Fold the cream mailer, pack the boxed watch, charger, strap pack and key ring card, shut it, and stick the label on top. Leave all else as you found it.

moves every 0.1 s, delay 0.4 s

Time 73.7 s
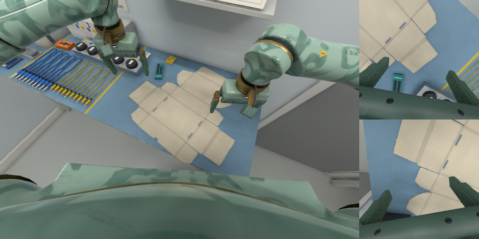C564 R544592302500600500400500508110e614540284 L455581338500600501400500507110e395537301 E504564

hold
R500497499e500494499 L500497499e500494500
R500491499e500482498 L500490499e499481497
R500482499501500500500e500470496 L500481499501500500500e500469495
R500475499e499464494 L500474498e501463494
R500471499e498461494 L500471498e502462494
R500473499e498465494 L500474499e503466494
R500478500e498470494 L500478500e503472495
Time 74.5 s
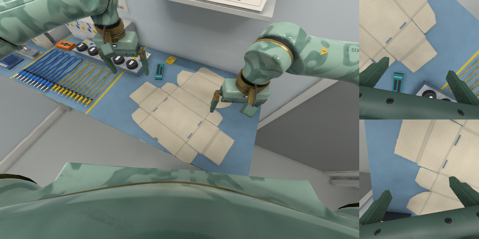C564 R544591303501600500400501508110e614539284 L455580339500600501400500507110e395535301 E504564

R500479500e498472494 L500479500e503473495
R500477500e498471494 L500478500e503472495
R500476499e498470494 L500477500e503471495
R499478499e498471495 L500478499e503473496
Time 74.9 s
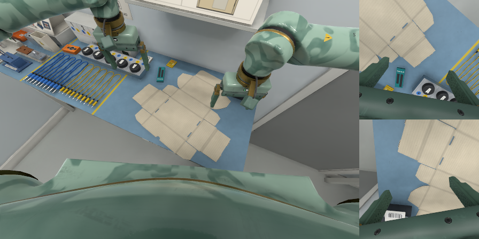C564 R545590307501600501400501508110e614533286 L456578343500600501400500507110e396529303 E504564

R500481500e497473496 L500481499e503476496
R500485500e497475496 L500485500e503478497
R500491500499500500500e498481497 L500491501499500500500e503483498
Re499491499 L500497500
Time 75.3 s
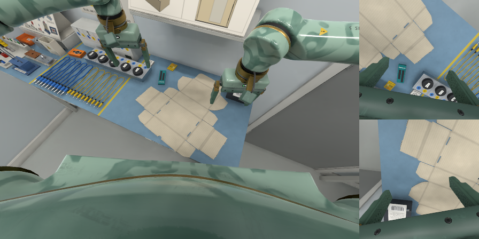C564 R545590311501600501400500508110e613530288 L456579347500600501400500507110e398527305 E504564

hold
hold
hold
hold
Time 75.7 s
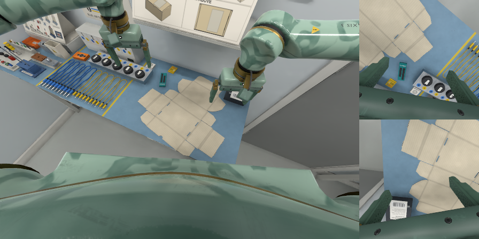C564 R545592313501600500400501508110e612528289 L456581350500600500400500507110e399526306 E504564

E497493
E491475
E485456
E483452
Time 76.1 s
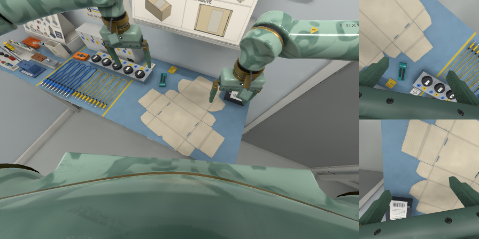C564 R545592313501600500400501508110e612527289 L456581350500600500400500507110e399525306 E504564

E488465
hold
hold
hold
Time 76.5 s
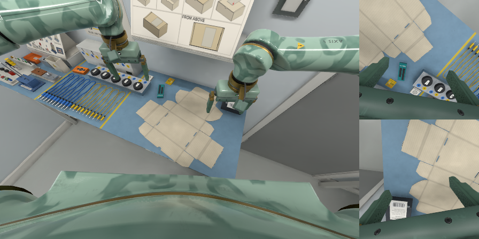C558 R542594313501600500400501504110e610529291 L452583346500600500400500503110e397527300 E502558

hold
hold
hold
L501509493500507500460
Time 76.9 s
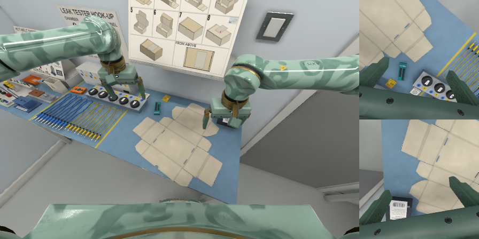C553 R540596313501600500400501501110e608530293 L448584343500600500400500500110e394529295 E500553

L502518486500515500460
L502522483500519501460
L502520483500519501460
L502520483500518500460
L502520483500518500461
L502520483500519501500
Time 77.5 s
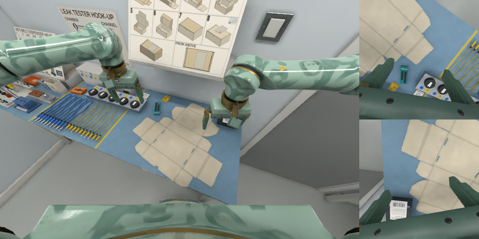C553 R540596313501600500400501501110e608530293 L449588340500600500401500510077e393531294 E500553

L502520483500519501500
L503521483500519500500
L503521483500518500500
L502520483500519500500
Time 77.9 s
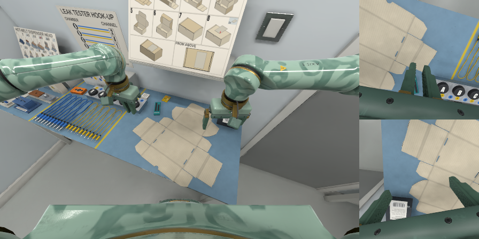C553 R540596313501600500400501501110e608530293 L449597334499600501407499536000e391537293 E500553

L502520483500519500500
L502520483500518501500
L503520483500518501500
L503520483500519500500
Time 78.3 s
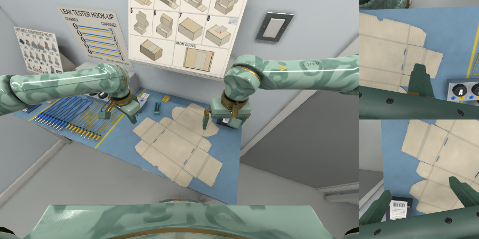C553 R540596313501600500400501501110e608530293 L451606327498600501420498560000e389543291 E500553

L502521484500519500500
L502521483501518500500
L502520483501518501500
L503520483500519501500
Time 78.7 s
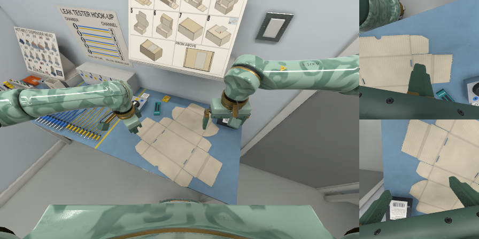C553 R540596313501600500400501501110e608530293 L452614320497600502439497579000e388549289 E500553

L503520483500519500500
L503520483500518500500
L502519485500517500500
L502512490500511500500
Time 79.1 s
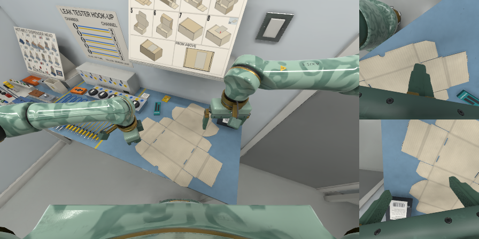C553 R540596313501600500400501501110e608530293 L452623313497600503463496593000e388555287 E500553

hold
L500500499
hold
hold
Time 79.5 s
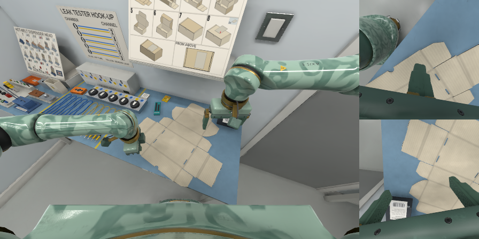C553 R540596313501600500400501501110e608530293 L453632306497600503489496599000e388561285 E500553

B499504495
B499511487
B498520477
B497528467
B496535459
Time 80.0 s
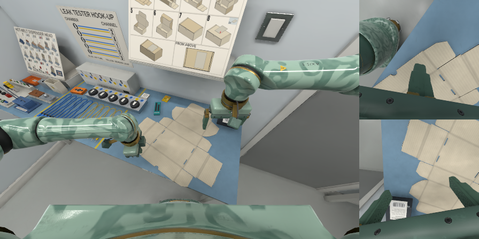C553 R540596313501600500400501501110e608530293 L454633305497600503492496600000e388561284 E500553

B496541452
B496547445
B496552440
B496555437
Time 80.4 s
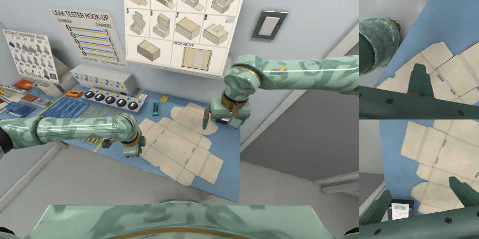C553 R540596313500600500400500501110e608530293 L453633305497600503492496600000e388561284 E500553

B495556435
B495556434
B496555436
B496552440
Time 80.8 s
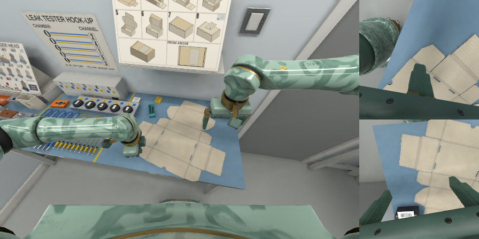C553 R540596313500600500400500501110e608530293 L453633305497600503492496600000e388561284 E500553

B496548444
B496543450
B496537457
B497529466
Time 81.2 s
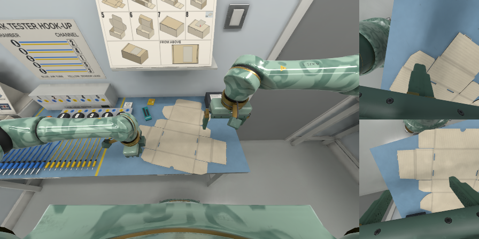C553 R540595313501600500400501501110e608530293 L454633306497600504492496600000e388561285 E500553

B498521475
B498513485
hold
hold
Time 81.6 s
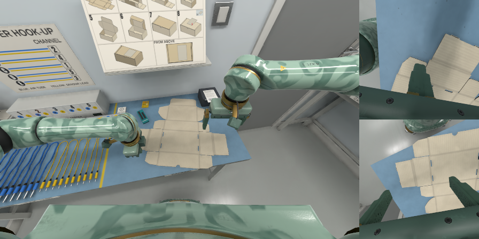C553 R540595313501600500400501501110e609530293 L454633306498600503492496600000e388561284 E500553

hold
hold
hold
hold
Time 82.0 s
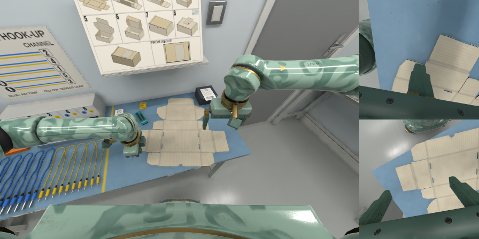C553 R540596313501600500400501501110e609530293 L454633305498600503492496600000e388561284 E500553

hold
hold
R498500499500501501500
R495500497499502503500
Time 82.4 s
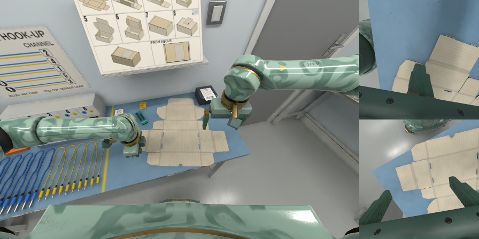C553 R540596313501600500400501501110e608530293 L454633305497600503492496600000e388561284 E500553

R492501494498503505500e501501499
R488501492496504507500e502501499
R483501490495506510500e501503499
R478500487493509512500e502504499
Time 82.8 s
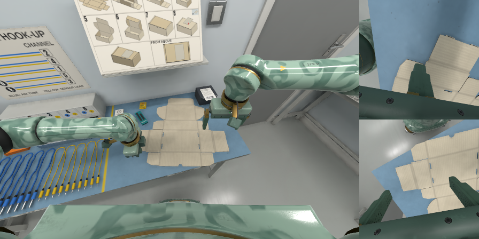C553 R539596313500600500400500501110e608530293 L454633305497600503492496600000e388561284 E500553

R474498485491511515500e502505498
R470496483489513517500e504507497
R466492482487516519500e504508497
R463487482484519520500e504510497
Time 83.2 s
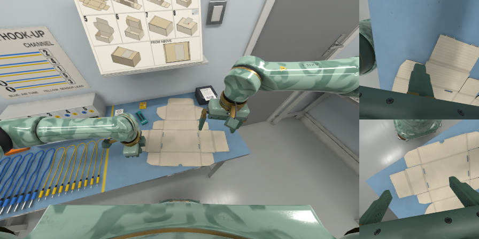C553 R534596310490599495401491507110e609531293 L454633305497600503492496600000e388561284 E500553

R461481483481522522500e505509496
R459475485477525523500e507509495
R460470489474527524500e506510495
R461463495470529525500e507511494
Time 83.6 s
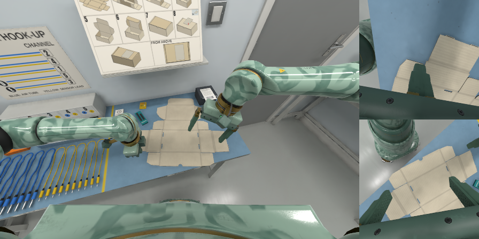C553 R522595303466593485409471528110e610534292 L454633306497600503492496600000e388561284 E500553

R465459503466531525500e506513494
R470455513461533525500e506513494
R476456524458535525500e506514494
R484460536455536525500e505515494
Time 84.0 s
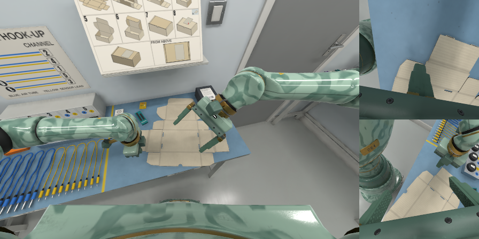C553 R506585297433571477436462567110e611537291 L454633305497600503492496600000e388561284 E500553

R494468545454537524500
R505481553453537522500
R514495557453537520500
R521511558454537517500e502517495
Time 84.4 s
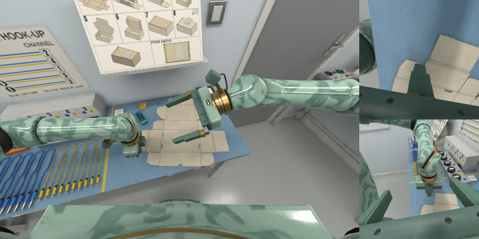C553 R493568302406533489486493599110e613541289 L454633305497600503492496600000e388561284 E500553

R528526554455536514500e501517495
R534540547455536511500e501516495
R539550536456536508500e501514495
R542558524457535505500e501513495
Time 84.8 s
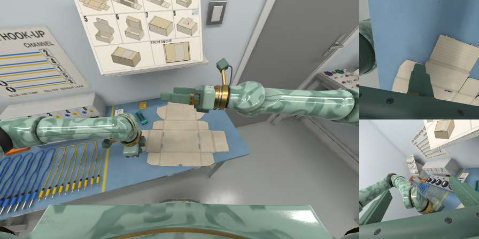C553 R493559320403508522523550583110e615547287 L454633306497600503492496600000e388561284 E500553

R543563512458534502500e501512495
R544565499460532500500e500512495
R542564487462529497500e500511495
R541560477464527495500e500510496
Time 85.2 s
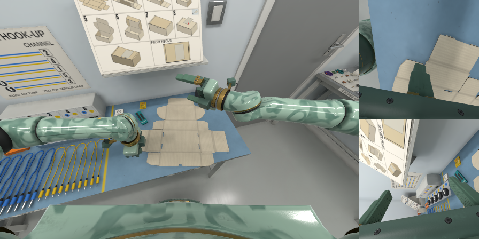C553 R505571341422519560537591519110e615553284 L454633305497600503492496600000e388561284 E500553

R538553469467524493500e500509496
R534546464470521492500e500509496
R530539461472518492500e499508497
R527532460474515491500e499507497
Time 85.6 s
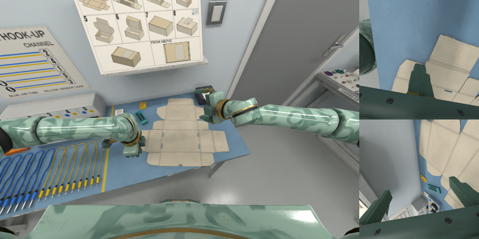C553 R524600343456560567524579444110e616558282 L454633305497600503492496600000e388561284 E500553

R524526461476513491500e499506498
R521520464479510492500e499505498
R518515468482508493500e500505498
R515510472485506493500e500504498
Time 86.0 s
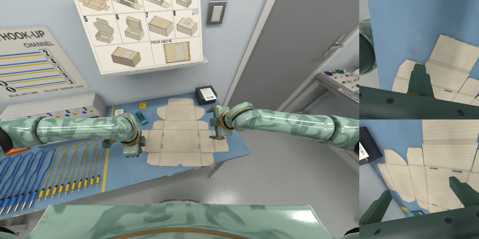C553 R539620329480588544507546411110e616561280 L454633306497600503492496600000e388561284 E500553

R511507477488505494500e499504499
R508505482491504496500e499503499
R506503487494502497500e500502499
R504501492496501498500
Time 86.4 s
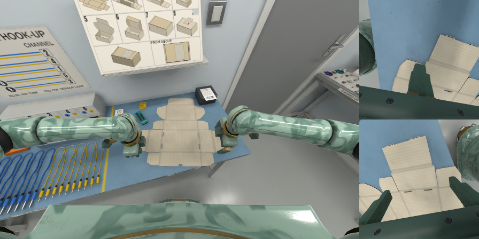C553 R547628316494598521497520402110e617564278 L454633305497600503492496600000e388561284 E500553

hold
hold
hold
R498519497500500500460 L499515501
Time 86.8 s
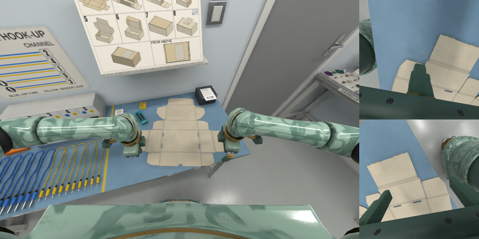C553 R551631307502600505491505401110e617565277 L454633305497600503492496600000e388561284 E500553

R496537494500500500460 L498530501
R495542493500500500460 L497534501
R496532495501500500460 L498526502
R498518497501500500460 L499515501
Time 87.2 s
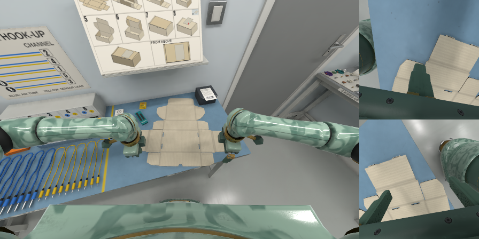C553 R552631306503600503490503401110e616565278 L454633305497600503492496600000e388561284 E500553

R499507498500500500469
hold
hold
hold
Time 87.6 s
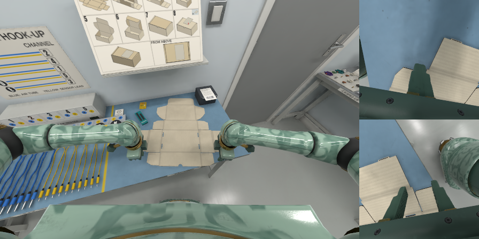C553 R550645304503600503490503401031e613573276 L453645306497600503492497600000e390567283 E500553

R501499500
hold
hold
hold
R501507500501500500500 L499506500500501500500
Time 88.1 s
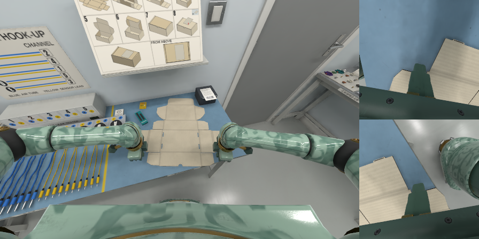C553 R550647304503600503490503401000e613574276 L452646306497600503492496600000e390568282 E500553

R501513500 L499511500
R501513499 L499512499
R500508500 L500508500
R500506500 L500506500
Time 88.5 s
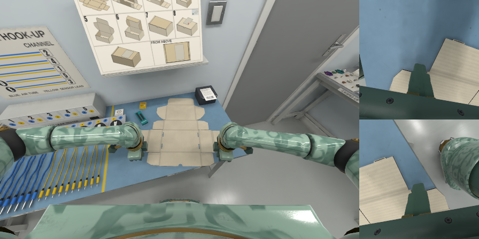C553 R550647304503600503490503401000e613574275 L452647306497600504492496600000e390568282 E500553

R500505500 L500505500
hold
hold
R497502500 L503501500
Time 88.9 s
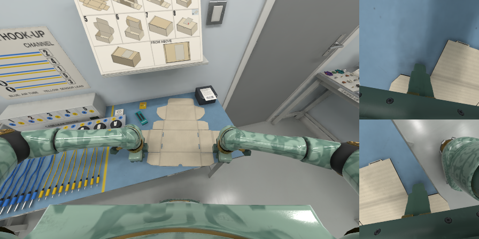C553 R550652304503600503490504401000e612576274 L452651307497600503493496600000e391570282 E500553

R493502500 L506502500
R490502500 L510503500499500500500
R489502501 L510503500
R489502501 L511502500
R490501501 L509501501
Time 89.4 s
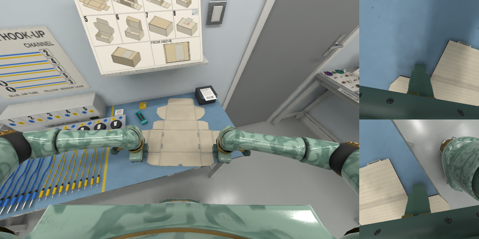C553 R550653304503600504490504401000e612576275 L452652307497600504493496600000e391571282 E500553

R493499501 L507500501
R494496501 L506497501
R494492501 L507493501
R492488499 L508488500
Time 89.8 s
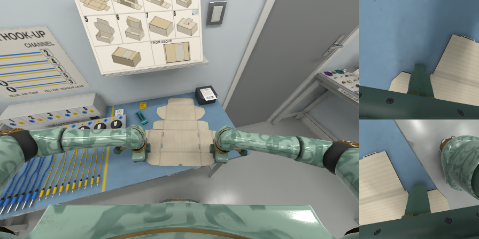C553 R547653304504600503490504401000e609577277 L455652307496600502493497600000e394572284 E500553

R489482499 L511482499
R484478498 L515478499
R477476499 L523476499
R469479499 L530478499500501497500
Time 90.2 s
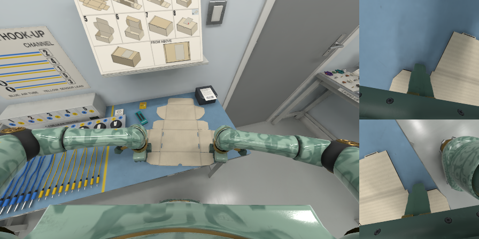C553 R547652304505600503490504401000e609577277 L456651307495600502493497600000e394571284 E500553

R461487499499497504500 L539487499499503496500
R456498499497495505500 L544498499498505496500
R458513499496494505500 L543513499497506496500
R464525499496494503500 L537526499497505497500
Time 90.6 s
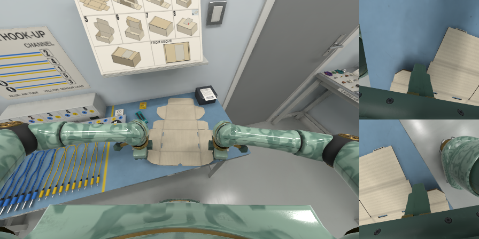C553 R544643305506600504490505401000e608574281 L459642307494600503493497600000e395568288 E500553

R476537499 L524538499497503499500
R488543499 L511544499
R493524500 L507524500
R499506501 L502506501
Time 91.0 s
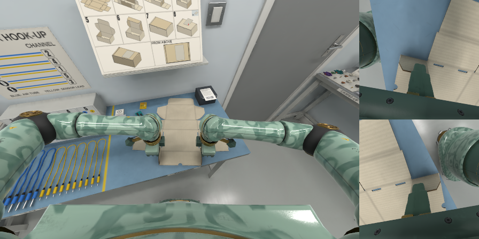C552 R527637306500600503495503400000e597575289 L475636308499600502499498600000e407568296 E500553

R506493516 L495493517
R511488533 L489489534
R519490542 L482491543
R525496541 L476497541
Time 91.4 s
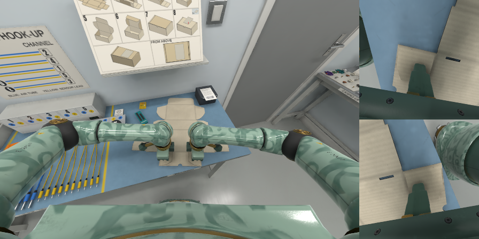C553 R520650304500600500499500400000e589582287 L483649306500600499501501600000e415576294 E500553

R529499539501501500500 L472500540501499500500
R530501538502502500500 L471501539502498501500
R530501539502503499500 L472501539502497501500
R530501539502504499500 L471501539502496501500
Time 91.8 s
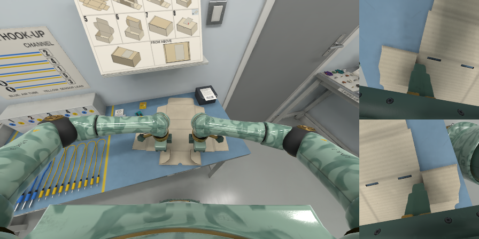C553 R524647315500600500499500400000e590578289 L479646317500600499501501600000e413572295 E500553

R529500538502504499500 L472501539502496501500
R528501535502503499500 L473502537502497501500
R524500531502503499500 L477501532502497501500
R519500525 L482501525
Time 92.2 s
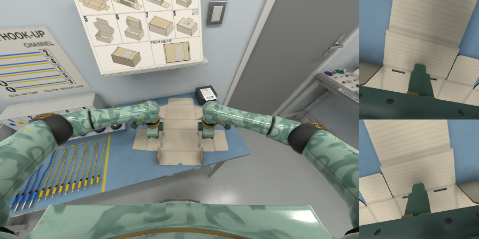C553 R536647332501600501496501400000e593575290 L467647334499600500499500600000e411570296 E500553

R511500514501501499500 L490500514501499501500
hold
L500499500
hold
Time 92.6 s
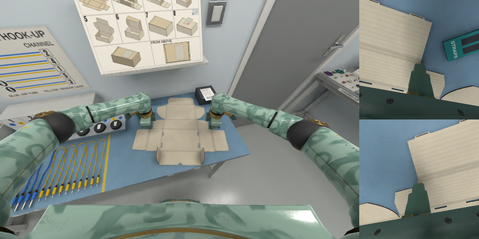C553 R548647346502600503491503400000e592574292 L456647349498600502494498600000e412569297 E500553

hold
L500500499
R500503501500501500500 L500503501
R500510502 L500509504501499500500
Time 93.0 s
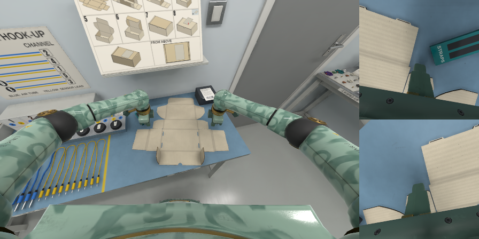C553 R551647350503600503490504401000e591573293 L453647353497600502493497600000e413569297 E500553

R498515503 L502513504
R496513501 L505512502
R494508500 L507508500
R493503500 L508503500
R492501500 L510503499
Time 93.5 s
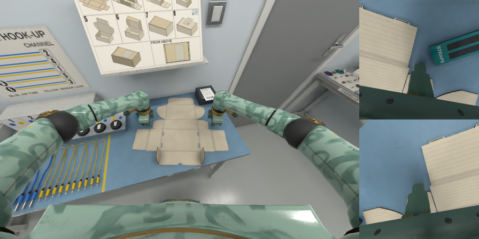C553 R551649351503600503490504401000e590574293 L453649354497600503493497600000e415570297 E500553

R492501501 L511503499
R493499500 L511501499
R495497500 L508499500
R494494500 L508496500
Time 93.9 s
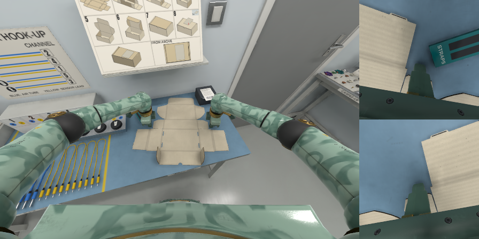C553 R549653351503600504490504401000e587576294 L454652355496600503492496600000e418572298 E500553

R493490500500500502500 L508491499
R490485499 L510485498
R487479499 L514480498
R480476499 L520477499
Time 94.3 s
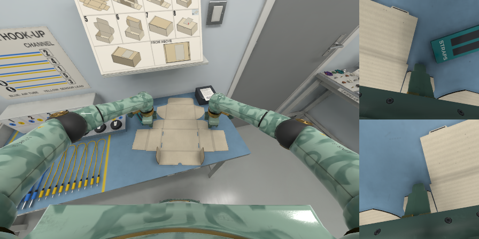C553 R548653351504600503490504401000e586576294 L456652354495600503492496600000e419572298 E500553

R473477499 L528477499
R465483500499499503500 L536482499499502496500
R459492500498496504500 L543491499498504495500
R456505500497494504500 L546505499497506496500
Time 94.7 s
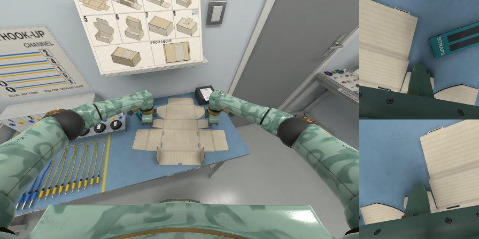C553 R547647351505600503489504401000e587573294 L457647355494600504492496600000e418569299 E500553

R460518500497494503500 L543520499497506497500
R469531500497495502500 L532533499497505498500
R483541500 L516542499
R492536500 L508534499
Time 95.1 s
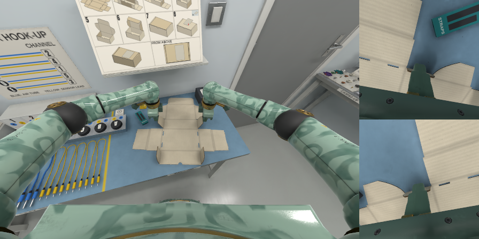C552 R535637353503600503491503400000e582570299 L468636356497600503494497600000e423566303 E500553

R495513499 L505513499
R503498489 L497498489e487498500
R512489473 L488490473e459495499
R525489466 L474489466
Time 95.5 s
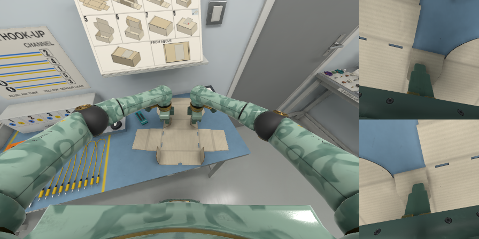C553 R522646352499600499498499400000e568574299 L482646354500600499501501600000e437570302 E500553

R539494471 L460494471
R548500479 L451499480500499500500
R552502484500502499500 L448502485500498501500
R553502484500503499500 L447502486500498501500
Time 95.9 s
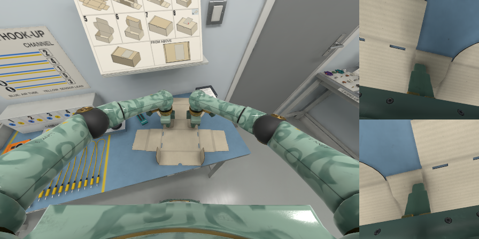C553 R522648347499600500498500400000e572576297 L481647350500600500501500600000e432571301 E500553

R553501484501503499500 L447501486500497501500
R552501484501503498500 L448501486501496501500
R550501485501504498500 L449502486501496501500
R546501486501504499500 L453502487501497501500
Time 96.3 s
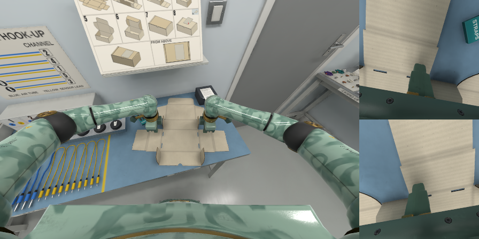C553 R540647337500600501497501400000e593576290 L463646340500600502500498600000e410570296 E500553

R540501488500503499500 L461501489500497501500
R527501492500502499500 L474500492500498501500
R512501496 L487500497
hold
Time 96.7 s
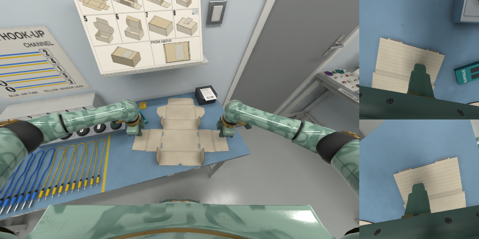C553 R562647331502600503492503400000e609573280 L442646335498600503495497600000e394567286 E500553

R500500500
L501500499
R500503500 L501503498
R499510499500499500500 L502510497
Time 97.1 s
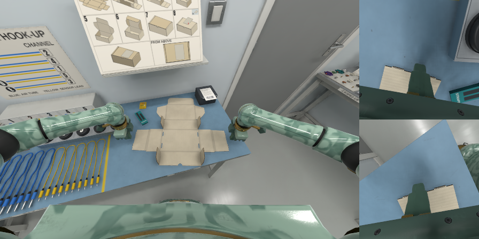C553 R573648328503600504489504401000e617570273 L430647332497600504493496600000e386565280 E500553

R497514498 L503514497
R494512499 L506513498
R493508499 L507507499
R492503500 L508503499
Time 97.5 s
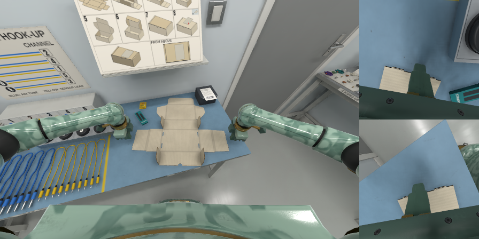C553 R573648328503600503489504401000e617571274 L430647331497600503493496600000e386566280 E500553

R492501500 L510503499
R491501500 L511503499
R493500500 L510501499
R494497500e499497504 L507499500
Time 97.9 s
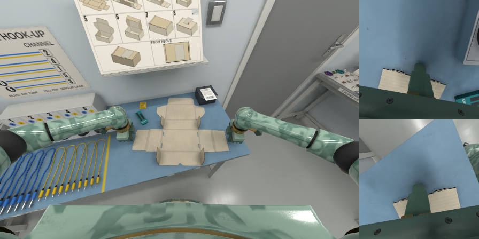C553 R572653327503600503490504401000e614573274 L431652331497600503493496600000e388568281 E500553

R494493500 L508495500
R493489500 L508489500
R490483499 L510482499
R485476499 L514477499
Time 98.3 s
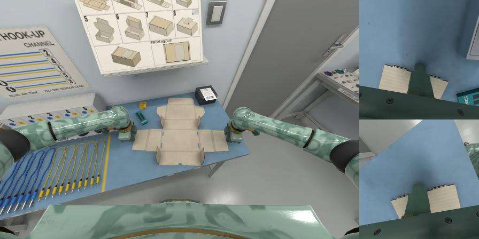C553 R570653327504600503490504401000e613574275 L433652331496600503493496600000e389569282 E500553

R478473499 L522474499
R469474500499499503500 L531474499
R460481500499498503500 L541480499499502497500
R453491500498496504500 L548491499498504496500
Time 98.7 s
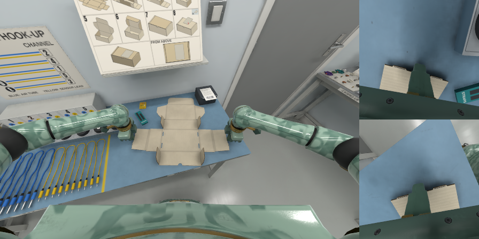C553 R569649327505600503490504401000e614571276 L434648331495600503492496600000e389567282 E500553

R452505500497495504500 L549506499497506496500
R456520500496494504500 L545521499497506497500
R465533500497495502500 L535534499497505498500
R477543499 L522544499
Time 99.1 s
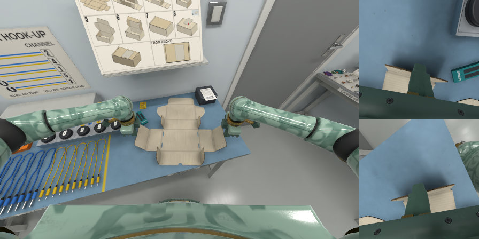C553 R562638328505600503490504401000e612568282 L441637332495600504493496600000e391563287 E500553

R487537499 L512537499
R493515499 L507515498
R507502498 L493502498e496497498
R525498499 L476499499
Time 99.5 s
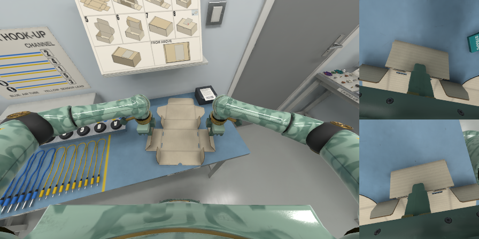C553 R542640329499600500498500400000e600572289 L462639331500600501501499600000e403567294 E500553

R538499500501503499500 L463499501501497501500
R541500499503507498500 L459501500503493503500
R531502499503508497500 L468502499503492503500
R515501499 L485501499
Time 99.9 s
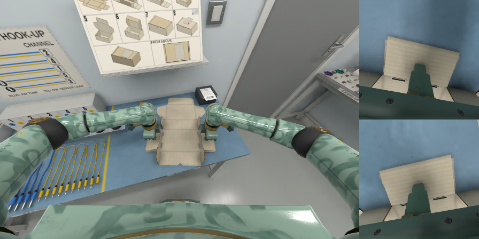C553 R539649328500600500499500400000e597577287 L464648330500600500502500600000e407572293 E500553

L496500500
hold
hold
R500507499500501500500 L500506499
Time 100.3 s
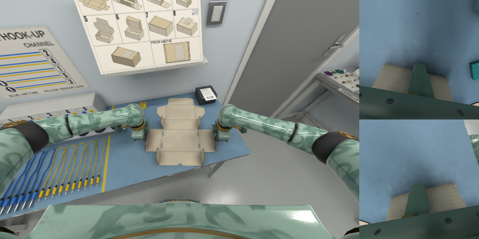C553 R553649327502600502492503400000e606575281 L450648331498600503495497600000e397569288 E500553

R499513499 L502513499501500500500
R493511499500501500500 L507511499
R488503499 L511503499
R490498499 L511498499
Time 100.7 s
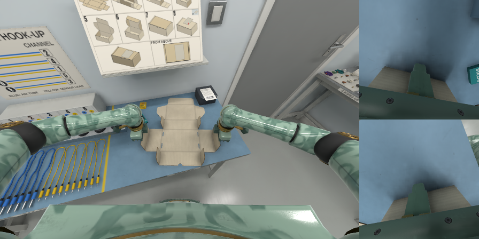C553 R555649327503600503490503401000e607574281 L448648330497600503493497600000e396569288 E500553

R496494500 L505495499
R496489500 L505489499
R494485500 L506485499
R491480499 L508480500
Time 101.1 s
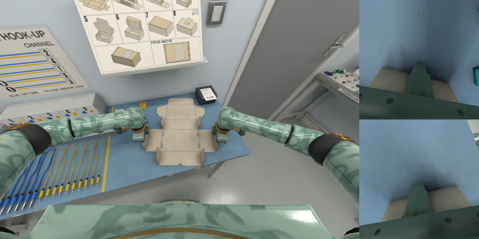C553 R553653327503600503489503401000e604577282 L451652330497600504493496600000e399571288 E500553

R489477499 L511477499
R486476499 L514476499
R485478500 L515478499
R489486500 L511486500
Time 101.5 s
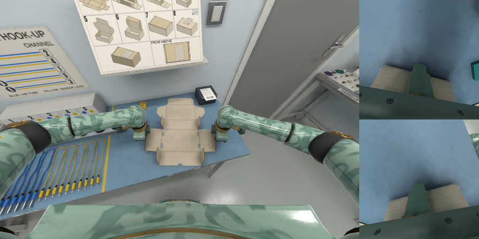C553 R552649327504600503489503401000e605575283 L451648330496600504493496600000e398570289 E500553

R498495500 L502495500
R516502499 L483502500
R531502499501501501500 L469501499
R528489495502503501500 L475484495502501499500
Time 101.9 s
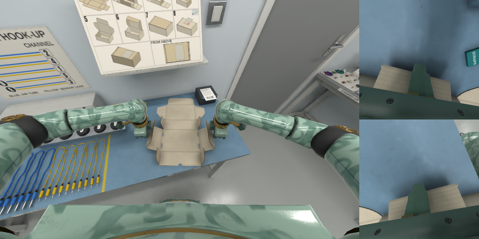C553 R548640327504600503489503401000e604572286 L456639330496600504493496600000e399566291 E500553

R513476491502507502500 L493467492504502499540
R502474490503512503500 L516468493506503499540
R498481489504516505500 L535481496507503500540
R495487487504517505500 L546492499507504500540
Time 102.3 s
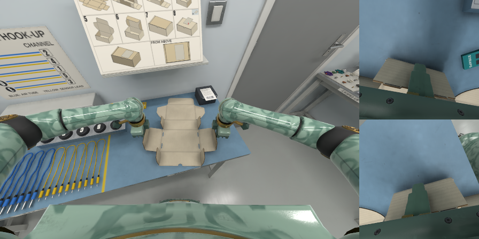C553 R551640327503600503489503401000e608570283 L452639330497600504493496600000e395565289 E500553

R493492485504517505500 L547497501507504499533
R491496484505517505500 L541499500506503499500
R489499483505517505533 L532499499505502499500
R489501484505517505500 L519499499
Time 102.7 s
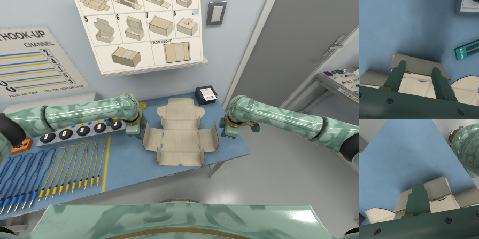C553 R556631324499600508473508404000e616566279 L455628328498599512497488599049e393561289 E500553

R489502484504517505500
R489501484504517505500
R489501484505517505500 L499499500
R489501484505517505500
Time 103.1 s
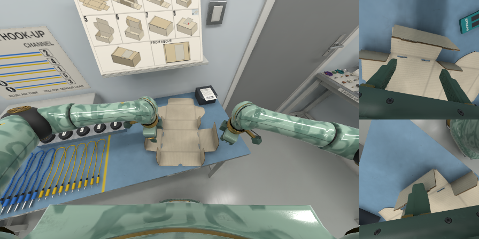C553 R552628317495599516449511414003e618566275 L472627328500598520501480598082e404563296 E500553

R489501484505517505500
R489501484505517505500
R489502484505517505500
R488502486505517505500
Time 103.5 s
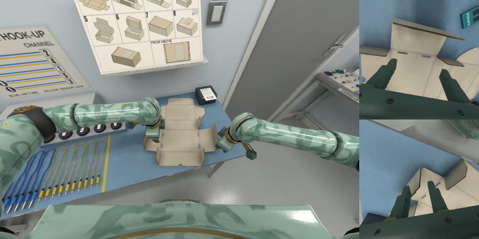C553 R548629311493597524429512430033e619569272 L473627328500598521501479598082e405564296 E500553

R487503487505517505500
R485503489505517505500
R483504491505517505500
R482505494505518505500
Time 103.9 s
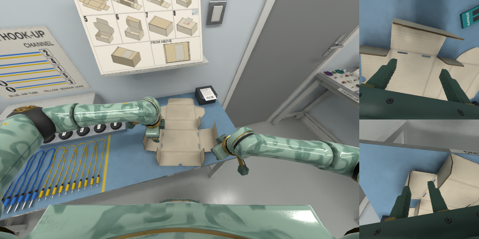C553 R543630304493594533414511451033e617574269 L473627328500598521501479598082e405564296 E500553

R483505497505518505500
R482505499505517505500
R483505500504515505500
R489503500503510503500
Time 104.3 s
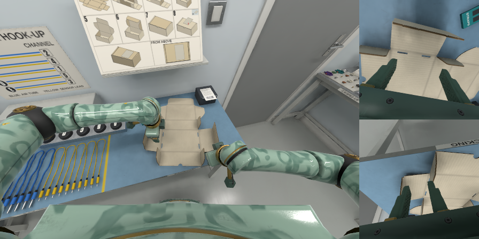C553 R537631300496591541404507474033e611583268 L473627328500598521501479598082e405564296 E500553

hold
hold
hold
R502513501507499500497e505499498 L500500500500501500500
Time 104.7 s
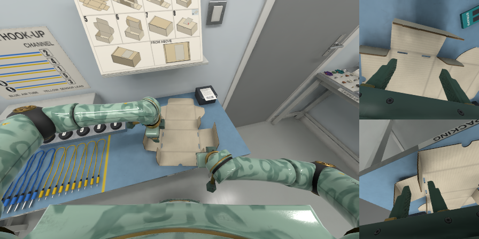C553 R530633299500588547400501499033e601593266 L473627328500598521501479598082e405564296 E500553

R503525501514499500500e507499494
R502526500512499500500 L501500500500501500500
R500518499505499500470
R498510499
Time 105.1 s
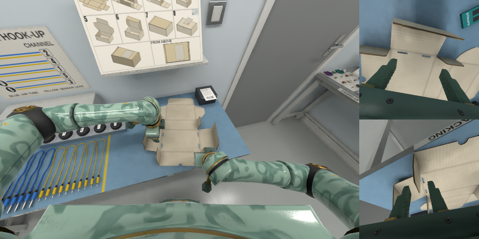C553 R529633299501587549400500502033e599594266 L473627328500598521501479598082e405564296 E500553

R498504500
hold
R499504500498500500500 L500500500
R499501502492500500500
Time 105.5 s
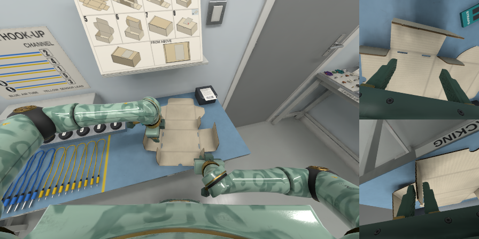C553 R529642300501580560400500501003e601594264 L474627328501598521503479598082e405564296 E500553

R499499505484500500500
R499497507479499501500e500488519
R500496508478499501500e499486522
R500496509479500501500e497486522
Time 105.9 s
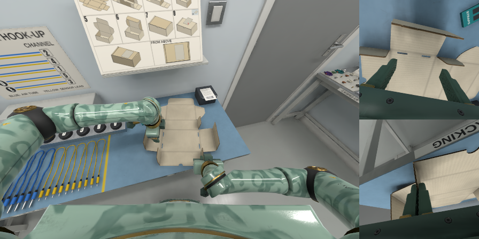C553 R528642300501580560400500501002e600595264 L474627328501598521503479598082e405564296 E500553

R499497509479500500500
R499497510479500500500
R499498510479500501500
R500498510479500501500
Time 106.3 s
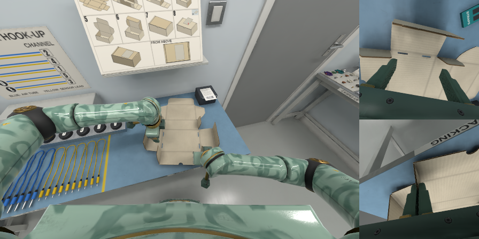C553 R529640302501592539400500501002e600591270 L473627328501598521503479598082e405564296 E500553

R500499510480499501500
R499499511480500501500
R499500511481500501500
R499501511481500501500
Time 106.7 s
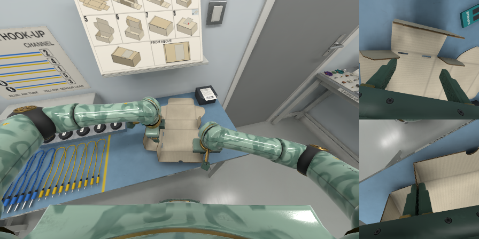C553 R529639306501599510400501501002e597586279 L474627328501598521503479598082e405564296 E500553

R499502510481499501500
R499503510481499501500
R499503510482500501500
R499504510482500501500
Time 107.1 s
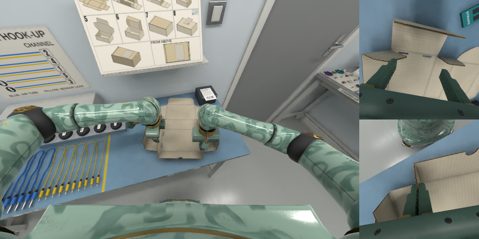C553 R529638310500598481400500501002e592581287 L473627328501598521503479598082e405564296 E500553

R499506510482500501500
R499506509482500501500
R499507509484500501500
R499505505491500501500 L500504501
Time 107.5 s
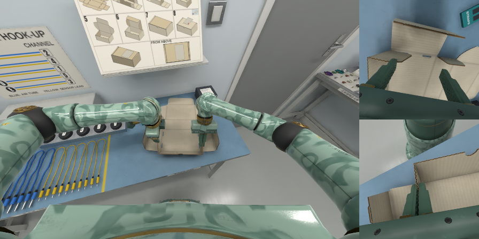C553 R529638314500588452400501501002e583578293 L474627328501598521503479598082e405564296 E500553

L500508502500499500500
R499503500 L501509503
R499503500501500501534 L501508503
L500507505
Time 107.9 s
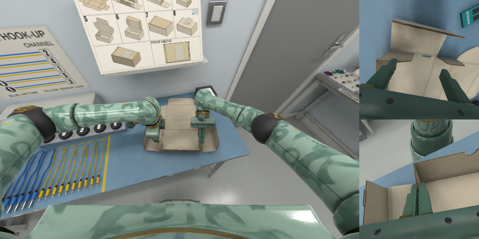C553 R529639317500571429400500501002e565575299 L473627328501598521503479598082e405564296 E500553

L500505506
L500505506
L500505505
L500504503
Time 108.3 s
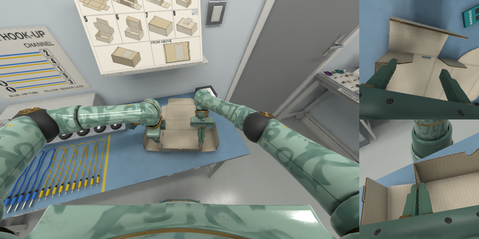C553 R529639318500569427400500501004e561574299 L474631329500598521502479598082e406566296 E500553

hold
hold
R500501513507501500500
R501502525514501499500
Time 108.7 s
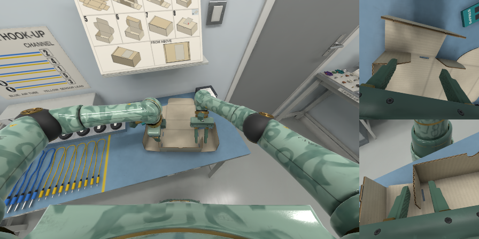C553 R529640318500569428400500501036e561575299 L474631331500598520502480598082e407566296 E500553

R502503532518501499500
R502503532518500500500
R501503533518500500500
R501503533518500500500
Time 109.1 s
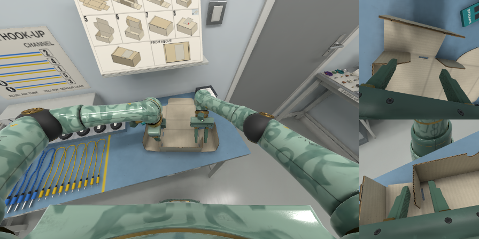C553 R529640320499572430400500501036e561574299 L474631332500598520502480598082e407566296 E500553

R501503533518500500500
R502503533518500500500
R501502533518500500500
R500502533517500500500
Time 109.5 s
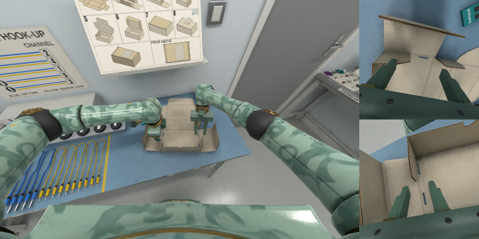C553 R529642333500586450400500502036e563572300 L474632332500598520502480598082e407566296 E500553

R500502531514500500500
R499502528510500500475
R498501518
hold
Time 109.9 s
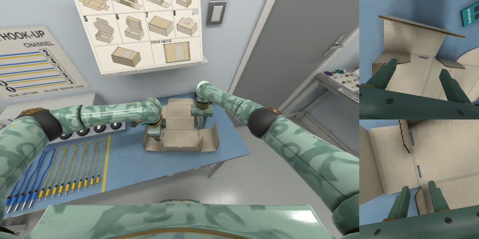C553 R530643346500596472400500501036e564571301 L474632332500598520502480598082e407566296 E500553

R499500501
hold
hold
R500500500500500500489
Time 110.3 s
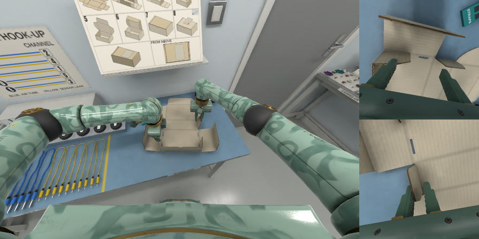C553 R530644357500599486400500501011e559569302 L474632332500598520502480598082e407566296 E500553

hold
hold
R499499500
R499499500501500500500
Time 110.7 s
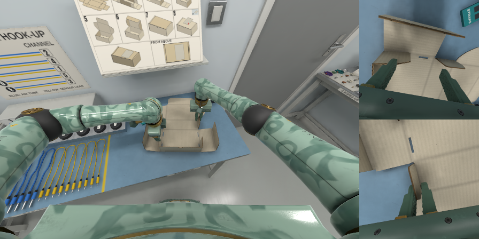C553 R529644357500599486400500501011e559569302 L474632332500598520502480598082e407566296 E500553

R499497499507500500500
R500495496514500500500
R501494493518501500500
R502494492518501501500
R501495492518500500500 L499503500
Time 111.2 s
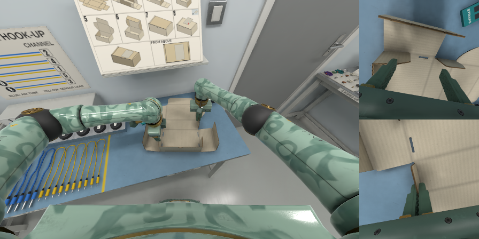C553 R530644357500599487400501501002e559569302 L474632332500598520502480598082e407566296 E500553

R501496492518500500500
R501496492518500500500
R501497492518500500500
R500497492519500500500
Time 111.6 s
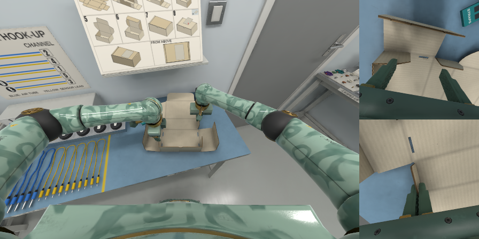C553 R529642355501600510400501502002e577573298 L474631332501598520502480598082e407566296 E500553

R501497491519499500500
R501498491518500500500
R501499491518500500500
R501500491518500500500
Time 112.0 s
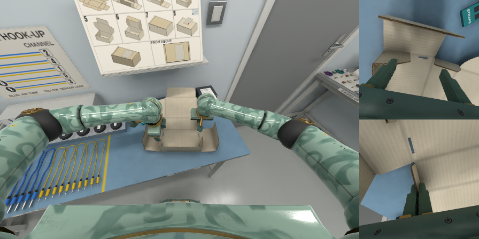C553 R529639352501593536400501502002e588576293 L474632332501598520502480598082e407566296 E500553

R501500491517500499500
R501503489511500499500
R500506487
R500510485
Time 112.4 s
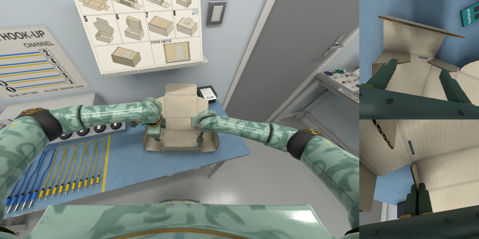C553 R529638348501580559400500502002e593581286 L474632332500598520502480598082e407566296 E500553

R499514483498499500500
R499518482 L500503499499500500500
R499522482 L499503499497500500500
R499520487 L499505500494500500500
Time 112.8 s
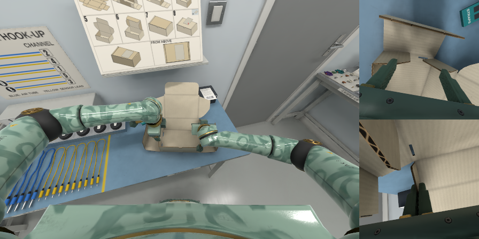C553 R529638344502568573400500502002e595585281 L474631332500598520502480598082e407566296 E500553

L499508501491500500503
L500509502490500500503
R500513500495499500519 L500510500492500501495
L500508499496500501500
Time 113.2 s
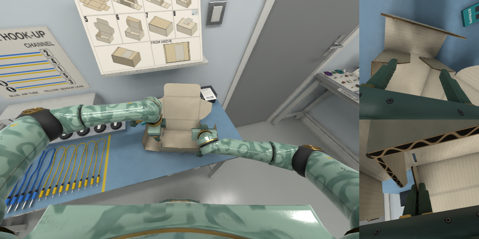C553 R529639340502566575400500503002e596588278 L474632332501598518502482598082e408566297 E500553

R500504504 L499507499498500500500
hold
L499507499498500500495
L499507498
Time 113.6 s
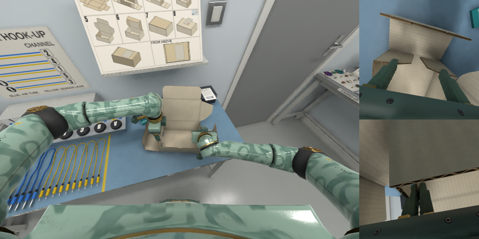C553 R529642337501568573400500502020e596589277 L474633332500600505502495600080e410566298 E500553

L499507497497500501495
L499508496496500501500
L499507496496500500495
L499507496497500500500
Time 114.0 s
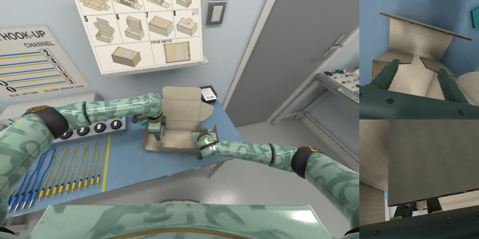C553 R529643337501569572400500501022e596589277 L474633332501600505502495600075e410566298 E500553

L499506496
L499506496498500501500
hold
L499506498499500500500
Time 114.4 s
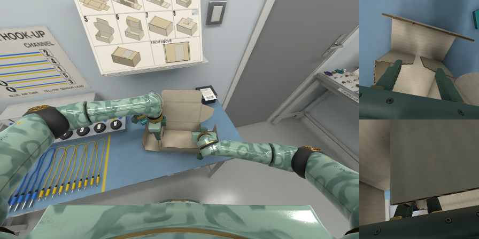C553 R529643337501569572400500501022e596588277 L474634331500600502502498600065e411566298 E500553

hold
L499506498
R500499499
R499491490497500500500
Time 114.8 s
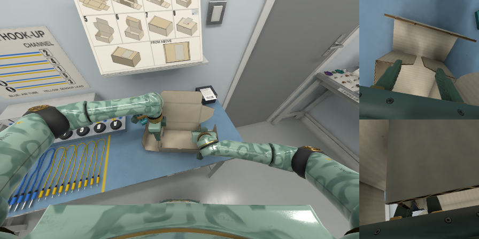C553 R529643337501569572400500501022e596588277 L474634330500600501502499600065e411565298 E500553

R499483480494500500500e506496499
R499481480489500500500
R500484485485500500500
R500486491483499501500
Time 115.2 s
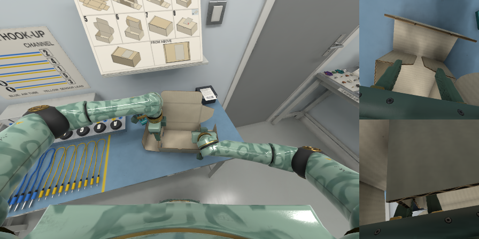C553 R529643337501569572400500501022e596588277 L474634330500600500502500600065e411565298 E500553

R500485493482499501540
R501484495482500501540
R502484495482500501540
R505485495482499501540
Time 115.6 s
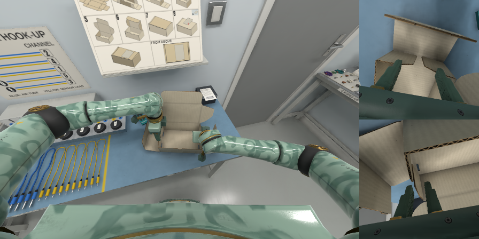C553 R529637330500579562400499501022e598586278 L474634331500600500502500600065e411566298 E500553

R508486496482499501537
R511489499482500501500
R514492501482500501500
R515495503482499501500
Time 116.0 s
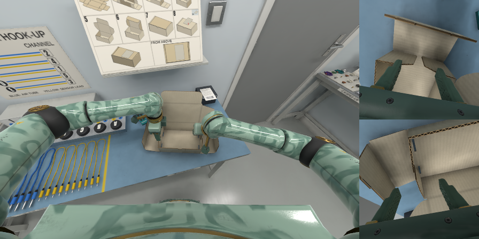C553 R530630327498593538400498501088e599582282 L474634330500600500502500600065e411565298 E500553

R514496503483499502500
R509498503488500501500
R504499501
hold
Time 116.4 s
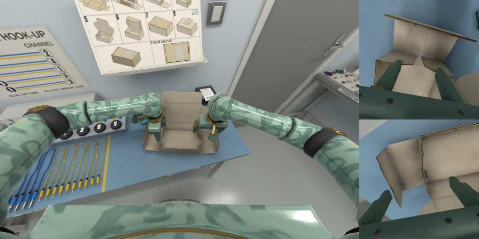C553 R535626327497599514400496501110e601575286 L474634330500600500502500600065e411565298 E500553

hold
R500514499 L499507498500500500495
R499529498501501501500 L499508498500500500489
R499537497501502501500
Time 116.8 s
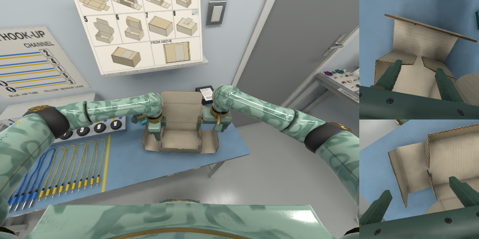C553 R538625328495600500400495501110e601572288 L474634330500600500502500600065e411565298 E500553

R499536497 L499507498
R499536497500501500500
R498534497500502500500
R498527498
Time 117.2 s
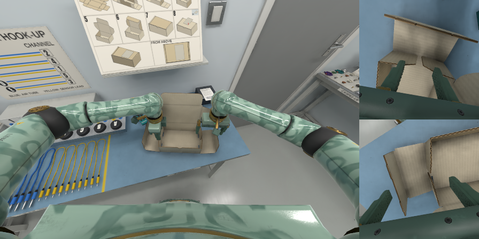C553 R538633327495600500400495502110e600575286 L474634330501600501502499600053e411566298 E500553

R497518499
R494504501501500501500
R491494501500500503500
R490485501500500506500
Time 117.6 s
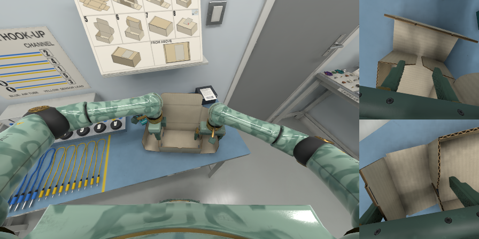C553 R537647326495600500400495505110e598582283 L474634330501600501502499600053e411566298 E500553

R489480500501500508500
R485476500501500510500
R481475500500499512500
R478477500500499513500
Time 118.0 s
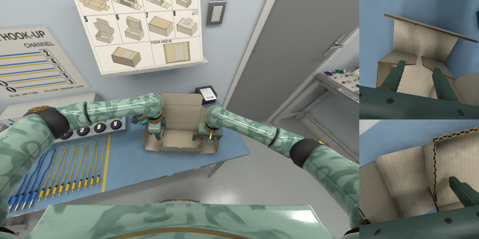C553 R535648326492600500400492505110e596584282 L474634330501600501502499600053e411566298 E500553

R478479501500500512500
R478482501500500512500
R479485501501500511500
R480489501501500510500
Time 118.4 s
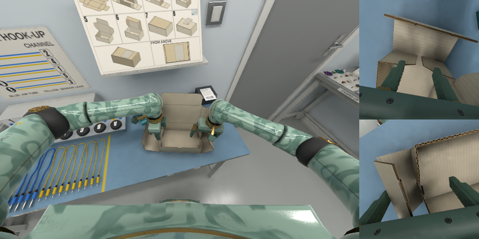C553 R530639326479598501402479504110e599582282 L473634330500600501502499600053e410566298 E500553

R483492501500500510473
R495497500500500509500
R507502500500500508460 L500507498
R512506499500500507472
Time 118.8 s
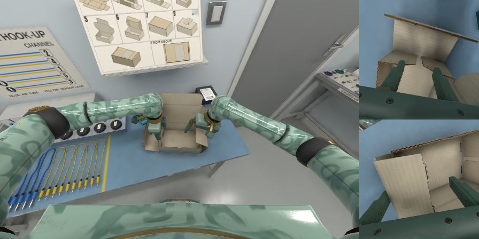C553 R521632326464593502407464504110e599582282 L474634330500600501502499600053e411566298 E500553

R508507499501500507500
R506508503504502501500
R503509506507504494500
R500510508509505490500
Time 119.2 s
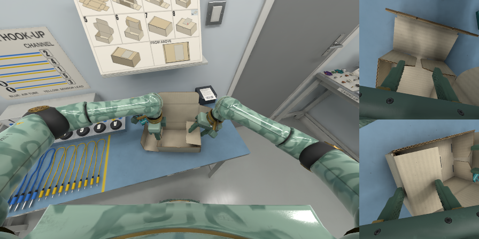C553 R521631327454589503411454504056e600583279 L473634331500600501502499600054e410566298 E500553

R499509509510505488500
R500508508511505487500
R501507507511504487496
R501507505509503488500
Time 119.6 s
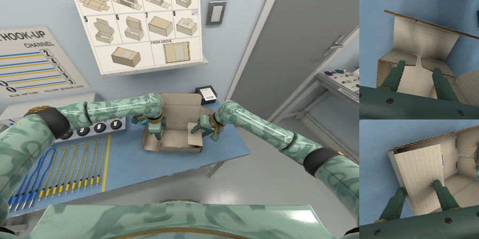C553 R523634328456589510411456504056e603585276 L474634330501600501502499600053e410566298 E500553

R501506504507502490491
R501504503507502491500
R501504502506502491497
R501505502506501491500
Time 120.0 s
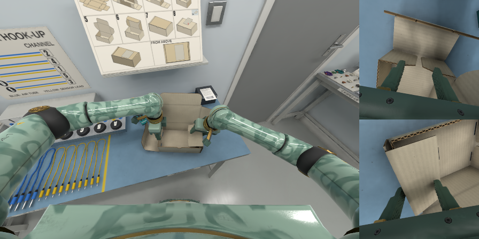C553 R524637331474593526404472504052e599586277 L474634330501600501502499600053e411566298 E500553

R502505503506501491495
R502505502506501491500
R502505502507501491497
R503507502510501492500
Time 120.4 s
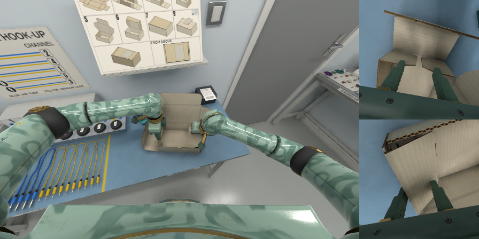C553 R524639332487593535401484505044e595588278 L474634330501600501502499600053e411566298 E500553

R505509502513500494494
R507510500512500497500
R507509499509500499490
R508508499
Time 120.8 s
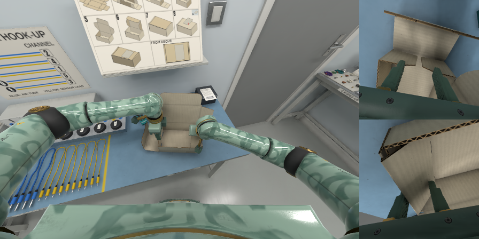C553 R525641333499590544400496505036e592590278 L474634330501600501502499600053e411566298 E500553

R508506500501500499490
R506507498499500499487
R504508497
R503509497499500499500
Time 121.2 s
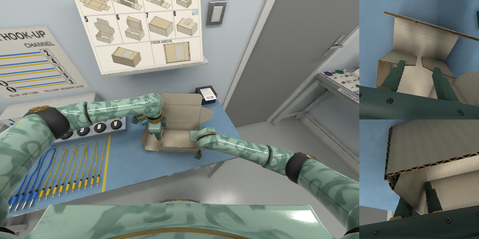C553 R527644333502582558400499504022e593593275 L474634331501600501501499600053e411566298 E500553

R502510497
R502509497
hold
hold
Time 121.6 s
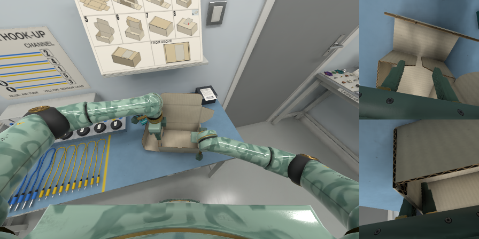C553 R528645332502581559400499505010e594593273 L474634330501600501501499600053e411566298 E500553

hold
hold
R502506499
R502508499
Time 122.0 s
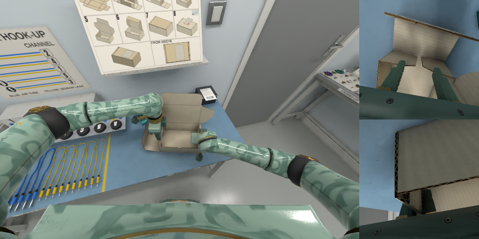C553 R528646332502581559400500504010e594594273 L474634330501600501501499600053e411566298 E500553

R502510499
R502511499
R502512499
R502512499
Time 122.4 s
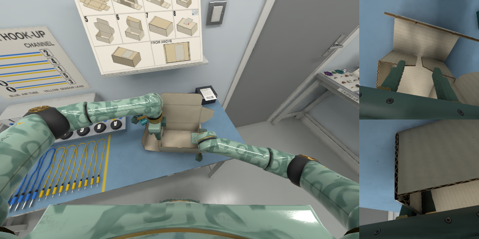C553 R528646332503581559400500505009e594594273 L474634331501600501501499600053e411566298 E500553

R502512499
R502512500
R501512500
R501512500
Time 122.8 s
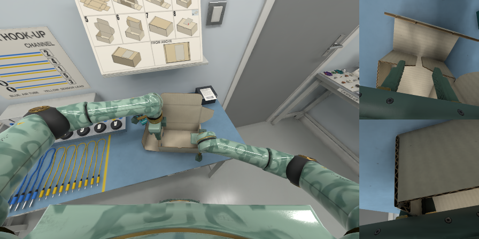C553 R528648332503582558400500505009e593594273 L474634331501600501501499600053e411566298 E500553

hold
hold
R502508500502500500497 L499500499499494501500
R502505500 L499494499499488501500
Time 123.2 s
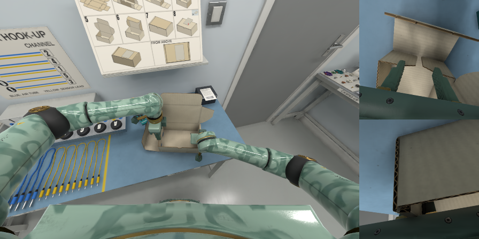C553 R528649332503582557400500505009e593594273 L474634331501600501501499600053e411566299 E500553

R501504500 L500491499499483500500
L500490500500481500500
L500492499500480500500
L499493499499480499500
L498494500499481499500
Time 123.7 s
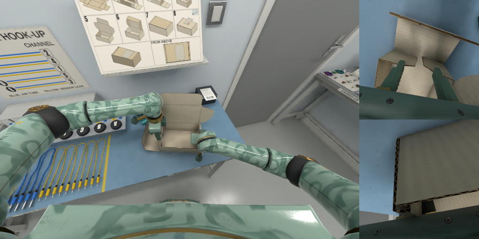C553 R529648331503583556400500505009e593594272 L474633330500600500493500600054e411565298 E500553

L497495500499481500540
L497495499499481500540
L496495499499480500540
L495496499500480499516
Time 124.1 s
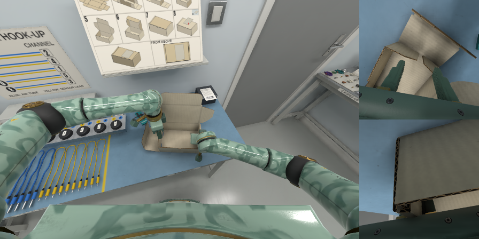C553 R528648331503583556400500505009e593594272 L474630330501600500469500595054e409562299 E500553

L495497499500481499500
L495497499499481500500
L495496499499480500500
L495496499499480500500
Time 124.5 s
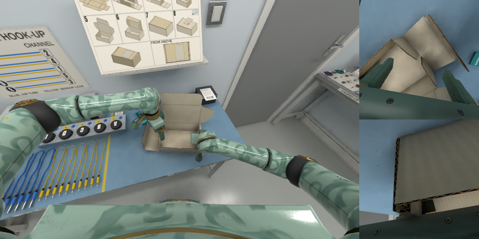C553 R528648331503583556400500505009e593594272 L472628329502600499441502581108e408560299 E500553

L495497499499481500500
L495497499499481499500
L494497498500481499500
L494497498500481500500
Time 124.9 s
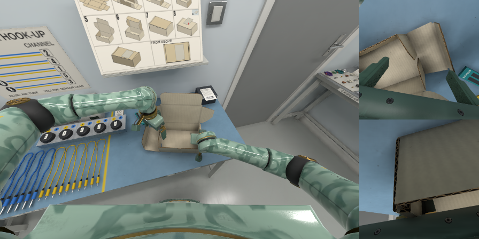C553 R528649331503583556400500505009e593594272 L470626329503600499421503561110e405559298 E500553

L495497499499480500500
L495496500499480500500
L495497499499482499500
L497498499500489499500
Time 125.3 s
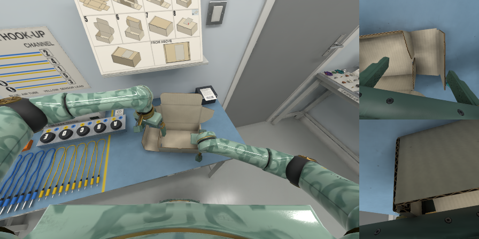C553 R528648331503583556400500505009e593594272 L468625329505600500407504536110e402557297 E500553

L499499500500496500500
hold
hold
L501516501
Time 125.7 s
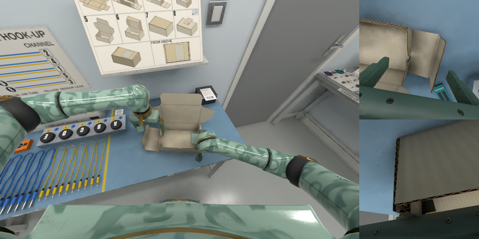C553 R528648331503583556400500505009e593594272 L465623328505600500401505509110e400555296 E500553

L501531502
L501538503499500500500
L502537503
L502537503
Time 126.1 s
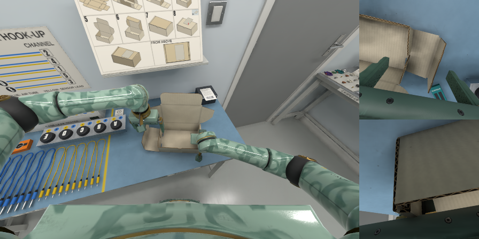C553 R528648331503583556400500505009e593594272 L465623328505600500400505505110e399555296 E500553

L502536502
L502528502
L503517500
L506504500501499499500
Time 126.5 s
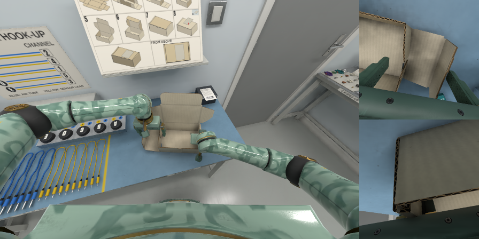C553 R529648331503583556400500505009e593594272 L465637329505600499400505505110e403563295 E500553

L510494500501499497500
L511485500500500494500
L512479499499500491500
R501504501 L516475499499500489500
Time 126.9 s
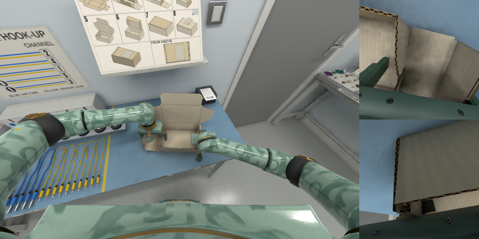C553 R529648331503583556400500505009e593594272 L466648330505600499400505505110e407569294 E500553

L519474499500500488500
L522477498500500488500
L522480499499500488500
L522483499499500488500
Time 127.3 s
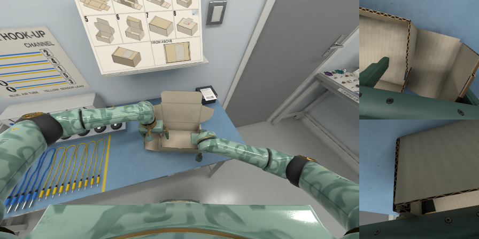C553 R529649331503583556400500505009e593594272 L469644330512599499401512504110e405568294 E500553

L521485499499500489500
L520488499499500490500
L518492499499500490473
L506497500500500491500
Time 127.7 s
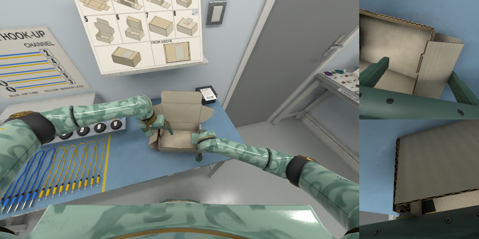C553 R529649331503583556400500505009e593594272 L476635330525597499403525504110e403566294 E500553

L493502500500500492460
L490504499500500492472
L490506500500500493500
L495508503503498499500
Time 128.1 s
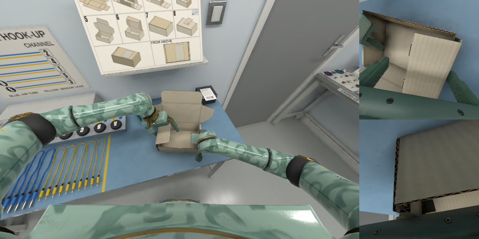C553 R529649331503583556400500505009e593594272 L484630329539592498408539504110e403567293 E500553

L499510507508496505500
L501510508510495509500
L501509509511495511500
L501509508512495512500
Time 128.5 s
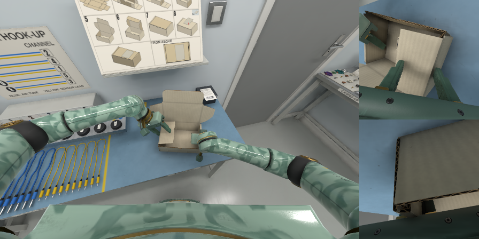C553 R529649331502582556400499505009e594594272 L480631330549587498413549504056e397570288 E500553

L500508507512496512496
L499506506510497511500
L500504505509498509494
L499504503508498509500
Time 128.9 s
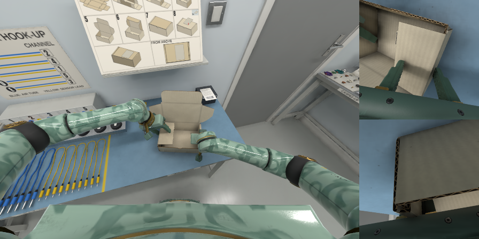C553 R529649332503583556400500505009e593594273 L480634333539591512408539504056e399570289 E500553

L500505503507499508497
L499505503507499508500
L499505503507499507495
L499505503507499508500
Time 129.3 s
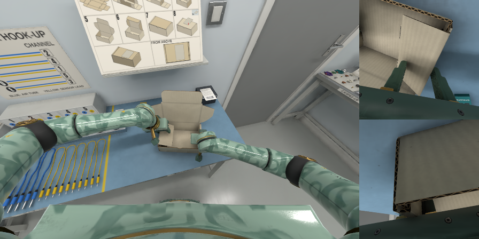C553 R529649332503583556400500505009e593594272 L479637335523593527403523505047e403571291 E500553

L499506502508500508497
L497507502511500506500
L496510501513500504492e502510495
L495510501512500502500
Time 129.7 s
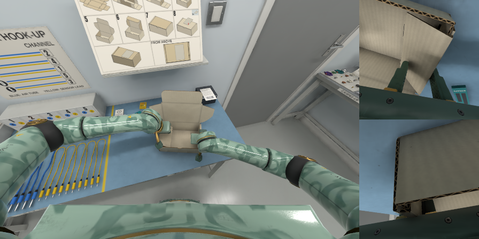C553 R529649332503583556400500506009e593594272 L479638336512592537401511505040e406573292 E500553

L495510500509500500490
L493508500
L494508499501500500490
L494509498499499501490
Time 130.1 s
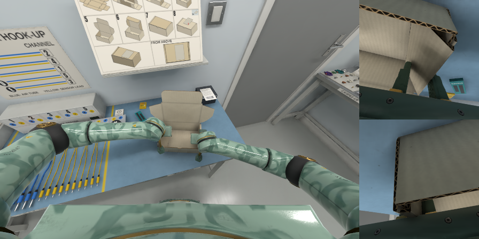C553 R529648332503583556400500506009e593594273 L478641336503586550400501505030e409576291 E500553

L496509496499499501491
L498510495
L499511495498500500500
hold
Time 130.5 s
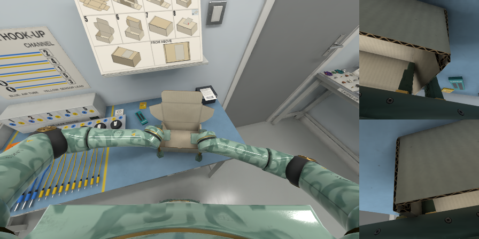C553 R529648332503583556400500506009e593594273 L476642336503581558400500505017e407578289 E500553

L500509496
hold
hold
L500506497498500500496
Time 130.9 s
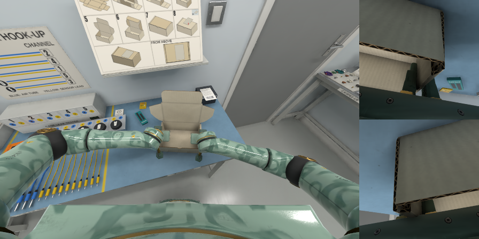C553 R529648332503583556400500506009e593594272 L475644336503581559400500505010e407579288 E500553

L500507497498500500508
L500509497
L500512498
L500511498
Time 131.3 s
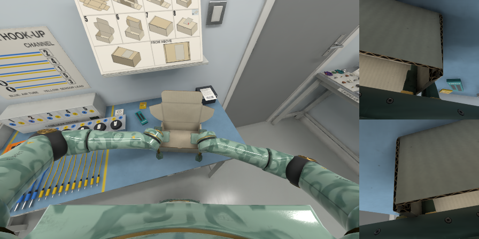C553 R529648332503583556400500506009e593594272 L475644336503581559400500505009e407579288 E500553

L500511499
L500512499
L501513499
L500513499
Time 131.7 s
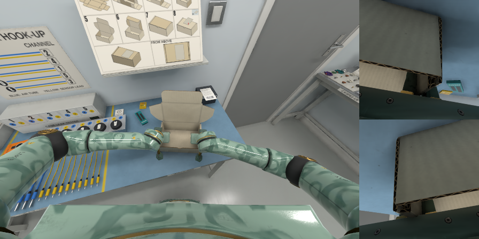C553 R529648332503583556400500506009e593594273 L475646336503581559400499505010e407580288 E500553

L501513500
L501513500
L500513500
hold
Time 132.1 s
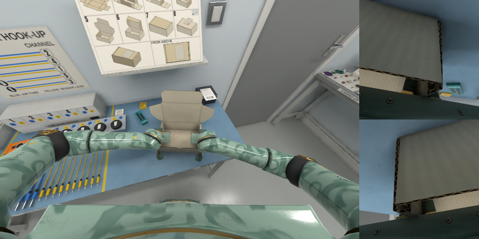C553 R529648332503583556400500506009e593594273 L475647336502582557400499505010e408580288 E500553

hold
R500501501500500500500 L500501501500500500500
hold
hold
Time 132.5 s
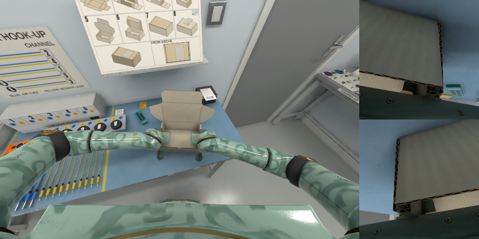C553 R529648332503583556400500506009e593594273 L475648336502583556400500505010e408580288 E500553

hold
R500500500500500500500 L500500500500500500500
hold
hold
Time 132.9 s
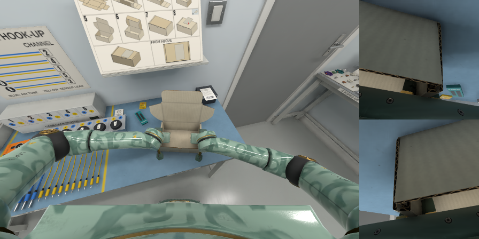C553 R529648331504583556400501506009e593594272 L475648335502584555400499505010e408580288 E500553

hold
hold
R500501500500500500515 L500503500501500500515
R499503499502499500500 L500508500502500499500
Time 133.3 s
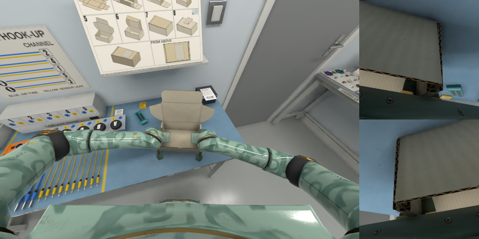C553 R529648331504583556400500506009e593594272 L475648335502584555400499505010e408580288 E500553

R499505499 L500512499502500499500
R499505499501499500500 L499512499502499500500
R500503499 L498508499
R500499499 L498500499
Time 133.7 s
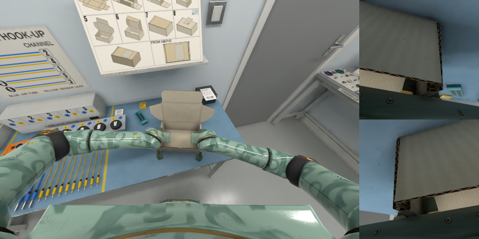C553 R529648332503583556400500506024e593594272 L475648335502583555400499505024e408580288 E500553

R501488499 L498486499
R500468498 L499466499e492490503
R504455495501500500540 L495453498503500500540e486481505
R513455490499500500540 L484455496501502501540
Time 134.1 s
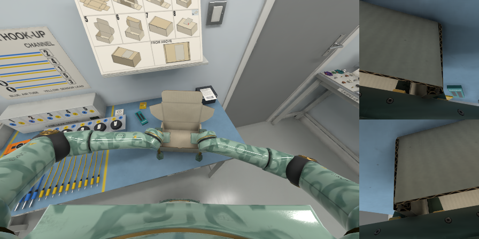C553 R528648332502583556400500504024e593594273 L475648335503583555400501505025e407580288 E500553

R524467483496500500534 L470467494498505502540
R535482475492501500500e533484489 L458484492496508503513
R541492470489501500500 L450498491494511504500
R543494470487501500500 L447504490494512504500
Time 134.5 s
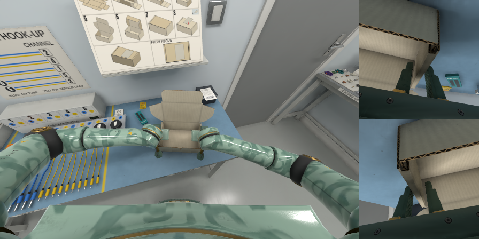C553 R529637330502582557400500504032e595593272 L474636334503582557400500505033e404576288 E500553

R539492472487500500500 L447504490494513504500
R532489477489500500500 L448505489494513504500
R522490483492500500500 L448505490493512505500
R511495492 L448505491493512505500
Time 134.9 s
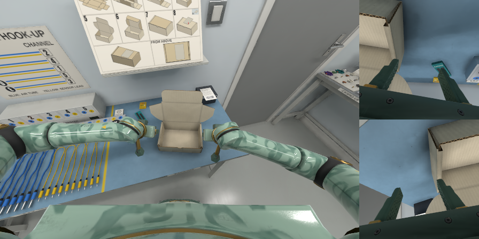C553 R542628321502587549400499505066e608586268 L459628331506585552401497516076e388566282 E500553

L448504491494513504500
L447504490494513504500
L447504490494512504500
L448504490493512504500
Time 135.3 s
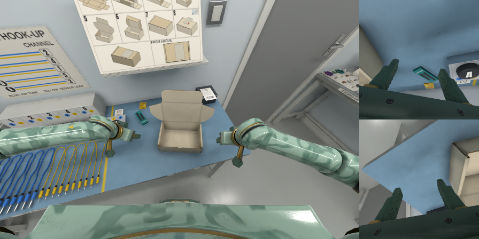C553 R555624311501593536400500505066e620577262 L437630327509590543406493534076e374557269 E500553

L448504490493513505500
L448504490494513505500
L447504490494513504500
L447503489494513504500
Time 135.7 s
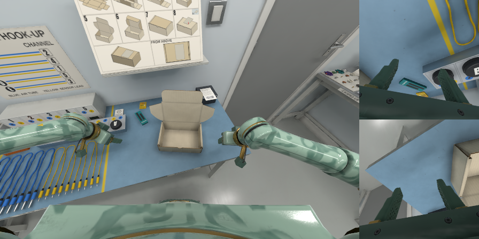C553 R556624311502594534400500505066e620576262 L415632323510594533414492550076e367549256 E500553

L447501490494513505500
L447501490494513505500
L447501490494513504500
L446500490494513504500
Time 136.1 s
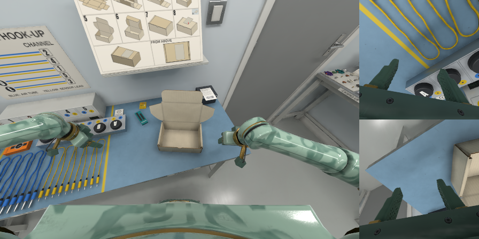C553 R556624311502594534400500505066e620576262 L393633319510597523425492566076e364545249 E500553

L447500491494513505500
L448500491494512505500e502500507
L452500491494511505500e502501510
L459499493495510504500
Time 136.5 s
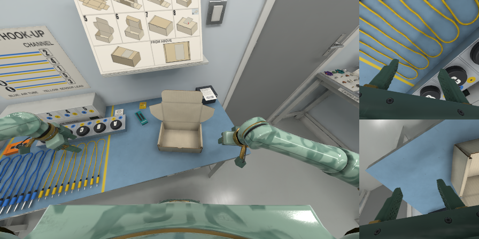C553 R556624311502594534400500505066e620576262 L371634315507599513439494579076e363543246 E500553

L472500495497507503500
L486500498
hold
L500500499
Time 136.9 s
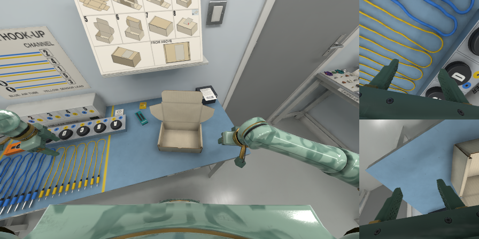C553 R556624311502594534400500505066e620576262 L350634311503600503454498589076e364544249 E500553

hold
B500502500
R500499499 B500507499
B500515498
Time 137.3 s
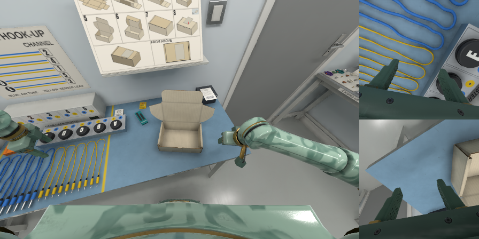C553 R556624311502594534400500505066e620576262 L342634309500600500459500591076e364545250 E500553

B500524497
B499532496
B499539495
B499545494
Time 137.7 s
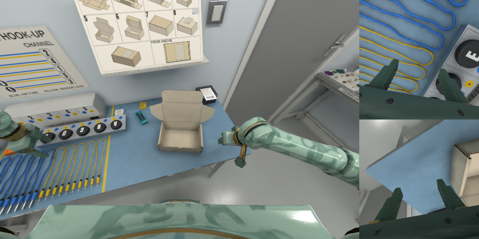C553 R556624311501594534400500505066e620576262 L342634309500600500459500591076e364544250 E500553

B500549494
B499552494
B499553494
B499552493
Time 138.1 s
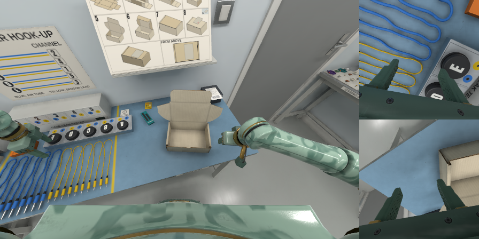C553 R556624311502594534400500505066e620576262 L342634309500600500459500591076e364544250 E500553

B500549494
B500545494
B499540495
B499534496
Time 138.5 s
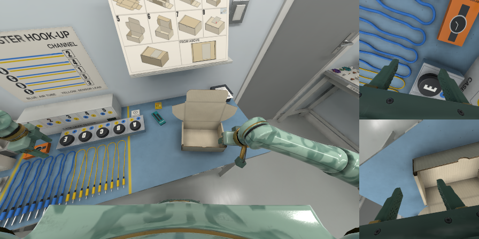C553 R556624311502594534400500505066e621576262 L342634309500600500459500591076e364544250 E500553

B500526497
B500517498
hold
hold
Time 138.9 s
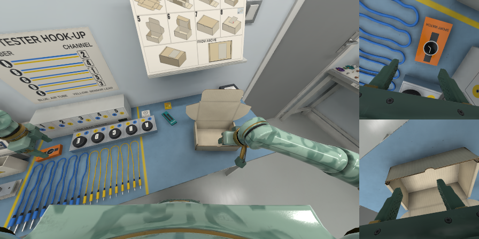C553 R556624311502594534400500505066e621576262 L342634309500600500459500591076e365544250 E500553

hold
hold
hold
hold
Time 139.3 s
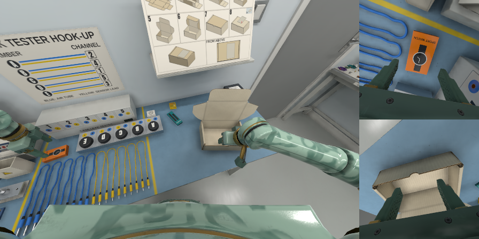C553 R556623311502594534400500505066e621576262 L342634309500600500459500591076e365544250 E500553

hold
L490514496500501500497
L481527493
L484528495
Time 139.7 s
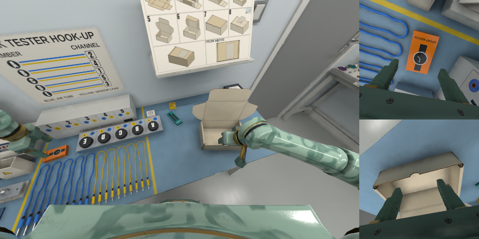C553 R556623311502594534400500505066e621576262 L342634309500600500459500591076e365544250 E500553

L494521498
L500520500
L501522500
L500516500
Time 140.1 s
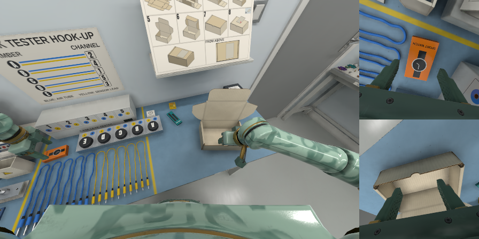C553 R556624311502594534400500505066e620576262 L338639308500600500460500592073e365547253 E500553

L499507499
hold
L500499499500500500493
hold
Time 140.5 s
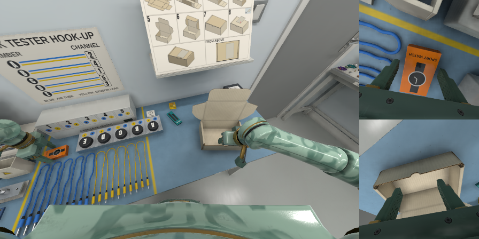C553 R556624311502594534400500505066e620576262 L337648308500600500460500592073e368553257 E500553

hold
hold
L500499500500500500483
hold
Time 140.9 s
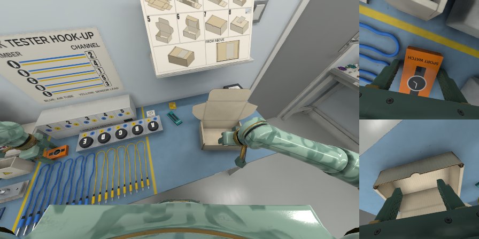C553 R556624311502594534400500505066e620576262 L336650307500600500460500592066e368554258 E500553

hold
hold
hold
L501500500500500500490
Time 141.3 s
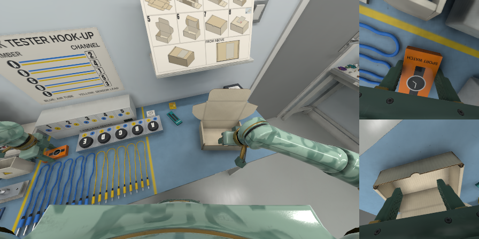C553 R556624311502594534400500505066e620576262 L336650307500600500460500592057e368554258 E500553

L500499500
L500494499
L500486499
L500476498
L500467498
L500463497
L500465496500500500500
L500478497
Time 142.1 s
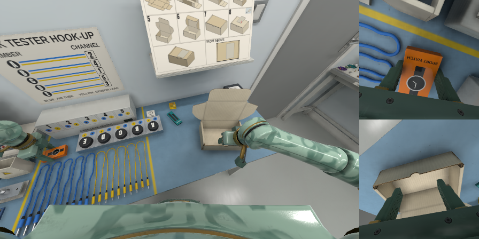C553 R556624311502594534400500505066e621576262 L336648307500600500460500592057e368552256 E500553

hold
hold
hold
hold
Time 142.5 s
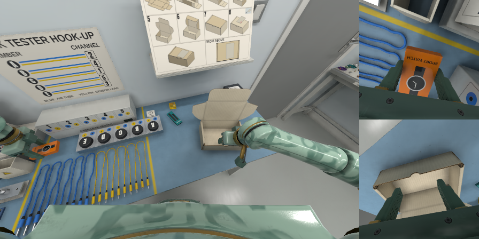C553 R556624311502594534400500505066e620576262 L336634306500600500460500592057e364545249 E500553

B501493500
B503481500
B505468501
B507456501
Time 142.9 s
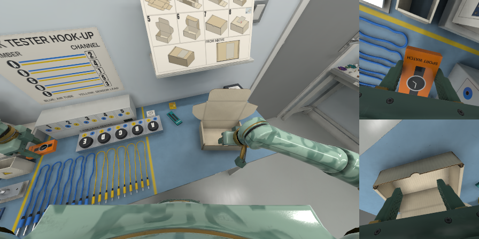C553 R556624311502594534400500505066e621576262 L337632306500600500460500592057e364544248 E500553

B509446501
L501498500 B510439501
B511437501
B511437501
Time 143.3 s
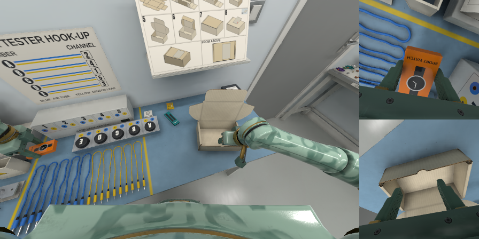C553 R556623311502594534400500505066e621576262 L337633306500600500460500592057e365544248 E500553

B510441501
B508449501
B506458501
B505470500
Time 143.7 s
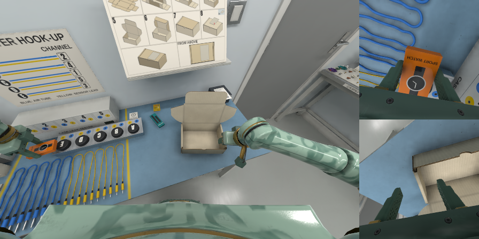C553 R556624311502594534400500505066e620576262 L336632306500600500460500592057e364544248 E500553

B503484500
hold
hold
hold
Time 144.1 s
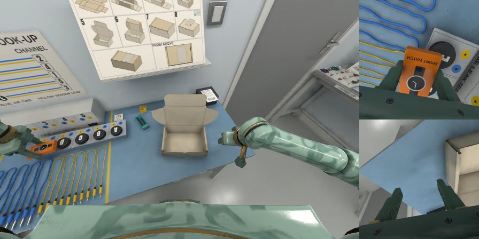C553 R556624311501594534400500505066e620576262 L336632306500600500460500592057e363544248 E500553

hold
hold
hold
hold
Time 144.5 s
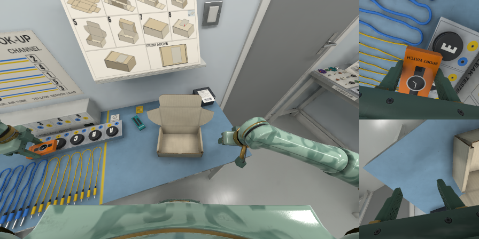C553 R556623311502594534400500505066e621576262 L337632306500600500460500592057e364544248 E500553

hold
hold
L522499502500495500500
L544499504500491500500
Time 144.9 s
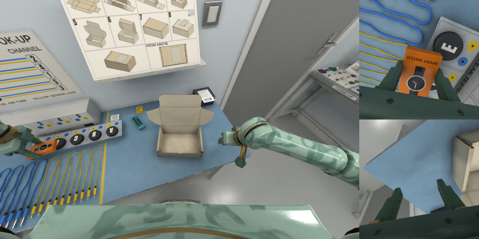C553 R556624311502594534400500505066e620576262 L336632306500600500460500592057e364544248 E500553

L555499504500489500500
L555499504500488500500
L555499504499488499500
L555499505499489499500
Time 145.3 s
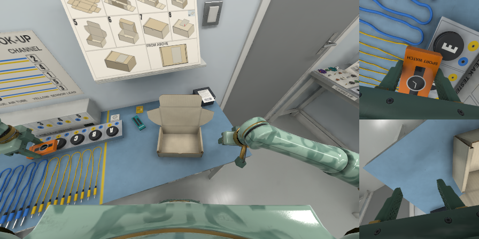C553 R556624311502594534400500505066e621576262 L339632306500600500458500591057e364544247 E500553

L555499505500489499500
L555499505500488500500
L555498505500488500500
L554497505500489500500
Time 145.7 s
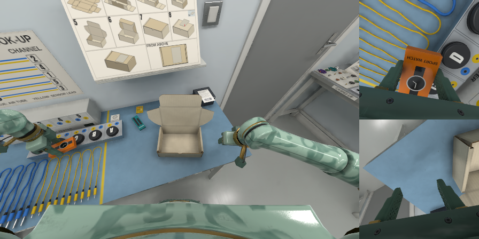C553 R556624311502594534400500505066e620576262 L362632308499600500443499582057e363543245 E500553

L554496505500489499500e507506522
L554496504500488499500e509505526
L554496504500488500500
L555496504499488500500
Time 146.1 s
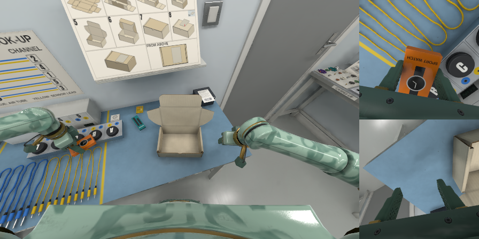C553 R556624311502594534400500505066e620576262 L382632310499600500432499573057e364545250 E500553

L554495505500489500500
L554495505500489500500
L554496505500488500500
L554496505500488499500
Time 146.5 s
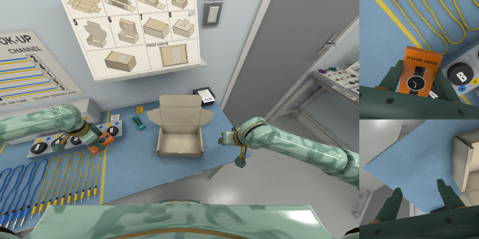C553 R556624311502594534400500505066e620576262 L407631313500600500419499559057e368547260 E500553

L553496505500488499500
L553496504500489500500
L554496504500489500500
L554495504500488500500
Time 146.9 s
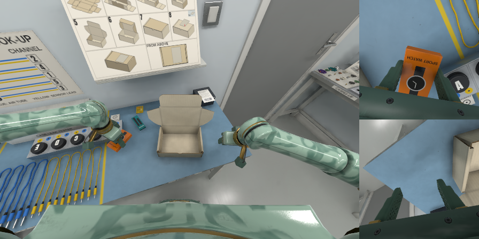C553 R556624311502594534400500505066e620576262 L430629315499600500411499545057e376551274 E500553

L555495505501488499500
L554495505501488499500
L554496505500489500500
L552498505500489500500
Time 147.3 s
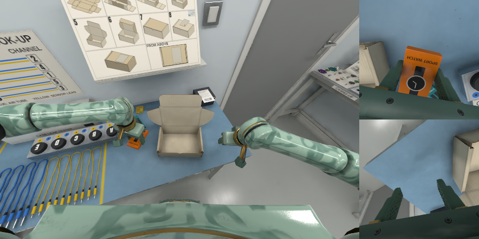C553 R556624311502594534400500505066e620576262 L452628317499600500404500530057e389554288 E500553

L545511504500490499500
L535526502501492499500
L520540501
L507547500
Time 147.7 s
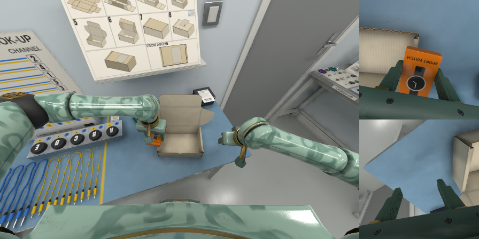C553 R556624311502594534400500505066e620576262 L472626319500600500401500514057e408555300 E500553

L500544500
L498535499
L498520499
hold
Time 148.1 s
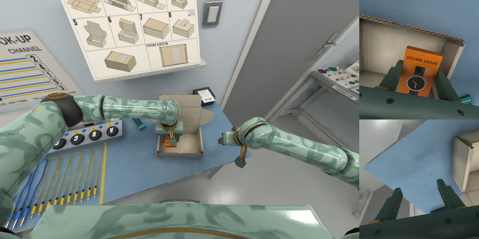C553 R556624311502594534400500505066e620576262 L490636321499600500400499501057e423561304 E500553

L499501499
L499501500499500500500
hold
hold
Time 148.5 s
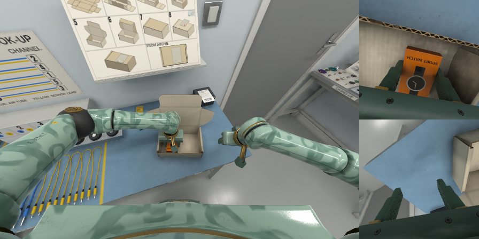C553 R556624311502594534400500505066e620576262 L490650321500600500400500502057e426570301 E500553

L499501500499500501514
L499501500499500501513
hold
L500500499500500500500
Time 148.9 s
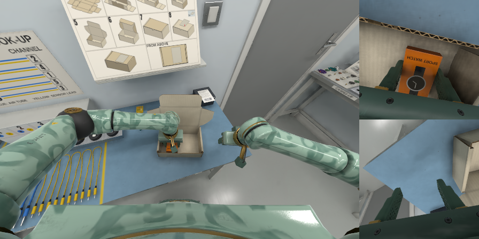C553 R556624311502594534400500505066e620576262 L490650321501600501400501502057e425570300 E500553

L500496499
L499477499
L498457499
L492448499
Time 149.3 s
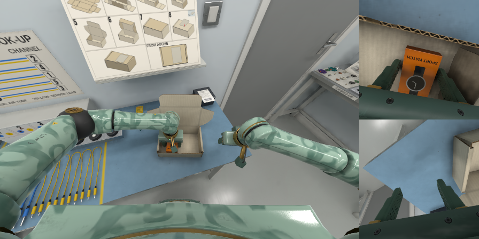C553 R556624311502594534400500505066e620576262 L490651321500600500400500502070e426570300 E500553

L483451499500499501500
L468465501502498501500
L454481503503496501500
L446493504503496501500
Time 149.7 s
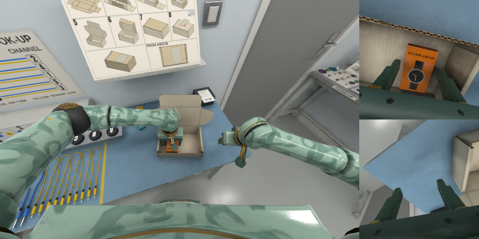C553 R556624311502594534400500505066e620576262 L490642320500600500400500502070e423566302 E500553

L444498505504496501500
L444500505504495501500
L445501504504495501500
L445501504504496501500
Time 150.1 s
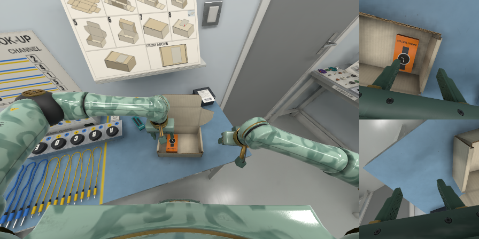C553 R556624311502594534400500505066e620576262 L478627321500600503400500499070e410555302 E500553

L445500505504496501500
L445500505504495501500
L445501505504495501500
L445501505505496501500
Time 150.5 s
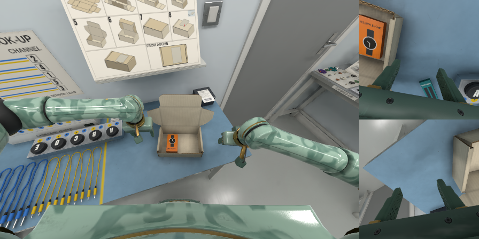C553 R556624311502594534400500505066e620576262 L455627323499600509400499492070e392553291 E500553

L446500506505496500500
L447502511504495500500
L450503519504495501500
L458505530505495501500
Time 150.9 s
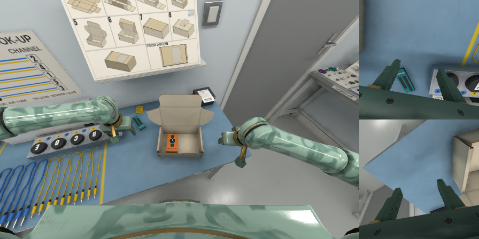C553 R556624311502594534400500505066e620576262 L432627325497599515401499486070e378551277 E500553

L467506540505496501500
L477508548504496501500e514505524
L486511552503497501500
L492514553503498501500
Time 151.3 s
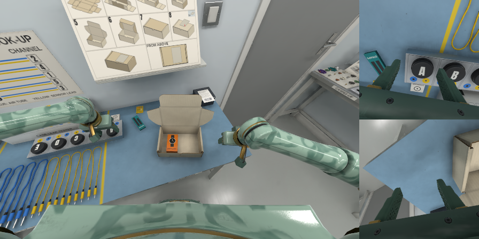C553 R556624311502594534400500505066e621576262 L410628330495598521402500480070e371549266 E500553

L497517549
L500517542501500500500
L502515533
L503508518
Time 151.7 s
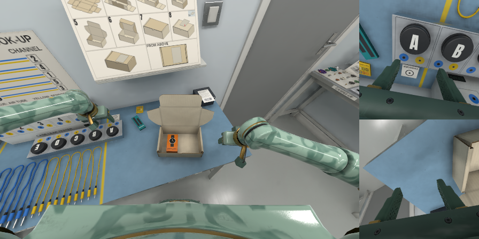C553 R556624311502594534400500505066e620576262 L399631348493597525403500474070e376551274 E500553

L503503506
hold
hold
hold
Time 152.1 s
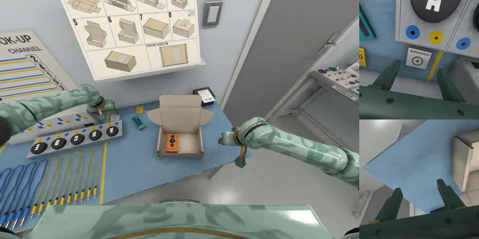C553 R556624311502594534400500505066e620576262 L397638364493596526403500474070e388558286 E500553

hold
L501499500
hold
hold
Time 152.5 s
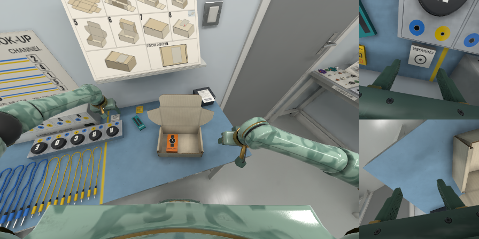C553 R556624311502594534400500505066e620576262 L398639368493596527403500474070e390558288 E500553

hold
L499510500
L497522500
L497527500
L499523500
L500514500
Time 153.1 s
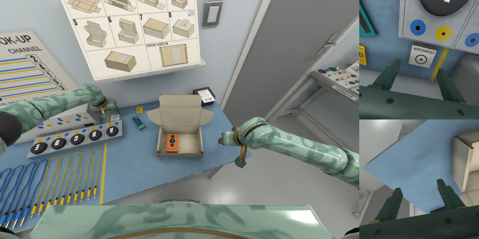C553 R556624311502594534400500505066e620576262 L398639368493596527403500474070e390558288 E500553

hold
hold
L500499499500500500490
hold
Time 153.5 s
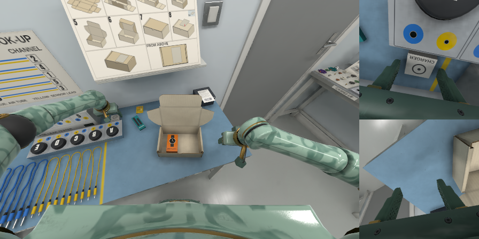C553 R556624311502594534400500505066e620576262 L397649368493596526403500474070e394564289 E500553

hold
hold
L500500499500500500483
hold
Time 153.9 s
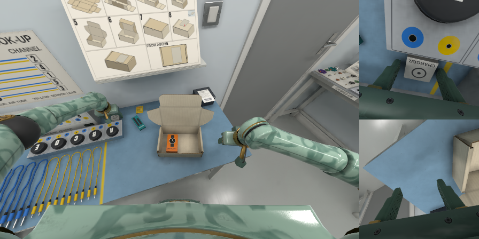C553 R556624311502594534400500505066e620576262 L397650368493596526403500474060e395565289 E500553

hold
hold
hold
L499500500500500500490
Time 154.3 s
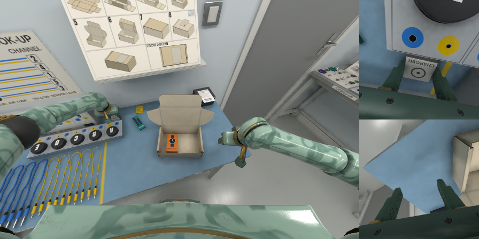C553 R556624311502594534400500505066e620576262 L397650368493596527403500474051e395565289 E500553

L499499500
L500494500
L500486499
L500473497e485482496
L500465495
L500474495
L500489498
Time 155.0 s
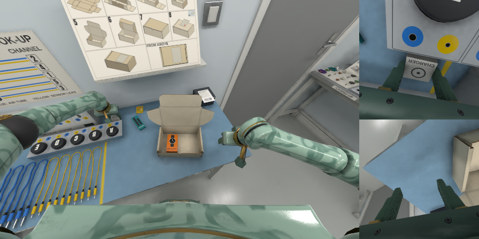C553 R556624311502594534400500505066e620576262 L397648368493596526403500474051e395564289 E500553

hold
hold
L501489481
L502478462
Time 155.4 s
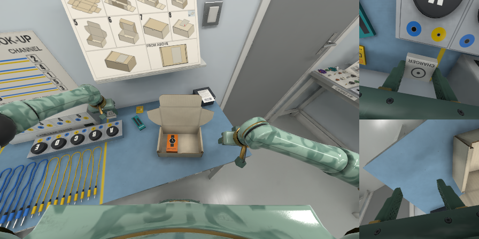C553 R556624311502594534400500505066e620576262 L397638366493596527403500474051e388557287 E500553

L504476450500501500500
L508482449500502500500
L512488448499503500500
L516491449499504500500
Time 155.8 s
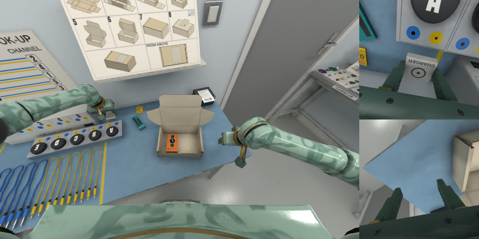C553 R556624311502594534400500505066e620576261 L397635361493596527403500474051e386556284 E500553

L524492454499505500500
L534493462499505500500
L544495475499504500500e503500507
L551498488499504500500e510503521
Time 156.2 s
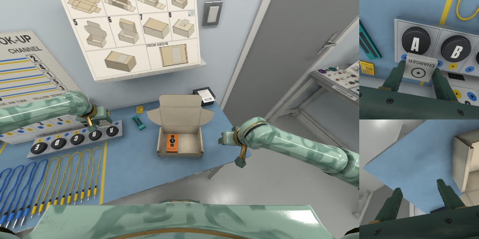C553 R556624311502594534400500505066e620576262 L401628341493596528403500477051e373550269 E500553

L554499495500505500500
L555499496500505499500
L554499496500504499500
L555498497500504500500
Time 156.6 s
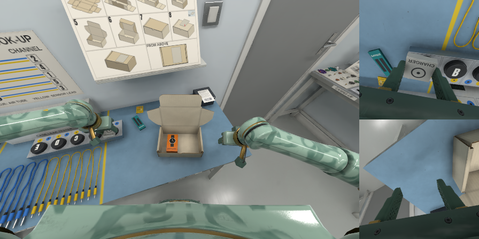C553 R556623311502594534400500505066e620576262 L416626328495596528401500483051e370548265 E500553

L554498498500505500500
L554498498500505500500
L554499497500505499500
L554499497500504499500e541505530
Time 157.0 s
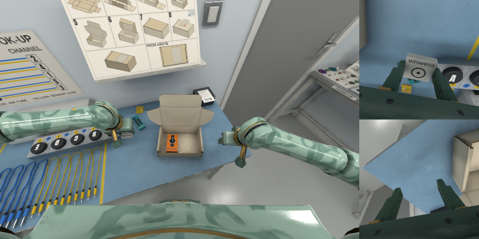C553 R556623311502594534400500505066e620576262 L439626326497596528401500489051e378552277 E500553

L554499497500504500500
L554499497500504500500
L552504497
L548512497501502499500
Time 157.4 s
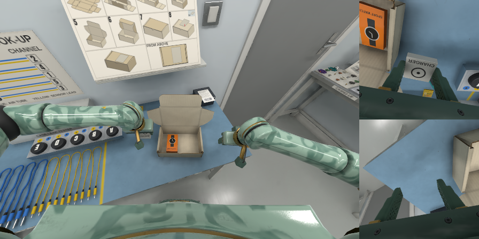C553 R556624311502594534400500505066e620576262 L461626326499596527400500496051e392556291 E500553

L533528498
L518540498
L506541499
L501534499
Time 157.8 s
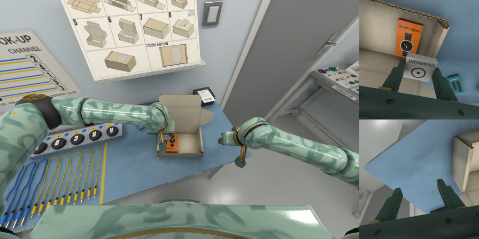C553 R556624311502594534400500505066e620576262 L483627325500596527400500500051e411558301 E500553

L499520500
hold
hold
hold
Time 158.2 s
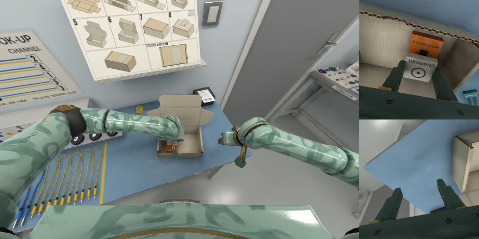C553 R556624311502594534400500505066e620576262 L491642324500596528400500501051e422568301 E500553

L499502500500499501514
L498502500500499500513
L499501500500500500500
hold
L499488499
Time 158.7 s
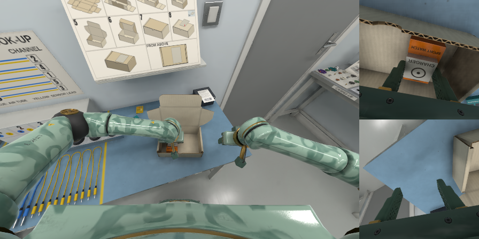C553 R556624311502594534400500505066e620576262 L491645324501596528400500501051e422571300 E500553

L499468498
L493456499
L481458500500499500500
L467471501499496500494
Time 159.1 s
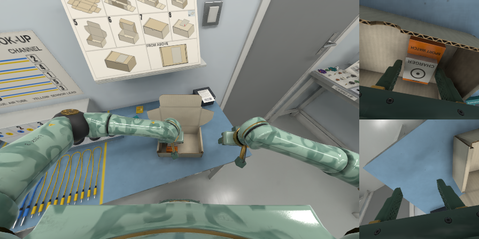C553 R556624311502594534400500505066e620576262 L490645324500596527400500501064e423571299 E500553

L455487503497491500500e462483491
L448499503496487500500
L446502503496485499500
L448504504496485499500
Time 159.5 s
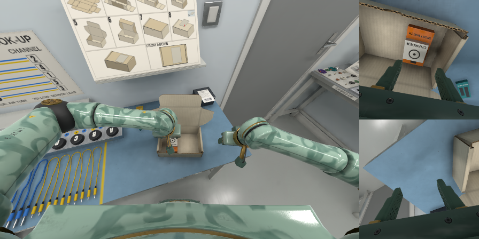C553 R556624311502594534400500505066e620576262 L485629324501596528400501500063e417563302 E500553

L449508505496486499500
L452515508496486499500
L456522511497486499500
L460527515497486499500
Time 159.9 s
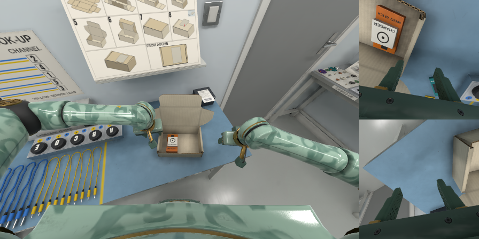C553 R556624311502594534400500505066e620576262 L465628325497597523402502482058e401558296 E500553

L464527521497486499500
L470523530496485499500
L478516539496485499500
L487510546497487500500
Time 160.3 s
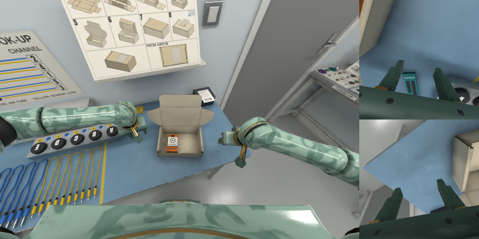C553 R556624311502594534400500505066e620576262 L445635329495598517407502462058e389558287 E500553

L494506548498490500500
L500503545499493500500
L503501539
L504499527
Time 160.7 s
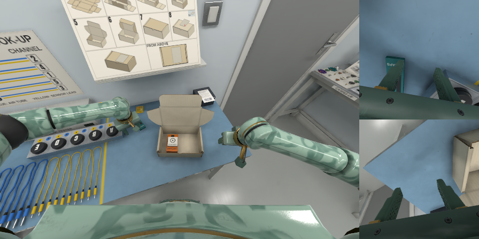C553 R556624311502594534400500505066e620576262 L434644343494599510417500444058e391561287 E500553

hold
L502499503
L500499500501500500500
hold
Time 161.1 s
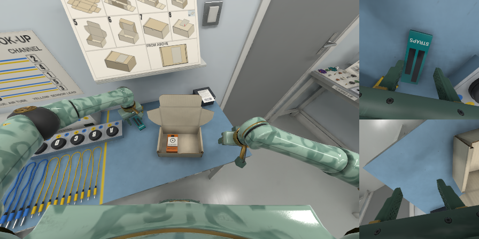C553 R556624311502594534400500505066e620576262 L433646360493600507423499437058e405564296 E500553

L500500501
L499502503501500499500
L499508503
L499515502
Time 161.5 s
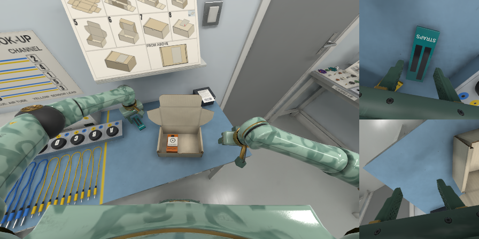C553 R556624311502594534400500505066e620576262 L433645362493599508422500437058e408564297 E500553

L500515501
L501508500
hold
L500500499
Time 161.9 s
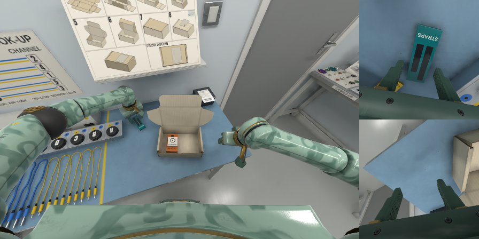C553 R556624311502594534400500505066e620576262 L433648363494599508422501437058e409565297 E500553

L500500499500501500490
hold
hold
hold
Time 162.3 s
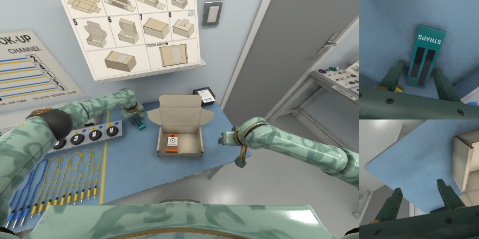C553 R556624311502594534400500505066e620576262 L433651363494599509422501437058e411567297 E500553

L500500500501500500483
hold
hold
hold
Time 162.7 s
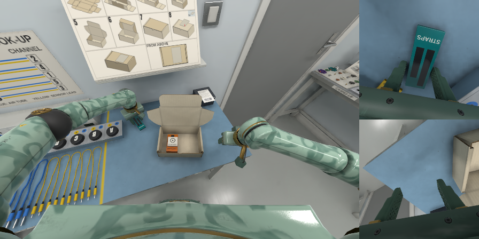C553 R556624311502594534400500505066e620576262 L433651363494599508422501438048e411568297 E500553

L500500500500500500492
hold
L500497500
L500491500
L499487498e492490501
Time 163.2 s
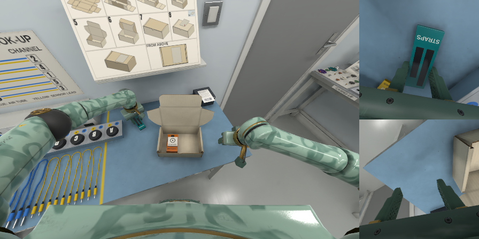C553 R556624311502594534400500505066e620576262 L433651363494599509422501438038e411567297 E500553

L499486495
L500490494
L500494497
hold
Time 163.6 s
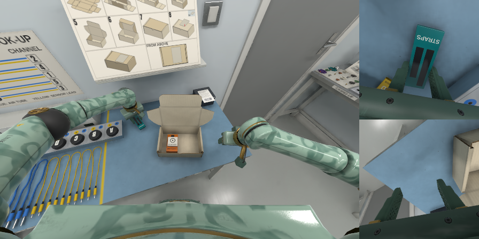C553 R556624311502594534400500505066e620576262 L433649363494599509422501438038e410567297 E500553

hold
hold
L498498477499499501500
L497497454499500501500
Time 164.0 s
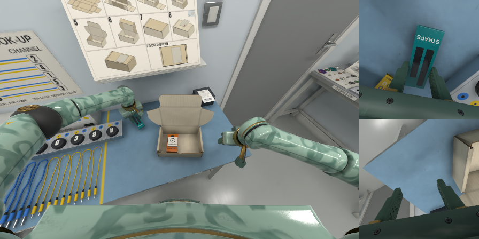C553 R556624311502594534400500505066e620576262 L433646361494599509422501438038e406564297 E500553

L500494443499505501500
L507491444499510500500
L515485449499514500500
L522480455499516500500
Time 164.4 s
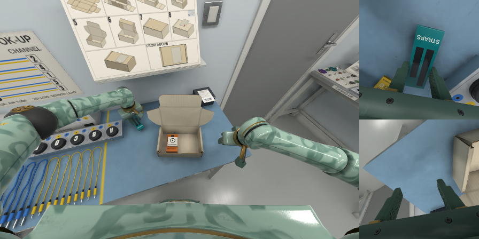C553 R556624311502594534400500505066e620576261 L433645356493599509422500437038e404563295 E500553

L530473466499516500500
L536468476499516500500
L543469485499516500500e515487519
L548475489499516500500
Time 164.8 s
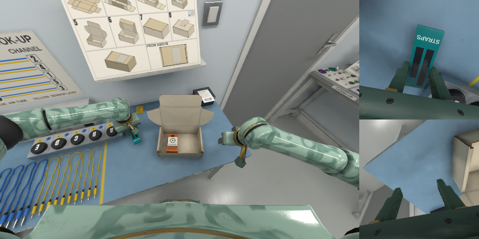C553 R556624311502594534400500505066e620576262 L437641334494599510414500450038e390560286 E500553

L552484494499516500500
L554492499500516500500
L556497501500516500500
L556498502500515499500
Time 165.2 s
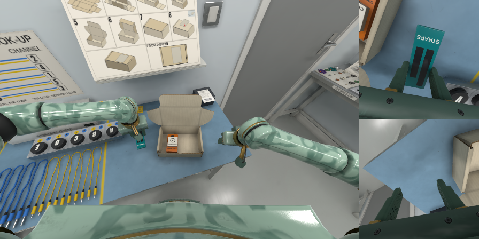C553 R556624311502594534400500505066e620576262 L453629325496599510404500470038e390556289 E500553

L556499502500511499500
L555499501500506499500
L555499502
L554501502
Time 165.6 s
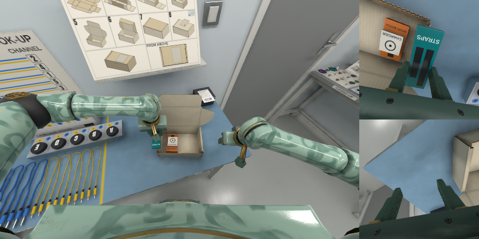C553 R556623311502594534400500505066e620576262 L475626324498599510400499493038e406555300 E500553

L547513502
L537527502
L521541502
L507547502
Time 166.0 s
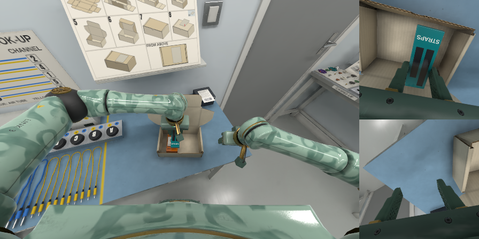C553 R556623311502594534400500505066e620576262 L498626325499600509400499501038e427557306 E500553

L500545501
L499537501
L499521501
hold
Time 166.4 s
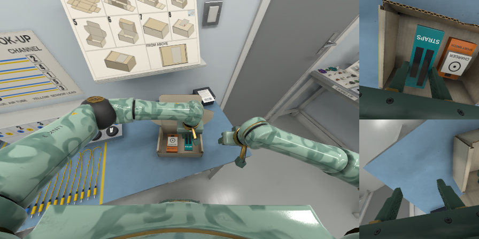C553 R556623311502594534400500505066e620576262 L511636326499600509400499501038e443564305 E500553

L498501500
hold
hold
hold
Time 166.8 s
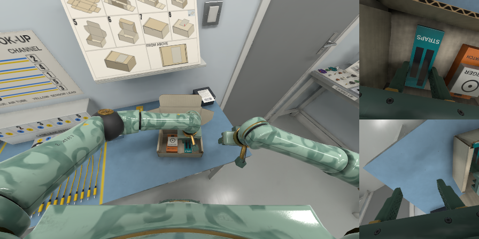C553 R556623311502594534400500505066e620576262 L511651327499600510400499501038e447572301 E500553

L498501500500500500514
L498497499
L498478499
L498456498501500500500
L493446498
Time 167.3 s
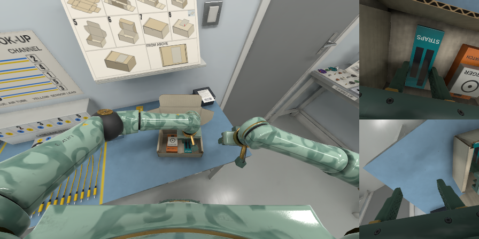C553 R556623311502594534400500505066e620576262 L511651327500599510400500501038e446572301 E500553

L485450498501500501511
L468466499503498501500
L453483500506497501500
L444495501507496501500
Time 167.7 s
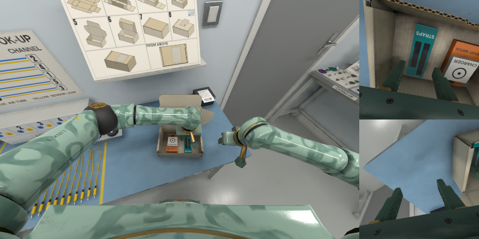C553 R556623311502594534400500505066e620576262 L510642326500599511400500501052e443568303 E500553

L442499501507496501500
L442501500507496501500
L443500500507496501500
L443500501507496501500
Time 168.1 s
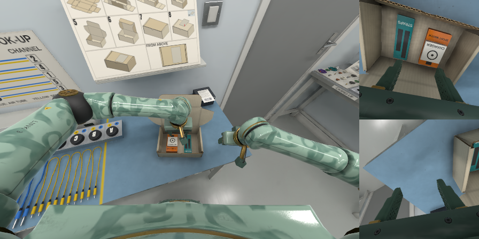C553 R556623311502594534400500505066e620576262 L496627326499598518400500498063e429559306 E500553

L442502502507496501500
L445506506508496501500
L447512511508496501500
L453520519508496501500
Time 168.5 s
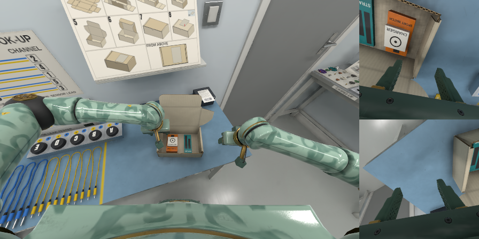C553 R556623311502594534400500505066e620576262 L472627327497596528400499492063e408557300 E500553

L458525527507496501500
L466524536507496501500e496505493
L474519543507497501500e505504503
L484513550
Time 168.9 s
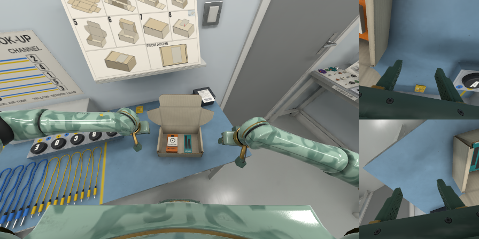C553 R556623311502594534400500505066e620576262 L449631330495592538401500487063e390557288 E500553

L491508553
L495503557
L497503557
L497502556
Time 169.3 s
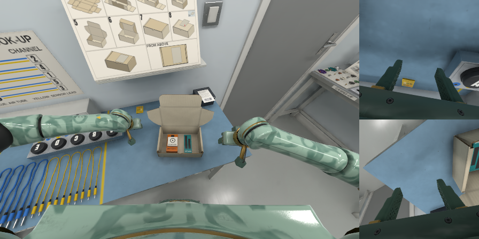C553 R556624311502594534400500505066e620576262 L436640346491588546402499482063e387560284 E500553

L498502555e540503523
L498501547
L500500538
L500500521
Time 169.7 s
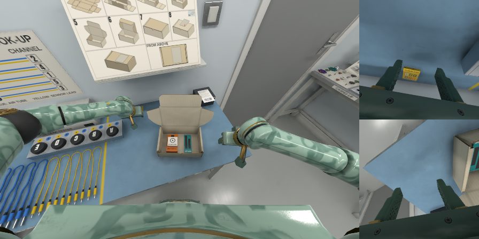C553 R556624311502594534400500505066e620576262 L433643369491588546402499482063e397562292 E500553

L502499508
hold
hold
hold
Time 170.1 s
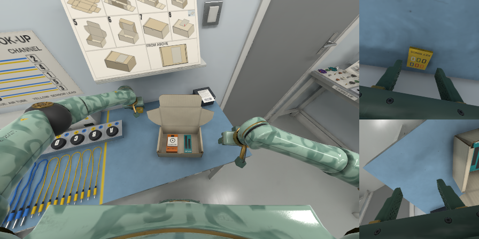C553 R556624311502594534400500505066e620576262 L431644386491588546402499482063e412564299 E500553

hold
L500508500500499499500
L500515501
L500517500
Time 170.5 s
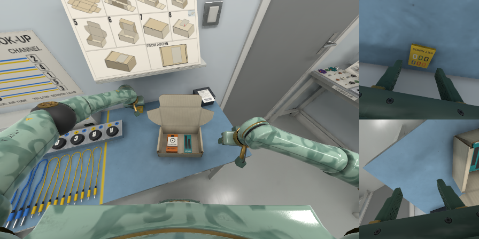C553 R556624311502594534400500505066e620576262 L432644387491588546402499482063e415564300 E500553

L501512500
L500506500
L500502500
hold
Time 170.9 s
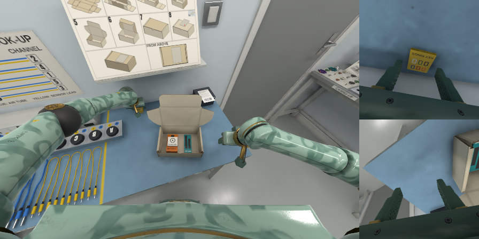C553 R556624311502594534400500505066e620576262 L432648387492588546402500481063e417566300 E500553

hold
L500501499500500500486
hold
hold
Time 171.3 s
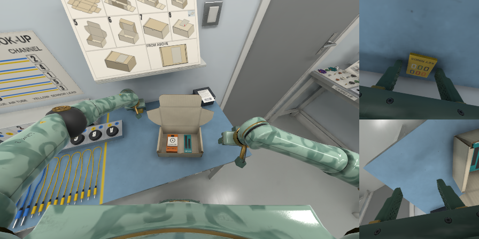C553 R556624311502594534400500505066e620576262 L432650388491588546402500481063e420568300 E500553

L501500500
L501500500500500499486
hold
hold
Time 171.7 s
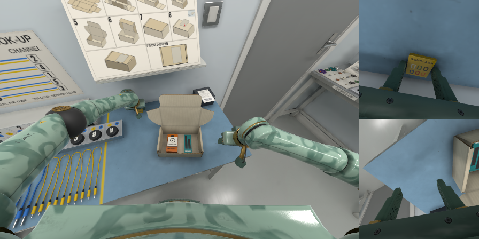C553 R556624311502594534400500505066e620576262 L431650387491588546402499481050e420568300 E500553

hold
hold
hold
L500497499
L500492499
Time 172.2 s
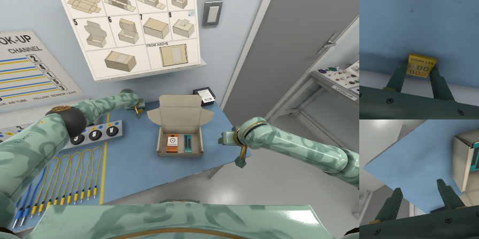C553 R556624311502594534400500505066e620576262 L432650388491588546402500481043e420568300 E500553

L499486498
L500483496
L499486495
L500493497
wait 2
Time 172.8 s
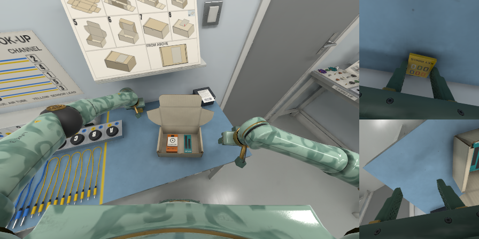C553 R556624311502594534400500505066e620576262 L432647387491588546402500481043e417567300 E500553

hold
L501497478500501500500
L503496457e458488485
L503495446
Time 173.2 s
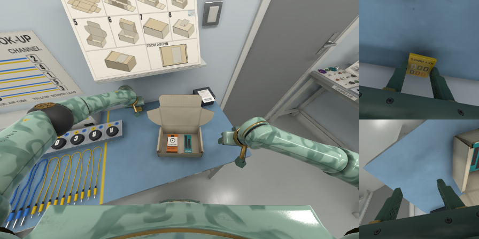C553 R556624311502594534400500505066e620576262 L432644386491588546402500481043e413564300 E500553

L504496446
L505496447499501500500
L505497447
L506496447500502501500
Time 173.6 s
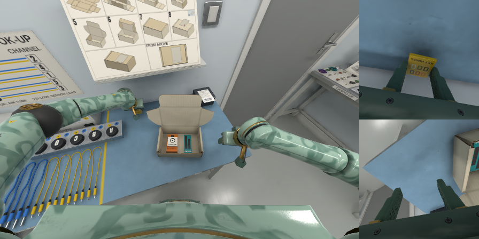C553 R556624311502594534400500505066e620576262 L432643378492588547402500482043e404562296 E500553

L508494448500503500500e480496482
L515487453500504500500
L522480459499504500500
L529475465499504500500
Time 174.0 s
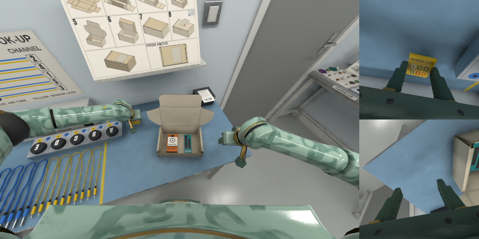C553 R556623311502594534400500505066e620576262 L435641356492588547401500483043e391560288 E500553

L534473472500504500500
L540476478500504501500
L545481484500504501500e527501525
L550489490500504500500e536504529
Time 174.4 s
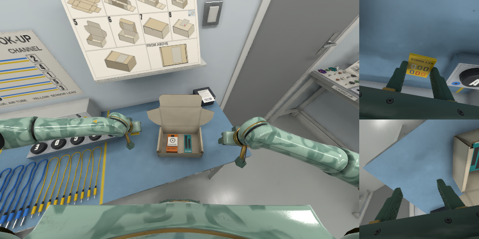C553 R556623311502594534400500505066e620576262 L441636337495588547401500488043e385559282 E500553

L553495495500504500500
L553498497499504500500
L553498497500504500500
L553498497500503499500
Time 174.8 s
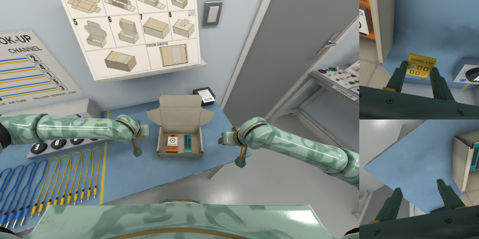C553 R556623311502594534400500505066e620576262 L456626327497588547400500494043e390559288 E500553

L553498497500503499500
L552498498e550503513
L551500498e552502510
L546510498501500500500
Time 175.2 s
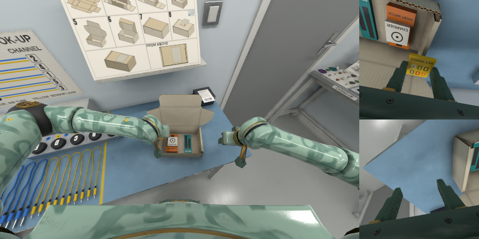C553 R556623311502594534400500505066e620576262 L478625326499588547400499499043e409562298 E500553

L538523498
L523536500
L509543501
L500542501
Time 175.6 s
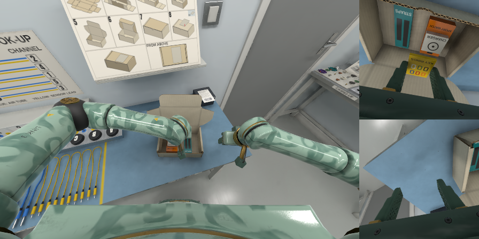C553 R556623311502594534400500505066e620576262 L500625325500588547400500501043e429564304 E500553

L498534501
L499520500
hold
hold
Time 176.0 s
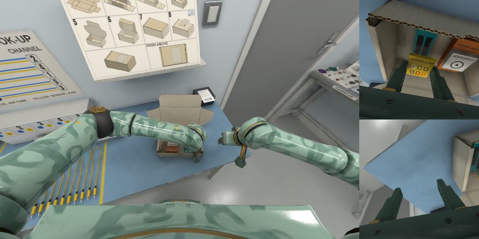C553 R556623311502594534400500505066e620576262 L511638325500588547400499501043e442572301 E500553

L499501500499500500514
L498501499498499499500
L499501489492499499500e498496502
L499501477485500500500
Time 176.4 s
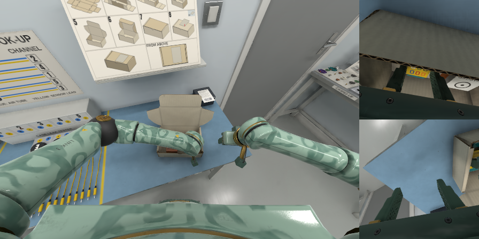C553 R556623311502594534400500505066e620576262 L511647325500588547400500501043e442577298 E500553

L500500470481501501500
L499500471482500501500
L500503481488500500500
L499506492
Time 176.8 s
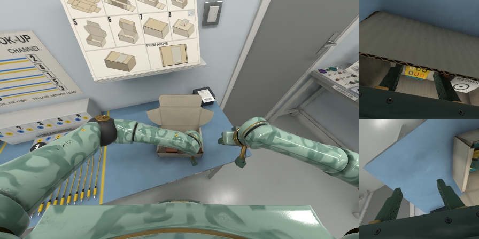C553 R556623311502594534400500505066e620576262 L511648324501590543400501500057e442576299 E500553

hold
L500501500
hold
L500500500500500500490
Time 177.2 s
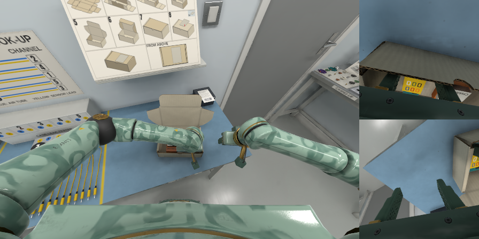C553 R556624311502594534400500505066e620576262 L511649313500598522400500501057e441576299 E500553

hold
hold
hold
L500499499500500500488
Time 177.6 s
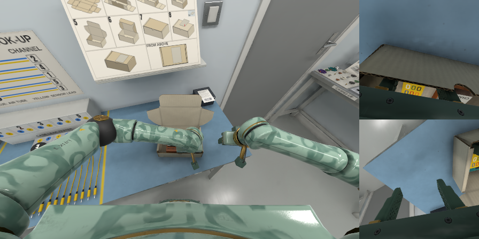C553 R556624311502594534400500505066e620576262 L511650313501598521400500501057e441577298 E500553

hold
hold
L500500500
L500500500500500500496
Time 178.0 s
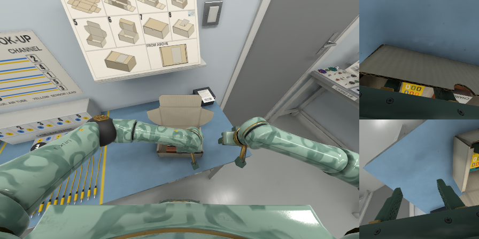C553 R556624311502594534400500505066e620576262 L510650313501598521400500501047e441577298 E500553

hold
L500499502
L500499506
L500500507
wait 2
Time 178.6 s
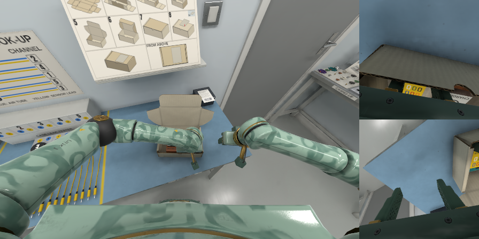C553 R556624311502594534400500505066e620576262 L510650313500598521400500501039e441577298 E500553

hold
hold
hold
L499499499
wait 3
R498497505503493500470 L501500500500500500515
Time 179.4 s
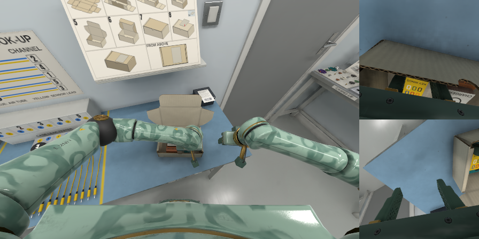C553 R556624311502594534400500505066e620576262 L511650315501598521400500501039e441577299 E500553

R496495511505486500500 L501496500500500500513
R496494513507483500500 L501477499
R497494513507483501500 L499456499
R496494513507482501500 L494446500501501501500
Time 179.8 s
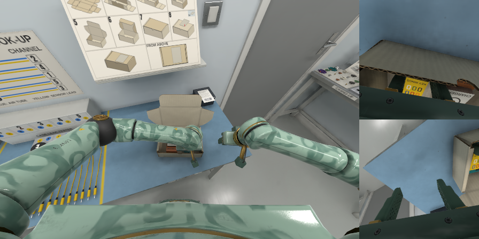C553 R556623311501594535400500504066e620576262 L510650315500598520400500501040e441577299 E500553

R496494513507482501500 L489449500502502501500
R496494512507483501500 L482462502504508500500
R496494512507483501500 L476474504507514500500
R495494512507482500500 L472483506508517500500
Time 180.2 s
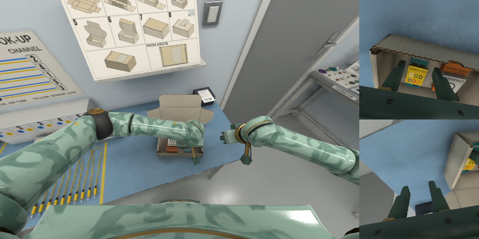C553 R554621316491590542402500480036e622574260 L510638315501598521400501501052e440572301 E500553

R495494512507482500500 L471486506509517500490
R496494512507483501500 L471487506509517500500
R496494512507483501500 L471488506509517500500
R496494512507482501500 L471488506509517499500
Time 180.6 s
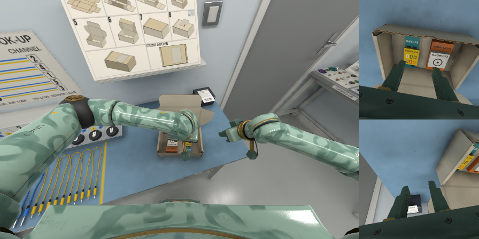C553 R552619322479586547410502456036e625571258 L503624316504596528401500515052e431563305 E500553

R496494511507482501500 L471488505509517499500
R495494511507483501500 L471488505509517499500
R495494511507483501500 L471488505509517500500
R496494511507482501500 L471487505509517500500
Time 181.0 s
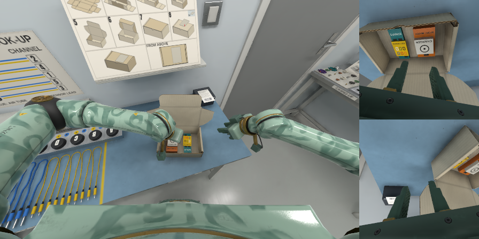C553 R550617327467581548424507435036e627569258 L491618319513592538408497539042e414560302 E500553

R497494511507482500500 L472487505509517499500e460485471
R496494510507483500500 L472487505509517499500
R495494510507483501500 L471487504509518499500
R496494510507482501500 L471487504509518499500
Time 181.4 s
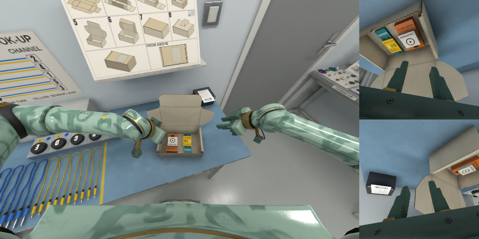C553 R549615332454576545442513419036e627567258 L479613321524586545420491560042e396557293 E500553

R497494510507482500500 L472487504509517499500
R497494510507483500500 L472488504509517500500
R496494510507483501500 L472489505509518500500
R496495510507482501500 L474490508509518499500
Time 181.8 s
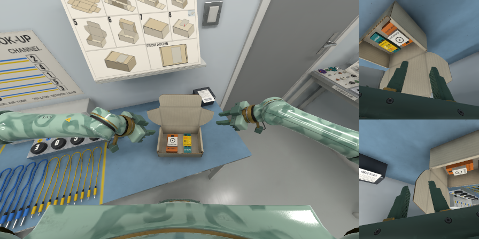C553 R547613336442572539464521409036e627565261 L467608323537580548437483576042e380551280 E500553

R497495509507483500500 L477492513509518499500
R498496506504490500500 L489499520510518499500
L502506525510518499500
L511511526510517499500
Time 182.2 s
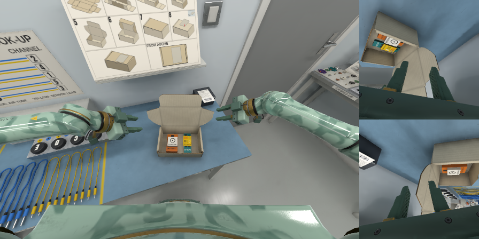C553 R546611341433568530487530405036e625566265 L455603325549573547458473586042e369545264 E500553

L515511525510517500500
L516512524509517500500
L515511521509516499500
L509507513506510499500
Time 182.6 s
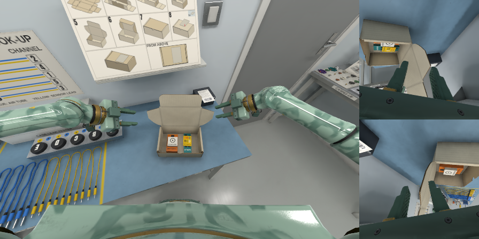C553 R545609343430567525499534406036e622568268 L452603333561567542479462590042e368543262 E500553

hold
hold
hold
R492510499501500500497 L507510501500501501497
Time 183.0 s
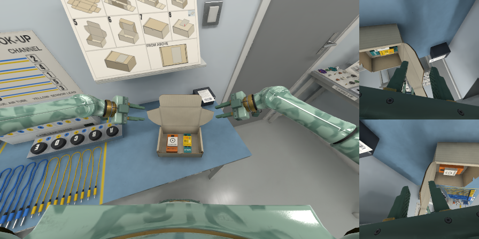C553 R545610343430567525499534406036e622568268 L458608343571561535499451587042e374548272 E500553

R485519498501500500493 L514518503500502501493e511507514
R484519497 L516518503e511507514
R489512496500500500493 L511511500499500500490e507503509
R494505489 L506506489495500500500
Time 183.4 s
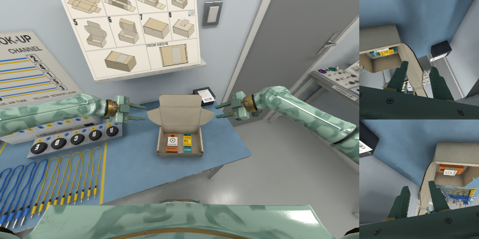C553 R545610343430567525499534406036e622568268 L458609343571561535500450586042e375550273 E500553

R498501481500500500489 L502502481491500500486
R500502476e511493487 L500502475489500501500
R500504475 L499503476489500501500
R500503484 L499503483493500500500
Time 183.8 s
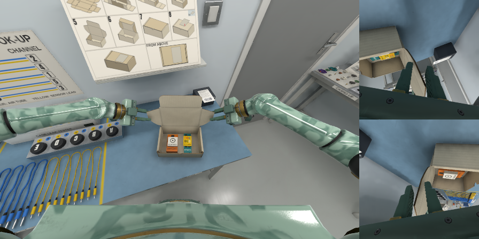C553 R539616341430566525499535406022e619572268 L464615344571562533502451587025e379552278 E500553

R500501493 L500501493497500500500
hold
R500500500500500500488 L500499500500500500489
hold
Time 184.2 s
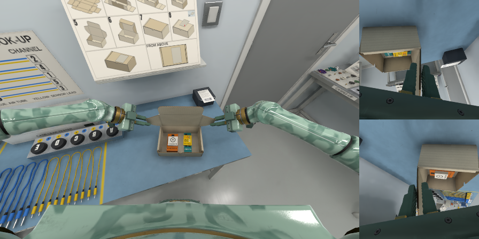C553 R539618332430566525499535406011e623570264 L464617335571567524502465594011e378550277 E500553

R500499499
L500500500
hold
Re502494503
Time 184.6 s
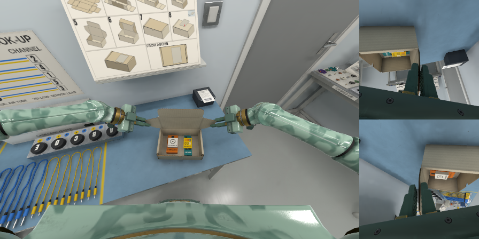C553 R539618331430566525499534406003e624570263 L464617334571567523502466594003e377550276 E500553

Re504488505
Re504485507
Re503485507
R500500498501504502500 L500501498500496499500
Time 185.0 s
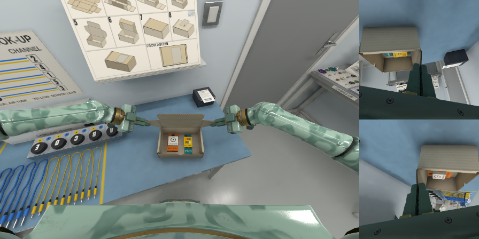C553 R539618331430567525499534406002e624570263 L464617334571566523502465594002e377550276 E500553

R500502496501512504500 L500502495500488497500
R499503493501516506500 L500503493499484495500
R499502493501514505500 L500502493499486495500
R499501494500513505500 L502501493499488495500
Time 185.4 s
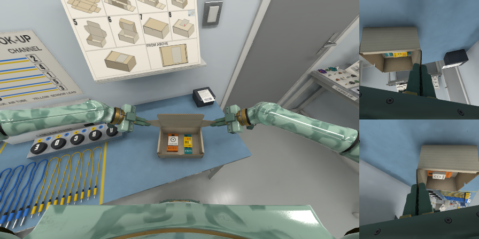C553 R539618331430567525498534406002e625564266 L464616334571566524501465594002e377550276 E500553

R499502494500514505500 L503502492499486494500
R498502493500516506500 L503502491499483493500
R496502493501517507500 L503502491499482492500
R496502493501518507500 L504502493500482492500
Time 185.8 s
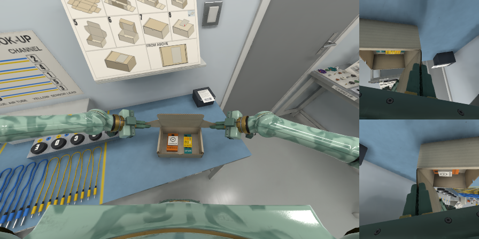C553 R538619329432561539477533409002e627564261 L464617332569561538480466592002e375548275 E500553

R495503494500518507500 L504502494500482492500
R495504494500518507500 L504502494500481492500
R494504494500518507500 L504502494500482492500
R494504494500518507500 L505502495499482492500
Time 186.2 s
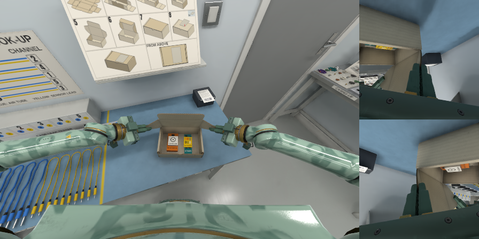C553 R537619327438555555454531417002e627571254 L465618329563556553456469584002e373563263 E500553

R494504495500518507500 L505502496499481492500
R494504495500518507500 L505501496500481493500
R494504496500518507500 L505501497500481493500
R494504496500518507500 L505501497500481493500
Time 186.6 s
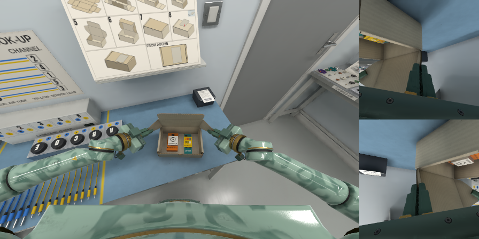C553 R535620324449549571431525433002e620586241 L467619326552550569433474570002e377578252 E500553

R494504497500518507500 L506501498500480493500
R494504497500519507500 L506501498500480493500
R493504497500519507500 L506500499500480493500
R493504498500519507500 L505500499500480493500e543524480
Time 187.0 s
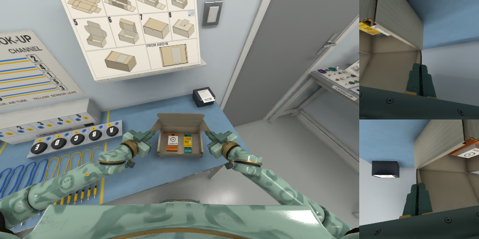C553 R533621322465545582414518453002e605600228 L469620324538546580415482550003e386591243 E500553

R493503498500519507500 L505500499500479493500e546521482
R493503499499519507500 L506500500500479493500
R493503499499519507500 L507499501500480493500
R494503499500519508500e454498492 L506498501501480492500
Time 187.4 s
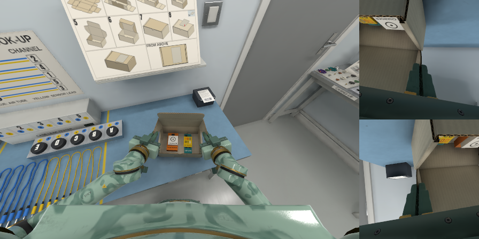C553 R530621321483542589403509477002e584609216 L473620323520544588404491527003e401604234 E500553

R497506497505515506500e478497492 L502502498506484494500
R501511493512508503500e500496488 L499508494514491496500
R503515491517504501500e510496485 L497512492519496498500
R504517491519503500500 L497513491520498499500
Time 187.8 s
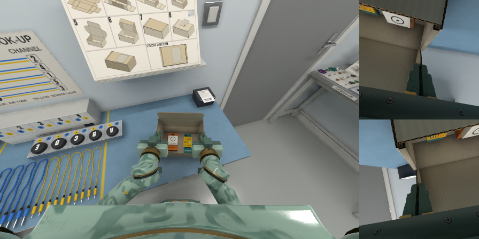C553 R526621321502542591400499503002e561611209 L476621323501543590400500501003e420611228 E500553

R503514494513502500500 L498510494514499499500
R503508497506502500500 L498505498507499499500
R503503499
hold
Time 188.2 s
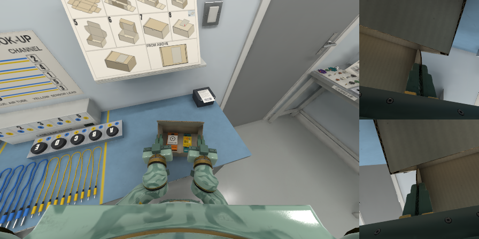C553 R525625318508524597401494510002e558609205 L477624320494525597400505492004e425612223 E500553

hold
L500500500500500500500
hold
hold
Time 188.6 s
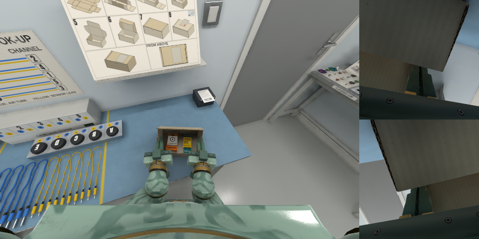C553 R525627317508514599401494509002e561609204 L477627319494516599400505493003e423612221 E500553

R503502499499502501500
L498499500500499499514
hold
hold
hold
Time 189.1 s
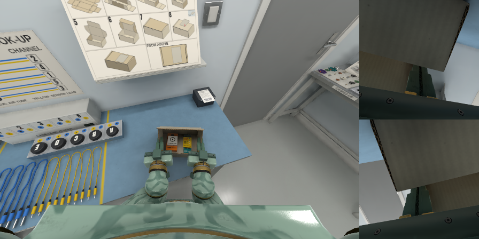C553 R525627317508514599401494509002e561609204 L478627319495516599400504495002e423611222 E500553

hold
R503502500
L500500498500499499500
L501497484500498498500
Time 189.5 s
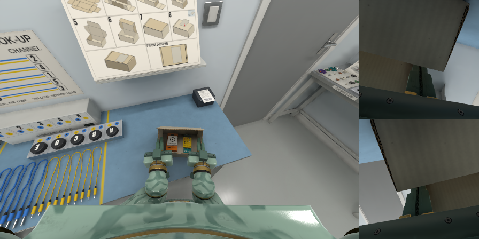C553 R525627317508514599401493509002e561609204 L477627319496516599400504495002e422611222 E500553

L499494469
L481492474
L460492490e462486489
R500502500 L450490504500500501500e454483499
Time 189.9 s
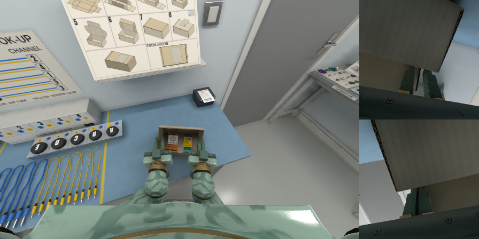C553 R525627317509514599401493510002e561609204 L477626319494516599400505494016e423611221 E500553

L454486508499502502500
L469484511496506505500
L484483512492510508500
L494483513490512510500
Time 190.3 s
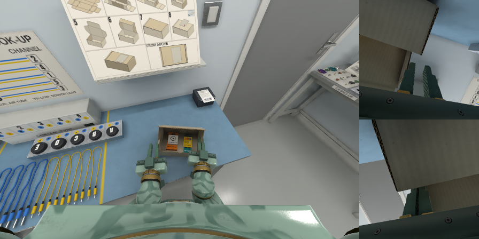C553 R525627317509514599401493510002e561609204 L469624310494516598401507492016e415608214 E500553

L498482513490513510500
L501482513490513510500
L501482513490513511540
L503482513490514511540
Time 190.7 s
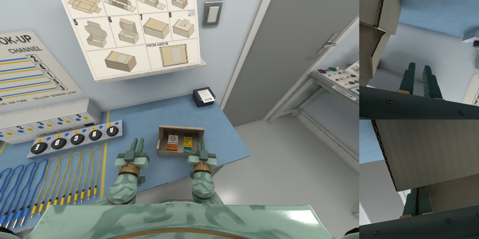C553 R526627317509514599401493510002e561609204 L455618314500522598400500500016e398600217 E500553

L505482512490514510540e482481540
L508483511490513510513
L509483510489513510500
L511483510489514510500
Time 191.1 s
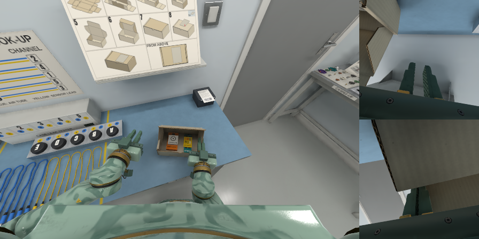C553 R526627317509514599401493510002e561609204 L455610320513536592403486519028e388594229 E500553

L513483509489514510500
L514484508490513510500
L515484507490513510500
L515484507489514511500
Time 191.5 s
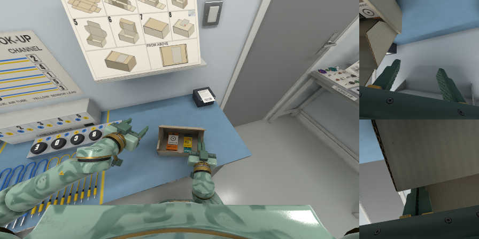C553 R526627317509514599401493510002e561609204 L457603325523552583411476539070e383588245 E500553

L515484507489514511500
L516485506490513510500
L517486504490513510500
L519488502490513510500
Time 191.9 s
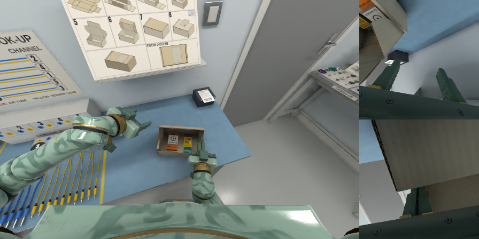C553 R526627317509514599401493510002e561609204 L462596328528566569424471558070e385583262 E500553

L522491500489513510500
L523495497489513511500
L524497495490513511500
L524499493490513510500
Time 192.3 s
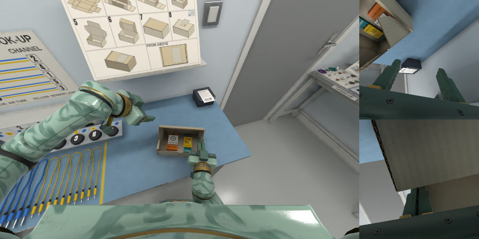C553 R526627317509514599401493510002e561609204 L469590331528580553441470576070e392576279 E500553

L523500493490513510500
L523501493490513510500
L523502493490513510500
L523504493490513510500e533487516
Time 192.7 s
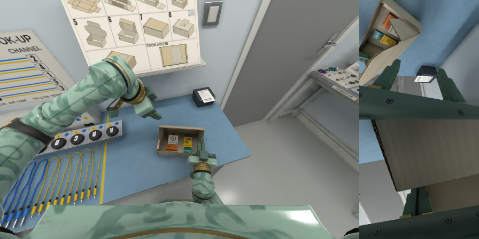C553 R526627317509514599401493510002e561609204 L478587330524590535461475589070e402567293 E500553

L521506494490513510500e534490514
L520510495490513510500
L518512496491512510500
L512509497494508507500
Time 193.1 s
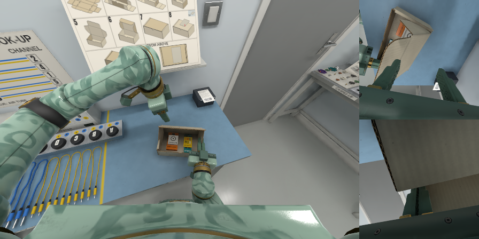C553 R526627317509514599401493510002e561609204 L488588327515597518481485597070e414559302 E500553

hold
hold
hold
L502503493501501499500
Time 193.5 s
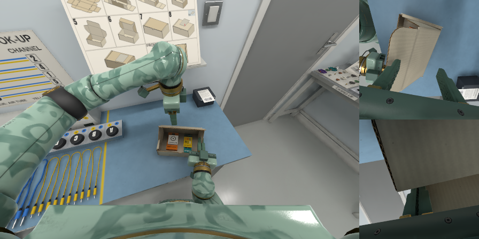C553 R526627317509514599401493510002e561609204 L496592325502600502501498600070e428556307 E500553

L503506487
L502511486
L501514488
L501517492
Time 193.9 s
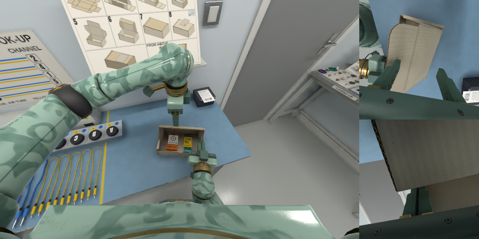C553 R526627317509514599401493510002e561609204 L497592325499600500504500600070e430555307 E500553

L500519495e499519493
L500520495500500500500
L499520495
L499519499
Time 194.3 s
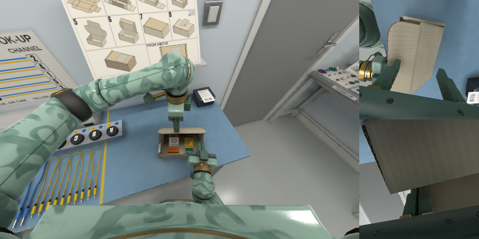C553 R526627317509514599401493510002e561609204 L498596320500600501505499600070e429558306 E500553

L500517504
L500515508
L500513509500500500491
L500509507497500500500
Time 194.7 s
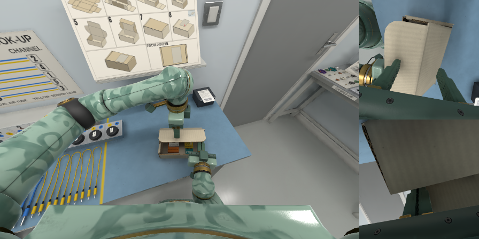C553 R525627317509514599401493510002e561609204 L498603318501600499505501600070e429565304 E500553

L501505503494500500500
L501504500491500500500
L501504500492500500492
L501504501499499500500
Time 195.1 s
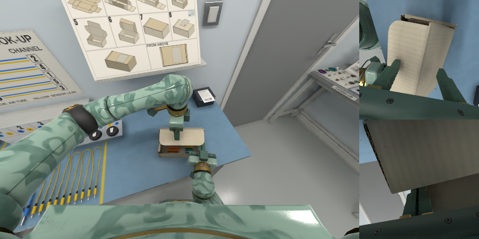C553 R526627317509514599401494510002e561609204 L498609319500600498505501600063e430569302 E500553

L501503503508499499494
L501504504512500499500e496512494
L500503504512500499500e496512493
L500503503508499499500
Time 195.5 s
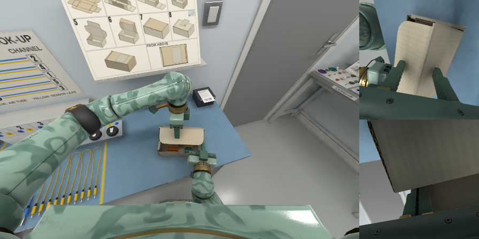C553 R526627317510514598401494511002e561609204 L498611319500599487505513599054e432569302 E500553

hold
L500502501501500500500
hold
R500501499498500502514
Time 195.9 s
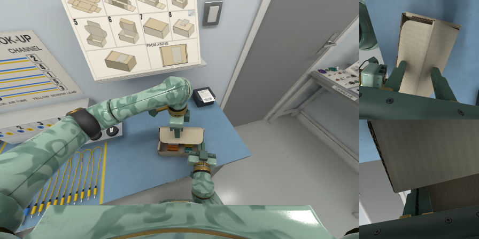C553 R526627317510514599401494511002e561609204 L498612320500600499505501600048e431571301 E500553

L501504501501499500500
R500500496 L501507501
R498497479 L500506501
R498494461 L500505500502500500500
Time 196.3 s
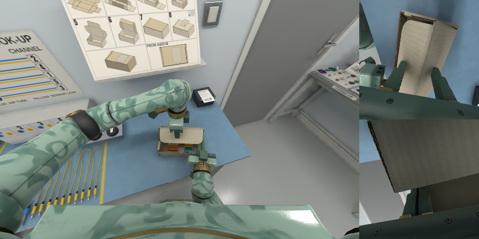C553 R526627317510514598401494511002e561609204 L498612320501600501505499600048e430572300 E500553

R507494464 L499508496508499500500
R518496477501500500500 L499513491514499500500
R524497486 L499516490518500500500
R524497490501500499508 L499517490519500499500
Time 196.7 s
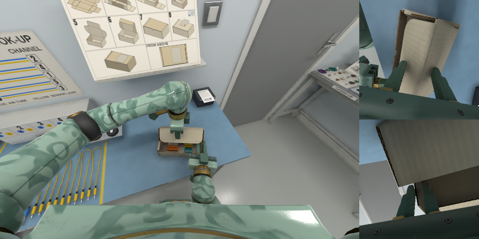C553 R525627311510516598401493511016e561608201 L498614320501600502504498600048e430573300 E500553

R518496503501498493500 L500518491520500499500
R511496518502496486500 L500519492520499499500
R508496527502495483500 L500519494519499499500
R507496528502495482500 L499518495517500499509
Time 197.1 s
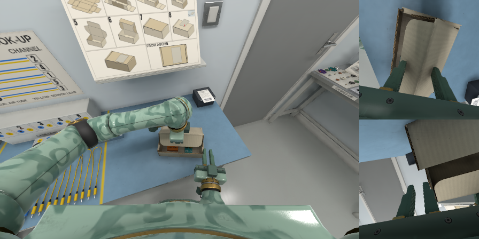C553 R532625302509516598401493510016e568603191 L498619317501597522504478597049e428578297 E500553

R507495528502495482500 L499512494504500500500
R507496527502494483500 L499505494490500501508
R507496527502494483500 L500504492482500501500
R507496527502494483500 L500506491481500500500
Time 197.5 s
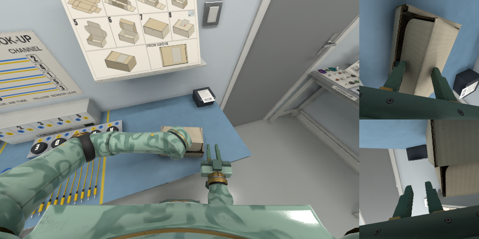C553 R537624309506512599401511505024e574604195 L498626313502588548503452587050e426587290 E500553

R507496527502495483500 L500509490481500500500
R507497527502495482500 L500512492482500500500
R506498526502494483500e518501529 L500516495485500501500
R506499526502494483500e520500530 L500517497488500501504
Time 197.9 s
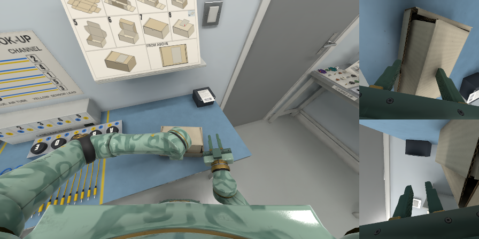C553 R540622320500508600407536498024e579607205 L498629311501593537503463593067e426588289 E500553

R506500527502494483500 L500511499
R506501527502495482500 L498502500498500500500
R506502527501495483500 L491487503499500500497
R507502527501494483500 L480472506e482485507
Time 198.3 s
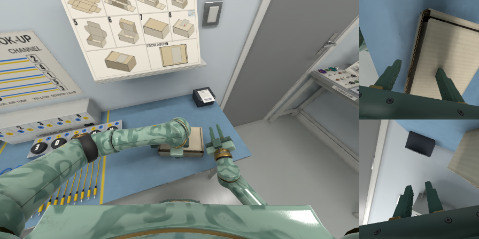C553 R543621332494505600419558492024e585609216 L498634308501599515503485599067e427587289 E500553

R506502526502494482500 L467470512e470482505
R506502526502494482500 L458479515e463485498
R506503526502495483500 L458486516e464488495
R507502527502495483500 L466489513e471490494
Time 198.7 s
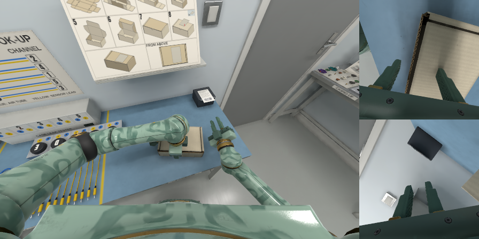C553 R545622343488505599437577488024e591608228 L496631309501599511504489599068e426586290 E500553

R507503526502494483500 L481493507
R507502526502494483500 L493497502
R507503526502494482500
R507503526501495483500
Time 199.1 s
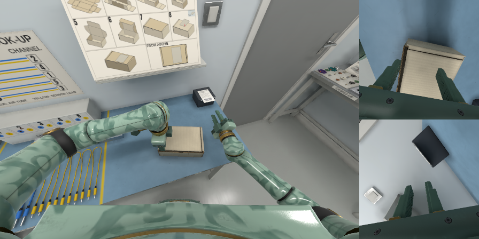C553 R548623354481506598460591487024e597605240 L480623314501599511503489599068e413580290 E500553

R507503526501495483500
R506503524502495484500
R504502515501497490500
R502501505500499496500
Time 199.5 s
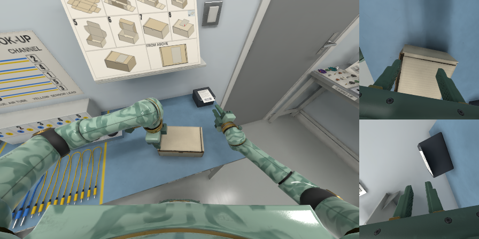C553 R551624365475508596485598488024e599601251 L477622316501599511503489599068e408579289 E500553

hold
hold
R494514514e484503513
R488528527499501501500e470502529
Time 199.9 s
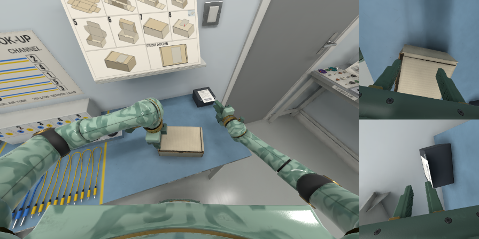C553 R553626373471512595503599489024e600597259 L477622316501599511503489599068e408579289 E500553

R486526531
R490514528
R494504523
R495501518
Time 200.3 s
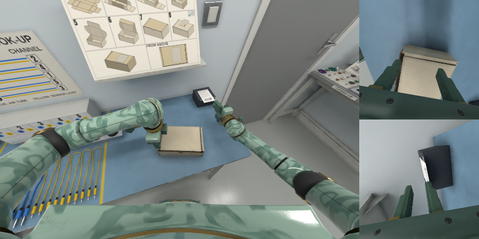C553 R553627376471511595504599489024e598598262 L477622316501599511503489599068e408579289 E500553

R497500511
hold
hold
R500499499500501499487
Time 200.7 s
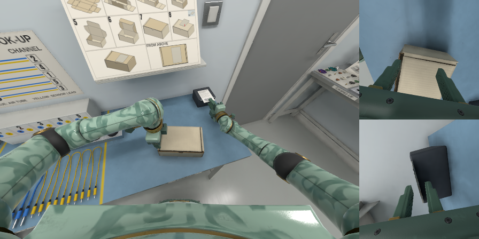C553 R548634388472512595503599489024e588595275 L477622316501599511503489599068e408579289 E500553

hold
R500500500500500500500
hold
hold
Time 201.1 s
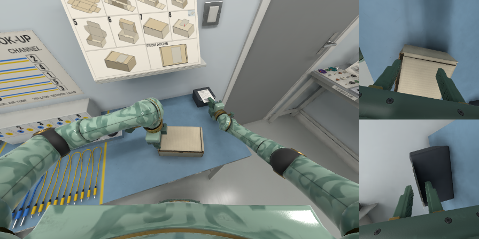C553 R548635390472512595503599488023e585593278 L477622316501599511503489599068e408579289 E500553

hold
R499499499500500500489
hold
hold
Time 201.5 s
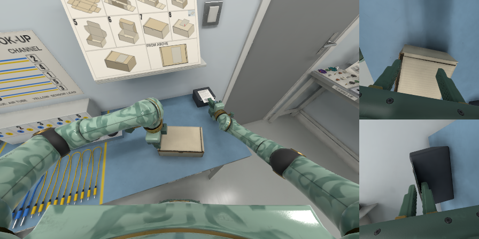C553 R548635390472512595503599488011e585593278 L477622316501599511503489599068e408579289 E500553

hold
hold
R501501498
R501496496
R502487492 L500499500
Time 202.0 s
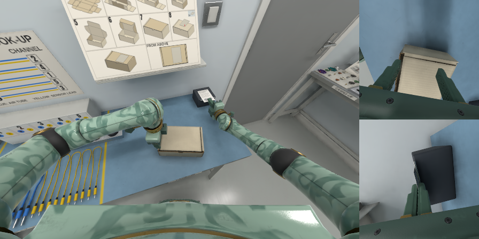C553 R548634390473511595503599489000e585594278 L477622316501599511503489599068e409579289 E500553

R504477488
R505470486e515508477
R504468485
R502476487
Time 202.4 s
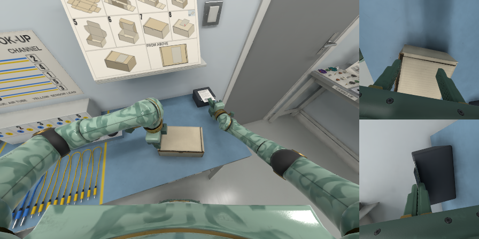C553 R548633390473512595503599489000e586594276 L477622315501599511503489599068e409579289 E500553

R501488493
R500497498
hold
hold
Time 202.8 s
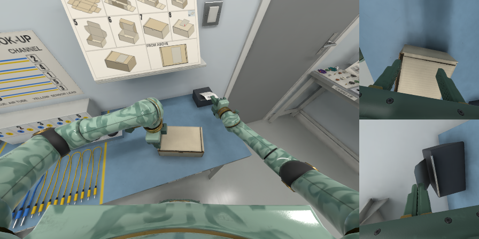C553 R549623385473512595503599488000e593596269 L477622316501599511503489599068e409579289 E500553

R490498481500502500500 L503498503500492499460
R480498463500505500500 L507497506500484498460
R475498453500507499500 L508497508500481498460
R474497453500507500500 L508497508500481498500
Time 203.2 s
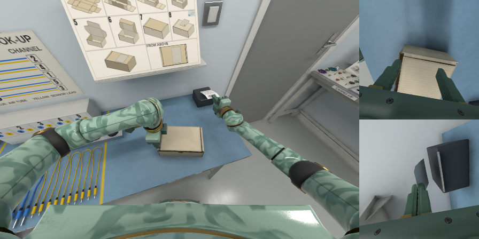C553 R550620383473512595503599488000e597595268 L477622316501599511503489599068e409579289 E500553

R474497454500507500500 L508498509500481498500
R474498454500507500500 L509498509500480498500
R474498454501507500500 L509498509500480498500e509500505
R474499454501507500500 L508497509500481497500e509500504
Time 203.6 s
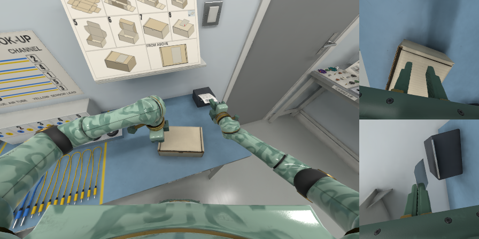C553 R543619371478512597503599488000e598597262 L479621318501599511485489598026e411578291 E500553

R474501454501507500500 L508497509500481497500e508499504
R474502454500507500500 L508497509501480498500e509497505
R475504453500507500500 L508497509501480498500
R475504454500507500500 L509497509500481498500
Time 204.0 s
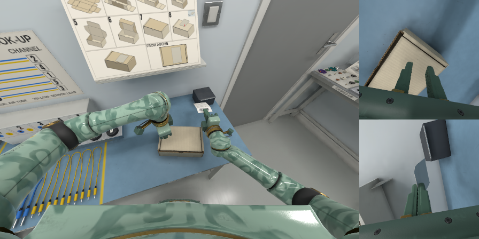C553 R533618352487513598501599487000e593605250 L483621322501599511458490590026e415576294 E500553

R474505454501506500500e474507471 L509498509500481497500
R475504456501504500500 L508498509501481497500
R478504462 L508497509501480497500
R482503471 L508497509500480498500
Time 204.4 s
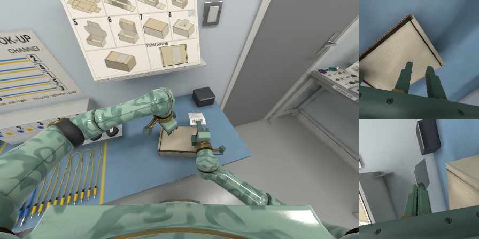C553 R522619333497513599500599487000e582611236 L486620326501599512434492575026e418575296 E500553

R490501484 L509497509500481498500
R497500494 L509498510501481498500
L508498510501481498500
R500500500 L508497509500481497500e511500502
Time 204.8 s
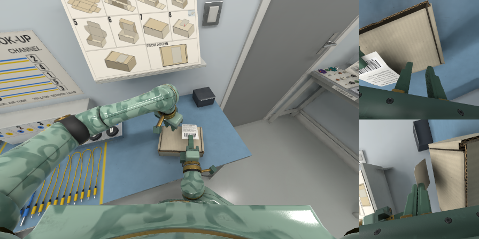C553 R512621315503512599499599488000e573613225 L489619330501599513416494553026e422574298 E500553

L508497509500480497500
L508498508500482498500
L505499505501488499500
hold
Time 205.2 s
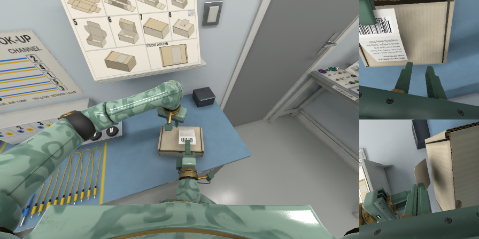C553 R509621311503512599499599488000e571613222 L492618333501599513405496531026e427572300 E500553

hold
hold
R497509500501501499500 L511507497500501500500
R494519499 L523514495
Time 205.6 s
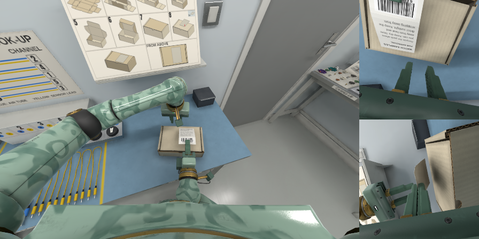C553 R509621311503512599499599488000e571613222 L496617337500599513400500504026e430572301 E500553

R495523499503501500500 L528518494
R498520500504500500500 L526519494
R500512500 L517522495500501499500
L507524497
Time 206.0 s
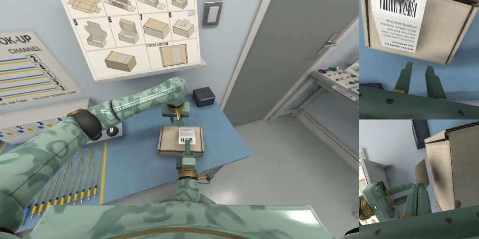C553 R509622311503511599500599489000e571613223 L497618337500599514400500503026e432572301 E500553

L500521499
R499500499500500500514 L499514499
R500499500500500500510 L500507499
R500501500
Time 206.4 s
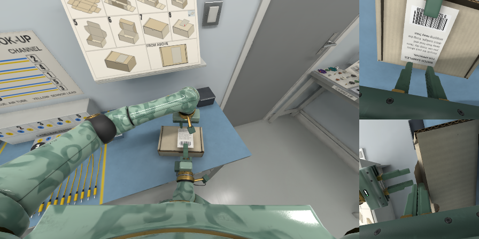C553 R508630311504507600500600493000e568613224 L507627335500599513400500504026e441576299 E500553

hold
R500501497
R499501481
R498501466
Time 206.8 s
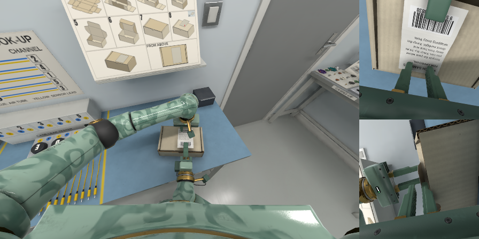C553 R508629311504506600500600493012e569613224 L507633335501599514400500505026e441579297 E500553

R498504467
R498508483500500500490
R499517497e497501503
R500523506e495503510
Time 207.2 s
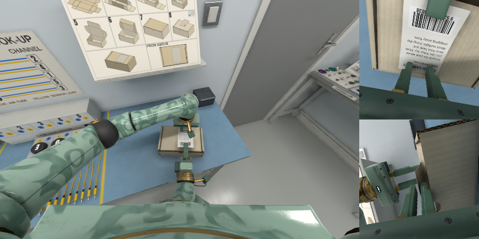C553 R508629309504507600500600493010e569613222 L507633334501599514400500505026e442579297 E500553

R500516513
R500506515
R501501511
hold
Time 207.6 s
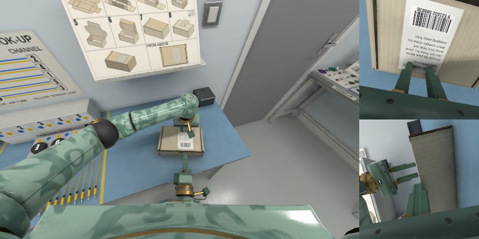C553 R507632300504507600500600493000e569612217 L507633335501599514400500505026e442579297 E500553

hold
L500503495
L499503487
R500501504 L499503481
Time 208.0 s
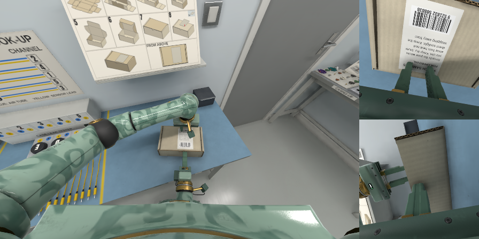C553 R507637304504507600500600493000e568613221 L507633335501599514400500505026e442579297 E500553

L498503478
L499503477
L499503477
L499502477
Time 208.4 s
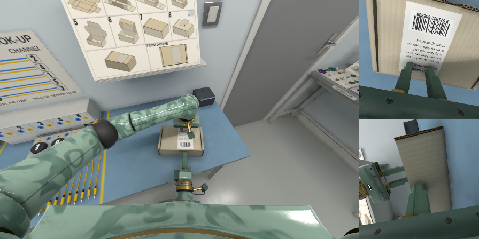C553 R507637304504507600500600493000e568613221 L507633333501599514400500505026e441580297 E500553

L498502478
L498502478
L499502478
L499502482
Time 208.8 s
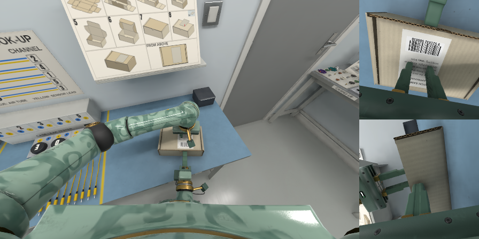C553 R507637305504507600500600493000e568613221 L507633324501599515400500505026e438581295 E500553

hold
hold
hold
R506495487 L497481500
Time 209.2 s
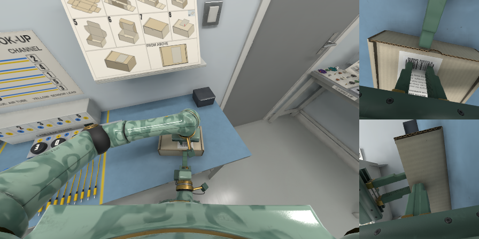C553 R507637305504507600500600493000e568613221 L506633315501599515400500505026e435583294 E500553

R514491475500500500540 L491463501500499500529
R525485478500500500540 L477463504
R534479490501501500540 L461476507
R538476497501501500524 L451486510e455491495
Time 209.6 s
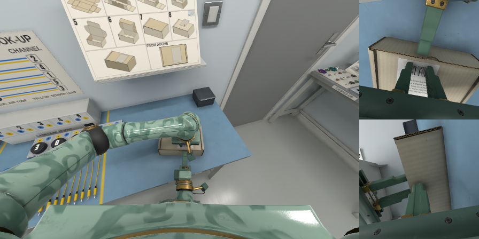C553 R507637305504507600500600493000e568613221 L506633313501599514400500505026e435583294 E500553

R538476498 L448489510e454493490
R538477498 L449490509e455492487
R536478497 L450489509e456489485
R531481498 L449489509e458489482
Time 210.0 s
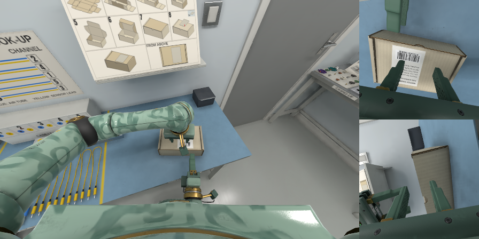C553 R516632298504507600500600493040e578610214 L497621314501599514400501504055e426576298 E500553

R524485499 L451490509
R514491499 L457492507
R505496499500500500500 L467494505
R501499500 L481496503
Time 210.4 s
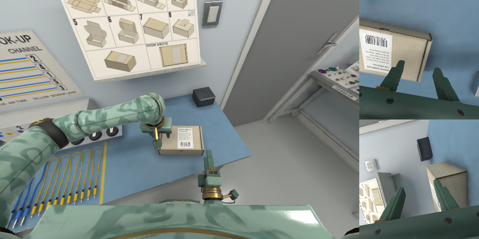C553 R532622297504508600500600492055e593604211 L477617318501599514400501504055e407573292 E500553

hold
hold
hold
hold
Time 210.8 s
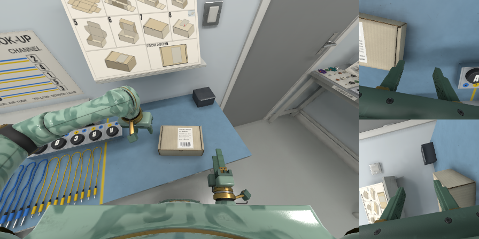C553 R538618296504508600500600492055e600600210 L459613321501599514400501504055e393569285 E500553

hold
hold
hold
hold
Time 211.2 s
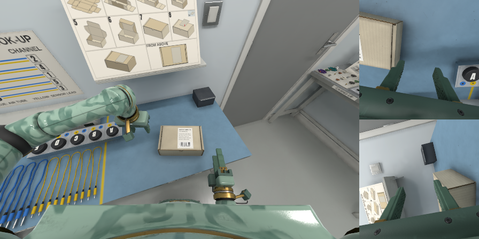C553 R538618296504507600500600492055e600600210 L457613321501599514400501504055e392568284 E500553

hold
hold
hold
hold
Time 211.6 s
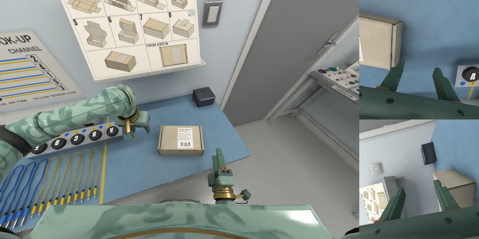C553 R538618296504507600500600493055e600600210 L457613321501599514400500504055e392568284 E500553

hold
hold
hold
hold
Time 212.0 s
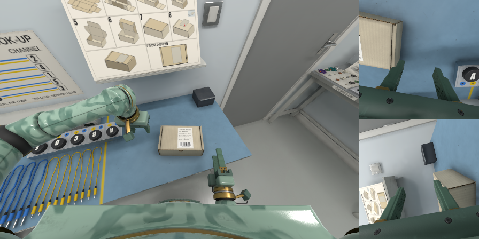C553 R538618296504507600500600493055e600600210 L457613321501599514400500504055e392568284 E500553

done
